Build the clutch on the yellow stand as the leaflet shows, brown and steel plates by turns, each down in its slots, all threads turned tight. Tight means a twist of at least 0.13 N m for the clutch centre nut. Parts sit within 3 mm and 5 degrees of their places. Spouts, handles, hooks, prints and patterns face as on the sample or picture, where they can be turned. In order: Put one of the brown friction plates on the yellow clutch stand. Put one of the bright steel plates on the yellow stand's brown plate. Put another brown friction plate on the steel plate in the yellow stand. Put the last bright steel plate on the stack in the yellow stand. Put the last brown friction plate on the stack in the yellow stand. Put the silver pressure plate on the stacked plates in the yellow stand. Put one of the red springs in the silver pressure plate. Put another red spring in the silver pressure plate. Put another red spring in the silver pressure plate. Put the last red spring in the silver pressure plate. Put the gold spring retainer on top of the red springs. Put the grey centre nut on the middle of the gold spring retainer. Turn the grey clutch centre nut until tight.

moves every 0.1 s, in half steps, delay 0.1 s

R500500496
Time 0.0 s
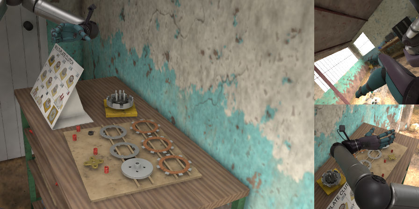C525 R431585575536505407411473465096t515488623i521606624m504606625r487607622l472604602e355562640

B500496500
B499487501
B498473502
B497460504
R500498490 B496448504
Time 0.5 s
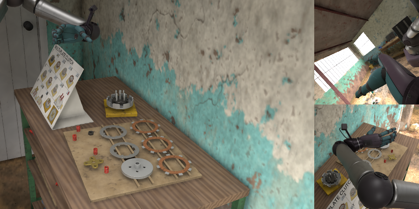C525 R433585569536505407411472464096t515488623i521606624m504606625r487607622l472604602e357562636

B496440505
B495436505
B495434506
B495436505
B496440505
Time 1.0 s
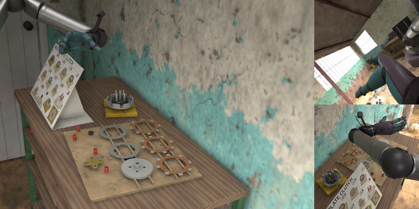C525 R445585544537505407411472463096t515488623i521606624m504606625r487607622l472604602e368562609

B497447504
B497456504
B498469503
B498483501
hold
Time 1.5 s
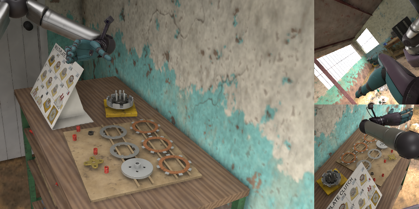C525 R456585522539505408412472461096t515488623i521606624m504606625r487607622l472604602e377562586

hold
hold
hold
R500500494
hold
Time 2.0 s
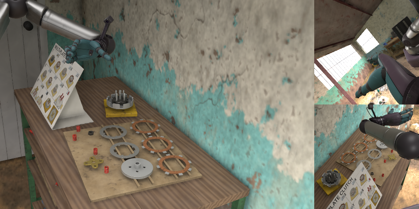C525 R455585522539505408412472461096t515488623i521606624m504606625r487607622l472604602e377562585

hold
hold
hold
Ri499500500m500495500r500499500
Ri497500500m500471496r500482501l500495503
Ri495500500m501447477r501452490l503467506
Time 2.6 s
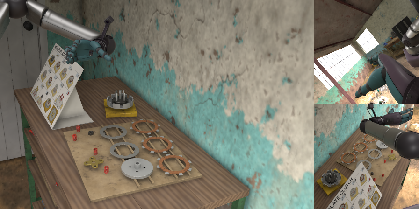C525 R455585522539505408412472461096t515488623i521606624m504605625r487606622l472604602e378562585

Rm502449460r502439461l507440489
Ri497500500m502471457r502459450l507445459
Rm501491473r501485460l502473455
Rm500499490l500497473
Rm500500497l500501493
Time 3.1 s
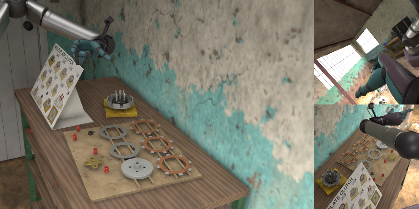C525 R455585522539505408412472461072t515488623i515605624m506544576r490540570l478538566e378562585

Rr501500498l501500498
R500500494r501500498l501500498
R504500490500498502500
R508504482498498506500l500500498e512494492
R516506474496496512500e518490486
R522510466494494516500e526484478
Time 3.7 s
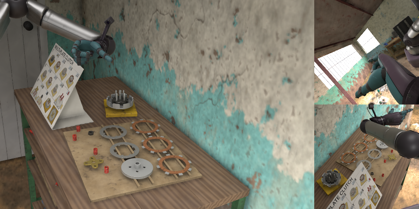C525 R456585521539505408413471461072t515488623i515605624m506544575r490540566l479539560e378562585

R529516458492490520500e532482474
R537520452492486524500e536478466
R543526449492482528500e541474461
R549534447492478532500e545470453
R555540447494474536500e549466445
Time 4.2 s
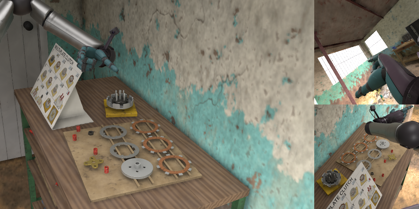C525 R464589513546506411422455456072t515488623i515605624m506544575r490540566l478539560e384558579

R561550451495468538500e549464437
R565556457497462540500e547460429
R566564469501456542500e545458421
R568570483503450544500e541456413
R568574501507444544500e535454406
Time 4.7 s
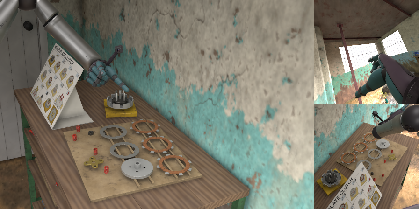C525 R476599505561517422446437444072t515488623i515605624m506544575r490540566l478539560e394551566

R564574521511436542500e527454402
R559570547513430540500e519452398
R549562573516424536500e509452394
R539550599518420532500e501454392
R522534622518414528500e491454392
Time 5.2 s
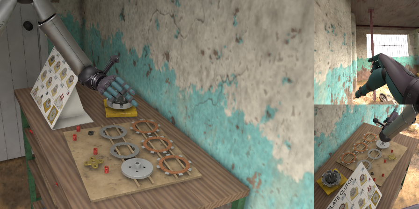C525 R491616513580544460500433426072t515488623i515605624m506544575r490540566l478539560e400541547

R506516642516410524500e481454396
R484496660512406520500e471456400
R464480668508404514500e463460405
R452470661502406510500e459466413
R450472637496412510500e461472423
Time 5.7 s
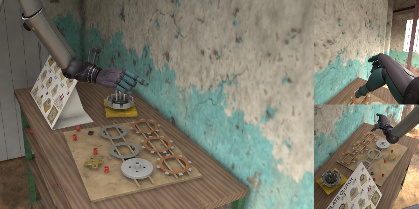C525 R490619546579558517555444438072t515488623i515605624m506544575r490540566l478539560e397533526

R457482603488420510500e469480432
R467498568482430512500e477486440
R476514534476438514500e485492446
R480526510472446514500e487496452
R480534488468452516500e487498454
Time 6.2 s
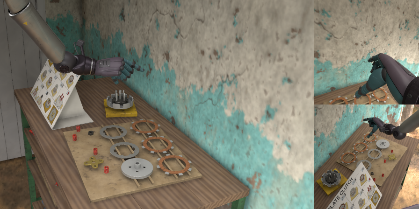C525 R482617565557568547581445480072t515488623i515605624m506544575r490540566l478539560e391528512

R478538474464458516500e487498458
R477540462462464515500e487498460
R475542452460468513500
R477540446460474513500
R477538440462478511500
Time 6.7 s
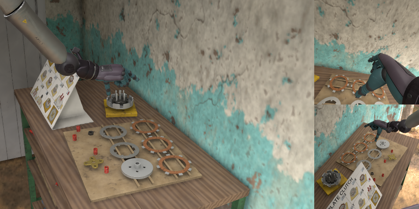C525 R477626559536584540587454517072t515488623i515605624m506544575r490540566l478539560e388528504

R479534440464482512500
R481530440466484510500
R485526442470486508500
R487522446474490506500
R489518454478492506500
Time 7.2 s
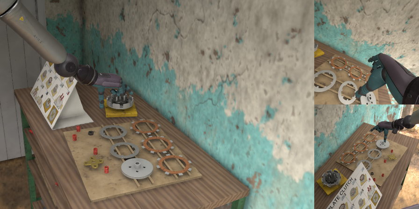C525 R473633547526594522587467538072t515488623i515605624m506544575r490540566l478539560e385528499

R491514462482496506500
R494508472486496504500
R496504482
hold
hold
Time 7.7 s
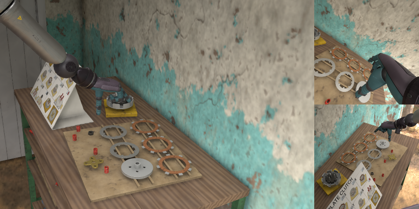C525 R472636540523597512586474544072t515488623i515605624m506544575r490540566l478539560e384528496

hold
hold
hold
hold
R496498500
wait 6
R504488510500498498500t500511501i500485501
R514476526500496498500i500484500
R527466550502490496500t500512500i500486495
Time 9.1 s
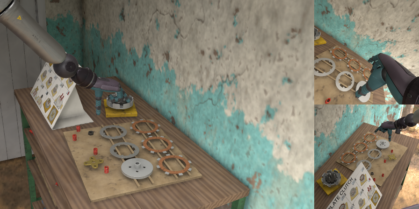C525 R472636540523597512586474544066t515491624i515600625m506544575r490540566l478539560e383528495

R539466571504486494500t500510496i501487483
R551474589506480492500t500512489i501489484
R559486599506476490500t501512484i501491490
R561508603506472492500t501510487i501491498
R557532597504470494500t501512493i501495500
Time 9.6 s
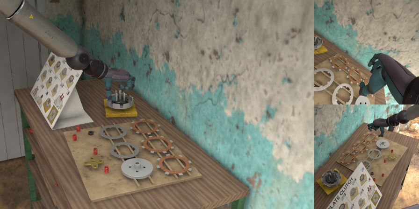C525 R480630554525595517580470552033t516512614i516576608m506544575r490540566l478539560e390531494

R549560585502468496500t500505499i500499500
R541584571500468500500t500505498i501493498m500500498r500500499l500500499
R533602554496468504500t500500499i500498500m500499500r499500500l501500500
R527612542492468508500t500502499
R522616532488470510500i500499500e595696427
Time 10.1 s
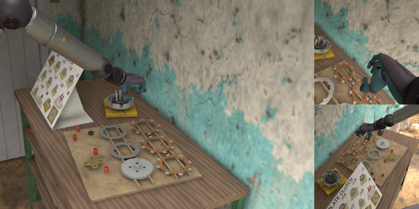C525 R490643572522595523566468568018t517523606i517567607m506544574r490540565l479539559e413551487

R518616524484472512500i500501500e577692449
R514616520484474512500e560668481
R510612518484476512500t501501500e548638507
R506600514486480510500e536606518
R504584512488486506500e526580522
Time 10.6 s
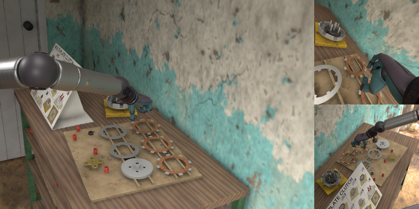C525 R494667577510598516553481583017t517524606i517569608m506543574r490540566l479539560e429586478

R502560508492492504500e516552518
R500540504
R498518502498498500500
R498508500
hold
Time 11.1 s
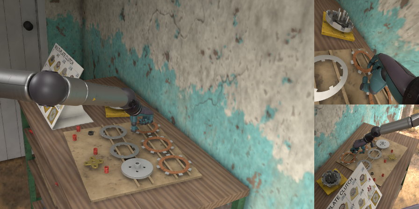C525 R494679579506599511548488587017t517525606i517569608m506543574r490540566l479539560e432598482

hold
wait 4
R498502506496500502500
R498508512494500504500
R496516520488500508500
R496522524484500510500
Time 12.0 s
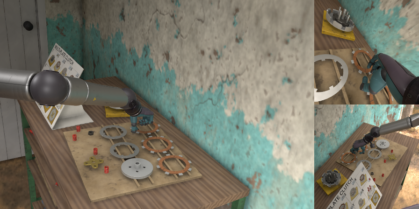C525 R495680579505599509547489587017t517525606i517569608m506543574r490540566l479539560e433597483

R496524522482500508500
R496522518484500506500
R498520510490500504500
R498518504
R498516500
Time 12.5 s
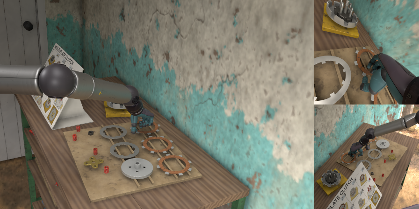C525 R494685583500600499548501588017t517525606i517569608m506543574r490540566l479539560e436596493

R496512498
R492508492
R488504484
R484502476
R484504472
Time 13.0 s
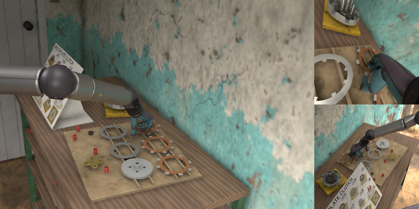C525 R493687582499600498548502588017t517525606i517569607m506543574r490540566l479539560e436597493

R486504476
R490502484
R494500492
hold
hold
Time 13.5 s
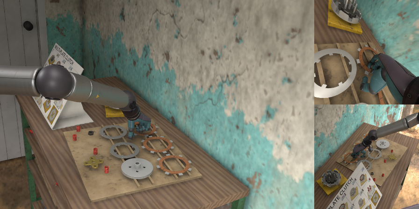C525 R491688578499600498548502588017t517525606i517570608m506543574r490540566l479539560e435596489

hold
Rt500505500i500495500
hold
Ri501495500m500501500
Ri501495500
Rt500501500i501495500
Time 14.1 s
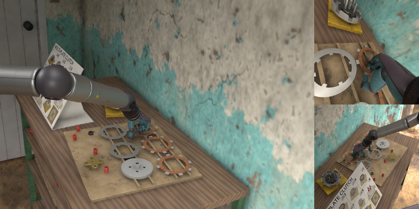C525 R491688578499600498548502588010t517529606i517565608m506543574r490540566l479539560e435596489

Rt500498499i500499499
Rt500501499i500498498m500500498r500501498l500501498
Rt500504498i500496497m500500497r500500497l500500497
Rm500500497l501500497
R498494500t501505498i501494498m500500497r500500497l501501497
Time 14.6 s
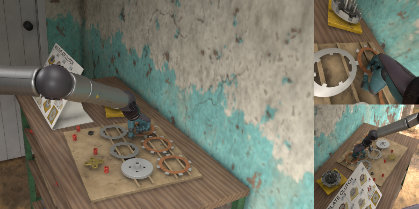C525 R491688578499600498548502588009t517529606i518562607m506544573r490540564l479539558e435596489

R498490500t501505498i501493498m500500497r500500497l501501497
R498482500m500500497e498500494
R498476500m500500497r500501497l500500498e498498494
R498468500m500500497l500500498e498490496
R498464498
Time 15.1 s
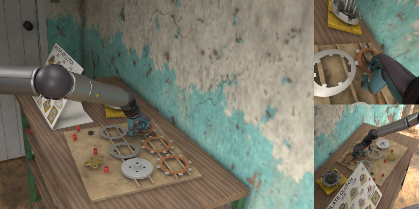C525 R491686578499600498548502588008t518530607i518562608m506544568r490540560l479540554e435595488

R498462500m500500497r500501498l500501498
R498464500
R498468500
R498476500m500501498r500501499l500501499
R498484500
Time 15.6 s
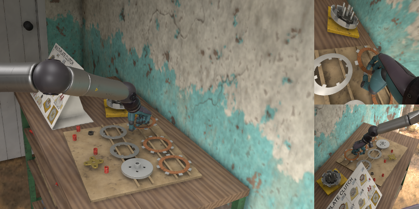C525 R491679578499600498548502588008t518530607i518562608m506544564r490541557l478541551e434591487

R498490500
hold
hold
hold
R494484510504496498500t499506497r500501499
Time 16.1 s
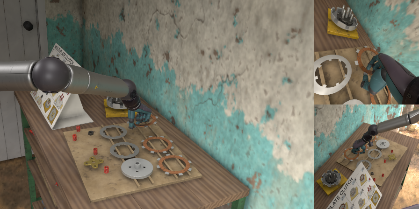C525 R491677578499600498548502588009t518530607i518562608m506545562r490542556l478542551e433590487

R488472522508492496500
R481456540516484494500
R477452554522480494500
R473454564526474494500
R469458572530470494500e506576488
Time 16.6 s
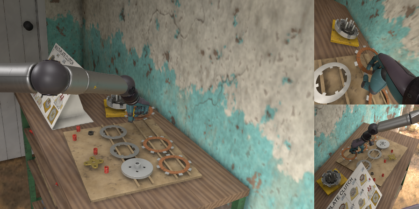C525 R489671585502600507540493591009t516530607i518562608m506545562r490543555l478542551e433591485

R469466576530466494500e510592500
R469474580528464496500
R469480584524462500500
R467486588520460502500
R465490594514458504500e521570584
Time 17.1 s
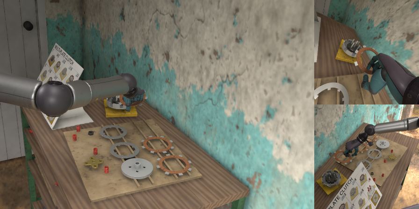C525 R483665601500597526516475595009t516530607i518562608m506545562r490543555l478542551e435607486

R465494600506456506500e519552604
R463498604500458506500e518532622
R463500604496462506500e514512630
R465506592494470504500e506508618
R471508578494476502500
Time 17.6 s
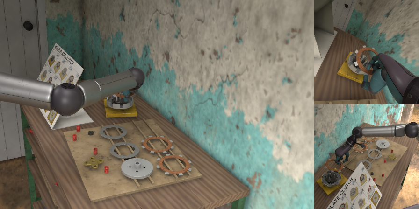C525 R476664620489596527492472596009t516530607i518562608m506545562r490543555l478542551e438617506

R477508556
R486508536496490500500
R492504518
hold
hold
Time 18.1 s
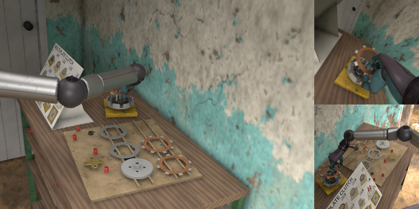C525 R472666631485596522481475595009t516530607i518562608m506545562r490543555l478542551e438617522

Rt502506496i501494498
hold
hold
hold
hold
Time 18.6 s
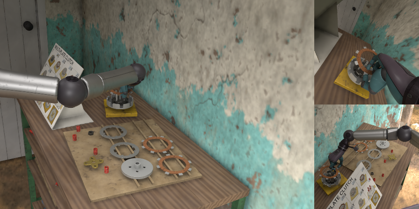C525 R472667632485596522481475595009t518530606i518563609m506545562r490543555l478542551e438617522

hold
R498508498500500504500
R498518498500498508500
R500532498
R498538498
R498542498
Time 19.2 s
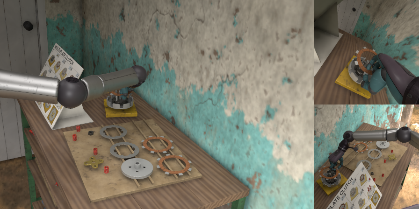C525 R472668632482596522481475595009t518530606i518563609m506545562r490543555l478542551e438619524

R498540498
R500534498
R498528498
R498520498
R498512498
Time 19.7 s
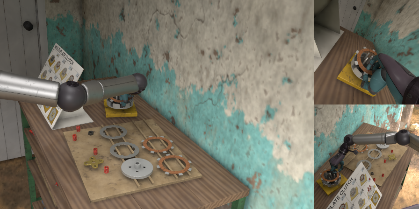C525 R472676632481596522481475595009t518530606i518563609m506545562r490543555l478542551e437623525

R498508498t499505497
hold
R498502500
hold
hold
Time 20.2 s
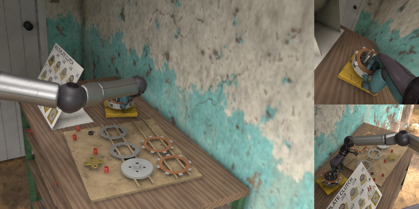C525 R472679631481596522481475595009t517531606i518563609m506545562r490543555l478542551e437624525

hold
Rt500504498i501495498
Rt500501499i500498499
Rt500499500i500501500
Rt500497500i500503500
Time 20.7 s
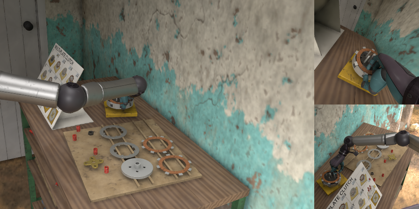C525 R472679632481596522481475595009t517530607i518563609m506545562r490543555l478542551e437624526

Rt499494500i499505500
R498498498t500494500i499507499m500499505r500498504l500498504
Rt500497500m500498507r500499503l500499503
Rt501500500m500499509r500498506l501498505
Rm500500506l501499503
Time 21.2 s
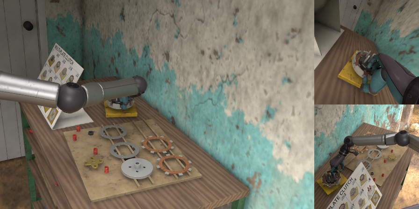C525 R472679631481596522481475595018t517524606i517569608m506543568r490542559l478540554e437624526

R498488498t500501500m500500504
R498478496r500500502l500500502
R500464492m500501503r500500502
R500454486i500499500r500500502l500500502
R502444482500502494500i500498500m500501502r500500502e506472468
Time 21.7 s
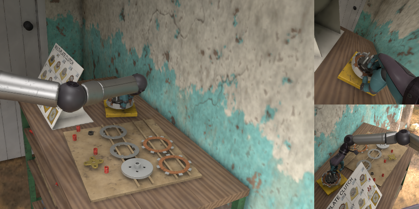C525 R472676631481596522481474595017t517525606i517570608m506543574r490540564l478539558e437623525

R500440480502504486500r500500502l501500502e509470454
R498442482502506482500m500500499e507468448
R498448482504506482500m500500499e505472450
R498460486504504484500
R498470490
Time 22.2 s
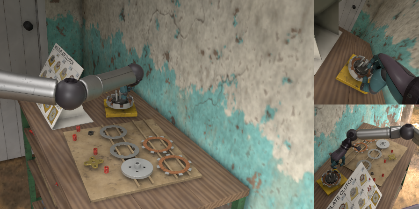C525 R472665628491597524481475595016t517525606i517569608m506544574r490540566l479539560e439616516

R498480494
R500486496500502496500
hold
hold
hold
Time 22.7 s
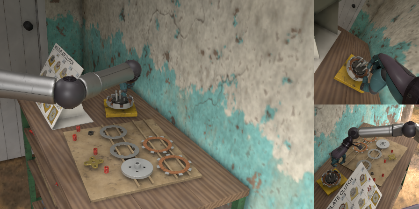C525 R473662627495597525481475595016t517525606i517569608m506544574r490540566l479539560e439614512

R494498478502504500500t500502500i500499500
R489498456504510500500t501505498i501495498m500500499r500500499l500500499
R483496424506520500500t500503500i500497500m500499500r499500500l500499500
R477496404508528500500t501506498i501494498m500500499r500500499l500500499
R475498392508538502500t500500501i500500501m500500501r500500501l500500501e470478360
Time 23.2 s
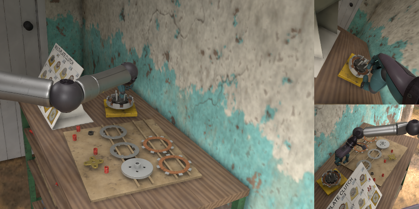C525 R471662619497596527488473596010t517529606i518565607m506543574r490540566l479539559e439613504

R473502388508542502500t500503499i500496499m500500499r500500499l500500499e462460361
R471506392506546500500t500498501i500502501m500500501r500500501l500500501e456432377
R471510396504548500500e453400399
R471514400500548500500
R471520404496548502500
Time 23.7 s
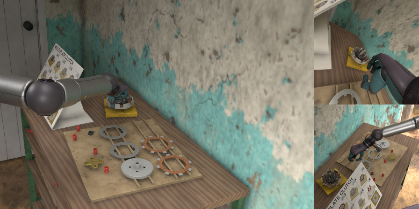C525 R467663598506595530517469593010t518530606i518565607m506543574r490540566l479539560e431602478

R471528410492544504500
R475530414490542506500l500500499
R481532416490540506500
R485538414488542506500
R489546418488538506500
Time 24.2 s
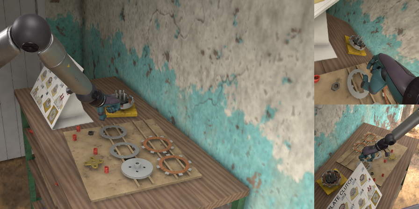C525 R462668581511597523543474587010t518529606i518565607m506543574r490540566l478539559e422561489

R489550428488532506500
R491546446490522504500
R492534464494514502500
R494520478
R496510488498504500500
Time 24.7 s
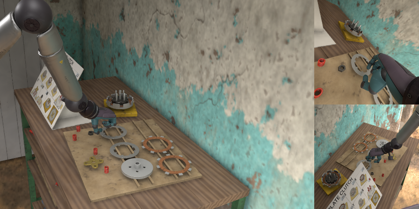C525 R460678567511598514562482577010t518529606i518565607m506543574r490540566l478539559e420553503

hold
hold
hold
hold
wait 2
R500504506498500504500
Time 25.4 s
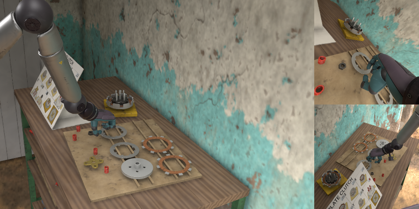C525 R460679566511598513562482576010t518529606i518565607m506543574r490540566l478539559e420553504

R500512512494500506500
R500520522488500510500
R500526524484500512500
R500526524486500512500
R500526516488500510500
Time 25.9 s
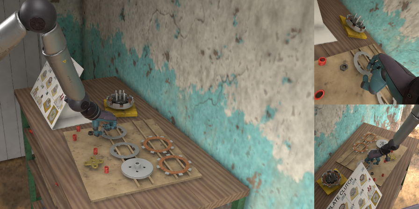C525 R460682569507599508563489577010t518529606i518565607m506543574r490540566l478539559e421554509

R500522508
R500520502
R498516500
R498514498
R494508494
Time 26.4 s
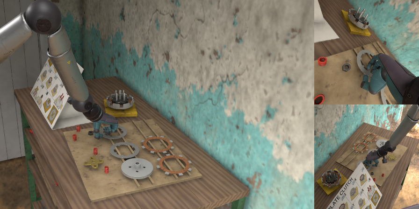C525 R460687571502600503563496577010t518529606i518565607m506543574r490540566l478539559e423556515

R488504488
R480504476
R472506466
R469508462i499500500
R467506462
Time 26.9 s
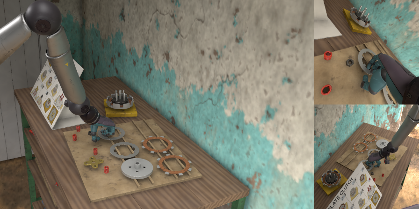C525 R457688567503600503563496577010t518529606i518565607m506543574r490540566l478539559e423557514

R472504468
R480502478
R492502490
R500504500
hold
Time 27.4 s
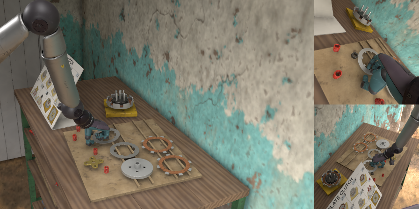C525 R453689562503600503563496577010t518529606i517566608m506543574r490540566l478539559e423556511

hold
hold
Rt500505500i501495500
hold
Ri501495500
Ri500495500
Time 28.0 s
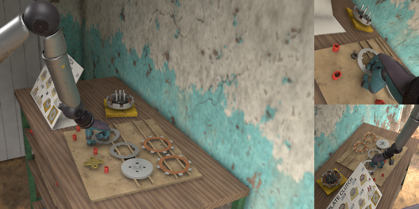C525 R453690562502600503563496577007t518531606i518563608m506543574r490540566l478539559e423556511

Ri500495500
Rt500498500i499500500
Rt500501499i500498499m500500499r500500499
Ri500498498m500500497r500500497l501500498
Rt501503499i501496498
R498496498i501496499m500500497r500500497l501500497
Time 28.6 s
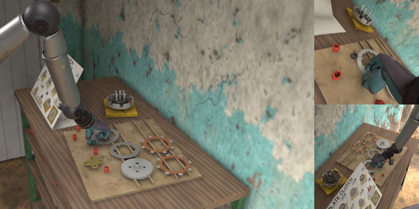C525 R453690562502600503563496577002t517534606i518558607m506543573r490540565l479539559e423556511

R498492500t500503499m500500497r500500497
R498484500r500501498l500501498
R498476500t500505498i501496498m500500498r500501498
R498468498i501495498l500501499
R498464498i500494497m500501498r499501498l500501499
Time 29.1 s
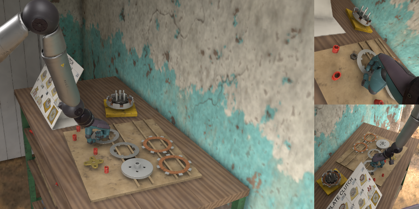C525 R453688562502600503563496577002t518534606i519558608m506543569r490541561l479540555e422555511

R500462500
R500464500
R498470498
R498476500
R498484500
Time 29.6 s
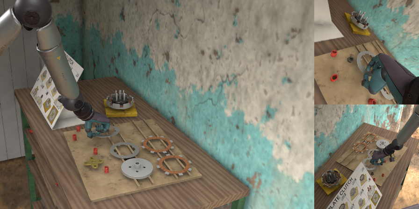C525 R453682562502600503563496577002t518534606i518558609m507544567r490542560l478541554e418550508

hold
hold
hold
R502482512502496498500
R504466528506494496500
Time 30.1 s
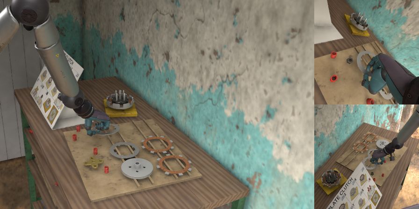C525 R453679562502600503563496577002t518534606i518558609m507544567r490542560l478541554e417549507

R509448550514488492500
R511442570520482490500
R515442586524478488500
R517446600528472488500
R521456608530468490500
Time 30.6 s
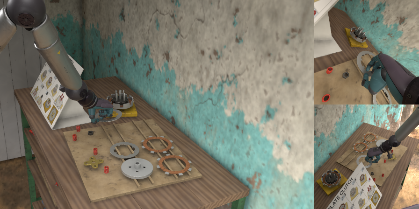C525 R456670575507599514554484583002t518534606i518558609m507544567r490542560l478541554e416549502

R520468614530466492500
R524476616526466496500
R526482620520466498500e573712427
R530486622514466500500e566724465
R532490626508464502500
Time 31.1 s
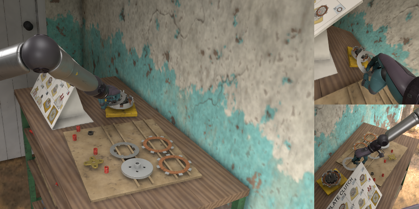C525 R460664600504595532532468589002t518534606i518558609m507544567r490542560l478541554e428575486

R528496628502466506500
R524502626498468506500
R518506612496474506500
R515510594496482504500
R509508568498488502500
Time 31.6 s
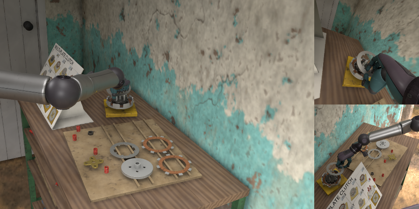C525 R466664625493595532513469594002t518534606i518558609m507544567r490542560l478541554e438607498

R505506544
R504504522500496500500
R502500510
hold
hold
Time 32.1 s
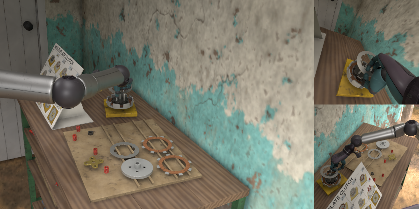C525 R467666633491595531509470595002t518534606i518558609m507544567r490542560l478541554e439612510

R498498498
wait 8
R500506496
R500516496500502498500
R500528496
R498534498
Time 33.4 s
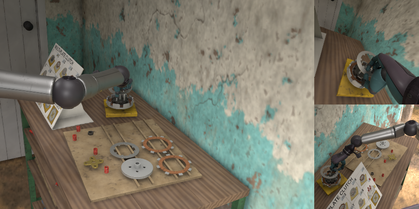C525 R467667633492595531509470595002t518534606i518558609m507544567r490542560l478541554e439612510

R498536498
R498534498
R498528498
R498520498
R498514500
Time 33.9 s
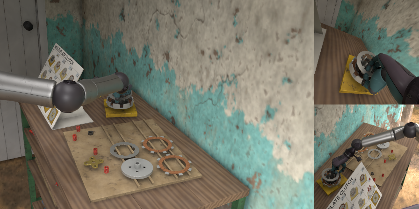C525 R467674633492595531510470595002t518534606i518558609m507544567r490542560l478541554e439616510

R498510500
R498506500
R498504498
hold
Rt500504499
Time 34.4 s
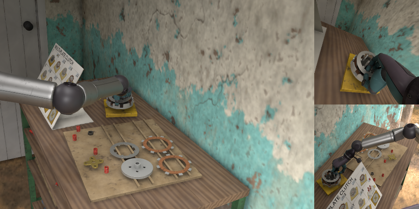C525 R467676633492595531510470595002t518534606i518558609m507544567r490542560l478541554e439618510

hold
hold
Rt500502499i501497498
Rt500500499i500500501
Rt500498500i500502500
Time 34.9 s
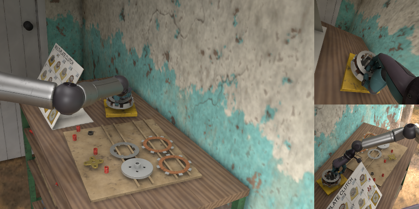C525 R467676633492595531510470595002t518534606i518558609m507544567r490542560l478541554e439618510

Rt500495501i499504500
Rt500494501i499507499m500500502r500500502l500499501
Rt500497500i499506498m500499504l500500502
Ri500503499m500499505l500500502
Rm500500504r500500502l500500502
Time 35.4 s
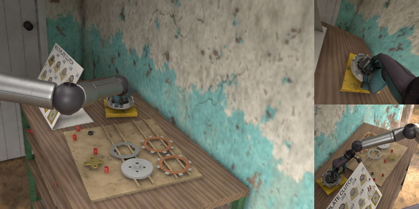C525 R467676633492595531510470595011t518529606i517565608m507544569r490541561l478541555e439618510

R498492498m500500503r500500502e500506502
R498482494i500499500r500500502l500500502
R498468490500500498500r500500502
R496452484500500496500l501500501
R496444482500502492500l501499501
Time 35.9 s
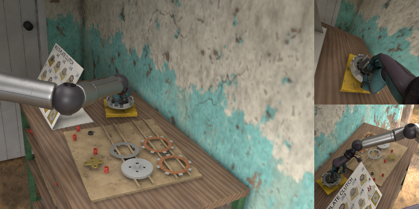C525 R467675632492595531510470595010t518529606i518565608m507543574r490541564l478541558e439617509

R494442480498504488500m500500501r500499501
R494450480498504486500
R494458484498504488500r500499501
R494472488500502492500l500499501
R498480492500502494500
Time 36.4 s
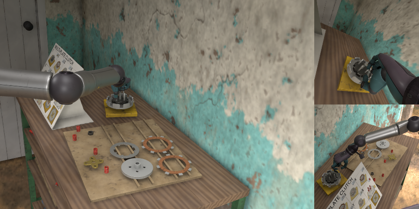C525 R467664629500595530509470595010t518529606i518565608m507543574r490540566l478540559e439605505

hold
R498494498
hold
hold
hold
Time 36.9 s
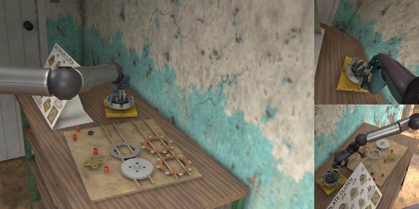C525 R467662628503595530510470595010t518529606i518565608m507543574r490540566l478539560e439602504

hold
R504496484500506500500t499495500i499505500
R512496466502514500500
R521496446502526500500e489448462
R525498434504534498500t500499500i500501500e482414468
R525498432504540498500
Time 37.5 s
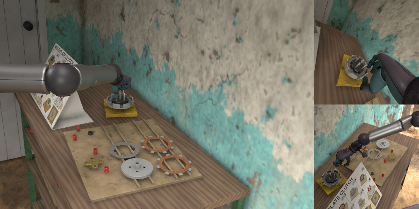C525 R469661622506595530518469593017t517524606i517569608m507543574r490540566l478539560e438598500

R521500434504542500500
R521500436502544500500e435298605
R523498438502546500500e422316637
R527494438502550498500e418354639
R531494436502552496500
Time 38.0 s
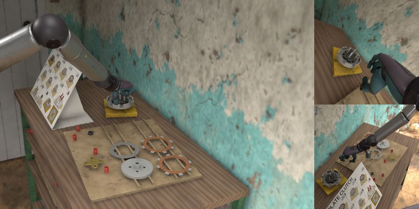C525 R474662610514595529545468583017t517524606i517569608m507543574r490540566l478539560e429565511

R529498438500552496500
R527500440498552498500
R523504444498552500500
R523506444496552502500
R521508446496550502500
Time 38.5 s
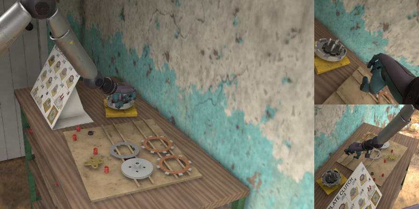C525 R480662599524594524569466564017t517524606i517569608m507543574r490540566l478539560e415549532

R521510448496550504500
R519514448496550506500
R521516448494550508500
R521518448494550508500
R521518448494548510500
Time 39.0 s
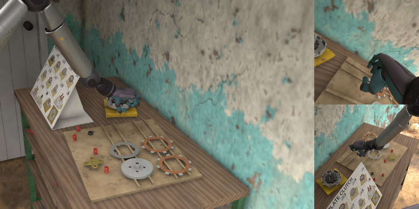C525 R485664587528595511589470533017t517524606i517569608m507543574r490540566l478539560e407547547

R521522448496548512500
R521524448498548512500
R523528446498548512500
R523532444498548514500
R525536442500546514500
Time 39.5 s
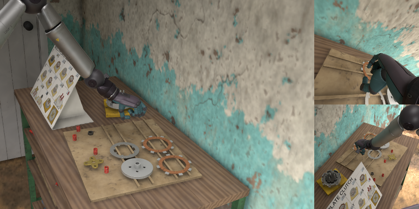C525 R490669576522598501598478501017t517524606i517569608m507543574r490540566l478539560e399553564

R525536444502544512500
R525534452502538510500
R523534458502532508500
R516528466500524506500
R510522472500518504500
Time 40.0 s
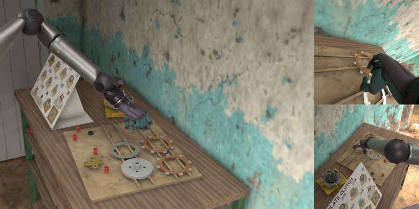C525 R494676566513599497596487474017t517524606i517569608m507543574r490540566l478539560e389578588

R504514480
hold
hold
hold
R500500496
hold
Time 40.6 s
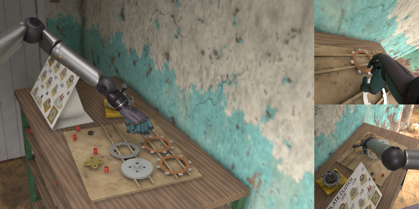C525 R496679563511599496594488468017t517524606i517569608m507543574r490540566l478539560e389587591

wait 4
R506504500502500502500
R512510500502500506500
R520520502506500514500
R524526504506500518500
R522528504508500518500
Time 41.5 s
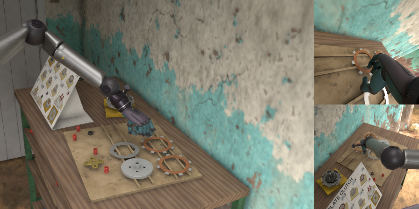C525 R498681564507600497595493468017t517524606i517569608m507543574r490540566l478539560e391588590

R516526502506500516500
R510522500
R504518498
R500516498
R498512498
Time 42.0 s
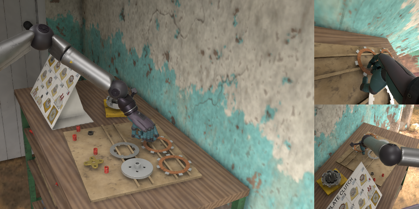C525 R500686564498600500595502468017t517524606i517569608m507543574r490540566l478539560e398591587

R494508500
R488506502e494508506
R482504504e486506510
R478504504
R480504504
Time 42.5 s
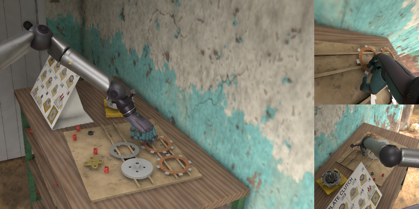C525 R499687565499600501595501468017t517524606i517570607m507543574r490540566l478539560e397592588

R484504502
hold
hold
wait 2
Rt501505500i501495500
hold
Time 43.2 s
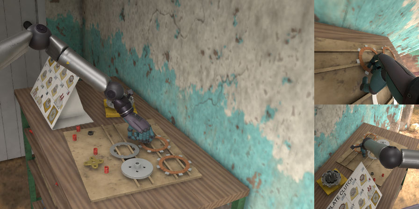C525 R496688566498600500595502468017t517524606i517570608m507543574r490540566l478539560e395592589

Rt500504500i500495500
Ri500495500
Rt500501500i501495500
Rt500499500i500499499m500500499l501500499
Rt500502499i500498498m500500498r500500498l501501498
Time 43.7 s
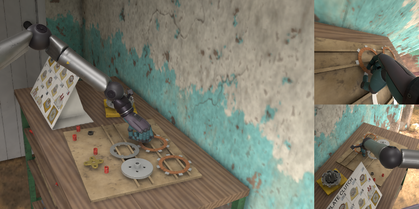C525 R496688566498600500595502468010t517529606i518563608m507543574r490540566l478539560e395592589

Rt500505498i500496497m500500497r500500497l501500497
Ri501496498m500500497r500500497l501500497
R500494498t501506498i501493498m500500497r500500497l501500497
R500486498m500500497r500500497
R500478498t501506497m500500497r500500497l500500498
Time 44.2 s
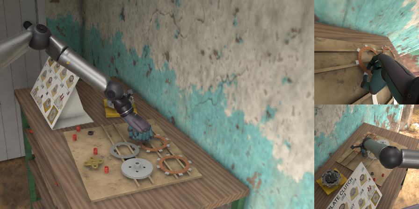C525 R496688566498600500595502468008t517530606i518562607m507543571r490540563l479539557e395592589

R498472496m500500497r500500497l500500498
R498466496
R500462496m500500497r500501497l500501498
R500462498
R500466498
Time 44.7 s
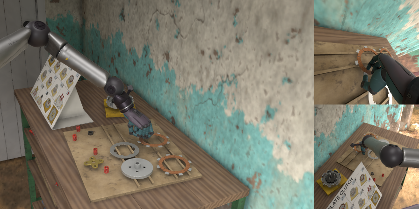C525 R496683566498600501595502468008t518530607i518562608m507544566r490540558l479540553e394589589

R500472498m500501498r500501499l500501499
R498480498
hold
Rm500501499r499502499l500501499
R500496498
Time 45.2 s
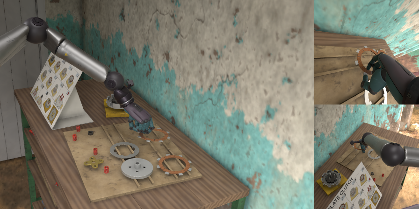C525 R496678566498600500595502468009t518530607i518562608m507545563r490541557l478541551e393586589

hold
hold
hold
R496490506500494498500
R492480516500486494500
R486470530498476490500
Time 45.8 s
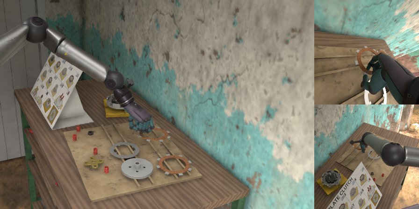C525 R496677566499600500595501469009t518530607i518562608m507545562r490543556l478542551e393585589

R481464538498468486500e480434486
R477466544498462484500e494410464
R477472542500460484500
R480482536500462486500
R482482530500466488500
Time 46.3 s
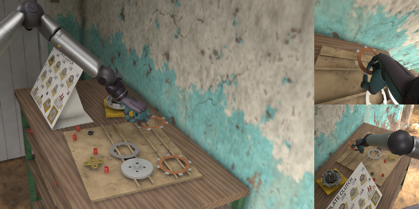C525 R493671574507600500599493490009t518530607i518562608m507545562r490543556l478542551e391570583

R486480530500468488500
R486474536502464486500
R483476544506460484500
R481478548508454484500
R481480548508452486500
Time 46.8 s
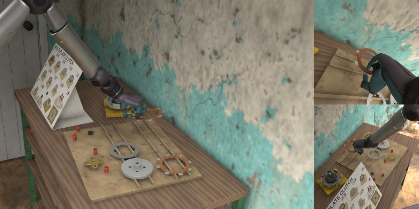C525 R490668581517599504597483517009t518530607i518562608m507545562r490543556l478542551e407551553

R481484546508452488500
R481488544508452490500
R481492540508452492500
R481494540508452492500
R481496538508452494500
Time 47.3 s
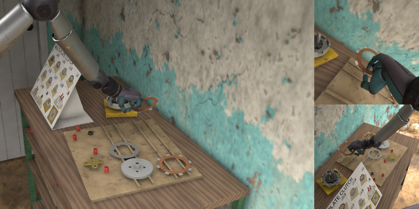C525 R487665591522596515584474547009t518530607i518562608m507545562r490543556l478542551e417551532

R481496540508452496500
R481498540508452498500
R481498540506450498500
R483500540506450500500
R483498540504450500500
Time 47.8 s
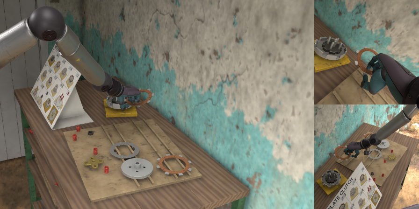C525 R483664600518595526563469571009t518530607i518562608m507545562r490543556l478542551e426561512

R483500540504452502500
R483498540502452502500
R483500542500452504500
R485498544500452504500e528612484
R483500546498452504500e524602506
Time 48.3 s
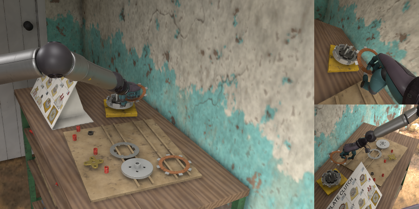C525 R480664609507595531536468588009t518530607i518562608m507545562r490543556l478542551e434582497

R481500550498452504500e522588530
R479500554496450502500
R479502556496452502500
R479502558496452502500
R477506560494456502500
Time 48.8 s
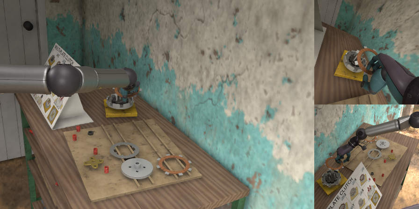C525 R476664620494596529504471596009t518530607i518562608m507545562r490543556l478542551e438599503

R477506556494462502500
R479508550496468502500
R483506538498476500500
R488504526498484500500
R492502514
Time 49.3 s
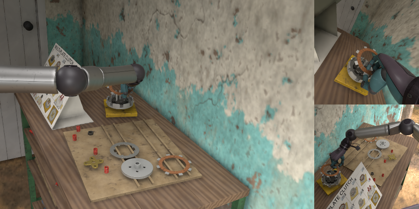C525 R473665629487596524482474595009t518530607i518562608m507545562r490543556l478542551e439606519

R496500506
hold
hold
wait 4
R498508500500498504500
R498520500498496508500
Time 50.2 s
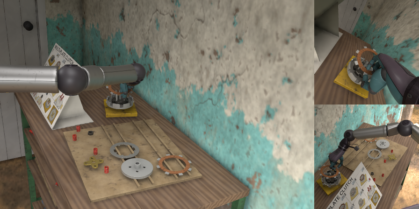C525 R472666631486596523479475595009t518530607i518562608m507545562r490543556l478542551e439607523

R498532502
R498540500
R498542498500500502500
R498540498
R498534498
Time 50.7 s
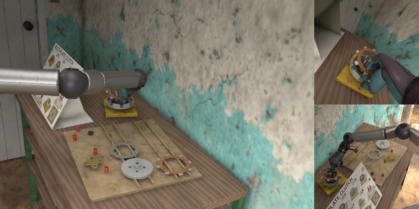C525 R472673631482596522478475594009t518530607i518562608m507545562r490543556l478542551e438611526

R498528498
R500518498
R500514498
hold
R498504498
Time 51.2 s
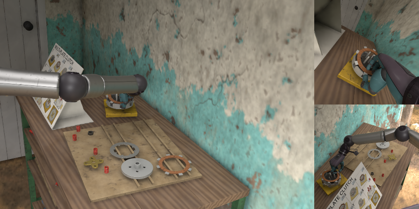C525 R472678631482596522479475594009t518530607i518562608m507545562r490543556l478542551e438615527

hold
R498500498
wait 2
Rt500503498i501496498
Rt499500500i500499500
Rt500498500i500502500
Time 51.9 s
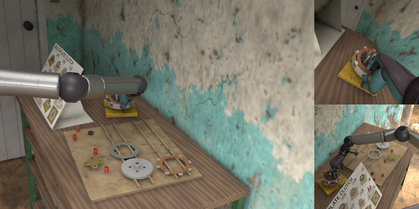C525 R472679631482596522479475594009t518530607i518562609m507545562r490543556l478542551e438615527

Rt500495501i499504500
Rt500494500i499507499m500499503r500499502l500499501
Rt500497499m500499506r501497503l501497503
Ri500502499r500498506l500499504
Rm500500506r500499504l501499503
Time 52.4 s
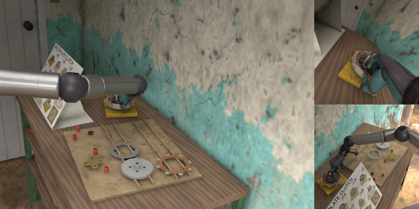C525 R472679631482596522479475594018t518524607i517569608m507544567r490541558l478540553e438615527

R498494498t499501500m500500505l501499506
R498484496m500499505r500500502
R500472494m499500503r500500502
R500458490m499500503r500500502
R500450486500500496500r500500502
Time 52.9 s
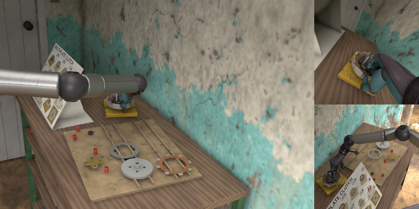C525 R472677631482596522479475594016t517525606i517569607m506543573r490540563l479539559e438614526

R500442482502502492500m500500501r500500502e505468462
R500442480502504486500r500500502
R500446482504504484500
R498454484504504484500
R498464488502502488500
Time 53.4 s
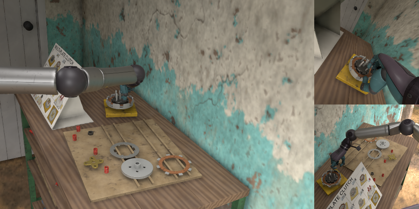C525 R473666628490597523479475594016t517525606i517569607m506543575r490540566l479539559e439607519

R498474490502502492500
R500484494
hold
R498494498
R498496498
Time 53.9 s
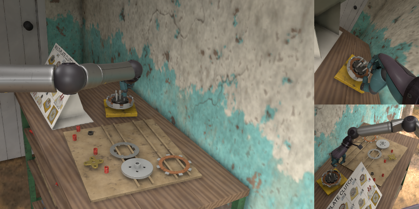C525 R473662627494597525479475594016t517525606i517569607m506543575r490540566l479539559e439603515

hold
hold
R496498478500506500500t500503500i500496500
R497498456502512500500t501505499i501495499m500500499r500500499
R495496426504522500500t500503500i500497500r500501500
R493496408508530500500t501505498i501495498m500500498r500500499l500501499
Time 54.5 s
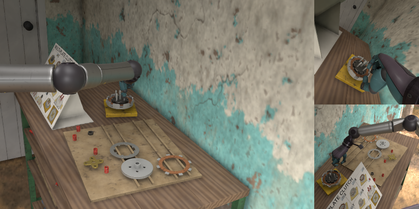C525 R473662624495597525481475595012t517528606i517566607m506543574r490540566l479539559e439601511

R489498396510538500500t500499501i500500501m500500501r500500501l500501500
R489498392510542500500t500502499i500496499m500500499r500500499l500500499
R489500394510546500500t500498501i500502501m500501501r500500501l500500501
R489500400508548500500
R489504404506550500500t500498501i500502501
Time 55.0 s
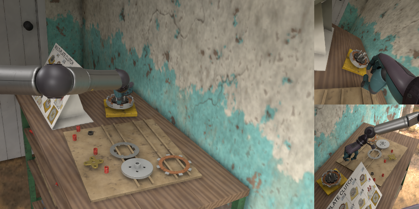C525 R472661604502595531505469595007t517531606i518563607m506543573r490540565l478539559e434594487

R489504408504550500500
R489506410502548500500
R491506412502548500500
R491508414500548500500
R491510416498550500500
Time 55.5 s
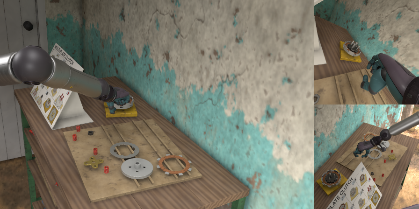C525 R471662587512594532534466588011t517529606i518565608m506544574r490540566l478539560e424578476

R491512416494550502500
R493514416494550504500
R493516414492550506500
R493520414492548508500
R493526412490548510500
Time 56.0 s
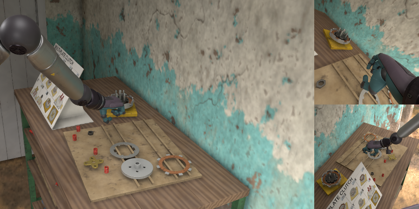C525 R470665568521595523566469569011t517529606i518565608m506544574r490540566l478539560e417559482

R495530410490548510500
R493536410492546512500
R495540410492542510500
R493544420494536510500
R495542430494528508500
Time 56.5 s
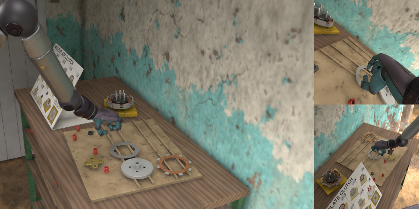C525 R469671551520597512585477547011t517529606i518565608m506544574r490540566l478539560e414552489

R495536450496520506500
R496526468498512504500
R498514484
hold
hold
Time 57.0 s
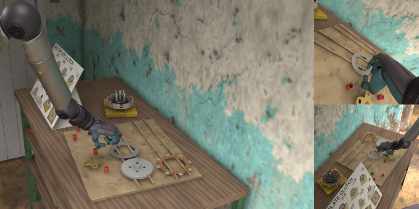C525 R468679539517598506593482532011t517529606i518565608m506544574r490540566l478539560e416554489

hold
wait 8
R500506506498498504500
R504512510498496508500
R510520516494494514500
R512524516494492518500
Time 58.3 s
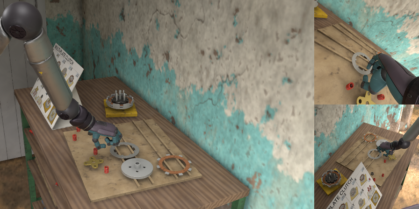C525 R468680540515599505593484533011t517529606i518565608m506544574r490540566l478539560e417554490

R510526516494492518500
R508526510494494514500
R504522506496496508500
R500520502498498504500
R498516502
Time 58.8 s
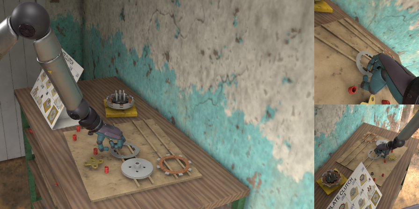C525 R470685542504600501592496538011t517529606i518565608m506544574r490540566l478539560e420556497

R496512498
R492508496
R484506494
R474506490
R466506488e502504478
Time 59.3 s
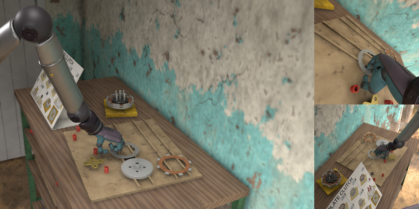C525 R469688542503600501592496538011t517529607i518565608m506544574r490540566l478539560e421558497

R462506485
R462506483i499500500
R468504488
R476502490
R490502496
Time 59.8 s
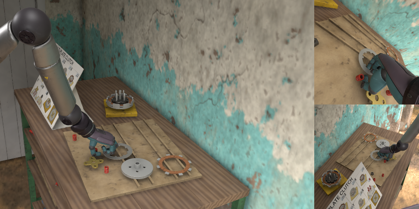C525 R463689539503600501592496538011t517529607i517565608m506544574r490540566l478539560e421558492

R500504500
hold
hold
hold
Rt500505500i501495500
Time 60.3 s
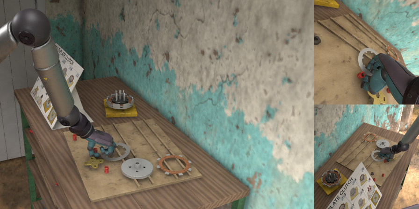C525 R462690539503600501592496538011t517529606i517565608m506544574r490540566l478539560e421559492

hold
Ri501495500
Ri500495500
Rt500501500i500495500
Rt500502500i500495500
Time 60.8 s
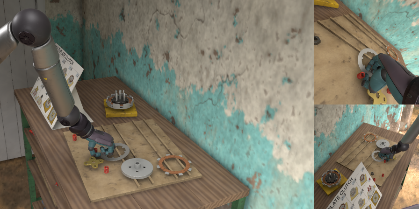C525 R462690539503600501592496538003t517534606i518559608m506544574r490540566l478539560e421559492

Rt500500499i500498499r500500499l501500499
Rt501504497i501496497m500500497r500500497l501500498
Rt501507496i501493496l501500497
R498496500i501494496m500500497r500500497
R498490500t501508496i502492496m500500497r500500497l500500497
R498484500m500500497r500500497
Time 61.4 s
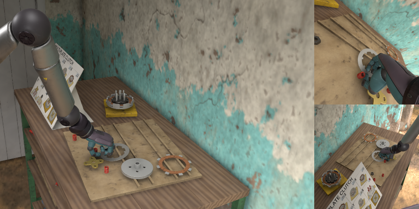C525 R462690539503600501592497538002t518534606i518557607m506544571r490540563l479539557e421559492

R498476500m500500497r500500497l500500498
R500468500m500500497r500500497l500501498
R500462500
R498462500m500500497r500501497l500501498
R498464500
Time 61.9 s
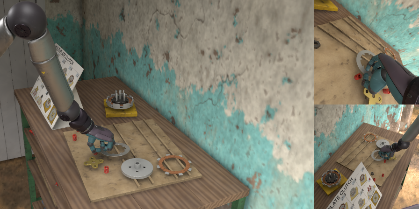C525 R462684539503600501592496538002t518534606i520558608m506544566r490540559l479541553e419554493

R498470500
R498476500m500501498r500501499l500501499
R498484500
R498490500
Rr499501499
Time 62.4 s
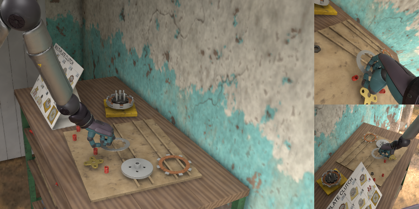C525 R462680539503600501592496538002t518534606i520558608m506545563r490542556l478542551e415549494

hold
hold
R498486514502496498500
R500472530502492494500
R499456556506486490500
R501450574508480486500
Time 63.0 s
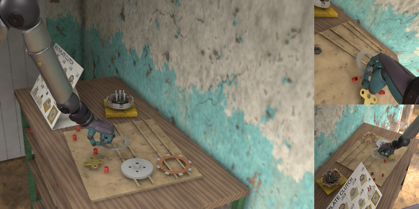C525 R462678540504600502592496539002t518534606i520558608m506545563r490542556l478542551e414548495

R501450590512474482500
R503454598514468480500e508516480
R503460604516464480500e518530470
R503466604518462482500e526544464
R503474604518462484500e534554464
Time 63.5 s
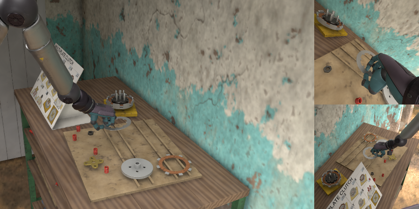C525 R463668559514598511582482555002t518534606i520558608m506545563r490542556l478542551e413548494

R505478602518460486500
R505484602516460488500
R507488602516458490500
R507490606512456494500
R507492608510456498500
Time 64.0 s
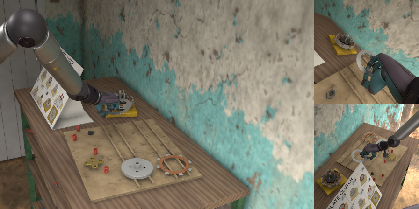C525 R464664581518595527561468572002t518534606i520558608m506545563r490542556l478542551e421560488

R509494612506456500500
R508496614504456502500
R508498618500458504500
R508498620498460504500
R506502622496462504500
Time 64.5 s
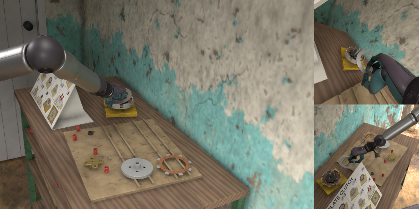C525 R466663604508594535536465586002t518534606i520558608m506545563r490542556l478542551e431578491

R506504618494466504500
R505508606494472504500
R503508588496480502500t501507497i501491494r500501500
R501506564498486502500
R501504540
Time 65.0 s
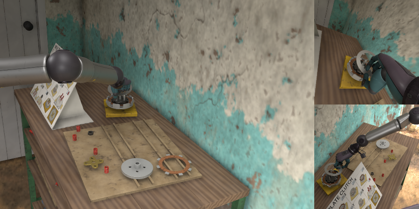C525 R467665628497595531516470594002t518534606i520558608m506545563r490542556l478542551e438591508

R500502520
hold
hold
hold
hold
hold
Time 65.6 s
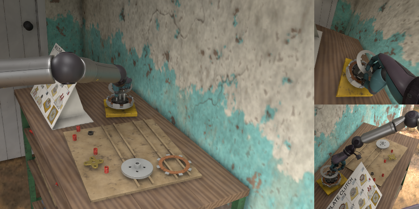C525 R467666633496595531513470595002t518534606i519558608m506545563r490543556l478542551e438594514

hold
hold
R500496496
hold
hold
R498498498
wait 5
R500508500500496500500
R500518500
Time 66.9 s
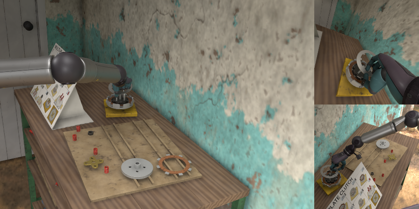C525 R467666633496595531513470594002t518534606i519558608m506545563r490543556l478542551e438594513

R500530500500496500500
R498534500
R498534498
R498534498
R498528498
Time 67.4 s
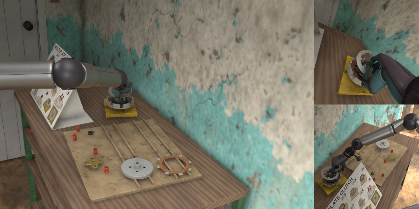C525 R468671633495595530511470595002t518534606i519558608m506545563r490543556l478542551e439599514

R498522498
R498516500
R498510500
R498506498
R498502498
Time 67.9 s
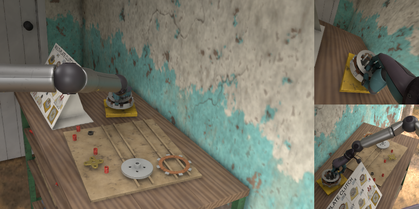C525 R468676633495595530511470595002t518534606i519558608m506545563r490543556l478542551e439603515

hold
Rt502506498
Rt501502500i500494497m500500501r500500501
Ri500495497m500499503r500499502l501499502
hold
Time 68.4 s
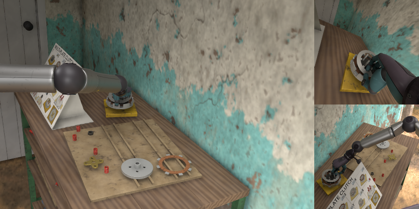C525 R468677633495595530511470595002t518534606i519557608m506545563r490543556l478542551e439603515

Rm500499503r500499503l501499502
Rt500501500i500498499m500500501r500500501l500500501
Rt500499500i500499500m500501498r500501499l500501499
Rt500498500i500502500m500500498r500500498l500500498
Rt500495500i500504499m500500499r500500498l500500499
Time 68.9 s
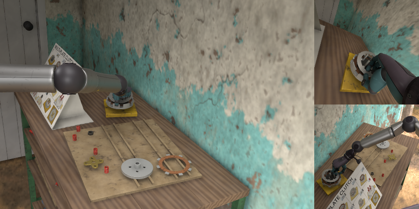C525 R468677633495595530511470595002t518534606i518558609m506544565r490542559l478541553e439603515

Rt500493502i500507499m500500502r500499501l500499501
Rt499494502i499506500m500499506r500500504l501499504
Rt499496501i499503500m500499507r500499504l500499503
Rm500500506
R498496498m500500504r500500502l500500502
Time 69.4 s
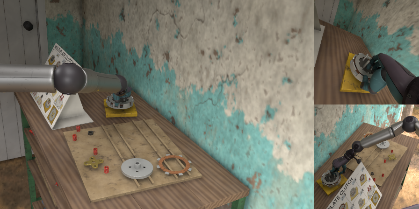C525 R468676633495595530511470595011t518528606i518564608m506543569r490542560l478540555e439603514

R498484496t500501500i500498499r500499505l501499504
R498468490500500498500t500504499i501496498m500500499r500499503l501500502
R496450484500500496500t500508497i501493497m500500497r500500498l501500498
R496442480500500494500t500501500i500501501m500500501r500500501l500500501
R494440480500502490500i499504502
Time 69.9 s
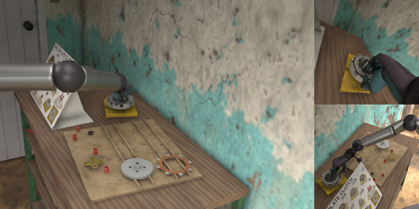C525 R467673632496595530511470595006t517531605i518561606m506543572r490540564l479539557e439600513

R494448482498504488500r500500502l500500502
R494458484498504490500r500500501
R496470488498502492500
R498480492
R498488496500500498500
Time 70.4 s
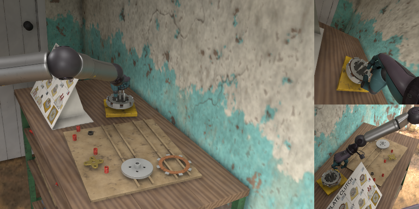C525 R467663628502595530511470595009t517530606i517565608m506543574r490540566l478539559e437588510

hold
hold
R498498498
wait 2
Rt500499502i500501502m500500501
Rt501493509i499509510m499501511r500499505l501499501
Rt501479517i498523517m498510532r499501524l501497515
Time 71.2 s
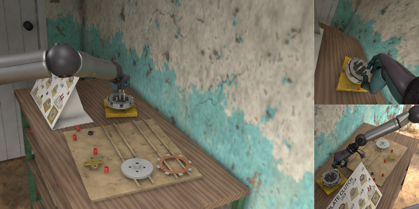C525 R467662628503595530511470595010t517529607i517565609m506543574r490540566l478539559e437587509

Rt500469515i501533512m498538546r496527549l499510538
Rt498469507i503526505m498559536r497558548l494543546
Ri505513500m500550516r499557527l492564525
Rt498490498i504506499m501524501r501533506l494551502
Ri502503499m500509499r501516498l499521495
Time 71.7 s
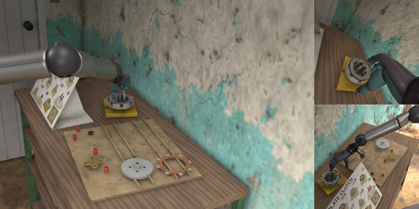C525 R467662628503595530511470595088t517494625i518602625m503590626r487580623l475565608e437587509

Rr500509498l501506497
Rl500504498
hold
hold
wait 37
R504498508496496500500t500508501i500494501m500495500r500496500l500497502
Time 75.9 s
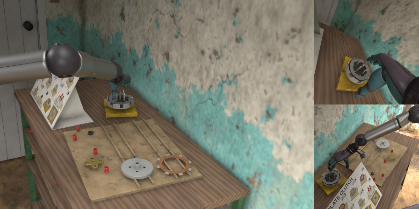C525 R467662628503595530511470595096t515488623i521606624m504606625r488606622l472604602e437587509

R512496518492492500500t500510501i500490501m500488500r500488500l501491505
R518496532484486500500t499508501i500492501r500490500
R521494542476482500500t499505500i500495500m500495500r500496500l500497502
R517494550470478500500t500506501i500497501r500499500l500499500
R511494554466474500500t500501500i500499500m500499500
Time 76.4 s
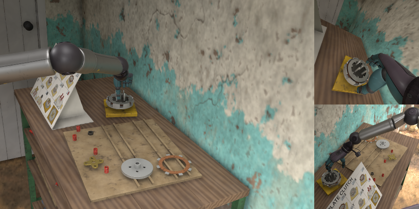C525 R470662633501598521503479598081t515499624i521595625m504595625r488596622l472596606e437587517

R497502556466474498500
R483514554470478498500
R479528542480486498500
R484540526490492500500
R490540512
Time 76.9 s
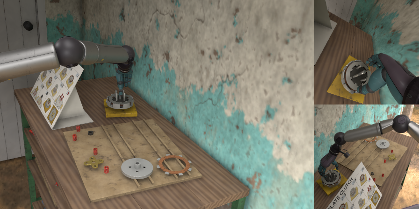C525 R469664643500600500488500599080t515499624i521594625m504594625r488595622l473592608e434589540

R496534504
R498522500
R498512498
R498504498
hold
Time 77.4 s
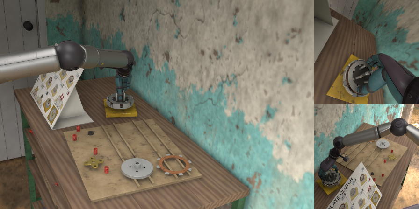C525 R468670644500600500487500599080t515499624i521594625m504594625r488595622l473592608e433594543

hold
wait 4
R502506496504500500500
R502512496506500500500
R502516494
R500514496
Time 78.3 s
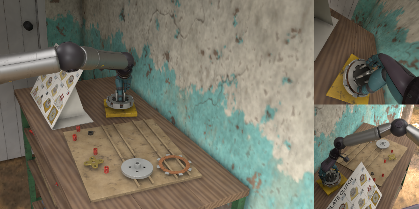C525 R468672644500600502487498599080t515499624i521594625m504594625r488595622l473592608e434595542

R500510496
R498506498502498500500
R498502498500496500500
R498500498500494500500
R496500498500492500500
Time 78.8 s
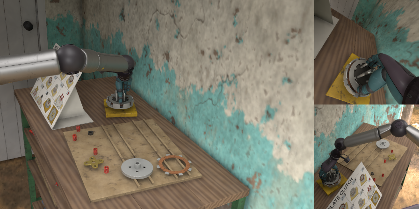C525 R469673644500600503486497599080t515499624i521594625m504594625r488595622l473592608e434596542

R496500498500492500500
R496500498500492500500m501500501
R498498498500492500500
R498496498500492500500
R498498496500492500500
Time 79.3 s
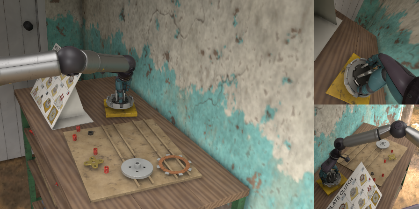C525 R468674644500600503480497598080t515499624i521594625m504594626r488595622l473592608e434598542

hold
hold
hold
hold
R498484498
R498470498
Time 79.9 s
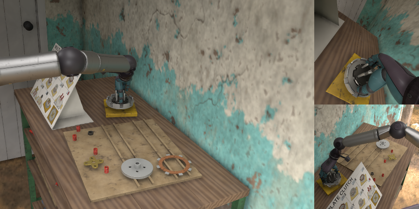C525 R468674644500600503477497597080t515499624i521594625m504594626r488595622l473592608e434599543

R498450498
R500438494
R504428488504504500500
R508428480510508502500
R514444466514512502500e513476438
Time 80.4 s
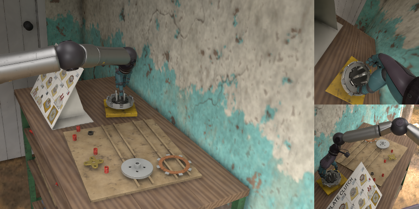C525 R469663643500600503478497598080t515499624i521594625m504594626r488595622l473592608e434593542

R519464456516514504500
R519482454514512502500
R517490462510508502500
R510496474
R506496484504502502500
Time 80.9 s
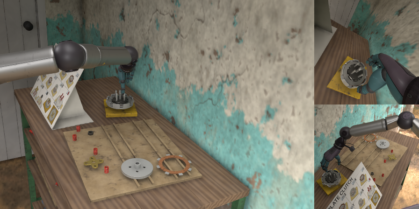C525 R472657636499599513486487598080t515499624i521594625m504594626r488595622l473592608e436589529

hold
R500498494
hold
hold
hold
hold
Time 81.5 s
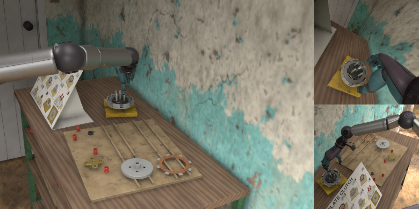C525 R473657635498599514487486598080t515499624i521594625m504594626r488595622l473592608e437590526

Rt500499500i499502500m499494499r500498500
Rt500495500i497506500m500476491r500482497l500497501
Rt500492499i496509499m501455470r501455480l503468499
Rt500491499i495508499m502460455r502450456l506448479
Rm502479462r501470452l505458456
Rr501492470l502482457
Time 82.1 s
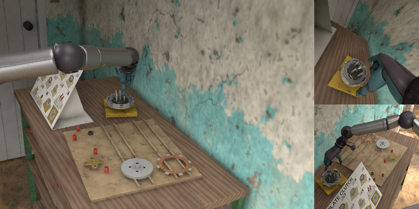C525 R473657635498599514487486598071t515489623i516605624m506546586r489543588l478545596e437590527

Rm500499494r501499491l500500477
Rm500499498r501500498l500501491
R500498496t500505501i500495501r500500497l500501496
R506498480502502500500t500511501i500488501
R515498458504504500500t500514500i500489500
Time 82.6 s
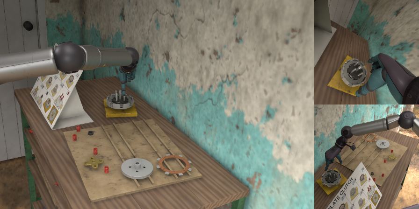C525 R473657635498599514487486598068t515490624i515602625m506543575r490540568l479539561e437590526

R527498428506506500500t500512497i500493498
R535496404510508500500t500511491i500491488
R544498383512510500500t501512484i501488483
R548498373514514500500t501509486i501490485
R550500367516516500500t501511491i501491493
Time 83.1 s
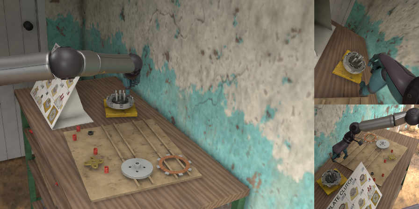C525 R478657621499598519491481598036t516512615i515580615m506543575r490540567l478539560e438590513

R550502365516516500500t500504499i499500500r500500499
R550502365516518500500t500511497i501491497m500500497r500500497l501500498e480538382
R548504365514518500500t500503499i501495499m500500499r500500499l501500500
R550506365512520500500r500500501
R548508367510520500500i500500501m500500501r500500501l500500501
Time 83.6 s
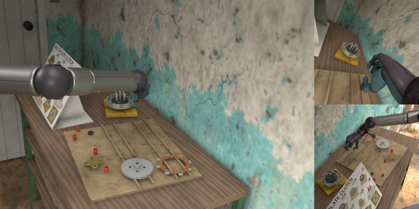C525 R490657592502595530504470595017t516524606i517569607m506543573r490540565l479539559e434595488

R550510369508522500500i500498500
R548514369504522500500t501508498i502491497m500500498r500500498l500500498
R550516371498522500500t500501500i500500501m500500501r501500500l500499500
R550518371494522500500i499503501r500500501l500500501
R550522373492520502500t500497501r500500501l500500501
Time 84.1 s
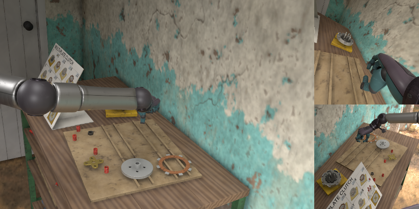C525 R501660565507594533519466592013t517526606i518566607m506543574r491540566l479539559e428599471

R548526375488520504500
R548530375486520504500i500501500
R548534377484520504500e492508486
R548536377484518506500
R548540379484516506500
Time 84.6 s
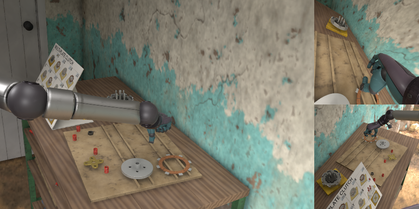C525 R511666539509597524532474591017t517524606i517569608m506543575r490540566l478539560e424599465

R546544383484514506500
R543544391486514506500
R535542406488512506500
R529538424490508504500
R519528446492504502500
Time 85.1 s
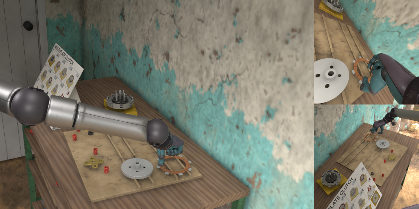C525 R521675516506599514542485589017t517524606i517569608m506543575r490540566l478539560e425604467

R512518466
R504510484498502500500
hold
hold
hold
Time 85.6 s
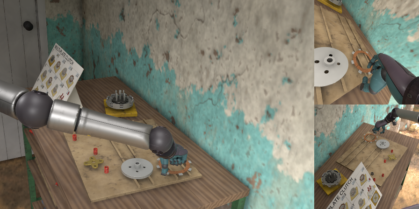C525 R523679510505599511544487589017t517524606i517569608m506543575r490540566l478539560e427607469

hold
R498496500
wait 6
R496498502
hold
hold
hold
R498504508496500502500
R496510516492500502500
R498518524486498506500
R496524528482498508500
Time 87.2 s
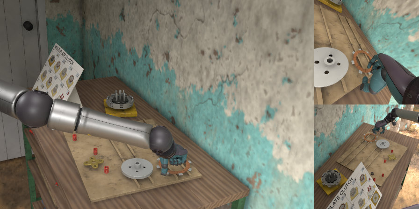C525 R523679511505599510544489589017t517524606i517569608m506543575r490540566l478539560e427607470

R498526526482498508500
R498524518484500508500
R498522510
R496520506
R496516502
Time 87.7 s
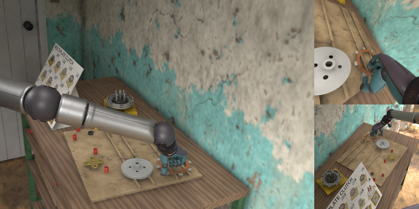C525 R523685514500600499544501590017t517524606i517569608m506543575r490540566l478539560e431606476

R496512498
R494506494
R492504488
R488502482
R486502480
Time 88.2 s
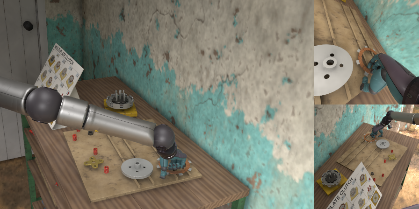C525 R522687514499600498544502590017t517524606i517570607m506543575r490540566l478539560e431608476

R488502482
R490500488
hold
hold
hold
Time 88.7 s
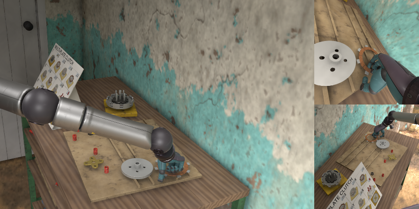C525 R520688511499600498544502590017t517524606i517570607m506543575r490540566l478539560e429607473

hold
Rt500505500i500495500
hold
Ri501495500
Ri501495500
Ri501495500
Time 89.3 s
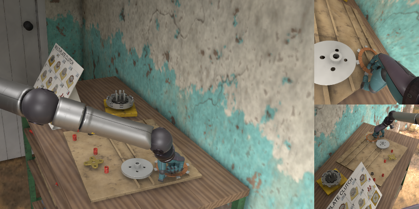C525 R520688510499600498544502590011t517528606i517566608m506543575r490540566l478539560e429607473

Rt500498499i500499499
Rt501501498i500499498m500500498r500500498l500500499
Rt501504498i500497498m500500497r500500497l501500497
R498496502i501496498m500500497r500500497
R498492502t500505499i501494498m500500497r500500497l501501497
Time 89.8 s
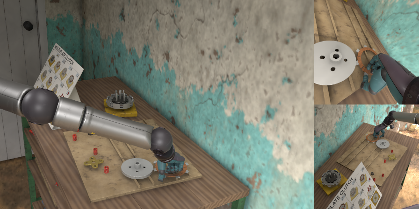C525 R520688510499600498544502590009t518529605i518563607m506543573r490540564l479539558e429607473

R498486502i501493498m500500497r500500497
R498478500t500505498m500500497r500500497l500500498
R498472500m500500497r500500497l500500498
R496466500m500500497l500500498
R496462502m500500497r500501497l500501498
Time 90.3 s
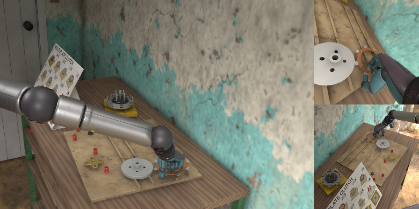C525 R521686510499600498544502590008t517530607i518562608m506543568r490540560l479540555e429605473

R496460500
R498464500m500501497l500501498
R498472502r499501499e496492496
R498480502
hold
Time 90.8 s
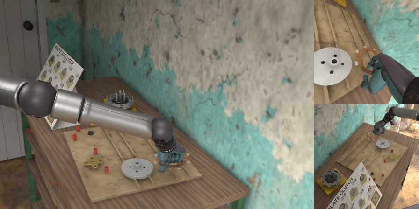C525 R520679510499600498544502590009t517530607i518562608m506544563r490541557l478541551e428601472

Rr500502499l500501500
R498496500
hold
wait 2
R490488516502498498500
R482478534504496498500
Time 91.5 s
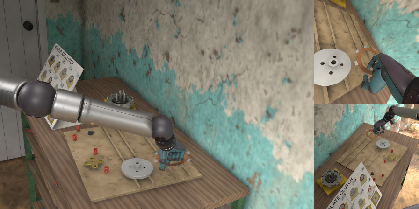C525 R521677511499600498544502590009t517530607i518562608m506544563r490543556l478542551e428601472

R471468562510494496500
R463462582514490496500
R457462599518488494500
R451462609522486494500
R448468615524484494500
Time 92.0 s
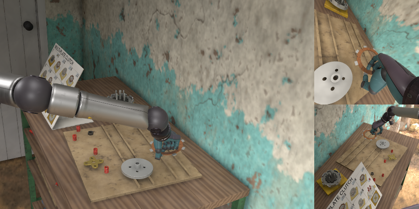C525 R516673520501600504540496592009t517530607i518562608m506544563r490543556l478542551e426596469

R446470617526480494500
R446476619526478494500e504530498
R448480621526478496500
R448484621524478498500
R448486623522478500500
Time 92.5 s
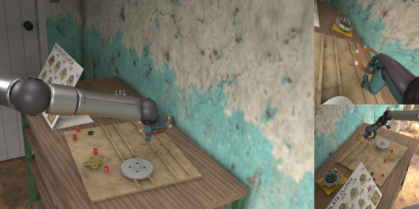C525 R507667544503598520528480594009t517530607i518562608m506544563r490543556l478542551e425599468

R448490623520476500500
R446492623516476502500
R448494625512474502500
R448494625508474504500
R448494627502476504500
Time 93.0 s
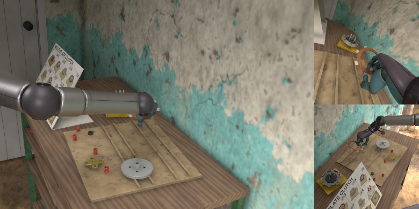C525 R496665570498594534513467593009t517530607i518562608m506544563r490543556l478542551e430604475

R446496627498476504500
R446496629496478502500e533500596
R448498627494478502500e529502602
R448500627492480502500e525500608
R448500627490480502500e518494616
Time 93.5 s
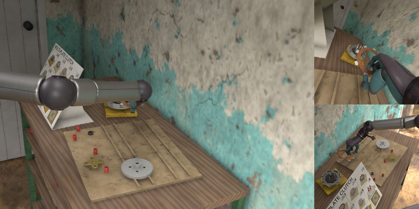C525 R486664596490594533497466594009t517530607i518562608m506544563r490543556l478542551e437605493

R448504625490482502500e512496618
R450506617490484502500e506500616
R457506601492488500500e503504602
R463506584494492500500
R473504560
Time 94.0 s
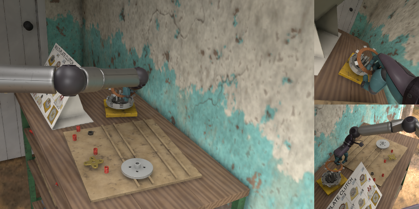C525 R475665623484596524484473595009t517530607i518562608m506544563r490543556l478542551e439604516

R481502538498498500500
R492502518
hold
hold
R498498498t499505496m500501500
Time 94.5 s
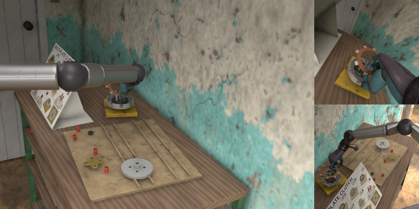C525 R471666632484596522482475595009t517530607i518562608m506544563r490543556l478542551e439604524

hold
hold
hold
hold
hold
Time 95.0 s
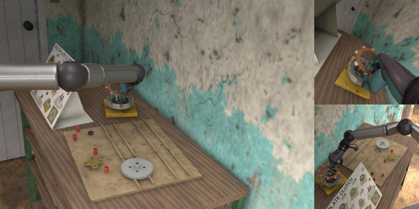C525 R471667632484596522482475595009t516530606i518563608m506545563r490543556l478542551e439604524

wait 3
R500498496
hold
hold
R500508498500504502500
R500518496500508504500
R500532496
R498538496500504504500
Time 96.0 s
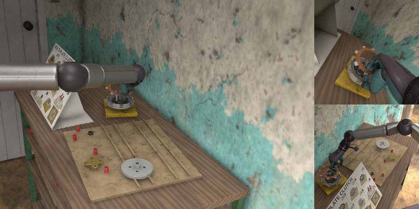C525 R472667631483596522483475595009t516530606i518563608m506545563r490543556l478542551e439605524

R498542498
R498540500
R500534498
R498528498
R498518498
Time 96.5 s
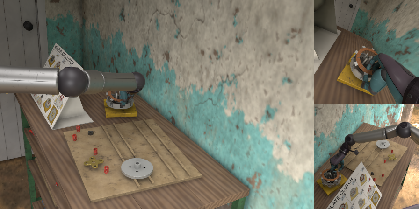C525 R472676631482596522486475596009t516530606i518563608m506545563r490543556l478542551e439610524

R498514498
hold
R498506498
hold
hold
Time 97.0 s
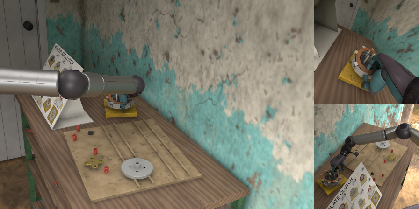C525 R472679631482596522486475596009t516530606i518563608m506545563r490543556l478542551e439612525

hold
hold
Rt501502499i501496499
Rt501500500i500499500
Rt500498500i500502500
Rt499495500i499504499
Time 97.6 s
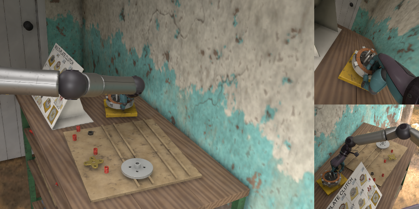C525 R472679631482596522486475596009t517530607i518563609m506545563r490543556l478542551e439612525

Rt499494501i499505499
Rt500497500m500499503r500498502l500499502
Rm500498507r500497504l500499503
Rm500498508r500498507l501498505
R500494498m500500506l500499503
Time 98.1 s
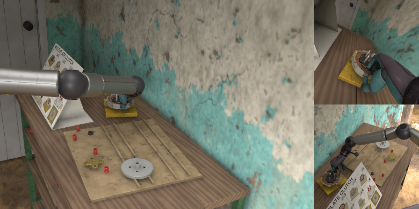C525 R472679631482596522486475596016t516525607i517568608m506544566r490541558l478541553e439612525

R500484496t501500500m500500504r500499503l500500503
R500472492r500500502l500500502
R500458488m500500502r500500502
R500448484500502496500r500500502l501500501
R498440482502502488500l501500501
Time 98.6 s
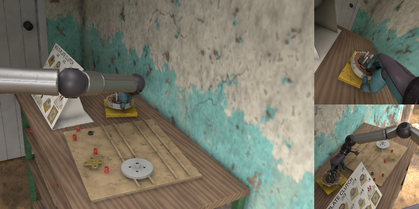C525 R472676630482596522486475596016t517525607i517568608m506543574r490540564l478540558e439610524

R496442482502504484500r500500501
R496446482502504480500l500499501
R496456484502504482500
R498464488502504486500
R498474490
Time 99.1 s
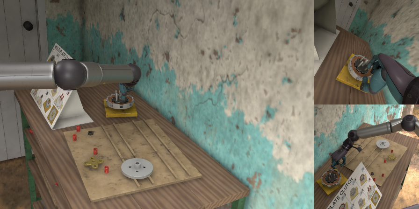C525 R472665627492597524486475596016t517525607i517568608m506543574r490540566l478539559e439599516

R498482494
R498490496500500498500e500500496
Re500506496
hold
hold
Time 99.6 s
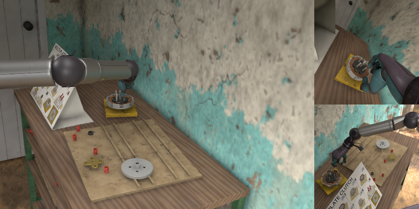C525 R472662626496597524486475596016t517525607i517568608m506543574r490540566l478539559e439596513

hold
hold
Rt500499501i500503501m500500501
Rt500489510i499514505m499505511r500500506l501500502
Rt500469515i500538507m498524533r498508527l501498514
Rt499452505i502547502m498564537r495544547l497520540
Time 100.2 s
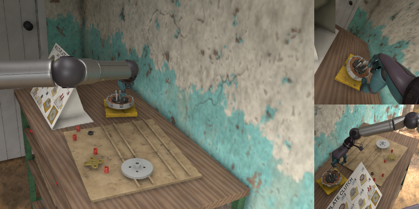C525 R472662626496597524486475596030t517518614i516579612m506546583r491540571l479539561e439597513

Rt497454490i505542493m499577519r494579533l492562538
Rt496470486i504524491m500555500r497573510l488583507
Rt499487491m500524494r502546490l493559486
Ri501503498m500510496r503519491l500523484
Rt501499497r503508495l501508491
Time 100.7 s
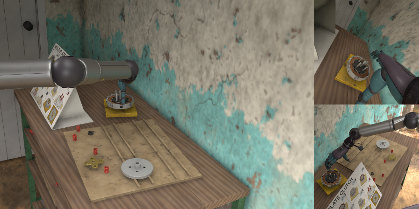C525 R472662626496597524486475596096t514464608i521630607m504626611r485626607l468619590e439597513

R500498488502502500500t500507506i500488510m500489509r502490509l503498502
R504498470502506500500t500512509m500488510r501489510l502492508
R509498442504512500500t500511508i500491507m500494504r500490508
R513496416504520500500t500505504i500498501m500499500
R517496396506528500500t500503501i500495502m500497500r500498501l500499501
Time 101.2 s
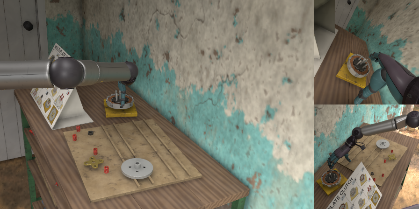C525 R473662622497597525489474596096t515474615i521619616m504619618r487619615l472615594e438596509

R518496384508534500500t500495496i500498501m500497502
R518498378510538500500t500499499m500498502
R518498380510542498500t500501500
R518498382508544498500t500502501
R516500386506544498500t500502501
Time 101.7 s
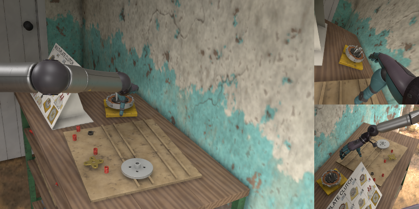C525 R477661600504595531511469594096t515475616i521617617m504617619r487617615l472614595e433591486

R515500390504544500500t500508504i500494503m500497501
R515502394504544500500t500499500i500500501m500500501
R515502396502546500500t500499500i500501500m500501500
R515502396500546500500
R515502398498546500500
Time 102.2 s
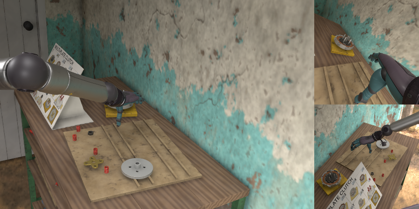C525 R482662576515594531543465584096t515478617i521616619m504617619r487617615l472614595e423582470

R515504398496546502500
R515504400494546504500
R515506398494546506500
R517508398494544506500
R517512396492544508500
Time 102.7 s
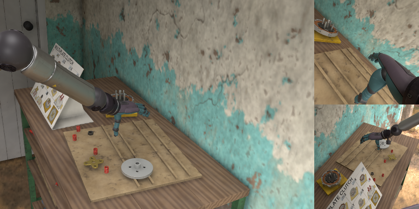C525 R486663555522595522568469566096t515478617i521616618m504617619r487617615l472614595e416568469

R519516394492542510500
R519518392492542510500
R519524390492540510500
R519530390492538510500
R519536400494532510500
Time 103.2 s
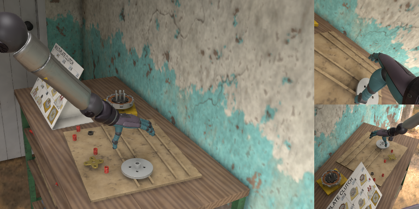C525 R490667532520597511587477544096t515478617i521616618m504617619r487617615l472614595e412558473

R515536414496526510500
R511532434498518506500
R507524454498512504500
R502516474
R500508490
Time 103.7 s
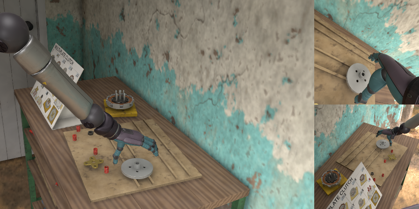C525 R493674517517598506594482531096t515478617i521616618m504617619r487617615l472614595e412558474

hold
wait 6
R496498502
hold
hold
R498498500
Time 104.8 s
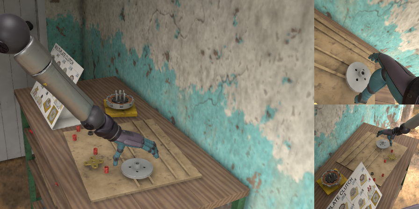C525 R493674516516599506594483530096t515478617i521616618m504617619r487617615l472614595e413559474

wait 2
R502506504498500502500
R504514508498500504500
R508524512496502510500
R510532514496502514500
R508534510494502516500
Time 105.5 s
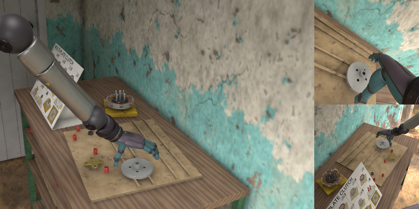C525 R494677517514599505594485530096t515478617i521616618m504617619r487617615l472614595e415559477

R504534506496500516500
R500528502496500512500
R498522500498500508500
R500516500498500504500
R498510502
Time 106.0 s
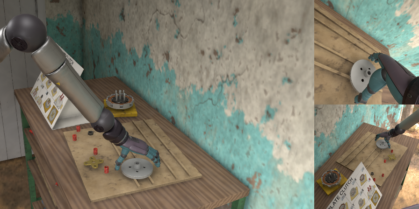C525 R495683518505600502595495530096t515478617i521616618m504617619r487617615l472614595e420561485

R498506502
hold
hold
hold
Rt500504502i500494503m500494503r500495503l500496504
Rt500505503
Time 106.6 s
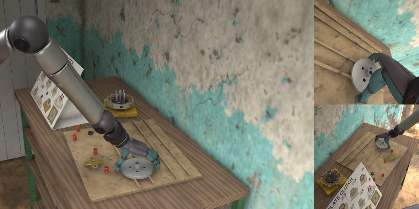C525 R495685519503600501595497530096t515478617i521616618m504617619r487617615l472614595e421562486

Ri500495503m500495503r500495503l500495504
Ri500497502m500496503r500495503l500491506
Rt500503502i500496503m500496503r500495503
Rt500505502i500495502m500495502r500495502
Rt500505502i501500500m500494501r500495501l500496502
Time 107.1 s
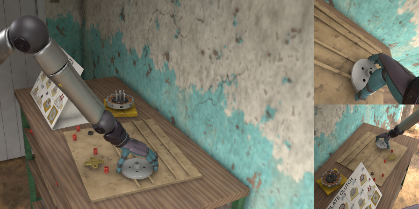C525 R495685519503600501595497530096t515483621i521609622m504609624r487609621l472603603e421562486

Rt500503501i500499500m500499500r500495500l500499500
Rt500510503i500495502m500498500
Rt500519505i499490504m500495501r500497501l500502499
R498498500t500525505i499487504m500492501r500496501
R498496500
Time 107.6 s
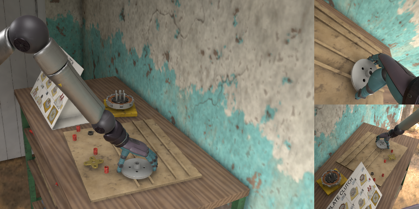C525 R495685519503600501595497530096t515485622i521608623m504608625r487604621l472600604e421562486

R498492500i499486504r501496501
R498484500m501491502
R498476500
R498466500
R498462500
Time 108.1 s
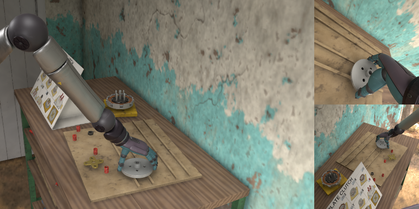C525 R495684519503600501595497530096t515486622i521608623m504607625r487605621l472602604e420560486

R498458500
R498462500
R498468500t498522505m501491501
R498476500
R498484500
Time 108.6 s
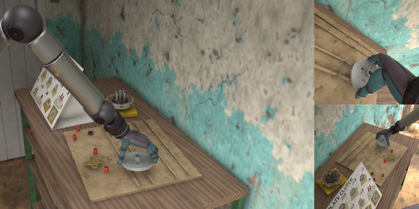C525 R495676519503600501595497530096t515486622i521607624m504607625r487604621l472602604e417555488

Rt502516502i500491502m500493500l501495503
R498496500t502511501r500499500
Rt501488497i501504498m499497499r500497499l500502499
Rm499497499l500498501
Rt500486497i500506497m500496499r500496500l500498501
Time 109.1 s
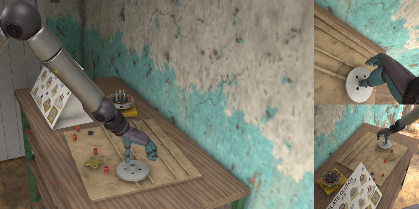C525 R495674519503600501595497530063t515514628i520590628m505594626r488600622l472597606e416554488

Rt500498499i500499499m500495500r500495500
Rt500503500i500496500m500495500r500495500l500496502
Ri500495500m500495500r500496500l500496502
Rt500503500i500495500m500495500r500495500l500496502
Rt500503500i500495500m500495500r499495500l500495502
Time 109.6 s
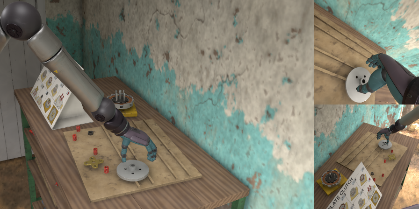C525 R495674518503600501595497530073t515501625i521592625m504587625r488592622l472594608e416554488

Ri500495500m500495500r499495500l500495501
Rt500502500i500495500m500495500r500495500l500495501
Rt500503500i500495500m500495500r500495500l500496500
Ri500495500m500495500r500495500l500496500
Rt500503500i500495500m500495500r500495500l500497500
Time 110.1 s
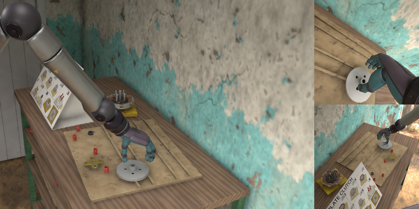C525 R495674518503600501595497530062t515505625i521584625m504579625r487584622l472585610e416554488

Rt500503500i500495500m500495500r500495500l500496500
Ri500495500m500495500r500495500l500496500
Rt500503500i500495500m500495500r500495500
Rt500503500i500495500m500495500r500495500l500497500
Rt500504500i500495500m500495500r500495500l500496500
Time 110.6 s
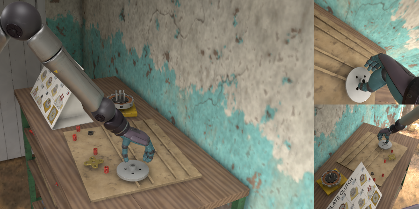C525 R495674518503600501595497530051t515509625i521577625m504572625r487577622l472580610e416554488

Rt500505500i500495500m500495500r500495500
Rt500506500i500495500m500495500r500495500l500496500
Rt500506500i500495500m500495500r500495500l500496500
Rt500506500i500495500m500495500r500495500l500496500
Rt500507500i500495500m500495500r500495500l500495500
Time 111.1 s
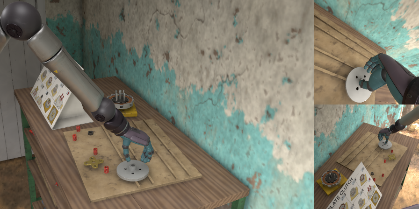C525 R495674518503600501595497530034t515517625i521568625m504563625r487568622l472573610e416554488

Rt500507500i500495500m500495500r500495500l500495500
R496500498t500493500i500515500m500515500r500512500l501511500
R492500494t500479499i500528500m500532500r500529500l498524498
R486502490t500470499i500537499m500539500r500533501l497531494
R482504486t500467494i500534494m500538495r500535494l500530487
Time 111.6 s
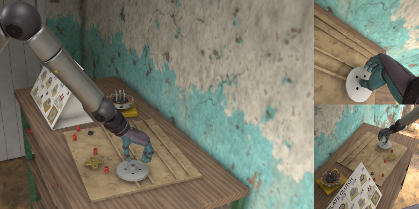C525 R494674518503600501595497530048t515514625i521579626m504575626r487577622l472582610e416554488

R480504486500498500500t500477494i500524492r500524494l501519489
R482504488t500485493m500516494r500515495l502510493
R486502490r500508497l501505496
R492500494i500502499m500504498
R494500496
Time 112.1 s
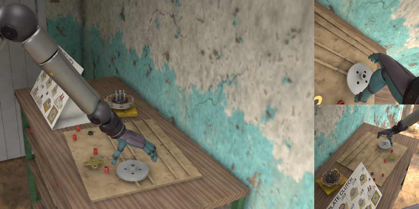C525 R491675516503600501595497531096t515478618i521616619m504616620r487615616l472613596e415554484

hold
hold
hold
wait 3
R498506500
R498514500
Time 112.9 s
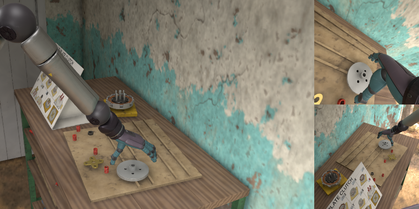C525 R491675515503600501595497531096t515478617i521616618m504617619r487617615l472614595e414554483

R498524500
R498532500
R498532500
R498532500
R498524500
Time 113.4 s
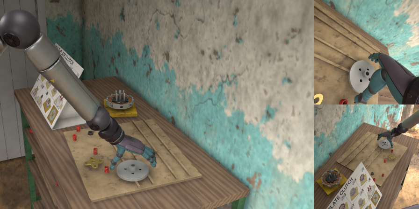C525 R491680515503600501595497531096t515478617i521616618m504617619r487617615l472614595e417558482

R498520500
R498512500
R498508500
hold
hold
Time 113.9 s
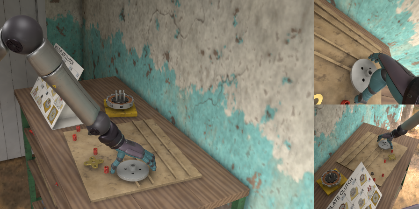C525 R491685515503600501595497531096t515478617i521616618m504617619r487617615l472614595e419561482

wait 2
Rt500504503i500493504m500495503r500495503l500495504
hold
Ri500492504m500495503r500495503l500495504
Rt500502501i500493503m500495503r500495503l500493505
Rt500503502i500499501m500495503r500495503l500493505
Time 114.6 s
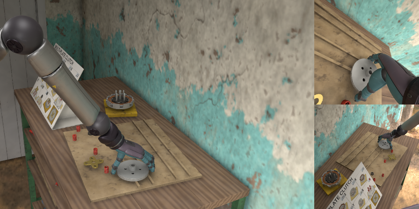C525 R491685515503600501595497531096t515481620i521610622m504612622r487612618l472609599e419561481

Rt500505503m500495502r500495502
Rt500501500m500495501r500495501l500497502
Rt500501500i500498501m501500500r500494500
Rt500511504i500492503m500498501
Rt500521506i500489504m500496501r500498500
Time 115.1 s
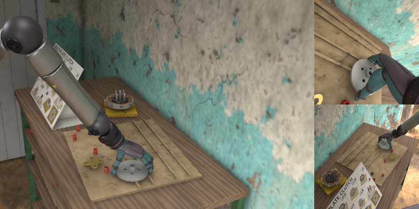C525 R491685515503600501595497531096t515482621i521609623m504607625r487604621l472601604e419561482

Rt500527506i500487504m500494501r500497501
hold
Ri499487504r501495501
Rt500524505m500493501
hold
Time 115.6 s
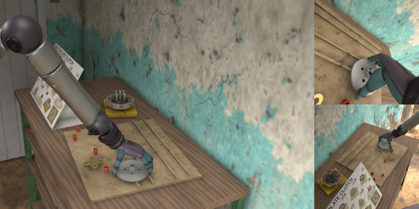C525 R491684515503600501595497531096t515485622i522608624m504607625r487603621l472601604e419561482

R498498500
R498494500
R498488500
R498480500
R498470500
R498466500
R496466500t500518502i500489502m500493500r500498500l500496502
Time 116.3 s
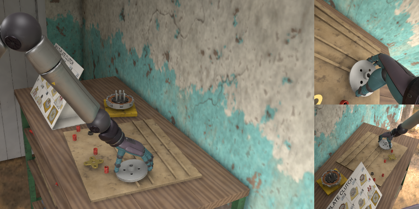C525 R491682515503600501595497531088t515498626i521600626m504602626r488599622l472601604e417559482

R498464502t500511501i500492501r500498500l500495502
R498466500t500508500i500494500m500495500
R498474500t500485497i500507497m500496499r500496500
R498484500500500502500i500508497m500496499l501492503
Rt500488497i500504498m500495499r500496500l501486503
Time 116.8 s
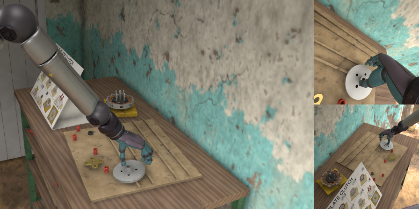C525 R491676515503600501595497531060t515516627i521588628m504594626r488597622l472596606e414554484

Rt500499499i500497500m500495500r500496500l500489502
Rt500504499i500495500m500495500r500496500l500494500
Rt500505500i500495500m500495500r500496500l500495500
Rt500505500i500496500m500495500r500496500l500495500
Rt500506500i500495500m500495500r500496500l500495500
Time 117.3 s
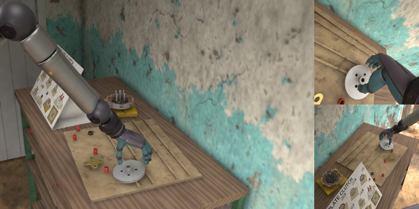C525 R491675515502600501595498531070t515504624i521590625m504586625r488590622l472582609e414553484

Rt500505500i500495500m500495500r500496500l500495500
Rt500505500i500495500m500495500r500496500l500495500
Rt500505500i500495500m500495500r500495500l500495500
Rt500505500i500495500m500495500r500495500l500495500
Rt500504500i500495500m500496500r499495500l500495500
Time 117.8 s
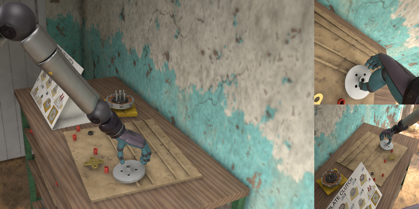C525 R491675515502600501595498531054t515512624i521583625m504578625r488584622l472573609e414553484

Rt500504500i500495500m500496500r499495500l500495500
Rt500504500i500495500m500496500r500495500l500495500
Rt500504500i500495500m500496500r500495500l500495500
Rt500504500i500495500m500496500r500494500l500495500
Rt500504500i500495500m500496500r500494500l500495500
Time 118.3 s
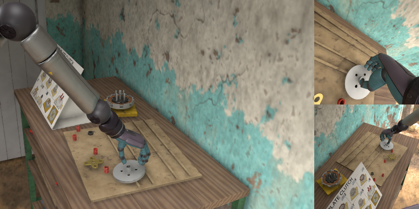C525 R491675515502600501595498531039t515519624i521574625m504571625r487575622l472564609e414553484

Rt500504500i500495500m500496500r500494500l500495500
Rt500504500i500495500m500496500r500494500l500495500
Rt500504500i500495500m500496500r500494500l501495500
Rt500505500i500495500m500496500r500494500l501495500
Rt499505500i500494500m500496500r500494500
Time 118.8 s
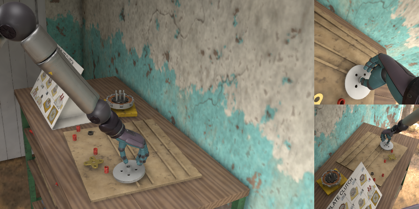C525 R491675515502600501595498531027t516524624i521567626m504565625r487566622l472557609e414553484

Rt499505500i500494500m500496500r500494500l500498500
Rt500505500i500494500m500496500r500494500
Rt500505500i500494500m500496500r500494500
Rt500505500i500494500m500495500r500494499
Rt500505500i500494500m500495500
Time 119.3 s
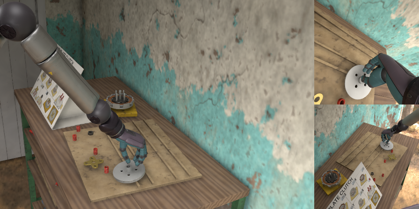C525 R491675515502600501595498531010t515533624i521557626m504558625r487555622l472553609e414553484

Rt500505500m500495500r500498500
Rt500504500m500496500
Rt500497501i501507501m500495497r500499500
Rt499481503i499521503m501489485r502491491l502497498
Rt500467502i498543501m502487466r504483472l508486485
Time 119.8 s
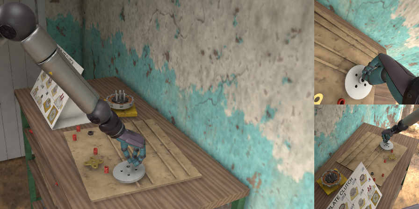C525 R491675515502600501595498531000t515538625i521552626m504551625r487551622l472553609e414553484

Rt501463499i497545498m502496459r503488455l509483466
Rt501471497i495530496m501504469r501499460l503492461
Rt500480496i496516495r499505479l499501472
Rm500502495r499503493l499502487
Rl500500496
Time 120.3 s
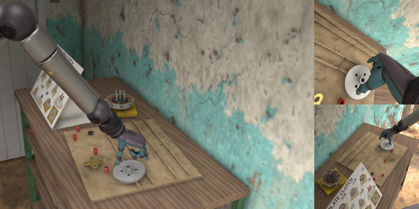C525 R491675515502600501595498531062t515495625i516600626m507542577r491537572l480537570e414553484

Rt500507501i500491502r500502497l500501496
R494498498500494498500t500511501i500481502
R492498496500488496500t500514501
R488498494500478494500t500512500i500489500
R488498492500472492500t500511500i500489500
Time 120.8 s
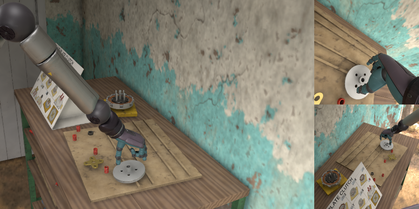C525 R491674515503600501595497532055t515497624i515591626m507543574r490540566l479539560e414554482

R488498492500466490500t500512500i500488500
R488498490500462490500t500511500i500489500
R488498492500460488500t500510500i500494500
R488496490500460488500t500498500i500498500
R488496490500464488500t500508499i501487498m500500499r500500499l500500499
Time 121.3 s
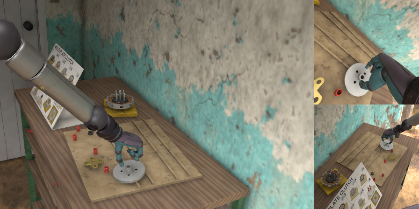C525 R489675513509600502584492554026t515517625i515573626m507543574r490540566l479539560e409562465

R490496490500468490500t500504500i500499500m499500500r499500500l500500499
R490496492500474492500t500505500l500500501
R490498494500480494500l500500501
hold
R494498500500492498500r501500500
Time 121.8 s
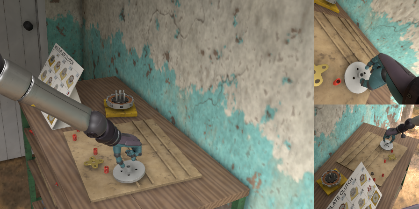C525 R487674512515599505569487571020t515522625i515571626m506543574r490540566l478539560e403572452

hold
hold
hold
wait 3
R498504500
R498510502502500500500
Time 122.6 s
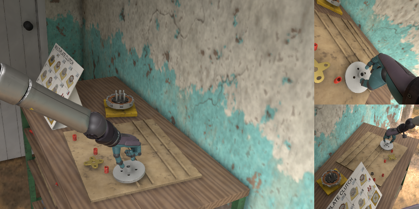C525 R487674511515599505566486573020t515522625i515571626m506543574r490540566l478539560e402574450

R500520502502500502500
R502526502
R502526502502500502500
R500522502
R500516502
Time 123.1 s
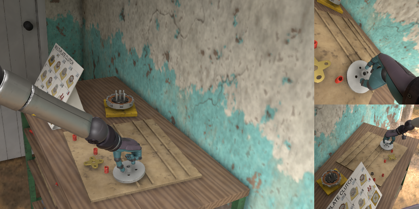C525 R487678512514599506567486573020t515522625i515571626m506543574r490540566l478539560e403578450

R498510502
hold
R498502500
R498500500
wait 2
Rt500505500i500494500
hold
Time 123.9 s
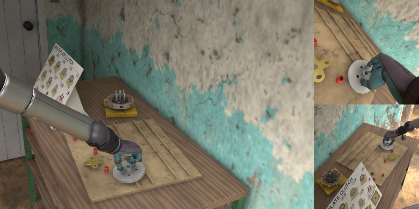C525 R488680512514599507567486573020t515522625i515572626m506543574r490540566l478539560e404580449

Rt500505500i500494500
Rt500505500i500494500
Rt500505500i500498500
Rt500505500
Rt500504499i501492498l500500499
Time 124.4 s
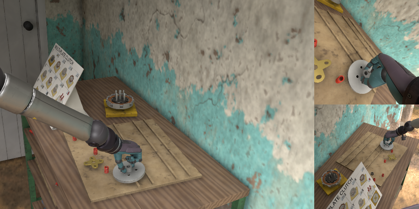C525 R488680512514599507567485573012t515528625i515566626m506543574r490540566l478539560e404580449

Rt500507498i501488497m501500498r500500498l500500498
Rt500508497i501488497m501500497r500500497l501500497
R498498500t500510497i501488497m500500497
R498492500500500502500t501512497i502488497m500500497r499500497l501501498
R498486500
R500478502500500504500t501514496i502486496m500500497r500500497l500500498
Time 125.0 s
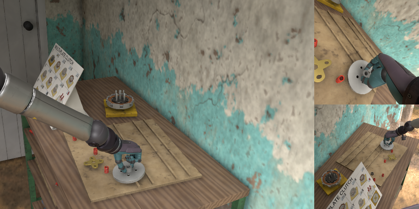C525 R487680512513599507567486573009t515529624i516563626m506543570r490540562l479540556e404580449

R500470502498500506500t501510497i501490497m500500497r500500497l500500498
R500466502498500508500m500500497l500500498
R498464502498500508500t501511497i501489497m500500497r500501497l500501498
R498464502498500508500t501514496i502487496m500500497l500501498
R498466502498498508500t501516496i502485496r500501498l500501498
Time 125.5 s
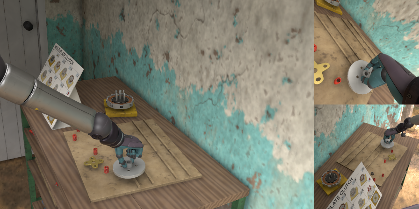C525 R488675512509599506567490573009t515529624i515563626m507543565r490541558l478540553e404575452

R498470500t502518495i503483495m500501498r500501498
R498476500500500506500t502519494i503481493l500501499
R498484500t502520493i504479492m500501499r500501499
R498490500500500502500r499501499
hold
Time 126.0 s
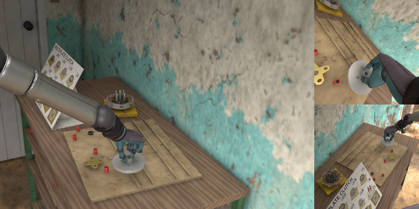C525 R488670512505600505567493574008t515530624i517562626m507545563r490542556l478542551e404570455

Rt502520493
hold
hold
R496482516502498498500
R492468532502496496500
R487450560504492494500
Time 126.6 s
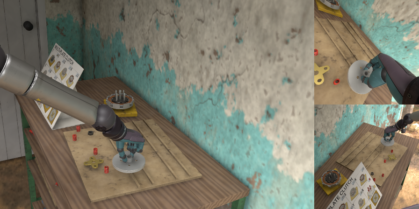C525 R488669512504600505567493574008t515531624i517562626m507545563r489543556l478542551e404570455

R483442582506488494500
R481442606510482492500
R480446620512480490500
R476456628514476490500t503520493i501480492
R476464632514474490500
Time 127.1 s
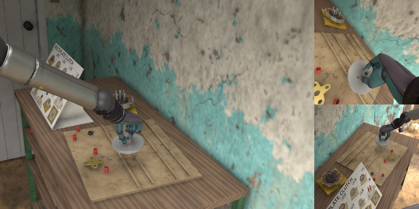C525 R485659529508599511560486579008t515531624i517562626m507545563r489543556l478542551e404565458

R474472636514472492500
R476478636514472492500
R476482638512470494500
R478486638510470494500
R478488638506468496500
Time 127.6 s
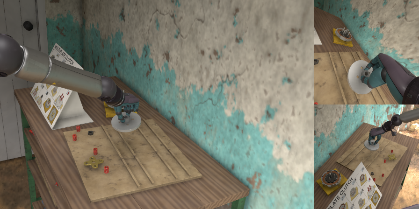C525 R481654557511597522543476587008t516530624i515562626m507545563r489543556l478542551e412570463

R478492640504468498500
R478494640498468500500
R476496642496468502500
R476498642490470502500
R478500640488470502500
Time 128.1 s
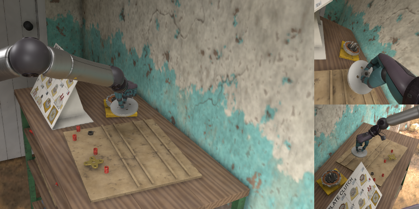C525 R477653585506597525522474594008t516530624i515562626m507545563r489543556l478542551e425574479

R478500640486470500500
R478500642484472500500
R476504642482474500500
R476504642482476500500
R476508638482478498500
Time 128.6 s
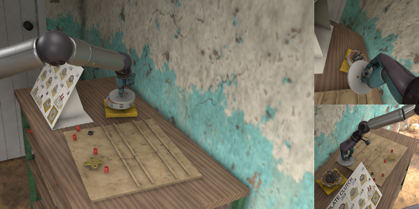C525 R473653614500599516502484599008t516530624i515562626m507545563r489543556l478542551e433575507

R478510630484480498500
R481512612486484498500
R485512592490488498500
R489510564494492498500
R491506540
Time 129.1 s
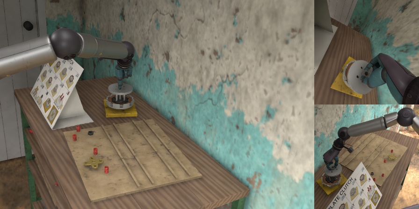C525 R469656639500600504488496599008t516530624i515562626m507545563r489543556l478542551e433581536

R496502520
hold
hold
hold
hold
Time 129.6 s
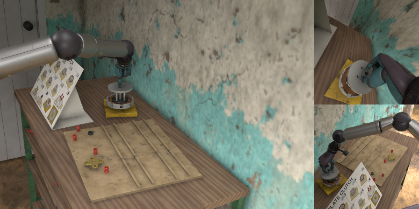C525 R468657645500600503486497599008t516530624i515562626m507545563r489543556l478542551e431584542

Rt501520493
hold
R500496494
hold
hold
hold
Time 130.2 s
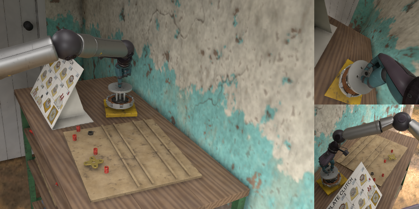C525 R468657644500600503486497599008t516530624i515562626m507545563r489543556l478542551e432584542

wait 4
R500502496500492500500
R500506496500484500500
R500510496500484500500
R498510498
R498512498t500520493
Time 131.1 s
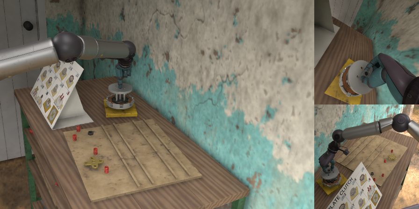C525 R468658644500600503480497598008t516530624i515562626m507545563r489543556l478542551e432586543

R498514498
R498518498
R498520498
R498526498
R498528496
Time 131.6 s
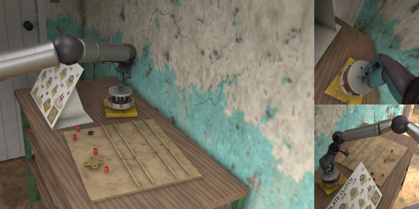C525 R468662644500600503479497598008t514531624i515562626m507545563r489543556l478542551e432589543

R500530496t502519494
R500530498
R500536498
R498544498500500498500
R498536496
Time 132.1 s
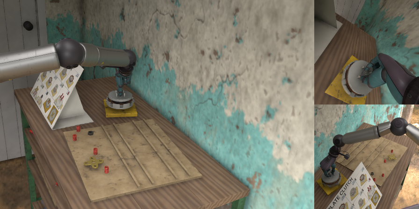C525 R468669644500600503479497598008t515530624i515562625m507545563r489543556l478542551e433592544

hold
R498510496
hold
hold
R498504498t501510497i502490497
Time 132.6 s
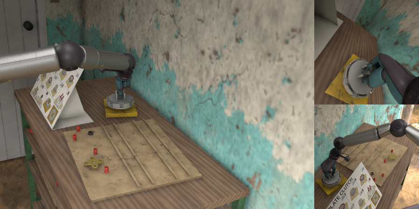C525 R468672644501600503479497598008t515530624i515562625m507545563r489543556l478542551e433594545

R498500498t499500500i500499500
R498498498t500498500i500502500
R498496496t500496500i500504500
R498488496t500494500i500507500m500500502r500499502l500499501
R498476496t500493500m500497504r500498506l501498505
R498460496t500497500m500498507r500499504l500499503
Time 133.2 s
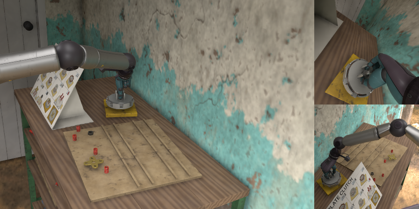C525 R468671644501600503479497598017t515525624i515569626m507544564r490542557l478541552e433594544

R500448496502500502500m500499507l501498503e500484492
R500444492506500502500t500501500m500501506r500500502l501498503
R500448490510500504500i500499499m500500502
R502456488512500504500m500501502r500500502
R500466490510500504500r500500502l500500502
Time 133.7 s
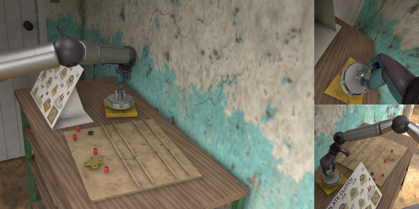C525 R468662643500600506479494598018t515523624i515570625m507543572r490541562l479538557e433590541

R500478492r500500502
R500486494m499500501r500500502
Rr500500502l501501501
hold
hold
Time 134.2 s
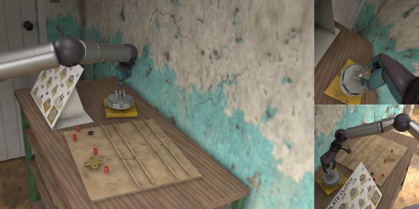C525 R469658643498600510479490597018t515523624i515570625m506543574r490541566l479539560e434588538

R498498498
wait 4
Rt500496501i500506501m500500504
Rt499486502i501516502m499504521
Rt500474501i503526501m499525542
Rt500471498i505527498m500549543
Rt500479497i505515498m501556526
Ri505509498m501534507
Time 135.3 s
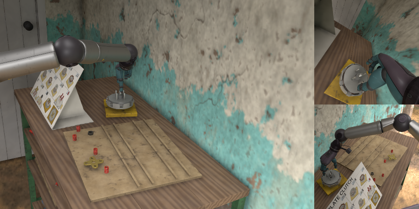C525 R469658643498600509479490597056t515503626i518592627m505557610r490541566l479539560e434588538

Rt500496499m501517500
hold
R498498496502500500500t500505501i501493501m500493500
R490498482504502500500t500511501i500485501m500488500
R483496462506506502500t500514501i500486501m500488500
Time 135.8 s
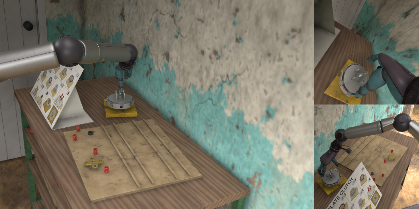C525 R469658643498600510479490597096t515489623i524603625m506603625r490541566l479539560e434588538

R471496436510514502500t500513500i500489500m500488500
R461496417516520502500t500512500i500489500m500488500
R451498403520526502500t500512500i500489500m500488500
R447500397522530502500t500512500i500489500m500488500
R443504397522534502500t500511500i500488500m500488500
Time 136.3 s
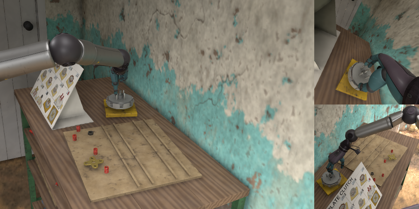C525 R463658631498598518489482598057t515510624i524581626m506582625r490541566l479539560e435581520

R441508399520536500500t500510500i500489500m500489500
R441512401518538500500t500509500i500494500m500495500
R441516403516538498500t500502499i500497499m500498499
R441522405512538498500t501514496i499491497m500491497r500500498l500500498
R439528405508540498500t500504499i500497499m500498499r500499500l500500499
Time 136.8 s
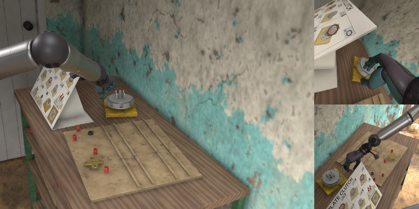C525 R452659611505595531513469594029t515525624i524568625m506568625r490541566l479539560e431574495

R437532407504540500500t501513497i499494499m500494498r500500498l500500498
R437538407500540500500t500495502i501504502m500503502r500500501l500500501
R437542409498536502500t500502500i500500501m500498500r501500500l501500500
R439544415498532502500t499493502i501504501m500504502r500500502l500500501
R445542425498526502500l500500501
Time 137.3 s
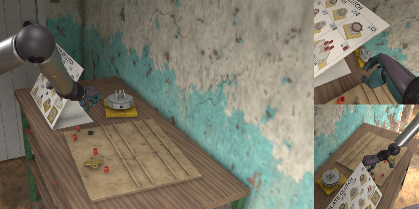C525 R440666592514594532538465586018t515531623i523564625m506564624r490540565l479539559e425568486

R453536439496520502500
R467528458496514500500i500501500
R476518472
R486510486
hold
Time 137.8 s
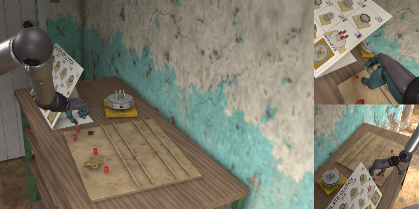C525 R432673581517594528550467580024t515527624i524566625m506567625r490540566l478539560e425569484

R498500498500500500500
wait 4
R498500502
hold
hold
hold
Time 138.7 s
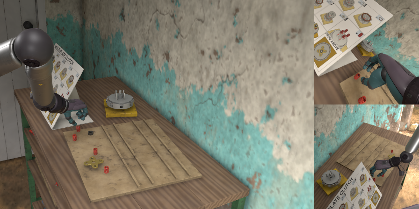C525 R431674580517595528551467580024t515527624i524566625m506567625r490540566l478539560e425570484

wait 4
R496504502
R494512506
R494522510
R494530510498500502500
R494534508
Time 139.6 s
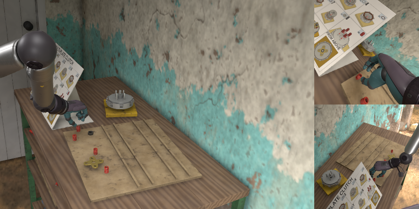C525 R431676581517594528551467580024t515527624i524566625m506567625r490540566l478539560e426572485

R496532504e518532510
R498526502498500500500e514530504
R498520500
R498514498
R498510498
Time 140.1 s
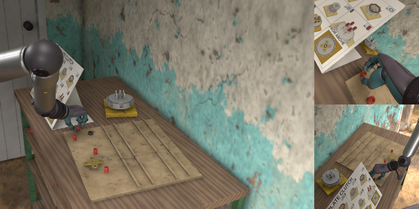C525 R430682582517595526551469580024t515527624i524566625m506567625r490540566l478539560e430578487

hold
hold
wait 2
Rt500505500i500495500m500495500
hold
Ri500495500m500494500
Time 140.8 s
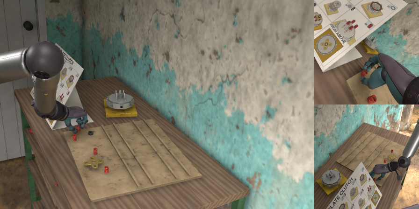C525 R430683582517595526551469580022t515528624i524565625m506566626r490540566l478539560e430579487

Rt500504500i500495500m500494500
Ri500495500m500494500
Rt500504500i500495500m500494500
Rt500501499i500499499m500499499
Rt501506498i499498499m500498498r500500499l500500499
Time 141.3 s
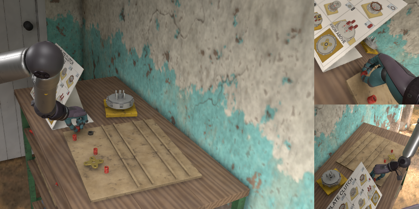C525 R430683582517595526551469580010t515533624i524558626m506557626r490540566l478539560e430579487

Rt501510496i499496498m500496497r500500497l501500497
Rt501511497
R498496500i499495498m500495498r500500497l501501497
R498492500r500500497
R498486500r500500497l500500498
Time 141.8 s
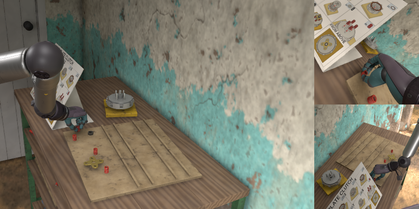C525 R430683582517595526551469580007t515535624i524558625m506557625r490540563l479539557e430579487

R498480500r500500497l500500498
R498474498
R498466498r500501497l500501498
R498464498
R498462500
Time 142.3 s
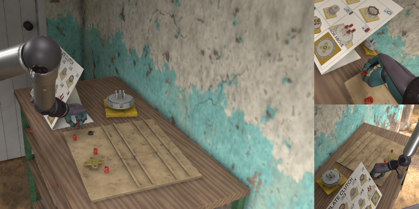C525 R430680582517595526551469580007t515535624i524557625m507556625r490540559l479540554e428575487

R498468500r500501498l500501498
R498474500
R498482500
R500488500r500502499
hold
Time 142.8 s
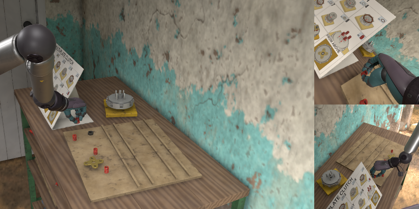C525 R430673582517595526551469580007t515535624i524557625m507556625r490542556l478542551e425568487

R500496498
hold
hold
hold
R498478496500498500500
R498456492500494500500
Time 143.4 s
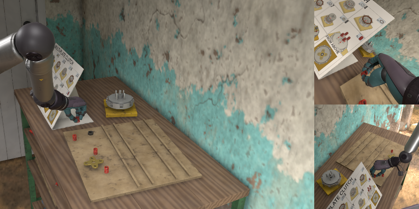C525 R430673582517595526551469580007t515535624i524557625m507556625r490543556l478542551e425567487

R500422488502490498500
R502400488504484498500e419426445
R508380490504478498500e403428431
R516370496504474498500e403444423
R526366510504470498500
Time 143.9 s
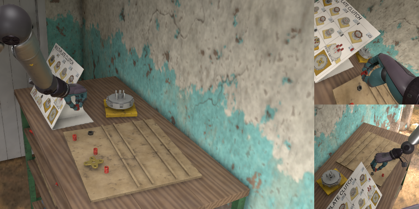C525 R431658580515595529544467583007t515535624i524557625m507556625r490543556l478542551e413555480

R536372526504468500500
R549390551502466500500
R561412573502464500500
R569442593502462500500
R573470605500460500500
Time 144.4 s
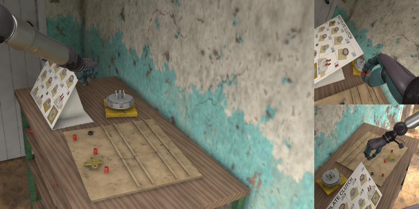C525 R439634587509594533524466591007t515535624i524557625m507556625r490543556l478542551e405552471

R575498611498460502500
R572516613496462502500
R570526615494462500500
R566534615494464498500
R564542615492464498500
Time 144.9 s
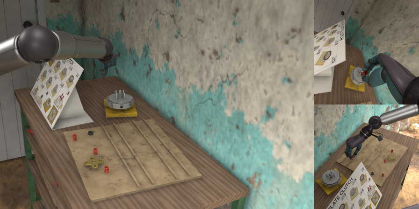C525 R455633612498595532496468595007t515535624i524557625m507556625r490543556l478542551e426569488

R563550613490466498500
R559560611490466498500
R553568609490468496500
R545576601490472496500
R537580591490476496500
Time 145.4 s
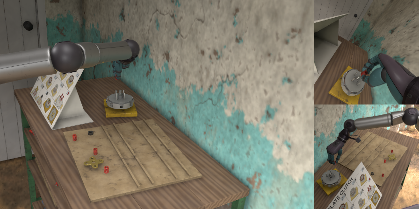C525 R467644635492597524472474593007t515535624i524557625m507556625r490543556l478542551e437587519

R527578572492482496500
R519568556496486496500
R512552536498492498500
R508534522498494498500
hold
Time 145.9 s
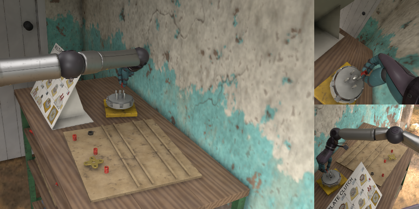C525 R472659648490598519461479590007t515535624i524557625m507556625r490543556l478542551e432603549

R500506502
hold
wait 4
R498496496
R498496494
hold
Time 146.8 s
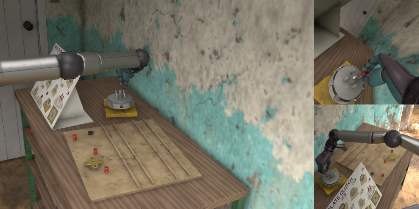C525 R472660649491598518460480589007t515535624i524557625m507556625r490543556l478542551e430606554

hold
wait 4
R498500498
R498504498498500498500
R498508498t501511497i499496499m499496499
R498510498
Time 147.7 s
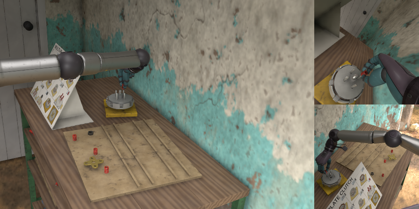C525 R473660649491598518460480589007t515535624i524557625m507556625r490543556l478542551e430606554

R498512496
R498514496
R498518496
R498522496
R498524498
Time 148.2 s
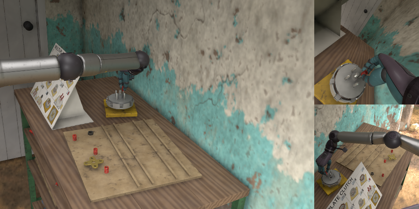C525 R473664649492598517459481589007t515536624i524558625m506557626r490543556l478542551e429608555

R498524496
R498520496
R498516496
R498512496
hold
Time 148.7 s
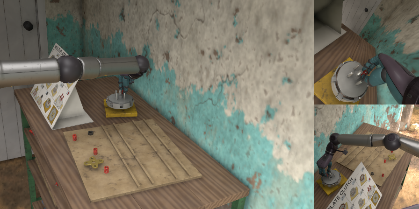C525 R473668649492598517460481589007t515536624i524558625m506557626r490543556l478542551e429611556

hold
hold
R496498498
hold
hold
hold
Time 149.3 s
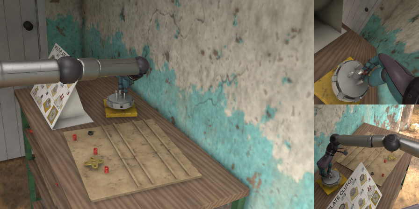C525 R473670649492598517460481589007t515536624i524558625m506557626r490543556l478542551e428611556

Rt500507498i499496499m500497499
R498498496t500502499i500499499m500499499
Rt500499500i500501500m500501500
Rt500497500i500503500m500503500
Rt500495500i500505500m500505500
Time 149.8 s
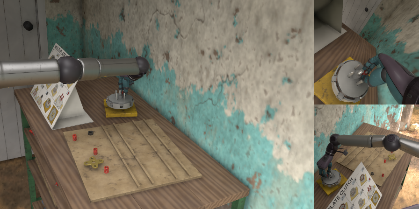C525 R473670649492598517460481589009t515534624i524559625m506557626r490543556l478542551e428611557

Rt500493500i500506500m500508500r500498504l500499504
Rt501492501i500504500m500506500l500499503
Rt501492501r500498506l501498506
R498496494t502492501l500499503
R498486494t502492501m501500500r500500504l500500503
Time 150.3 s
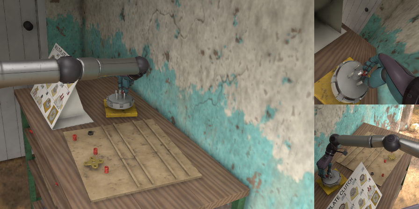C525 R472670650492598517459481589020t513531624i524565625m506566626r490541561l478540556e428611557

R498472492t503492501r500500502l500500502
R498456492r500500502
R500446490t503497501r500500502l501500501
R500446490l501500501
R502456490t500504500r500499501
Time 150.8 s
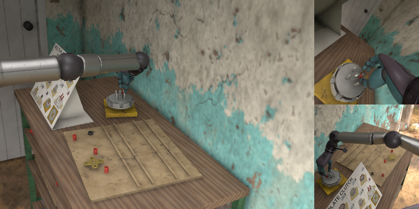C525 R473663649492598517460481589028t516522625i524565625m507566626r490541565l479540559e430608555

R500470492t499506499
R500482492
hold
hold
hold
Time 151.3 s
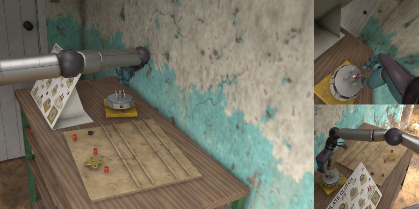C525 R473658648492598517460481589023t516528624i524565625m507566626r490540566l479539559e430604553

hold
R490496480502504500500t499499500i500501500m500501499
R481496460504510500500
R469494434506516500500m500501500
R459496415508522502500e540456339
R451496403510528502500
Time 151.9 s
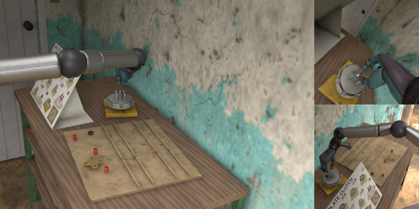C525 R471658642493598519465479591025t515527624i524566625m507567625r490540566l479539559e435599540

R443498393512534504500
R439498389514538504500
R437502389514540504500
R439504391512542502500
R441504395512544502500
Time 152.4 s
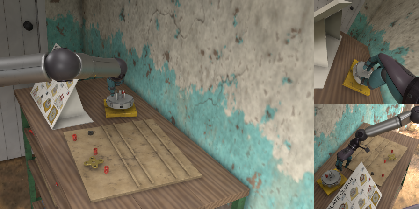C525 R461658623497596528486472595025t515527624i524566625m507567625r490540566l479539559e437589505

R443506397510544500500
R443506399508546500500
R443510399506546500500
R445512399504546500500
R445516399502546500500
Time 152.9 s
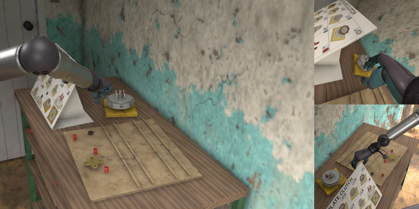C525 R450659600507594534520465592025t515527624i524566625m507567625r490540566l479539559e428575484

R445518399500546500500
R445524399498544500500
R443530397498544500500
R445536397496542502500e474488470
R445542399496538502500e484510464
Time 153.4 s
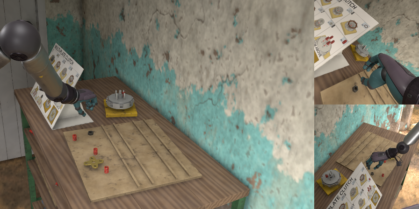C525 R439664579518594530547465581025t515527624i524566625m507567625r490540566l479539559e418564477

R453544409496532502500e493526460
R459544423498524502500e496536464
R471536446498518500500e502534472
R478528464
R488516480498506500500
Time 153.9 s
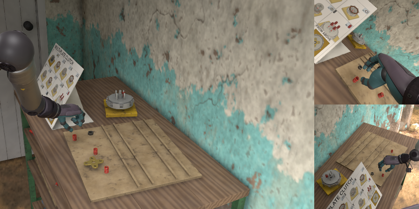C525 R431672563522594525563466570025t515527624i524566625m507567625r490540566l479539559e416568469

R494508490
hold
hold
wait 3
R498500502
R500502502
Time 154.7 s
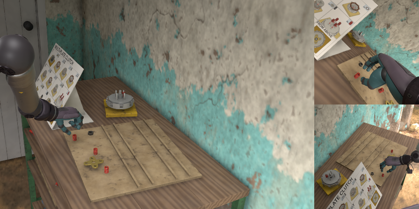C525 R430674561522594524564467569025t515527624i524566625m507567625r490540566l479539559e417570468

hold
hold
R498500500
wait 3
R498498500
hold
hold
R498504506
R498512510498500502500
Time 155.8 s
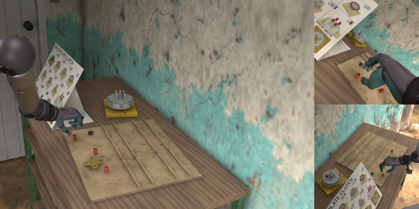C525 R430674561522594524564467569025t515527624i524566625m507567625r490540566l479539559e417571469

R500522516496500504500
R500530516492500506500
R500532512492500508500
R498530508492500508500
R500526502
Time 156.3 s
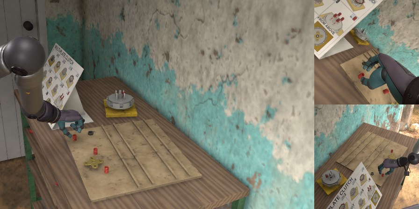C525 R430679564520596521565471570025t515527624i524566625m507567625r490540566l479539559e422573474

R498522500496500504500
R498516500
hold
R500504500
hold
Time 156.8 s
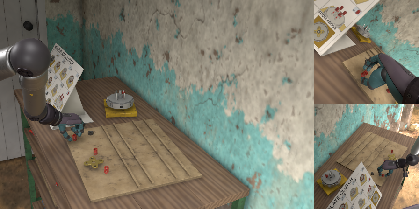C525 R430683564517597518566475571025t515527624i524566625m507567625r490540566l479539559e424575477

hold
hold
Rt500504500i500495500m500495500
hold
Rt500504500i499495500m500495500
Rt500504500i499495500m500495500
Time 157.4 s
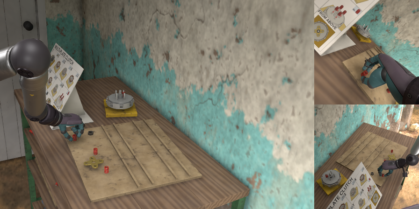C525 R430683564517597518566475571017t515530624i524562625m507562625r490540566l479539559e424575477

Ri500495500m500495500
Rt500504500i500495500m500494500
Rt500499500i500494500m500494500
Rt500502499i500499499m499499499
Rt501508498i499498499m499498498r500500499l500500499
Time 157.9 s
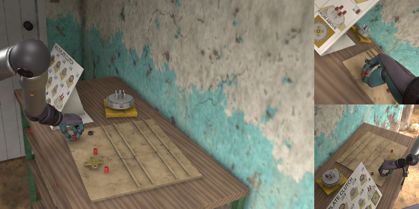C525 R430683564517597518566475571010t515531625i524556626m507556626r490540566l479539559e424575477

Rt501513496i499497498m499497497r500500497l500500497
R498498500m500496498
R498494500t501511497i499494498m500495498r500500497l501500497
R498490498r500500497
R498482498l500501498
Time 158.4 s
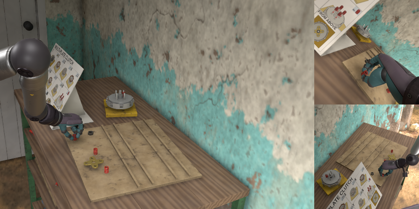C525 R430683564517597518566475571007t515535624i524556625m506556625r491540562l479540556e424575477

R498476498r500500497l500500498
R498470500
R498464500r499501497l500501498
R496464500e478460498
R498464500e476462498
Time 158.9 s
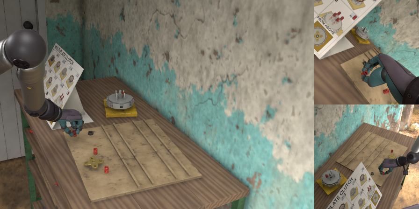C525 R430678564517597518566475571007t515535624i524556625m506556625r490540558l479541553e422569477

R498470500r500501499l500501499e480468498
R498476500
hold
R498492498t500510497r500501499
hold
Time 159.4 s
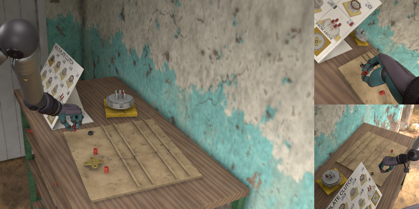C525 R430673564517597518566475571007t515535624i524556625m506556625r490541557l478542551e418563477

hold
R498498500
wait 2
R514490502500498500500
R534478506500494500500
R560464515500490500500
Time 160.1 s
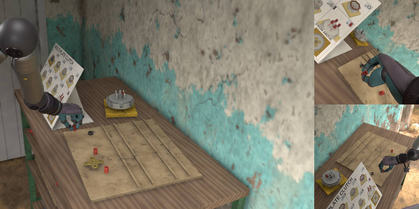C525 R431672564516597518566476571007t515535624i524556625m506556625r490542556l478542551e417562477

R578456525498486502500
R589450539498484502500
R597450555498480502500
R595452571498476502500
R591458583498474502500
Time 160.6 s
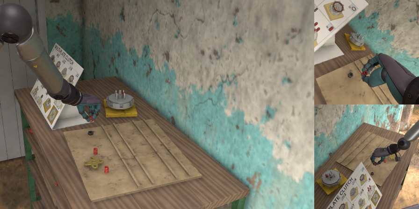C525 R448664572513597519558477578007t515535624i524556625m506556625r490542556l478542551e413554481

R581466595498472502500
R573474603498470502500
R563482611498470502500
R554486617498470502500
R546490621498470500500
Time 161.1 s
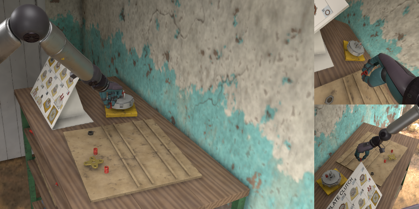C525 R464658592507598519541480589007t515535624i524556625m506556625r490542556l478542551e420556493

R538494625498470500500
R530498626498470500500
R520500628498470500500t501510497i498493497r500501499
R508502628498472500500e527552608
R496504628498474500500
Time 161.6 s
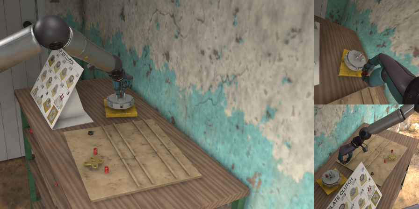C525 R471657615503598518523482596007t515534624i524556625m506556625r490542556l478542551e429566512

R480508624498476500500
R470510618498480500500
R463512598498484500500
R463510578500488500500
R469506552
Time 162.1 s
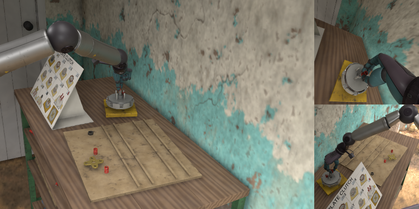C525 R467660642499599516506484599007t515534624i523556625m506556625r490543556l478542551e431575533

R478504532
R488502516500498500500
hold
hold
hold
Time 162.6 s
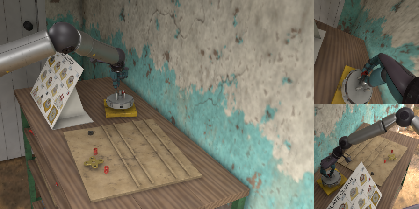C525 R463661648499599516503484599007t515534624i523556625m506556625r490543556l478542551e430577540

hold
hold
R498496496
hold
R500496496
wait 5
R498502498498500500500
R500504498496500502500
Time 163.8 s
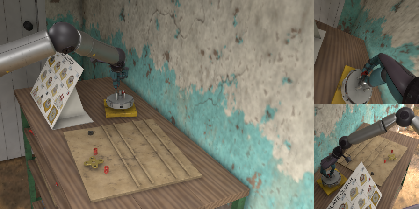C525 R463660647499599516503484599007t515534624i523556625m506556625r490543556l478542551e430577539

R500508498
R500510498i499494498m500496498
R498514496
R498514496
R498518496
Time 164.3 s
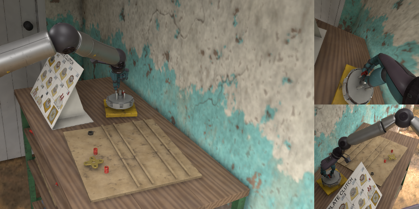C525 R463662647498599514503486599007t515534624i524556625m506556625r490543556l478542551e430578541

R498522498
R498524498
R498524498
R500520498
R500518498
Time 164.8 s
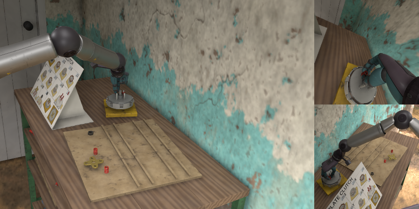C525 R463667647498599514503486599007t515534624i524556625m506556625r490543556l478542551e431581541

R500512498
hold
hold
R498500498
hold
hold
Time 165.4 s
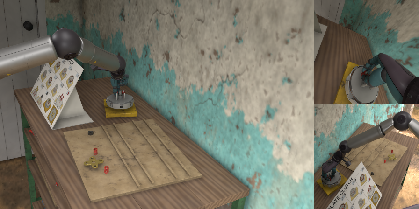C525 R463670647498599514503486599007t515534624i524556625m506556625r490543556l478542551e432583541

hold
Rt501508498i499495499m500497499
Rt500503500i500498500m500499500
Rt500499500i500501500m500501500
Rt500497500i500503500m500503500
Rt500495499i500505499m500505499
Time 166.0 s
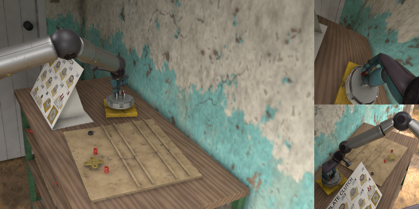C525 R463670647498599514503486599009t514533625i524556626m506557626r490543556l478542551e432583541

Rt500494500i500509500m500508500r500498504l501498502
R500498496t500493500i500507500m500506500r500499503l500499503
Rt500494500i500503500m500503500r500498506l500498506
Rt500494500r500499504
R502490496t499495501l500500503
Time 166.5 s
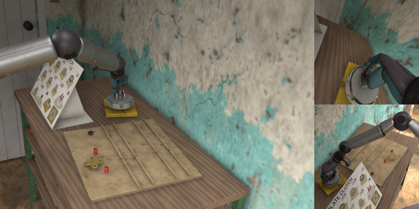C525 R463670648498599514503486599022t516528624i524565625m506565625r490541560l478540555e431583542

R502480496t498496501r500500502l500500502
R500466494r500500502
R500456494500500498500t497499500r500500502
R498452492t497500500r500500502l501500501
R496454492500500496500t499503500r500500502
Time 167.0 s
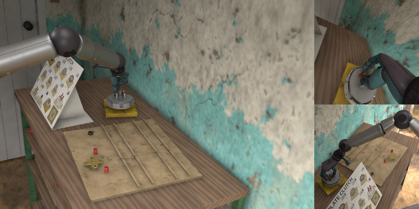C525 R464666647498599514504486599027t515524625i524565625m506565625r490540564l478539559e431580541

R496462492t501504500
R498470492t501504500
R498480494500500498500
hold
R498494496
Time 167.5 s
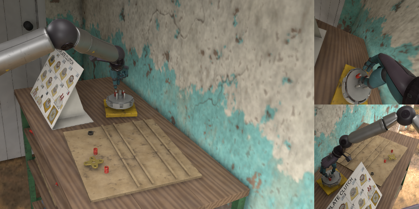C525 R463659646500599514504486599022t515528624i524565625m506565625r490540566l479539560e429575539

hold
hold
R508496480500502500500t500499500i500502500m500501500
R517496460500506500500
R531496432500510500500
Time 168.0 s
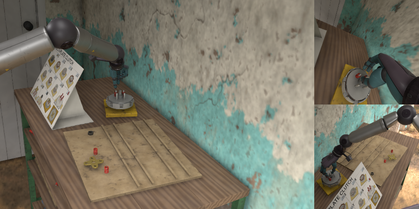C525 R463658645501599514503486599022t515528624i524565625m506566625r490540566l479539560e429574539

R539496411502514500500
R547496393502520500500
R552496381502524500500
R552498375502528500500
R552498373502528500500
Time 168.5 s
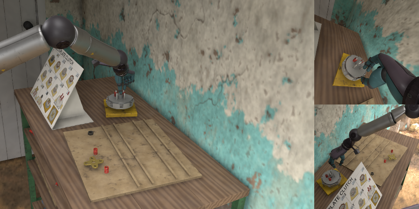C525 R473658626502599515516485598024t515528624i524567625m506566625r490540566l479539560e430570525

R548500373502530500500
R548500375500532500500
R544500375500534500500
R542502375500536500500
R540502375502536498500
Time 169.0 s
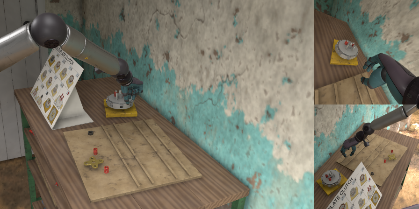C525 R483658600506599515537484591024t515528624i524567625m506566625r490540566l479539560e428564508

R536504374502538498500
R534504374502538498500
R530506372502538498500
R524508372502538500500
R520510370502538500500
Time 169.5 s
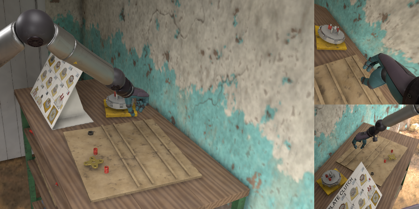C525 R490659577510598514558482580024t515528624i524567625m506566625r490540566l479539560e423560495

R512512372500536498500
R506514372500536498500
R494518372500536498500
R484520372500536498500
R470524374500534498500
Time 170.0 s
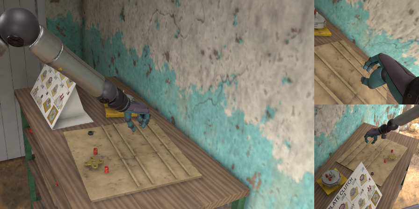C525 R493662548515598512578481560024t515528624i524567625m506566625r490540566l479539560e416557483

R458526377500532498500
R442530383500532498500
R429532391500530500500
R417532403500526500500
R413532417500522500500e449510433
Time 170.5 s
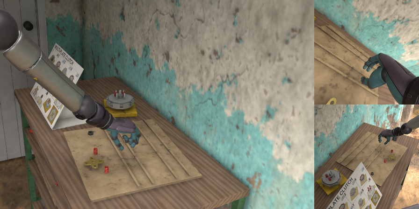C525 R483668524518598508589480541024t515528624i524567625m506566625r490540566l479539560e407556470

R417528435500518498500e453514439
R427524451500514498500
R446516467500510500500
R464510480
R480506490
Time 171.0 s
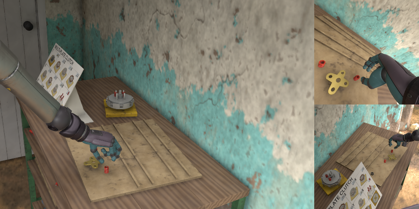C525 R469673512520598506593479530024t515528624i524567625m506566625r490540566l479539560e398558458

hold
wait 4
R498498502
R498500504
hold
R498500502
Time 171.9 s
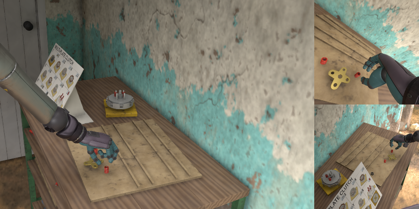C525 R467674511520598506593480530024t515528624i524567625m506566625r490540566l479539560e397558458

hold
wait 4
R502504504
R504512508498500504500
R508522512498500510500
R508530514496500514500
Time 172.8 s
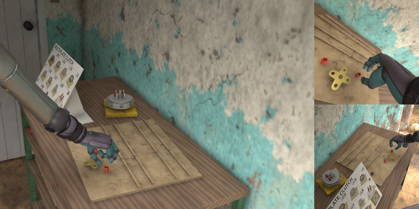C525 R467675512519598506593480530024t515528624i524567625m506566625r490540566l479539560e398559458

R506532512496502516500
R504530506494502514500
R502526504496500512500
R500520502496500508500
R498516500498500506500
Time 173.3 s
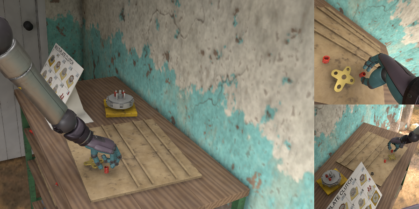C525 R469681514509600503595490530024t515528624i524567625m506566625r490540566l479539560e406558466

hold
R498506500
hold
R498500500
hold
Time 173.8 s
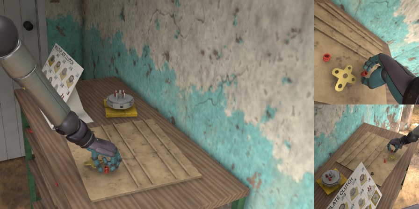C525 R469683514507600502595493530024t515528624i524567625m506566625r490540566l479539560e408559468

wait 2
Rt500506500i499496500m500496500
hold
Ri500496500m500496500
Rt500505500i500496500m500496500
Rt500504500i500496500m500496500
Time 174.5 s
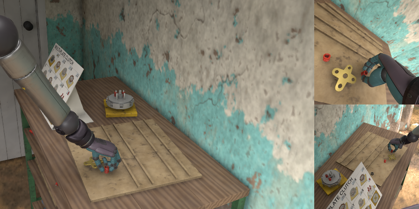C525 R469683513507600502595493530014t515533624i524562625m506562625r490540566l479539560e408559468

Rt500505500i500495500m500496500
Rt501500500i500501500m500495500
Rt501504498i500499499m500499499
Rt501509497i499497499m500498499r500500498l500500498
Rt500510497i499496499r500500497
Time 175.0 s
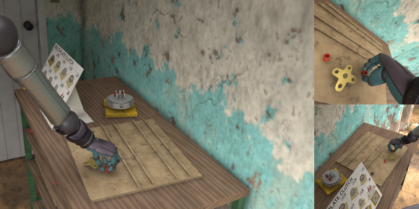C525 R469683513507600502595493530009t515535624i524560625m506558625r490540566l479539559e408558468

Rt500508498m500497499l501500497
R498494500i499495499m500496498r500500497
R498490500r500500497l501500498
R498482500r500500497l500500498
R498476500t500508497r500500497l500500498
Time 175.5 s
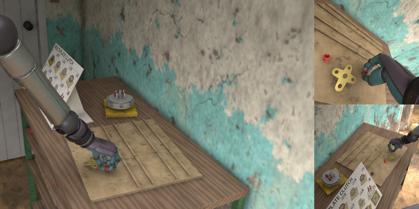C525 R469683513507600502595493530008t515537624i524560626m507559625r491540562l479539556e408558468

R498468500l500500498
R498464500r499501497l500501498
R498462500l500501498
R498464500t500509497i499495498
R498470500r500501499l500501499
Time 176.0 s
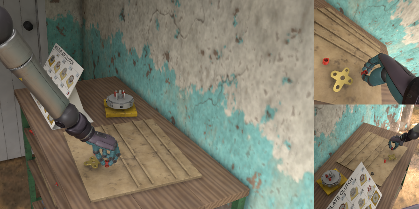C525 R469676513507600502595493530008t515537624i524560626m507559625r490541557l479541552e405553470

R498478500l500501499
R498484500m499496498r500502499
hold
Rt500510497
hold
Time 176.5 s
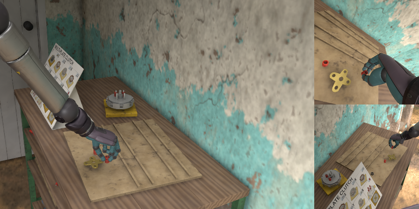C525 R469673513507600502595493530007t515537624i523560625m506558625r490542556l478542551e402549472

hold
R506484512500498500500
R516472528
R527454552500494500500
R533448574500492500500
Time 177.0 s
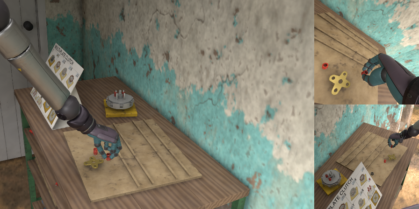C525 R470670516507600502595493530007t515537624i523560625m506558625r490543556l478542551e402547474

R535444594500488500500
R533448610500486500500
R528454622500484500500
R524462630502484500500
R520470632502482500500
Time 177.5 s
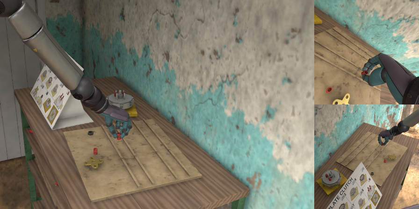C525 R477661533506600503592493538007t515537624i523560625m506558625r490543556l478542551e404540492

R516476634502482498500
R512480634500480498500
R508486636500480498500
R506490636500480500500t499509497i499495498
R504494636500480500500
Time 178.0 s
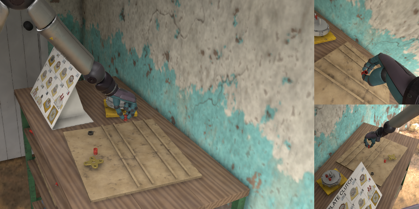C525 R480656564506600504586493551007t515537624i523560625m506558625r490543556l478542551e407539512

R502496636502480500500
R500496636502478500500
R498498636502480500500
R498500636500480500500
R494502636500480500500
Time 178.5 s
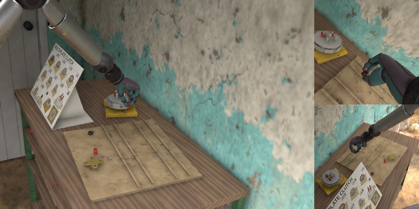C525 R481656592505600505578493563007t514537624i523559625m506559625r490543556l478542551e409543530

R492504636500480500500
R486506634502482500500e493540594
R482508632502484500500e489542594
R476510628502486498500e485544592
R474512622500486498500e483544584
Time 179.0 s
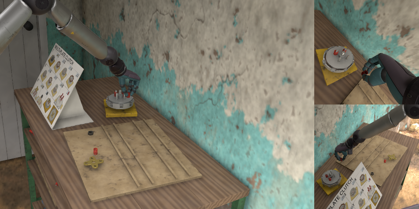C525 R479657620503600506569493572007t514537624i523559625m506559625r490543556l478542551e409550549

R473514604
R473512584500492500500
R477510558
R484506536
hold
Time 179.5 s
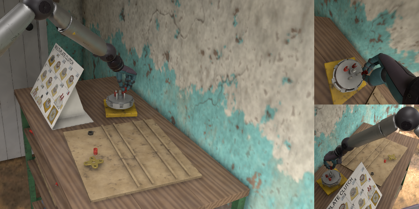C525 R474660639503600506564494576007t514537624i523559625m506559625r490543556l478542551e405557563

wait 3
Rm500495498
hold
R500498494
hold
hold
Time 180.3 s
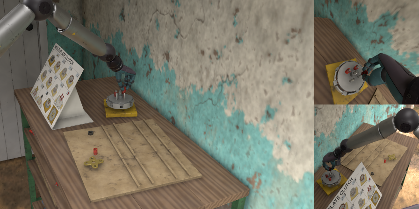C525 R473660640503600506564493576007t514537624i523559625m506559625r490543556l478542551e404558565

hold
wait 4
R500502498502498502500
R500506496502498504500
R500510496
R500510496
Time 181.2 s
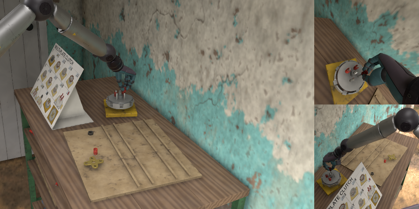C525 R474661640502600507564493577007t514537624i523559625m506559625r490543556l478542551e405559564

R498512498
R498514498
R498518498
R500520498
R500522498
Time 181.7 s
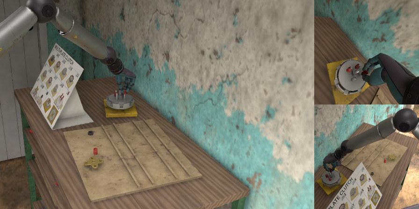C525 R473664640501600507564494577007t514537624i523559625m506559625r490543556l478542551e407560564

R500524496
R500522496t501509497i499495498m500494497
R498518496
R498510498
hold
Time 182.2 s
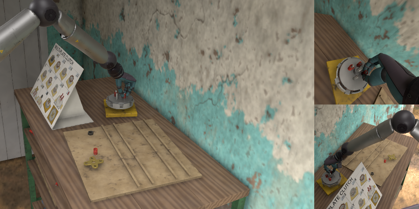C525 R474668640501600507564494577007t514537624i523559625m506558624r490543556l478542551e409563564

hold
hold
Rt500507498i500496499m500497499
Rt500502500i500499500m500499500
Rt500499500i500501500m500501500
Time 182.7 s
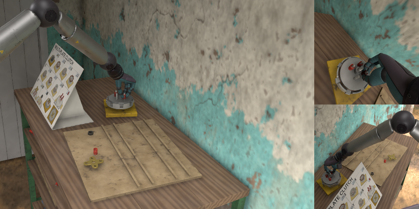C525 R474670640501600507564494577007t514537624i524559625m506558624r490543556l478542551e409564564

Rt500497500i500503500m500503500
Rt500496500i500505500m500505500
hold
Rt500496500i500501500m500502500r500498502l500499502
Rt501497500m500501500r500498506l500499503
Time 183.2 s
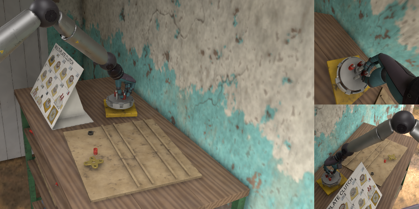C525 R474670640501600507564494577017t514532624i524564625m506564625r490542556l478542551e409564564

R500496498i500500501r500500505l501497504
R500486498m500501501r500500503l501499505
R498472496t500499500i500501500r500500502
R496454494500500496500t500499500r500500502l500500503
R494446492502500494500r500500502
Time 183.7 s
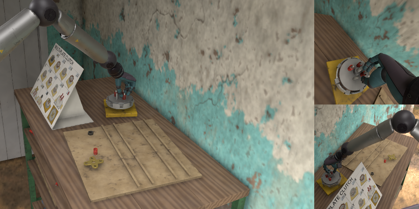C525 R474667640501600507564494577021t515529624i524565625m506565626r490541562l479539558e409563564

R494446492502500492500r500500502
R494458492502502492500r500500502l500500501
R494470492
R496482494r500499501
hold
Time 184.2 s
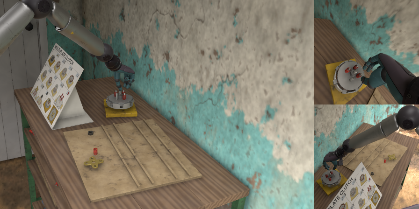C525 R473659639506599508564490576021t515529624i524565625m506565626r490541565l478539559e404556563

hold
hold
R504496480t500498500i500502500m500502500
R513496458502502498500
R523496426502504498500
R531496404502506498500
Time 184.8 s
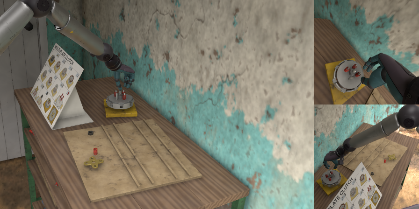C525 R473658637507599508564490576024t515527624i524566625m506566626r490540566l478539559e405555561

R536498386502508500500
R540498377502510500500
R538498368502512498500
R536498366502512498500
R532500364502514498500
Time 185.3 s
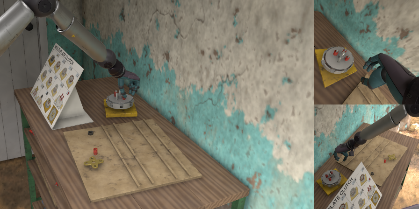C525 R480658618508599509568488573025t515527624i524567625m506567626r490540566l478539559e412550543

R530502364502514498500
R526504362502516498500
R520506362502516498500
R512510362502516498500
R502512364502516498500
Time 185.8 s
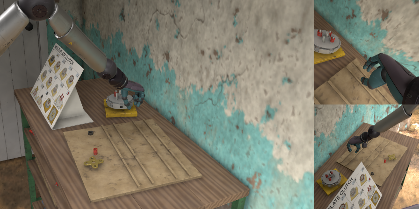C525 R487658588511599509575486564025t515527624i524567625m506567626r490540566l478539559e417548520

R490518364502514498500
R476522368502514498500
R458528373502514496500e484516378
R440530383502514496500e476516382
R419534399502514498500e471518392
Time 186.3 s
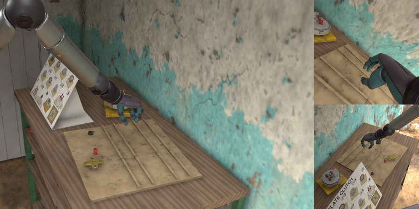C525 R485662560514599509581483556025t515527624i524567625m506567626r490540566l478539559e416550496

R405536413502514498500
R395538431502512498500
R393536447500510498500
R400532463500508498500
R416526475
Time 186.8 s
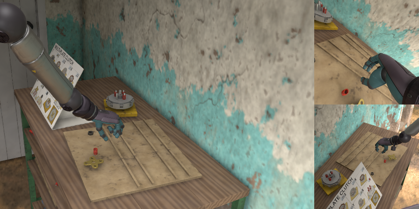C525 R467670543516598509586481548025t515527624i524567625m506567626r490540566l478539559e410553476

R436518485500504500500
R458512491
R476506496
hold
hold
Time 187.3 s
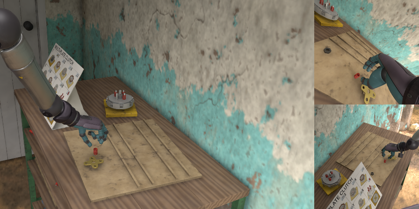C525 R455673539517598509587481545025t515527624i524567625m506567626r490540566l478539559e409555472

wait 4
R498500502
hold
hold
hold
R498498500
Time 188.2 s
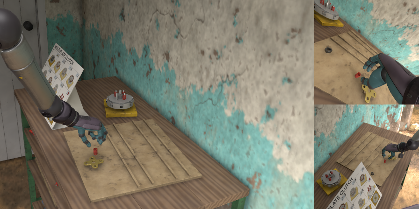C525 R454674539517598509587481545025t515527624i524567625m506567626r490540566l478539559e409556472

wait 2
R498504504500500502500
R500512510498500504500
R502522514496500510500e524506524
R504530514494500512500
R504532510492500514500
R502532506492500514500
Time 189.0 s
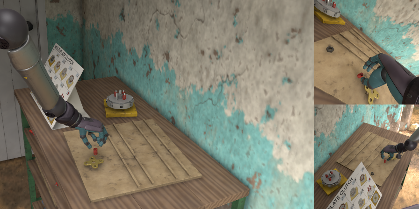C525 R454677541513599507588485546025t515527624i524567625m506567626r490540566l478539559e412556475

R500526502494500512500
R500520500496500508500
R498514500
R498510500498500502500
hold
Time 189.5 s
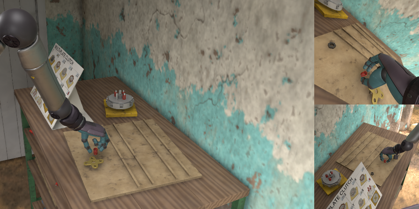C525 R455682542505600503588494546025t515527624i524567625m506567626r490540566l478539559e416557481

hold
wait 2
Rt500506500i500496500m500494500
hold
Ri500495500m500494500
Rt500504500i500495500m500494499
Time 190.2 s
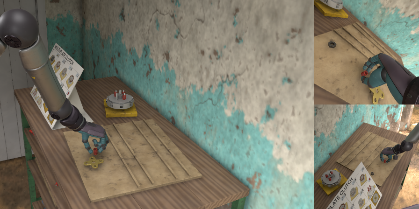C525 R455683542505600503589495546020t515530624i524565625m506563626r490540566l478539559e416557482

Rt500504500i500495500m500494500
Rt500504500i500495500m500495500
Rt500499500i500495500m501500500
Rt500504499i499499500m500498499
Rt501509497i499498499m500496498r500500499l501500499
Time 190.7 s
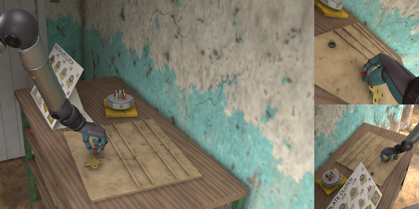C525 R455683542505600503589495546009t515533625i524558626m506557626r490540566l478539559e416557482

Rt501511497r500500497l501500497
R498496498t501509497i499497498m500496498
R498492500i499496498r500500497l501500497
R498486500r500500497
R498480500r500500497l500500498
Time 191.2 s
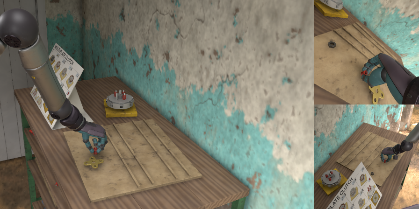C525 R455683542505600502589495546007t515535624i524559625m506556626r490540563l479539556e416557482

R498474500r500500497l500500498
R498466498
R498462498r500501498l500501498
R498462500
R498468500
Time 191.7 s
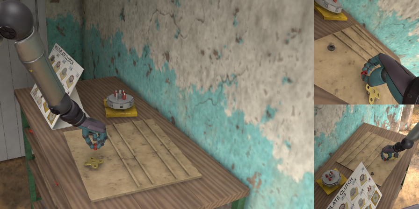C525 R455678542505600503589494546007t515535624i524558625m506556625r491540559l479539553e412552483

R498474500r499501499l500501499
R498482500
R498488500
Rr500501499l500501499
hold
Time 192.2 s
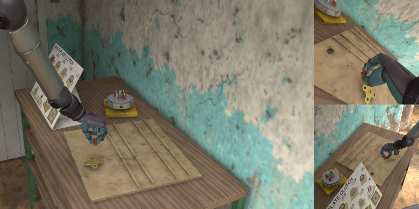C525 R455673542505600502589495546007t515535624i524558625m506556625r490541557l478541552e409547485

hold
R514490508
R532480520500498500500
R553468539500494500500
R569460555500490500500
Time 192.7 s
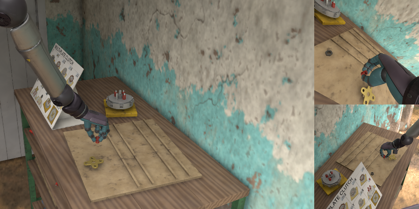C525 R458671543505600503588495547007t515535624i524558625m506556625r490542556l478542551e408546487

R577456575500488500500t499507498r500501500
R579454593500486500500
R571458607498484500500
R562462617498480500500
R550468625498480498500
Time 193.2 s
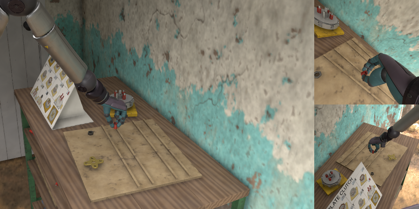C525 R473663560504600502584496555007t515535624i524558625m506556625r490543556l478542551e410542504

R542474631500478498500
R530480634500478500500t500508498m499495498
R522486634500478500500t500509498r500500499
R514488636500478500500
R506492638500480498500
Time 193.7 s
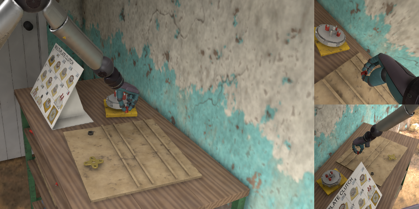C525 R481659587503600502574496567007t515535624i524558625m506556625r490543556l478542551e411544527

R496494638500480498500
R486496638500480498500t500509497m500495497e487534600
R474498634500480500500e481534596
R460502631498480500500e477532592
R448504621500482500500e473528582
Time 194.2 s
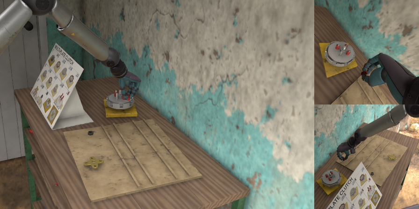C525 R479658615503600502564496577007t515535624i524558625m506556625r490543556l478542551e410550547

R441506611500486498500e471524572
R439508591500490498500t500510497i499495499e471518560
R443506571500492498500e473512548
R455504545500494500500e480508534
R470504526t500511497
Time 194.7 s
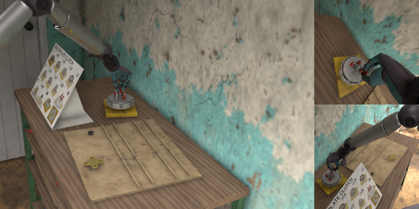C525 R468660636504600502556497582007t515535624i524558626m506556625r490543556l478542551e404554561

R484502512
hold
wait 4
R500496496
R500496494
hold
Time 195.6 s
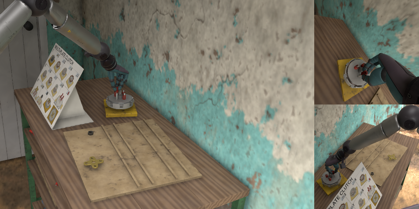C525 R465660639503600502556497583007t515536624i524558626m506556625r490543556l478542551e402555563

hold
hold
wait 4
R500504496506500504500
R500508496510500508500
R502510496
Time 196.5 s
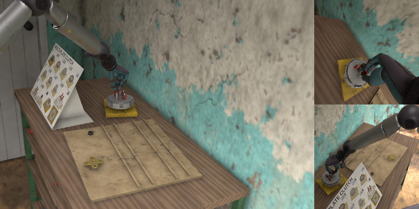C525 R465660638502600503556496583007t515536624i524558626m506556625r490543556l478542551e402554563

R502510496
R500510498
R498514498
R498516498
R500516498
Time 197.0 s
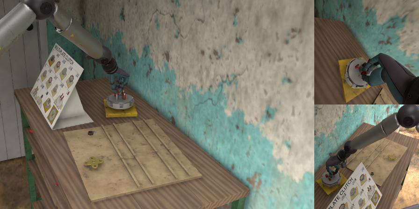C525 R465663638500600506556495583007t515536624i524558626m506556625r490543556l478542551e407556560

R500512496
hold
hold
hold
Rt500508497i499496498m500497499
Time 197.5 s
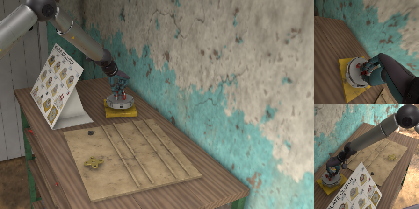C525 R465665638500600506556495583007t515536624i524558626m506556625r490543556l478542551e408558560

Rt500503499i500499499m500499499
Rt500499500i500501500m500501500
Rt500497500i500503500m500503500
Rt500495500i500505500m500505500
Rt500493500i500507500m500508500r500500503l500498504
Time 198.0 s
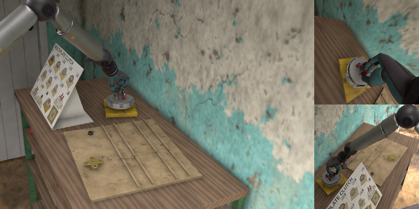C525 R465665638500600506556495583012t515533625i524561625m506558625r490543556l478542551e408558560

R498498498t500496500i500504500m500508500r500499504l500499503
Rm501507501r500498507l501498505
R500498500i500502501m501506501r500499504l501500503
R500490500i500502501r500500503l500500503
R498480500i500503501m501506502r500500502l500500502
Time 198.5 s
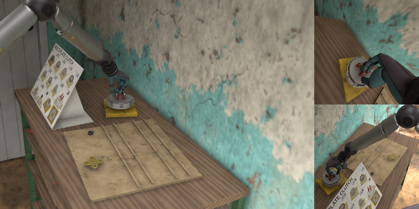C525 R465665638500600506556495583021t514528624i524564625m506564624r490541562l479540556e408558560

R498470498502500496500
R494464494504500492500m501503501r500500502l500500501
R492466492504500490500i500500499m501500501r500500502l500500501
R494472490504500490500i500499500m500497500
R494482492i500499500m499496499r500499501
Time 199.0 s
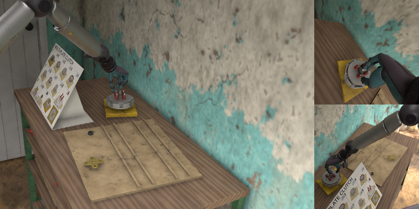C525 R465660638504600508556492583025t514528624i524566625m507569626r490541566l478540559e406554558

R496488494502500496500i500499500
Rl501499501
hold
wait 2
Rt500496501i499506502m500496498
Rt500484502i498519503m499484486
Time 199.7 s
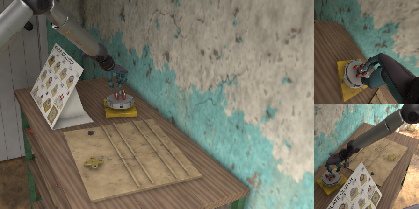C525 R464658637506599509555490583022t514528624i524565625m506565625r490540566l479539560e405552556

Rt500470501i495531500m499478467
Rt501467498i496531497m500484461
Rt501476496i494520495m501496471
Rm501500486
Ri497503499m501499494
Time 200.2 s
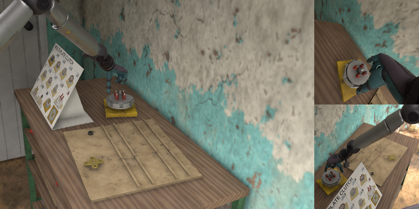C525 R464658637506599509555490583066t515492624i518603625m506543582r490540566l479539560e405552556

Rm500500495
R500498494t500508501i500492502
R506498480t500516501i500487502
R517496460t500515498i500487500
R529496432500498500500t500512493i500489493
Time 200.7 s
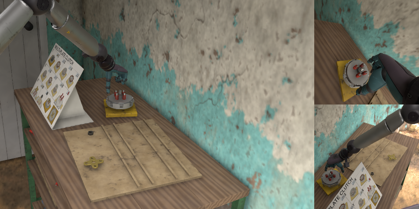C525 R464658637506599509555490583064t515493624i515600625m506543574r490540566l479539560e406552556

R539496409t501512485i500488486
R545496389502496500500t501511489i500489489
R550498377502496500500t500511499i501488497m500500498r500500498l500501498
R550498369502496500500t499501496i500498494m500501500r499500500l500501500
R548500367502494500500t498499495i500501494m500500501
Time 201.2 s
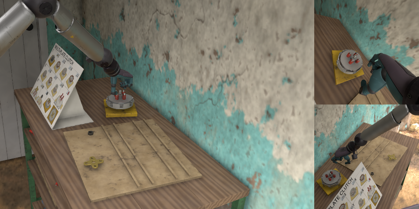C525 R472658619506599509554489583028t516517612i516577613m506543574r490540566l479539559e414551539

R546502365t500497494r500500501l500500501
R544504365502494500500
R540508363500494500500
R538510362500494500500e509522388
R532512362500494498500e503522392
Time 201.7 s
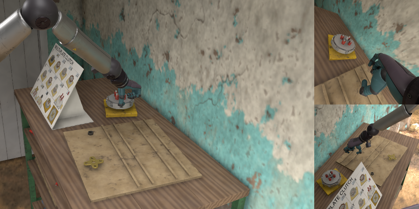C525 R481658595506599510551488585030t516516607i516578607m506543575r490540566l479540560e421554512

R526514362502494500500e497526392
R518518362502494500500
R512524362502494500500
R500530362
R488534364500494498500
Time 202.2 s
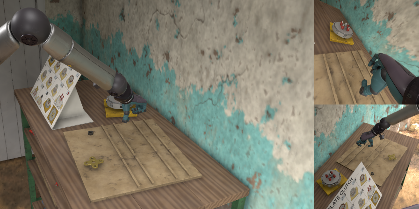C525 R487662564506599511547487587030t516516607i516578607m506543575r490540566l479539560e421559490

R470538370
R454540375500494500500
R436542385502494500500
R419542395
R407542409502496500500
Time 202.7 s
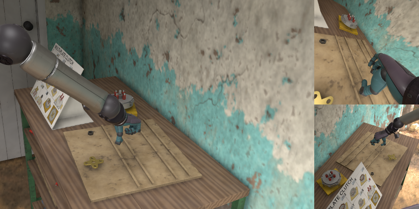C525 R482670538506599512544487589030t516516607i516578607m506543575r490540566l479539560e413565468

R401540425500496500500
R409534443
R419526457
R438518473500498500500
R458512483
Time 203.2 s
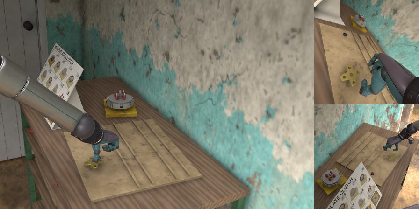C525 R464678522506599513542486590030t516516607i516578607m506543575r490540566l479539560e401569452

R476506492
hold
hold
hold
hold
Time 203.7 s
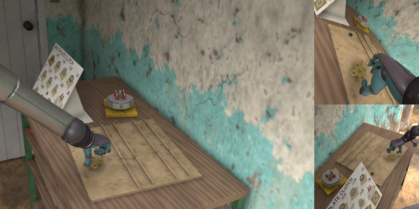C525 R458679520506599513541486590030t516516607i516578607m506543575r490540566l479539560e397570449

hold
hold
R498500504
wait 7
R494502506498500502500
R490508512496500502500
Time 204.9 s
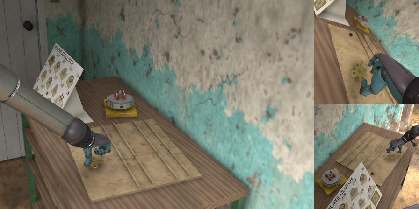C525 R458679521506599513541486590030t516516607i516578607m506543575r490540566l479539560e397570449

R488516520490500504500
R488524522486500506500
R492528518484498508500
R494530510486498508500
R498526504488498504500
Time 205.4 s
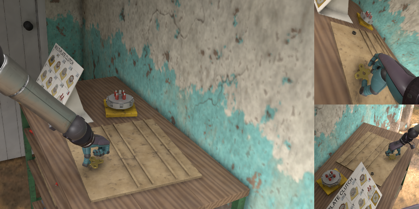C525 R456684524502600505541494591030t516516607i516578607m506543575r490540566l479539560e403568455

R498522502492500502500
R498516502494500502500
hold
R498504500
hold
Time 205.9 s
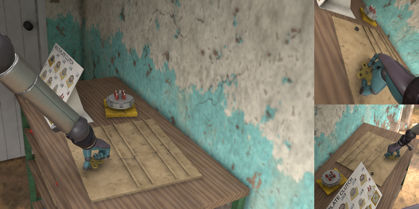C525 R456688524500600500541500591030t516516607i516578607m506543575r490540566l479539560e408567460

R498500500
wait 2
Rt501505499i501495500
hold
Rt501505500i501495500
Rt500503500i500498500
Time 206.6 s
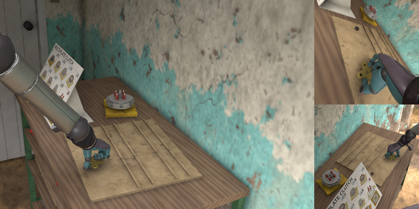C525 R456688524500600500541500591024t516519606i517574608m506543575r490540566l479539560e408567460

Ri499500500
Rt500502500
Rt500499500i501497499m500500499r500500499
Ri501496499m500500497r500500497l500500498
R498496500
R496492500t500502499i501495499m500500497r500500497l501500497
R496486500t500503499m500500497r500500497
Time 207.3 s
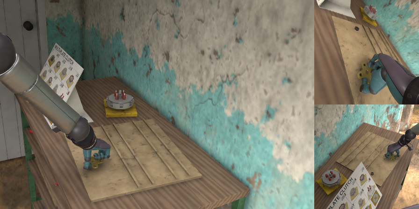C525 R456688524500600500541500591022t517521606i517573608m506543573r490540564l478540558e408567460

R496480500t500503499i501494498m500500497r500500497l501501498
R496472500t500503500m500500497r500500497l500500498
R498466500i500496499m500500497r500500497l500500498
R498462500t500501500i500499500m500500497r500501498l500500498e486464514
R498462500t500502499m500501498l500501498
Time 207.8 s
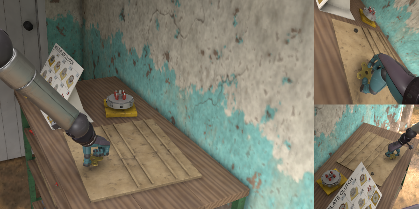C525 R456684524500600500541500591021t516522607i517570607m506544567r490540560l479540554e406564461

R498466500i500498499r500502499
R498474502t500503499i500496499m500501499
R498480500m500500498r499501499l500501499
Rt501504498i501495498r499501498
R498492500i501494498l500501499
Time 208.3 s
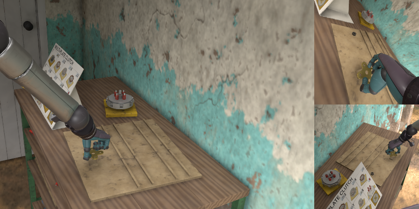C525 R456678524500600500541500591021t516522606i517571608m506545564r490542558l478541552e404558463

Rm500501499
Rt500506499i501493498r500501499
hold
hold
R498478496502498498500
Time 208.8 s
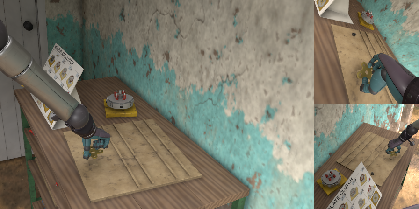C525 R456677524500600500541500591020t517523606i517570608m506545563r490543556l478542551e403557463

R496456490504498498500
R496422486508494496500
R494400490512492494500
R498382510514490492500
R500378534518488492500
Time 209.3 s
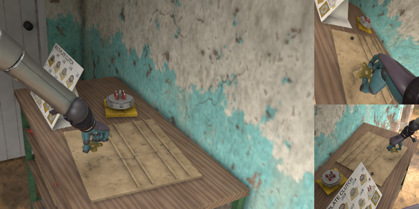C525 R456670522501600503539497592020t517523607i517570608m506545563r490543556l478542551e396553462

R503388566520486492500
R507408594522484492500
R510432616522482492500
R514454628520480494500
R514472636518480494500
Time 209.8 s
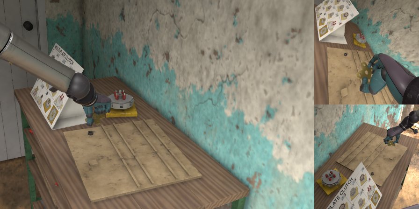C525 R457646536506598517529482594020t517523607i517570608m506545563r490543556l478542551e390548462

R514486640516480496500e580536531
R514496642514480496500e585538543
R514504642510480496500e589538559
R514510642506480496500e589534575
R512512642502480498500
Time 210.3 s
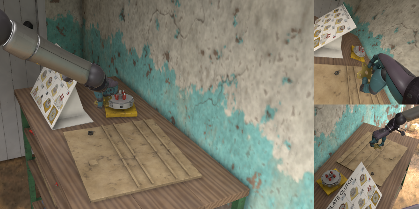C525 R461643564505596529514471595020t517522607i517570608m506545563r490543556l478542551e406554470

R512514644496480498500
R512516644492480498500
R512518644486480498500
R512522644484480498500
R512526642480480498500
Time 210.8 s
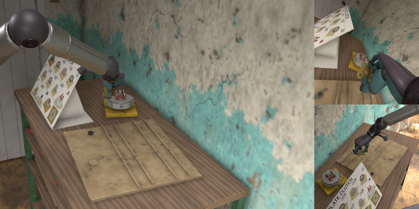C525 R464647594502596526500474596020t517522607i517570608m506545563r490543556l478542551e422559492

R512530642480482496500
R512534640478484496500
R512540638478484496500
R510546632480486494500
R510552622482488494500
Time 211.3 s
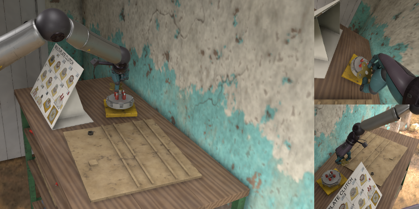C525 R467654622501599512487488598020t517522607i517570608m506545563r490543556l478542551e428565525

R507552602486490496500
R507548580488492496500
R503536554
R502524534
Rt500506497i501495499
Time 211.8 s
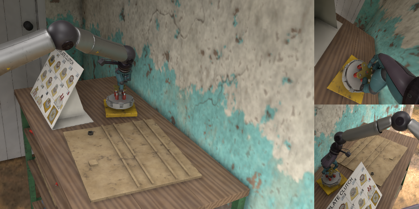C525 R469663641502600502480499598020t517522607i517570608m506545563r490543556l478542551e427579550

R500504504500500498500i501494499
hold
Rt500506498
hold
hold
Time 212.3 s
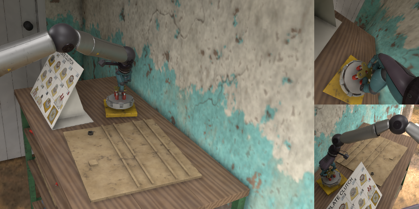C525 R469666645504600501479500598020t517523606i517571608m506545563r490543556l478542551e426581552

hold
hold
R500496494
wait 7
R500500496504502502500
R500502496506502504500
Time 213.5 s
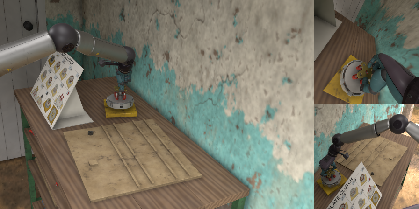C525 R469666644504600501479500598020t517523606i517571608m506545563r490543556l478542551e427581552

R500506496
R500508496
R500510498
R500510498
R498510498
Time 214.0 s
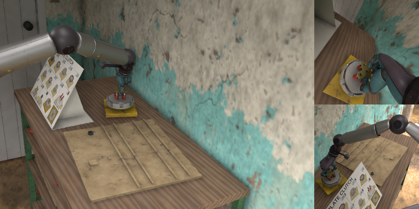C525 R469667644502600503480497598020t517523606i517571608m506545563r490543556l478542551e428583551

R498510498
R498510496
R498510496
hold
R498504498
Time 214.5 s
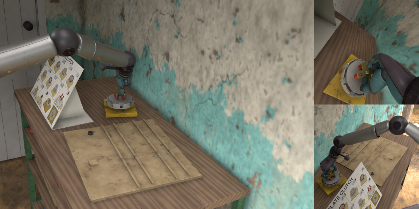C525 R469670644502600503480497598020t517523606i517571608m506545563r490543556l478542551e428584551

hold
hold
hold
Rt500504499i501494498
Rt500501500i500498500
Rt500499500i500501500
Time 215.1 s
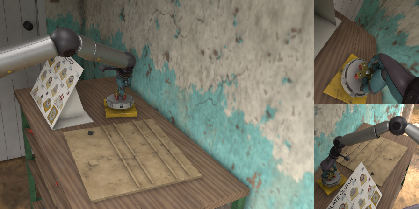C525 R469671644502600503480497598020t517523606i517571608m506545563r490543556l478542551e428585551

Rt500497500i500503500
Rt499495500i500505499
Rt498492501i499507499m500499505r500498503l500498503
Rt498493501i499504499m500498507r500499503l500499503
Rt500498500m500498508r500498507l500499504
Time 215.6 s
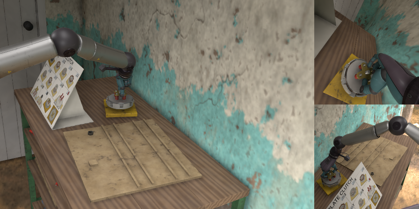C525 R469671644502600504480497598028t516517607i517577608m506545564r490542557l478541552e428585551

Rm500500506r500500504l500500503
R500488496r500500504
R500476496502500500500m500500502r500500502l501498503
R500462494504500502500r500500502l501499503
R500456492508500504500m500500501r500500502l501499502
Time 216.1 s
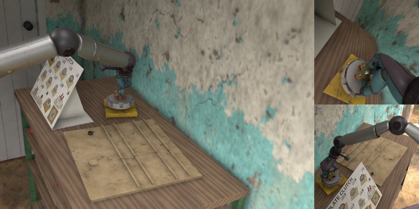C525 R469670644502600503480497598030t515516607i516578608m506544573r490541563l478541557e428584551

R500460490510500506500r500499501
R502466488510500506500r500499501
R502478488
R500486492504500504500
hold
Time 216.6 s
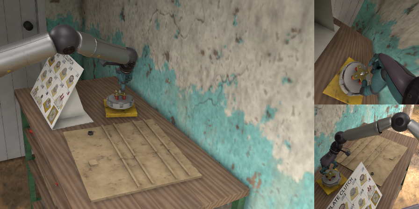C525 R470662643499600509480491598030t515516607i516578608m506544574r490540566l479539559e429581547

hold
hold
R494496478504504500500t501504499i501495500
R491496458506506500500t501505499
R487496428512512500500t501505500i501495500
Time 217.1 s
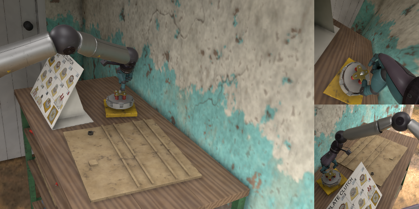C525 R470662642498599510481490598029t516517607i516577608m506544574r490540566l479539559e429581546

R483496408516518502500t500504500i500496500
R477500392520526502500t500503500i500497500
R474500384524530502500
R472504382522534500500t501501500
R470506382520536500500t500499500i500498500
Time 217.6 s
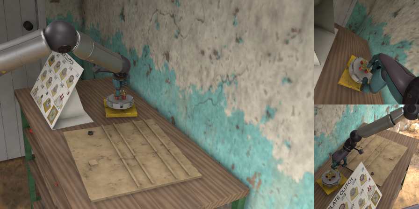C525 R467661628499598520492480598019t516523606i517570608m506544574r490540566l479539559e432572522

R468510386514536500500t501503499i501495498m500500498r500500498l500500499
R465516388510538500500t500501500i500498500m501500500r500501500l501500500
R463522390502538500500i500502500m500500501r500500501l500500501
R461530393496540502500r500500501
R459536397488538504500
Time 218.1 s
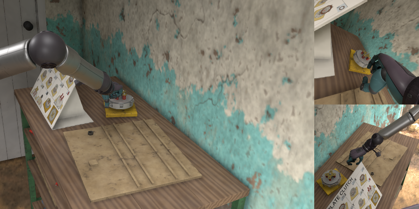C525 R461663605506595531517469594016t517525606i517567607m507544573r490541565l479539559e430574491

R455542403484536506500
R453548409482532508500
R451554419482530508500
R453552433484524508500e492500484
R457548449486518506500
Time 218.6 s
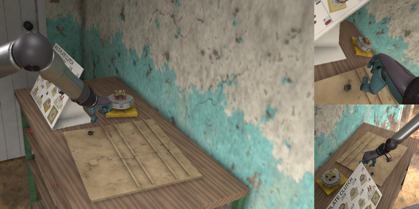C525 R452673582509598519543479588018t517524606i517570607m506544575r490540566l478539560e424571481

R466536466490512504500
R476526478
R486514490498504502500
hold
hold
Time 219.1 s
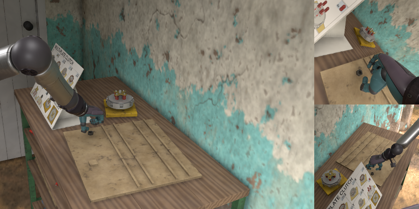C525 R446680575508599512552486584018t517524606i517570607m506544575r490540566l478539560e424574478

hold
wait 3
R498500502
hold
hold
hold
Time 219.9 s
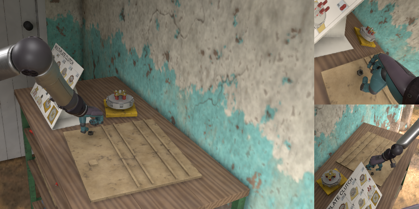C525 R446681575507599512552486584018t517524606i517570607m506544575r490540566l478539560e425574479

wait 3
R498504504498500500500
R496510508494502502500
R496518512490504506500
R494526514488506508500
R496530510486506510500
R496530506486506508500
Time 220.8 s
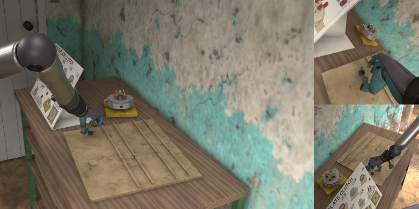C525 R445683576506599509553490584018t517524606i517570607m506544575r490540566l478539560e427572485

R500524502490504506500
R498518502492504504500
R498512500
R498508500496502502500
hold
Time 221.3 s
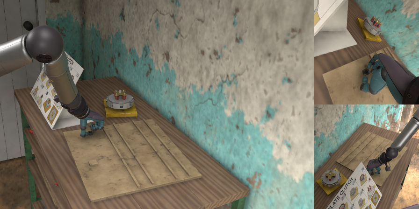C525 R445688577501600501557499582018t517524606i517570607m506544575r490540566l478539560e429570495

hold
hold
hold
Rt501505500i500496501
hold
Ri500495500
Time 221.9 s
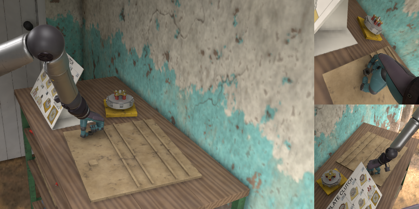C525 R445689577500600500557500582016t517525606i517569607m506544575r490540566l478539560e429570496

Ri501495500
Rt500501500i501495500
Rt500502500i501495500
Rt500499500i500498499
Rt500503498i500496497m500500498r500500498l501500498
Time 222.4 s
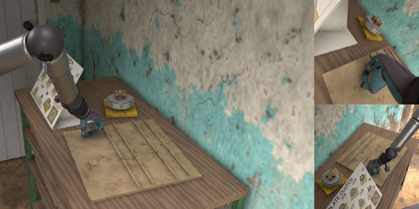C525 R445689577500600500557500582009t518529607i518563608m506544574r490540566l478539560e429570496

Rt501507496i501493495m500500497r500500497
Rt501508496m500500497r500500497l501501497
R498496500t501509497i502490496m500500497r500500497
R498494500t500508497m500500497r500500497l501500498
R498486500m500500497r500500497l500500498
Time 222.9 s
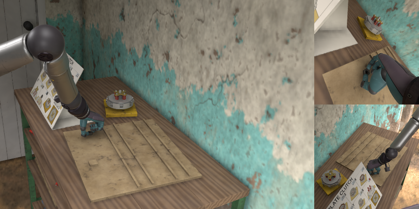C525 R445689577500600500557500582008t518530606i518563608m506544571r490540563l479540557e429570496

R498480500m500500497r500500497l500500498
R500472498
R498466498m500500497r500501497l500501498
R500462498
R498462500m500500497l500501498
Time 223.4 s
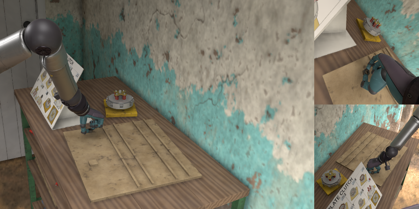C525 R445685577500600500557500582008t518530606i518562608m506544566r490540559l479540554e427565497

R498468500
R498474500m500501498r500501499l500501499
R498482500
R498488500
Rr499501499
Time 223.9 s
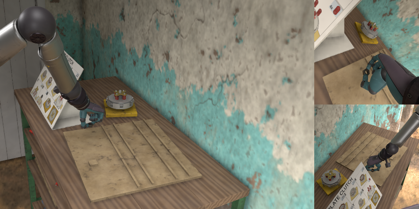C525 R445679577500600500557500582008t518530606i518562608m506544563r490542557l478542552e423558499

hold
hold
R508484506504496498500
R516470518508492496500
R528454532512486492500
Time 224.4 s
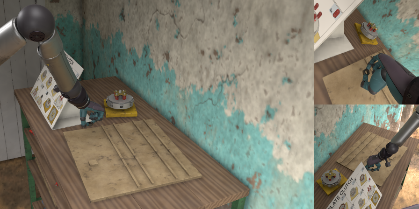C525 R445678578500600500556499583008t518530606i518562608m506545563r490543556l478542551e422557499

R533448546516480490500
R539446559520474488500
R541450567524470488500
R541458573524466488500
R541464577524464490500
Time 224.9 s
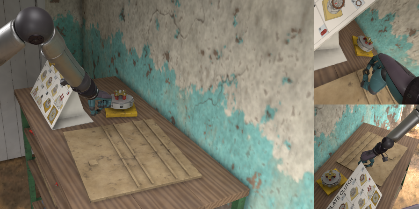C525 R453668589506599513542485590008t518530606i518562608m506545563r490543556l478542551e422558496

R539472583520462492500
R539478587516460494500e533542542
R537484593508458496500e527524580
R537488596500458498500e521512608
R533490598492458500500e512506632
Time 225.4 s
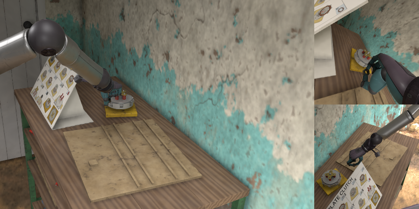C525 R461663607505596526515474595008t518530606i518562608m506545563r490543556l478542551e429567500

R531492598486460500500
R527494598480462500500
R525496598476464498500
R521498598474468496500
R517502596474470494500
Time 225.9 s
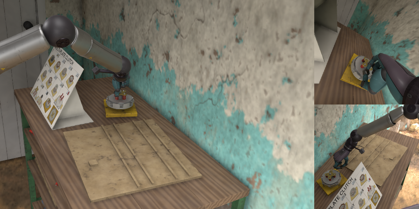C525 R467662627498599515488485598008t518530606i518562608m506545563r490543556l478542551e430570528

R511504588478476494500
R505506576482482494500
R501506556488488496500
R498504536492492496500
R498502518
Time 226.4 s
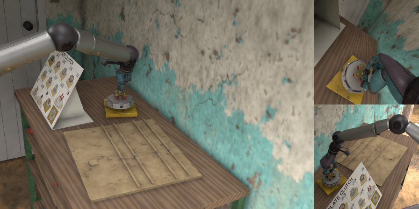C525 R469664643501600501473499596008t518530606i518562608m506545563r490543556l478542551e426581553

hold
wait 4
R500498496
R502498494
hold
hold
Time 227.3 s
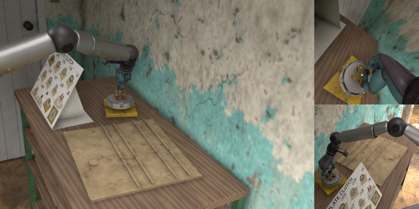C525 R469664645502600500471501596008t518530606i518562608m506545563r490543556l478542551e425583556

hold
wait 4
R498500496502500498500
R496502496504500494500
R496504496
R498504498504500496500
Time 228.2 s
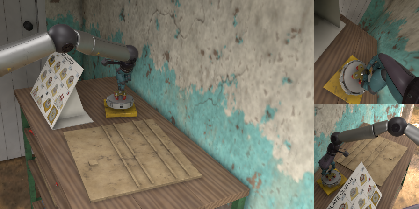C525 R470665644503600500472500596008t518530606i518562608m506545563r490543556l478542551e425583555

R498504498
R500506498
R498506498
R498506498
R498506498
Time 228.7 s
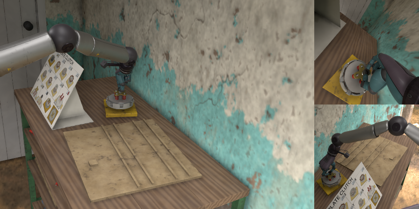C525 R469666644504600502472499596008t518530606i518562608m506545563r490543556l478542551e426582555

R498504496500504500500
R498504496500524500500
R498500496502548502500
R498498496504578502500
R498498494504598502500
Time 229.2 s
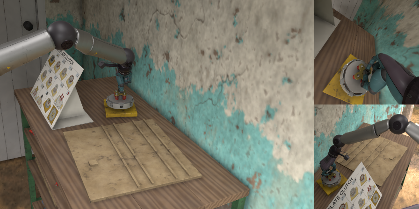C525 R469667644504600502487499599008t518530606i518562608m506545563r490543556l478542551e425580554

R498498494504598500500
R498498494504582500500
R498496494504552500500
hold
hold
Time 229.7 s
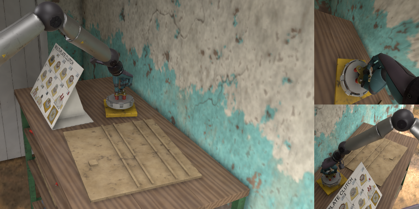C525 R469668644504600502541497591008t517531606i518563609m506545563r490543556l478542551e414566560

R500496496
hold
Ri502489494
Rt500504498i501494497
R498496496502500498500t499500500i499500500
R498494496502494498500t500498500i500502500
R498494494504486498500t500495500i500504500
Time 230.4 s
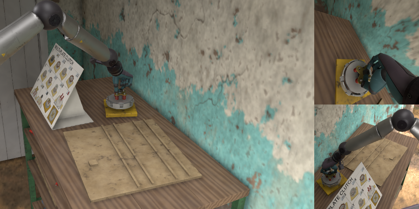C525 R469668644504600502543496590009t517531606i518564609m506545563r490543556l478542551e413565561

R498496494504476498500t499489500i499510499m500499503r500499502l500499501
R498498494506470500500t498485506i497523506m500499506r501497503l501498505
R498496494506468500500t498484514i497523515m500500506r500498506l500499504
R500496492508468500500t499486515i498513513m500500506r500499504l501498503
R498494490508468500500m500500506l501498503
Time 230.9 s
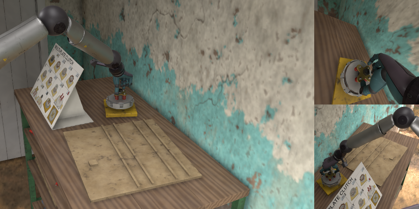C525 R469667643504600506527493596041t516512617i515590621m506544569r490540561l478540555e419567553

R498496488510468500500r500500502l501499503
R500496488510468500500t500499501r500500502
R500496488510468500500t500498501r500500502
R502496486510468502500r500500502l500500501
R502496486510468502500r500500502
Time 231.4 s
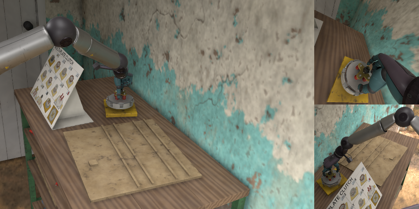C525 R469667642502599512507488599047t515505624i515590624m506544574r490540564l479539559e427574544

R502496484512468502500
R502498484512468502500
R502498486510474502500
R502498490
hold
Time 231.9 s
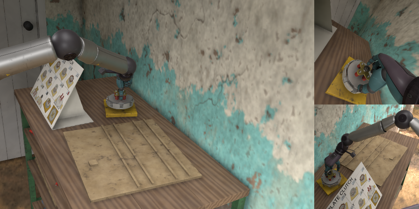C525 R470666639497598520484480597048t515504624i515589624m506544574r490540566l478539559e432583538

hold
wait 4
R496498500
hold
hold
R498498498
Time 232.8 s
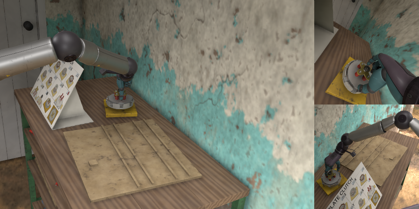C525 R470666639497598521483479596048t515504624i515589624m506544574r490540566l478539559e433584538

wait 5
R492500488e498490498
R490500480e500488490
R506498476
R526498480500500502500
R536498480
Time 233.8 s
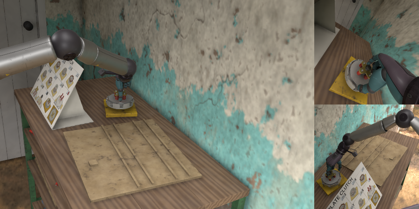C525 R469666637496598521482479596049t515504624i515591624m506544574r490540566l478539559e433582536

R532498474
R516498466i500495501
R501498462i501493501
R482498468i502491502
R470498476500498500500i503491501
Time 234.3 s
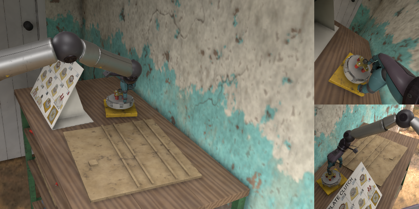C525 R474666632496598520483479596049t515504624i513592624m506544574r490540566l478539559e434583534

R462498492
R464498508
R474500520i501503500
R486500528i500505500
R500498530i500508500
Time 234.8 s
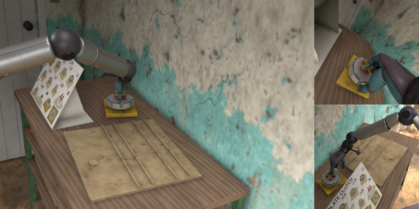C525 R468666632496598520482479596044t515504624i517582625m506544574r490540566l478539559e433580531

R514498528i498510500
R528498518i498509499
R536498504i497507499
R534498488i497502499
R526496476i497498500
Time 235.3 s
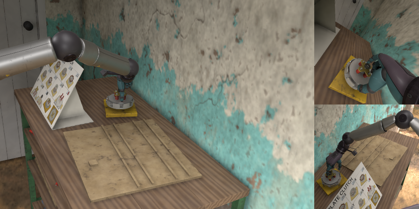C525 R471666637496598520482479596051t515504624i516596624m506544574r490540566l478539559e433583536

R512498468i498495500
R500496466i499493501
R484498470i501492501
R472498476i503491501
R464498492i504493501
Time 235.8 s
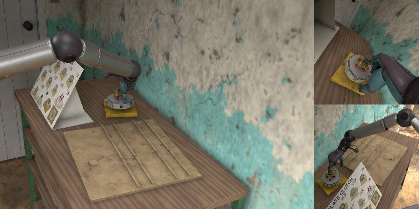C525 R474666631496598520483479596049t515504624i512592624m506544574r490540566l478539559e434583533

R462500506
R470500522
R482500530i501504500
R498500532i501507500
R512500532i500511500
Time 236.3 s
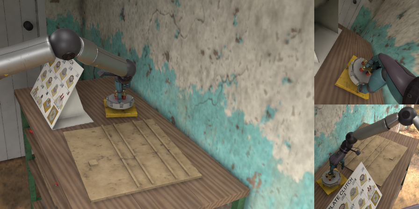C525 R468666633496598520482479596043t515504624i517580625m506544574r490540566l478539559e433580532

R528498530i498512500
R534492526i498510499
R516486522i498504499
R488482516i498500500
R464492502i499497500
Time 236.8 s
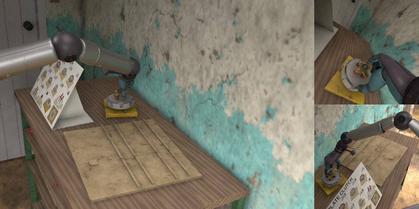C525 R472665639496598520482479596050t515504624i516594624m506544574r490540566l478539559e433584538

R458504483i499496500
R476512470
R500510466
R522506476
R532502488
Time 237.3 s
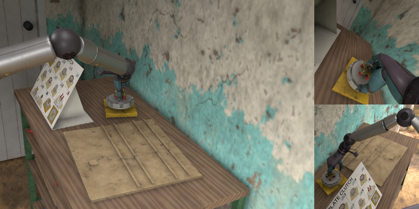C525 R467666636496598520482479596049t515504624i515591624m506544574r490540566l478539559e433581535

R540500493
R546498493i499495501
R544496497i498492501
R532494506i499489501
R494490526i500490501
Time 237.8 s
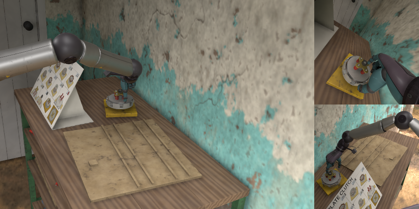C525 R475666635496598520482479596049t515504624i515592624m506544574r490540566l478539559e434585536

R458488535i500498500
R436494519i500502500
R438502491i500503500
R468506470i500502500
R496506466i500501500
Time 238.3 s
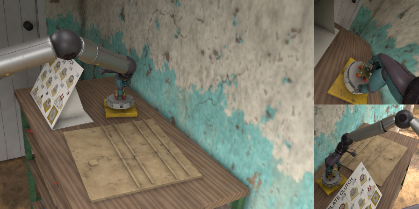C525 R467666638496598520482480596048t515504624i515589625m506544574r490540566l478539559e433582537

R522504476
R532502488
R542500491
R544498491i499495500
R544496497i499492500
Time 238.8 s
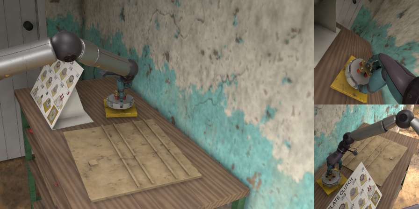C525 R470667636495598520482479596051t515504624i516596624m506544574r490540566l478539559e433583535

R532492506i499489501
R494490526i500490501
R462488538i500498500
R454490533i500502500
Ri500504500
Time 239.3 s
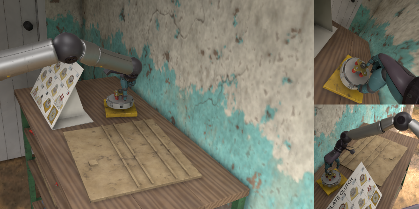C525 R472665639496598520482479596047t515504624i515586625m506544574r490540566l478539559e433585539

hold
R496498498
hold
hold
hold
hold
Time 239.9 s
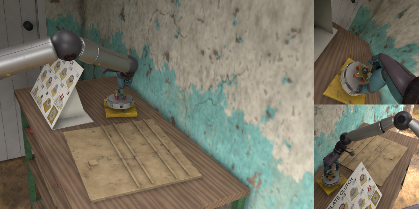C525 R470665641496598520482479596048t515504624i515590625m506544574r490540566l478539559e432584540

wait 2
R482504484
R468508472
R477508462
R498504464
R522502476
R534502488500500500500
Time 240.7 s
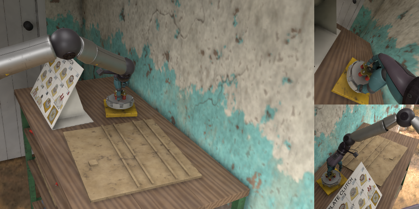C525 R467666636496598520482479596048t515504624i515590625m506544574r490540566l478539559e433581535

R542500493i500497500
R544500491
R542498497i499492501
R528496508i499490501
R494492528i500490501
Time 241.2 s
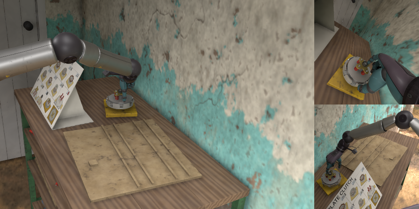C525 R474666635496598521482479596051t515504624i515595624m506544574r490540566l478539559e434585536

R458488537i500498500
R436494519i500502500
R438502491i500504500
R468506470
R498506464
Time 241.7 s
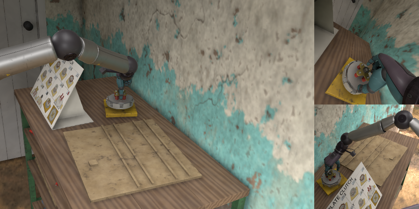C525 R468665639496598520482480596048t515504624i515589625m506544574r490540566l478539559e433582537

R522504474
R532502486
R540500493
R544498493i499494500
R544496499i498492500
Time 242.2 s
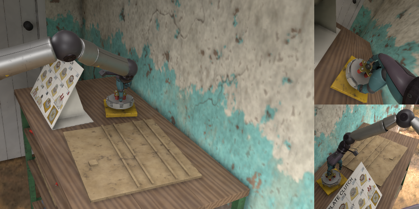C525 R470666636496598520482479596051t515504624i516596624m506544574r490540566l478539559e433583535

R532496508i499490501
R494492526i500491501
R458488535i500499500
R436494517i500502500
R438500491i500503500
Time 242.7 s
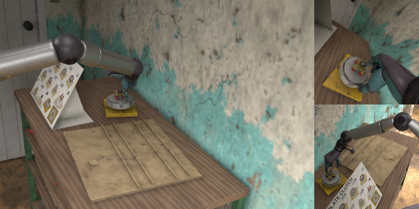C525 R475666637496598520482479596046t515504624i515586625m506544574r490540566l478539559e433586539

R468506470
R498506466
R522504474
R532502488
R540500491
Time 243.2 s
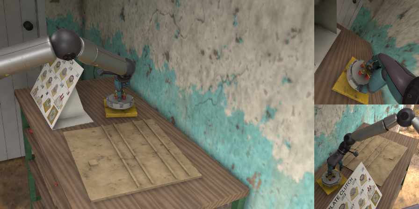C525 R468666636496598520482479596049t515504624i515592625m506544574r490540566l478539559e433582534

R544500491i499495500
R544498497i499493501
R530496508i500491501
R494492528i500491501
R458488537i500498500
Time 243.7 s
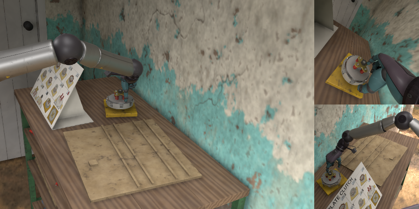C525 R476666635496598520482479596048t515504624i515589625m506544574r490540566l478539559e434586537

R436494519i500502500
R438502491
R468506470i500502500
R498506464
R524504474
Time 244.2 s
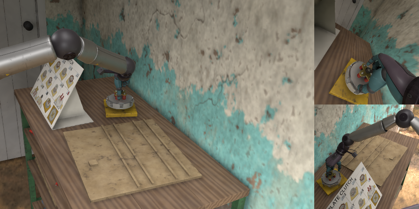C525 R467666638496598520482479596048t516504624i515589625m506544574r490540566l478539559e433581536

R532502486
R540500491
R544498493i499495500
R544496499i498492500
R530496508i499490501
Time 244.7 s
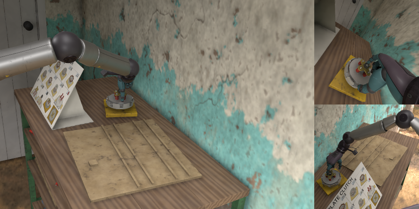C525 R471666636496598521482479596052t515504624i516596624m506544574r490540566l478539559e434584535

R494492526i500492501
R458490537i501499500
R436494519i501502500
R438502491i500503500
R468506470
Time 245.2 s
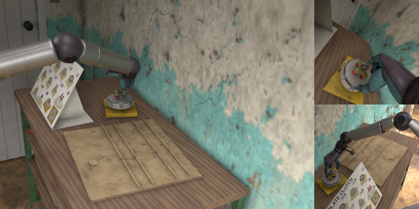C525 R471665640496598520482479596047t515504624i515588625m506544574r490540566l478539559e433584539

R498506464
R522502476
R532502486
R540500491
R544500491i499495500
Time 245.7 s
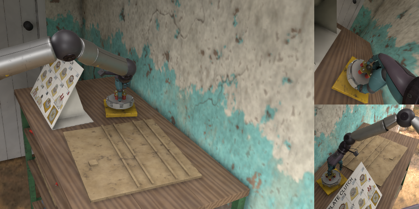C525 R469666636496598520482479596050t515504624i516594624m506544574r490540566l478539559e433583534

R542498499
R530496510i499491501
R494492528i500491501
R461488540i500498500
R454490531i500502500
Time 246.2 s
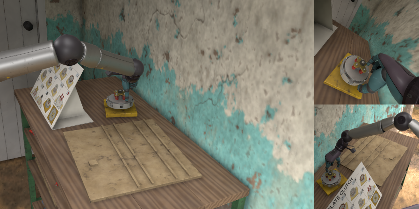C525 R476666636496598520482479596047t515504624i515588625m506544574r490540566l478539559e434587538

hold
Ri500502500
hold
hold
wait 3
R480502484
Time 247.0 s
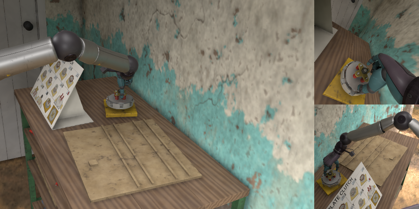C525 R470665641496598520482479596048t515504624i515589625m506544574r490540566l478539559e433584539

R466506470
R477506462
R498504464e502490478
R522502476
R532502488
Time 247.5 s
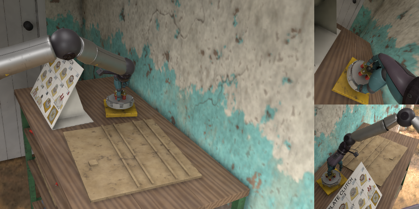C525 R467666636496598520482479596048t515504624i515590625m506544574r490540566l478539559e433581534

R540502493
R542500493i499496500
R542500499i499493501
R528498510
R494492530i500494501
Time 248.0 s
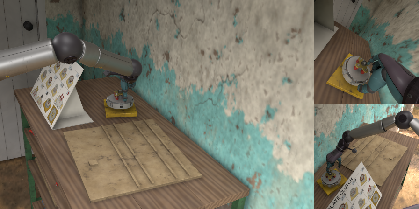C525 R475666635496598521482479596048t515504624i515590625m506544574r490540566l478539559e434585536

R458488537i500500499
R436494517
R438502489i500503500
R468506468
R498504466
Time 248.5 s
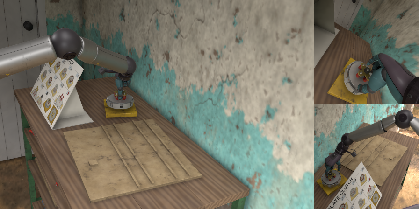C525 R468665639496598520482480596048t515504624i515589624m506544574r490540566l478539559e432582538

R522502476
R532502488
R540500493i500498500
R544500493
R542498499i499493500
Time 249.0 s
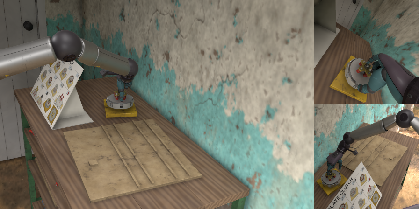C525 R471666636496598521482479596051t515504624i516595624m506544574r490540566l478539559e433583535

R528498510i499493500
R494492528i500494500
R458488537i500499500
R436494517i500502500
R438502491
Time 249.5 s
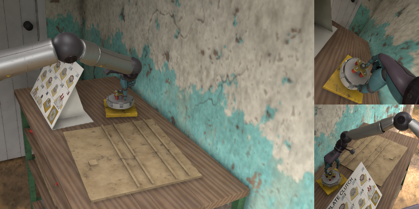C525 R472665639496598520482479596047t515504624i515587624m506544574r490540566l478539559e433585539

R468506470
R498506466
R522504476
R532502486
R540500491
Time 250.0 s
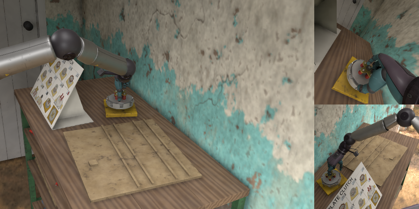C525 R468666636496598520482479596049t515504624i516592624m506544574r490540566l478539559e433581534

R544500491
R542498499i499494501
R528496512i499494501
R494494530
R458488537i500499500
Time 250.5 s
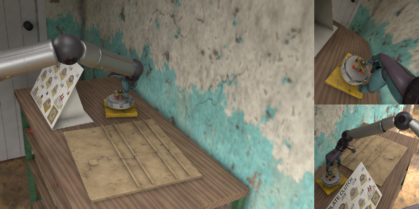C525 R476666636496598521482479596047t515504624i515588625m506544574r490540566l478539559e434586537

R436494517i500502500
R438500489
R468506470
R498506466
R522504476
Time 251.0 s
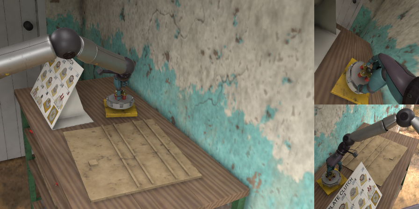C525 R466666638496598520482479596048t516504624i515589625m506544574r490540566l478539559e433581536

R532502488
R540500491i500498500
R544500491
R540500499i500494500
R528498512
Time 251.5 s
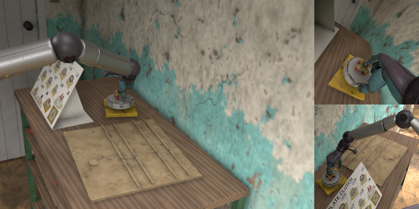C525 R473666635496598521482479596050t515504624i515593624m506544574r490540566l478539559e434584535

R494494530i500495501
R461488539i500499501
R454488531i500501500
hold
hold
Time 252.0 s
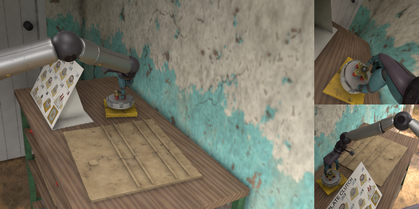C525 R471665641496598520482479596048t515504624i515589625m506544574r490540566l478539559e433584539

hold
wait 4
R480504484
R466508470
R475510462
R498506464
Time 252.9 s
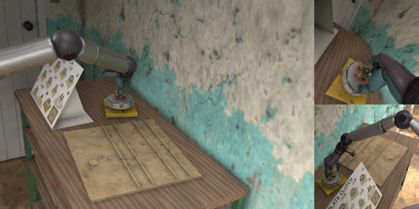C525 R468665639496598520482479596048t515504624i515589625m506544574r490540566l478539559e433582537

R522504476
R534502488
R540500493i499499500
R546500493
R542498499i498494501
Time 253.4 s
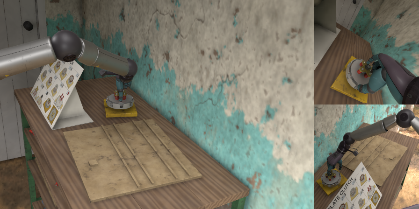C525 R470666636496598521482479596051t515504624i517595624m506544574r490540566l478539559e434583535

R528498510i499494501
R494492528i499494501
R458488535i500499500
R436494517
R438502491i501502500
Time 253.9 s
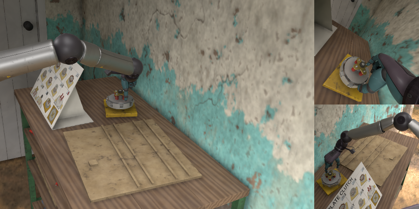C525 R475666638496598520482479596047t515504624i514588625m506544574r490540566l478539559e433585539

R468506470
R498506466
R522504474
R532502488
R540500493
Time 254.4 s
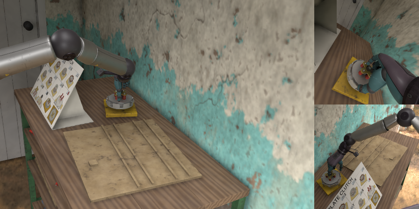C525 R467666636496598520482479596048t515504624i515590625m506544574r490540566l478539559e433582534

R544498493i498495500
R542498499i498493500
R530496508i499492500
R494492528i500494500
R458488537i501500500
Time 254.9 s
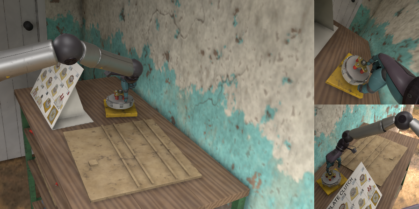C525 R476666635496598520482479596048t515504624i515588624m506544574r490540566l478539559e434586537

R436494517i500502500
R438502491i500503500
R466506470
R496506464
R522504474
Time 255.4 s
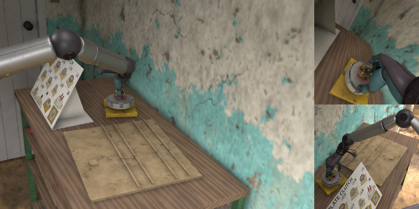C525 R466666638496598520482479596048t515504624i515590624m506544574r490540566l478539559e433581536

R534502486
R540500493
R544498495i499496501
R540500501i499494501
R528498512i499494501
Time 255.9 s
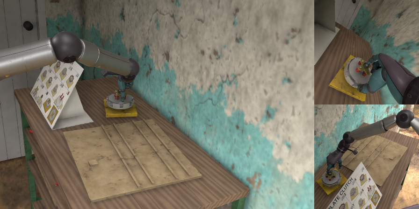C525 R472666635496598521482479596050t515504624i516593624m506544574r490540566l478539559e434584535

R496494528
R461488539i500499500
R454488531i500501500
Ri500502500
hold
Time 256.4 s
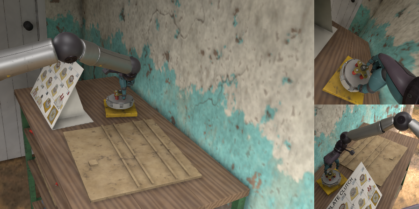C525 R472665639496598520482479596047t515504624i515588625m506544574r490540566l478539559e433585539

hold
hold
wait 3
R480502484
R468508470
R477508462
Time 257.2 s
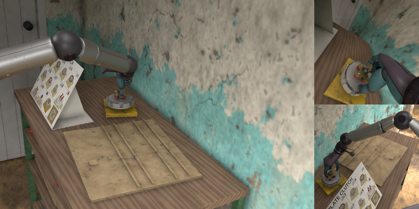C525 R469665641496598520482479596048t515504624i515589625m506544574r490540566l478539559e433584539

R498506464
R522502476
R532502488
R540500493
R542500493
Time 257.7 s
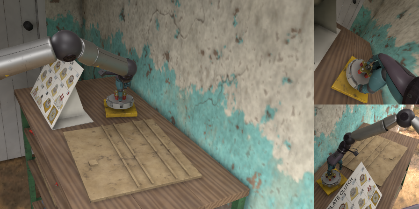C525 R469666636496598521482479596050t515504624i516594625m506544574r490540566l478539559e434583534

R540498499i499494500
R528498510i500493500
R494492528i500494500
R458488537i500499500
R438494517i500502500
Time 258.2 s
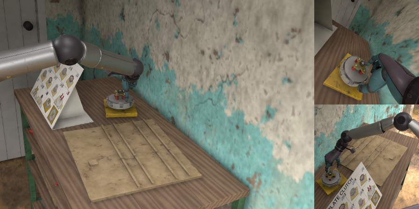C525 R475666638496598520482479596047t515504624i515587625m506544574r490540566l478539559e434587538

R438502491
R468506470
R498506466
R522502476
R532502488
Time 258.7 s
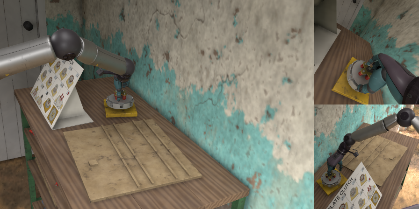C525 R467666636496598520482479596048t515504624i515589625m506544574r490540566l478539559e433581534

R540500493
R544500493
R540498499i499495501
R528496510i499495501
R494492528i499494501
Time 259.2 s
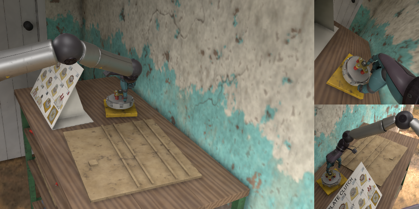C525 R475666635496598521482479596049t515504624i515591625m506544574r490540566l478539559e434585535

R459488539i500499500
R454490531
Ri501502500
hold
hold
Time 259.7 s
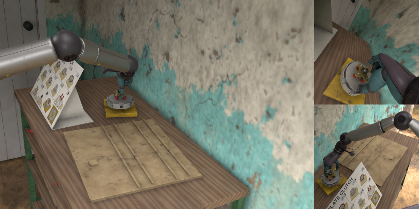C525 R470665641496598520482479596048t515504624i515589625m506544574r490540566l478539559e433584539

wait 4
R498500502498494498500t500505495i500492488
R498502506494490498500t501511487i501489482
R498504510492484498500t500511484i501491485
R498504510490484498500t500509488i501491494
R498504510490484496500t501510494i501491499
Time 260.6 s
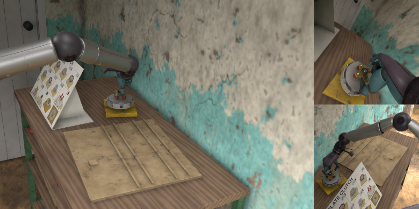C525 R470665642496598518478482596031t516515612i516578609m506544574r490540566l478539559e432585542

R498504508490484496500t501507498i501495500
R498506506490484496500t500503499i500497500
R496504506490482496500
R496504504490482496500
R496504504490482496500t500499500
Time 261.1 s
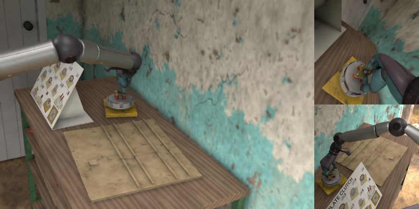C525 R470667644497599510466489594018t516523606i517569608m506544574r490540566l478539559e430590550

R498504502490484496500t501502499i501496498m500500499r500501499
R496504502490484496500t501503500i500499500m500500501r500500501
R496504500490484496500t500503500i500496499m500500499r500501500
R496502500492484496500t500501501i500502501m500500501r500500501
R496502498494488496500
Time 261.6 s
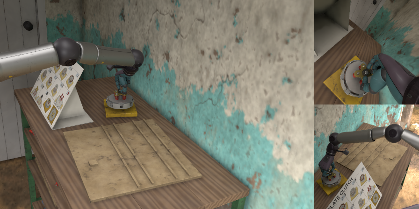C525 R469668644499600503455497589015t517525606i517567607m506544574r490540566l478539559e427595557

R498500498
hold
hold
hold
hold
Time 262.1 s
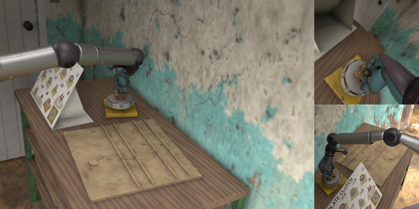C525 R469668645501600500450500587016t517526607i517569608m506544574r490540566l478539559e426598560

hold
hold
R498496496
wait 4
Rt500505500i500495500
hold
Ri500495500
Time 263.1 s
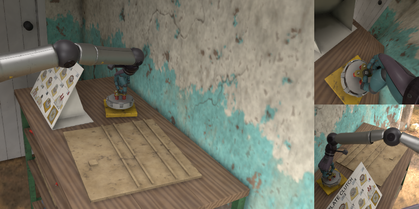C525 R469668645501600500450500587012t517528607i517566608m506544574r490540566l478539559e426598560

R498498496t500497500i501495500
Ri501495500
Rt501502498i501496498
Rt501513495i502489493m500500497r500500497l501501498
Rt502520491i503483488
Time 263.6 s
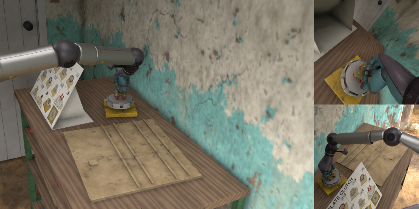C525 R469668645500600500450500587010t517528606i518562608m506544574r490540566l478539559e426597560

Rt502521489i504480486m500500497r500500497l501500497
Rt502522488i504478485m500500497r500500497l500500498
R498498496500514500500t502522488m500500497r500500497l500500498
R500498496500538500500i504477485m500500497r500500497l500501498
R500500496500562500500m500500497r500500497l501501498
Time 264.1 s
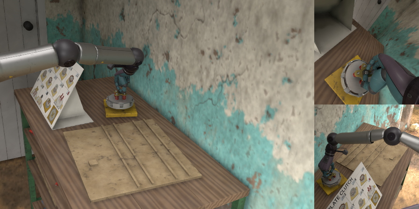C525 R469668645500600500453500588008t518530606i518562609m506544569r490540561l479539555e426597560

R500500494502582500500
R500500494502596500500m500500497r500501497l500501498
R498500494502606500500
R498502494500610500500m500500497l500501498
R496502492500612500500
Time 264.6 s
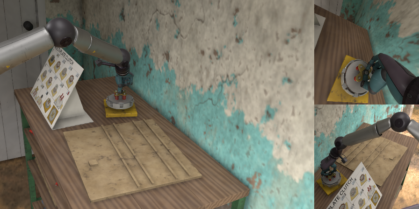C525 R469668644500600500505500600008t519531607i518562609m506544565r490541557l479541552e425577552

R496504492500610500500i504477484m500501498r499501499l500501499
R496504492500608500500
R496504492500606500500e324504654
R496504492500606500500r500502499
R496502492500608500500
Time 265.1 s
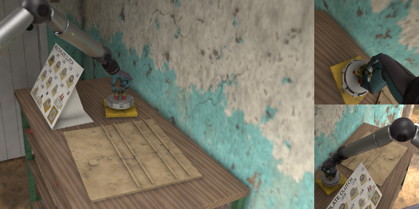C525 R469668643499600500578500562008t520531606i519562609m506545562r490542556l478542551e400564574

R494500494498594498500
R494500496498564498500
hold
hold
hold
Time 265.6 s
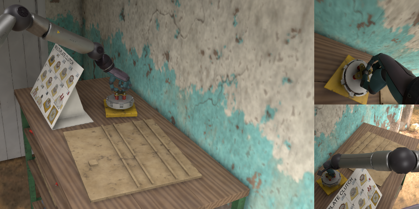C525 R469668643500600501599500517008t520531607i519562609m506545562r490543555l478542551e375576593

hold
Rt499518490i503480487
Rt500507497i501492496
Rt500499500i500501500
Rt500497500i500503500
Rt500494501i500505500
R496502500t498493500i498509499m500499505r500499502l500500502
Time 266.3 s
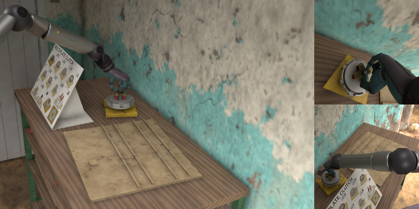C525 R469668642500600501599500516011t520529607i519564609m506545562r490543555l478542551e375576593

Rt498496500i499506499m500498507r500498506l501498505
Rt498499499i499502499m500499509r500498504l501497506
R498498498500496500500m500500506r500497504l500499503
R500500498500466500500t499500500i499499500m500501504r500498504l500500502
R502500498500430500500l500500502
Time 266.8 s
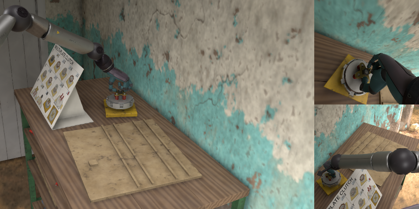C525 R469668643500600500599500517018t518524606i517570608m506543572r490540561l478540556e375577593

R504500496500404500500
R502496498502396498500m500500501r500501502
R500492502502394498500l500500501
R500490504502394498500
R504488504502400498500
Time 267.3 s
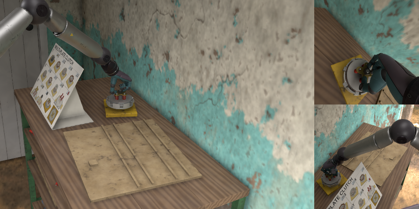C525 R469669643500600499568501573018t522524606i517570608m506544574r490540565l478540559e398564575

R502490506504426498500t493500500l501499501
R508492498504458498500t492501500i500501500
Rt495501500
Rt499500500
Rt501500500
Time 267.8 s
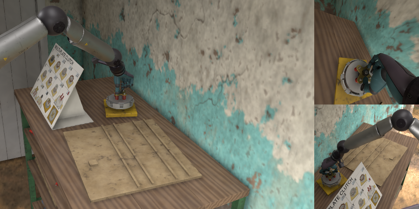C525 R470668644501600500535500594018t515524607i517570608m506544574r490540566l479539560e417568557

R498500498t502501500i500499500
Rt502505500i501495500
hold
Ri500495500
Ri500495500
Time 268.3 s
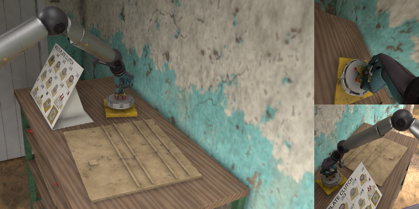C525 R470668644500600500535500594011t518528607i518565608m506544574r490540566l479539560e418569557

Rt500501500i501495500
Rt500502500i500500499
Rt500503500i500501500
Rt500500499i500498499
Rt500502498i501494498m500500499r500500499l500500499
Rm500500498r500500498l500500498
R498500496500518500500t500503499m500500498
R496500496500546500500t500504499i501494498m500500498r500501498l500501498
R496502494500572500500m500500498
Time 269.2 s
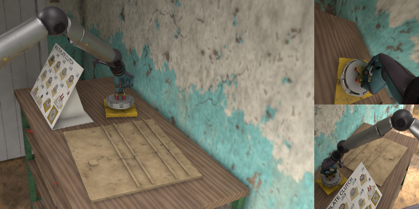C525 R470668644500600500535500594008t518530606i518563608m506544573r490540564l479539558e417568557

R496502494500586500500t501505498i501493497m500500498r500501498
R498502492500592500500i501492497l500500499
R498502492500594500500t502506498i501491496m500500499
R498500492500596500500
R498500494500596500500t502507497i501489495m500500499r500500499l501500499
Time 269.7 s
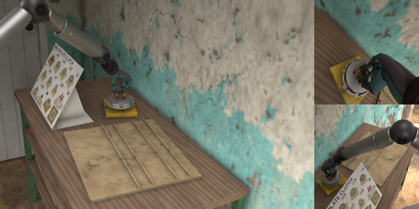C525 R469668643499600500580500560008t516531606i518564608m506544570r490541562l478540556e394565578

R496498494500576498500
R496498496500548496500
Rt502509497i502487494m500500499l500500499
R498498494
Rt503510496i503486493m500500499r500501499
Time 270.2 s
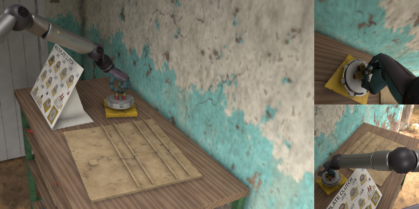C525 R469668643500600501598500518008t517531606i518564609m506544569r490541561l479540555e375576593

hold
Rt502508497i502490495r500500499
Rt500502499i500497499r500499500
Rt499499500i499502500r500499501
R498500496t499496501i499504500
Rt499494501i499506499m500500501
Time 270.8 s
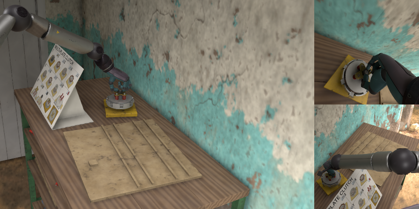C525 R469668643501600500598499517008t517531606i518564609m506544568r491541560l479540555e375576593

Rt500494500i499507499m500500503r500500502l500500502
Ri499503499m500500505l500500503
Rr500500502
R500498498500492502500m500500503r499500502l500500502
R500500498500460502500
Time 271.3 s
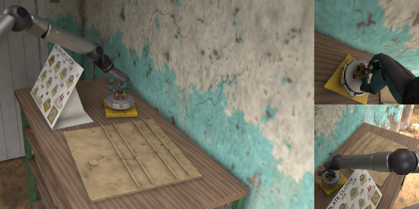C525 R469668643501600500599499517018t517524606i517571608m506544572r491541563l478540557e375577593

R502500496500426502500r500500502l500500501
R504498496500402500500
R502494498500396498500l501499501
R500490504502394498500r500500501
R502490502502394498500
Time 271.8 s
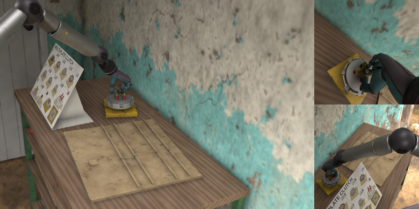C525 R469670643499600499585502553019t517524606i517570608m506544574r490541565l478540559e393566580

R504490504504404498500
R500490508504432498500t491500501
Rt489499501i500499499
Rt498500500
hold
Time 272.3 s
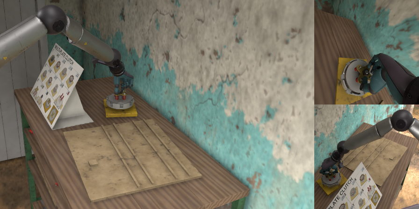C525 R469668644501600499537500593018t517524606i517570608m506544574r490540566l479539559e417568558

hold
hold
hold
R500498496
hold
R500500496
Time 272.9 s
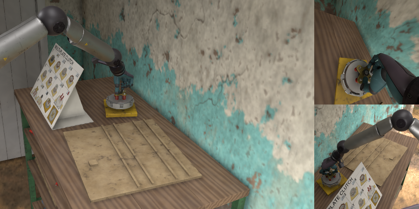C525 R469668644501600500535500594017t516524606i517570608m506544574r490540566l479539559e417569557

hold
hold
hold
Rt501503500i501496500
Rt501505500i501495500
Ri501495500
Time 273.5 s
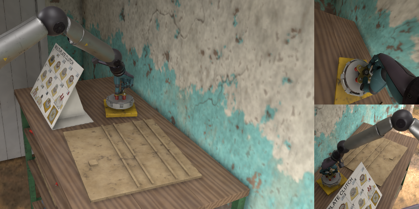C525 R470669644501600500535500594016t517525606i517569608m506544574r490540566l479539559e418569557

Ri500495500
Ri500495500
Rt500502500i499500500
Rt500503500i500501499
Rt500501499i501496498
Rt501509495i502487494m500500498r500500498l500500498
Rt502517491i504480489m500500497r500500497
Rt503521489i505478486m500500497l501500497
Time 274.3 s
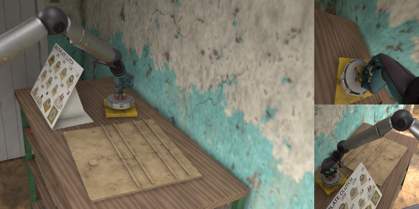C525 R470668644501600500535500594008t517530606i518563608m506544573r490540566l479539559e418569557

R498500496500528502500m500500497r500500497
R496502494500562502500t503522488i505477486m500500497r500500497l501501497
R496502492500590500500m500500497r500500497
R496502492500602500500m500500497r500500497l500500498
R496502492500606500500m500500497r500500497l500500498
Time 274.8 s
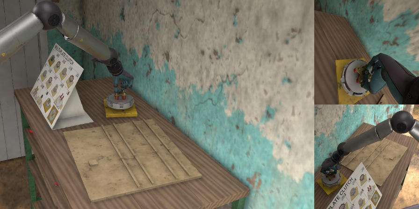C525 R470668644499600500557501582008t517531606i518563608m506544568r490540561l479540555e409565566

R496502492500608500500
R496500494500590498500m500500497r499501498l500501498
R498500496500558496500
R498500496
Ri505476484m500501499r500501499l500501499
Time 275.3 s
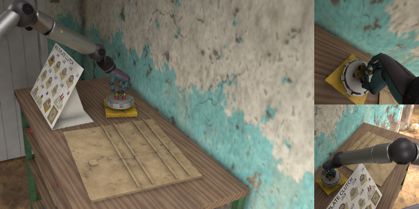C525 R469668643499600500594501534008t515531606i518564609m507544564r490541557l479540552e380572589

hold
hold
Rt504516492i503482490
R500500496500502500500t501505498i501494498
Rt498499500i498501500
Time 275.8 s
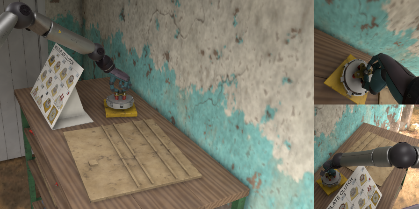C525 R469668643500600500596500528009t516530607i520564609m506545563r490542556l478541551e378573590

Rt498497500i495504500
Rt499494500i498506500m500500501r500500501l500500501
Rt501494501i498508499m500499505r500498503l500499501
Rt502496500i499504499m500498507r500499506l500498505
R498498498i499501499m500499507l500499503
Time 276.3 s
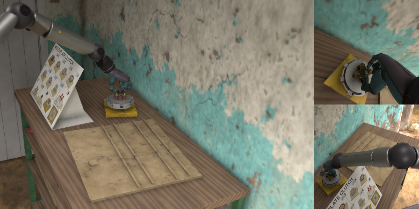C525 R469669643500600500596500527016t514526607i518568609m506545563r490541557l478541551e378574591

R498494498t501500499m500500506r500500503l501499505
R500476494r500500502l501499504
R502456488502498498500m500501503r500500502l501499504e492476492
R504436478504490494500r500500502
R506428468506480490500m500500501r500500502
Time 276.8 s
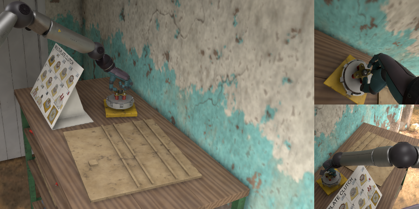C525 R469666643500600500596499527019t516523606i517571608m506543574r490540564l479539559e377572590

R507430462508470486500
R509436458510462484500r500500501
R507446458512458482500
R509450458512458480500
R507454458512458480500
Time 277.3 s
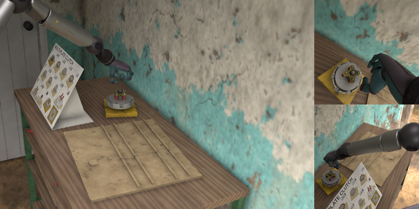C525 R471653636509599507588489546019t516524606i517571608m506544575r490540566l479539560e382555578

R507454458512458480500
R509454460512460482500
R509454462512466484500
R508460466510472488500
R506468472508480492500
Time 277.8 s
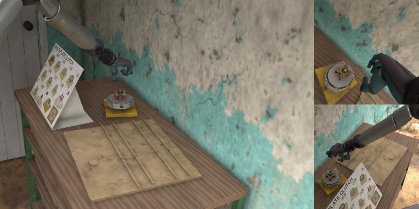C525 R473645629518597517572475565019t516524606i517571608m506544575r490540566l479539560e400544550

R504476480504486494500
R502484486
hold
R498496494502498500500
hold
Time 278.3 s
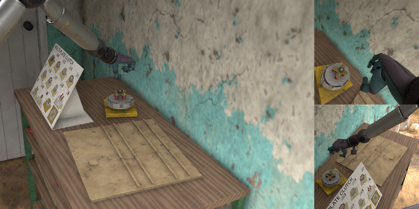C525 R475640625521595523562469572019t516524606i517571608m506544575r490540566l479539560e407543537

hold
hold
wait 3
R498500500
hold
hold
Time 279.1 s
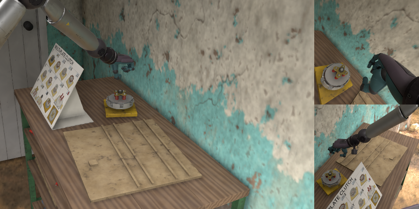C525 R475640625520595524561468572019t516524606i517571608m506544575r490540566l479539560e407543536

hold
hold
hold
hold
hold
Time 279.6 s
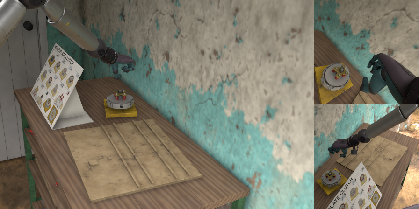C525 R475640625520595524561468572019t516524606i517571608m506544575r490540566l479539560e407543537

hold
hold
hold
hold
hold
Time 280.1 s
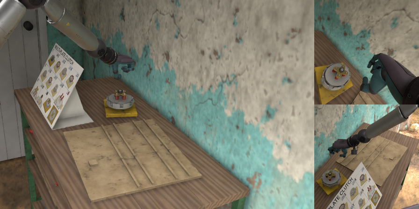C525 R475640625520595524561468572019t516524606i517571608m506544575r490540566l479539560e407543537

done
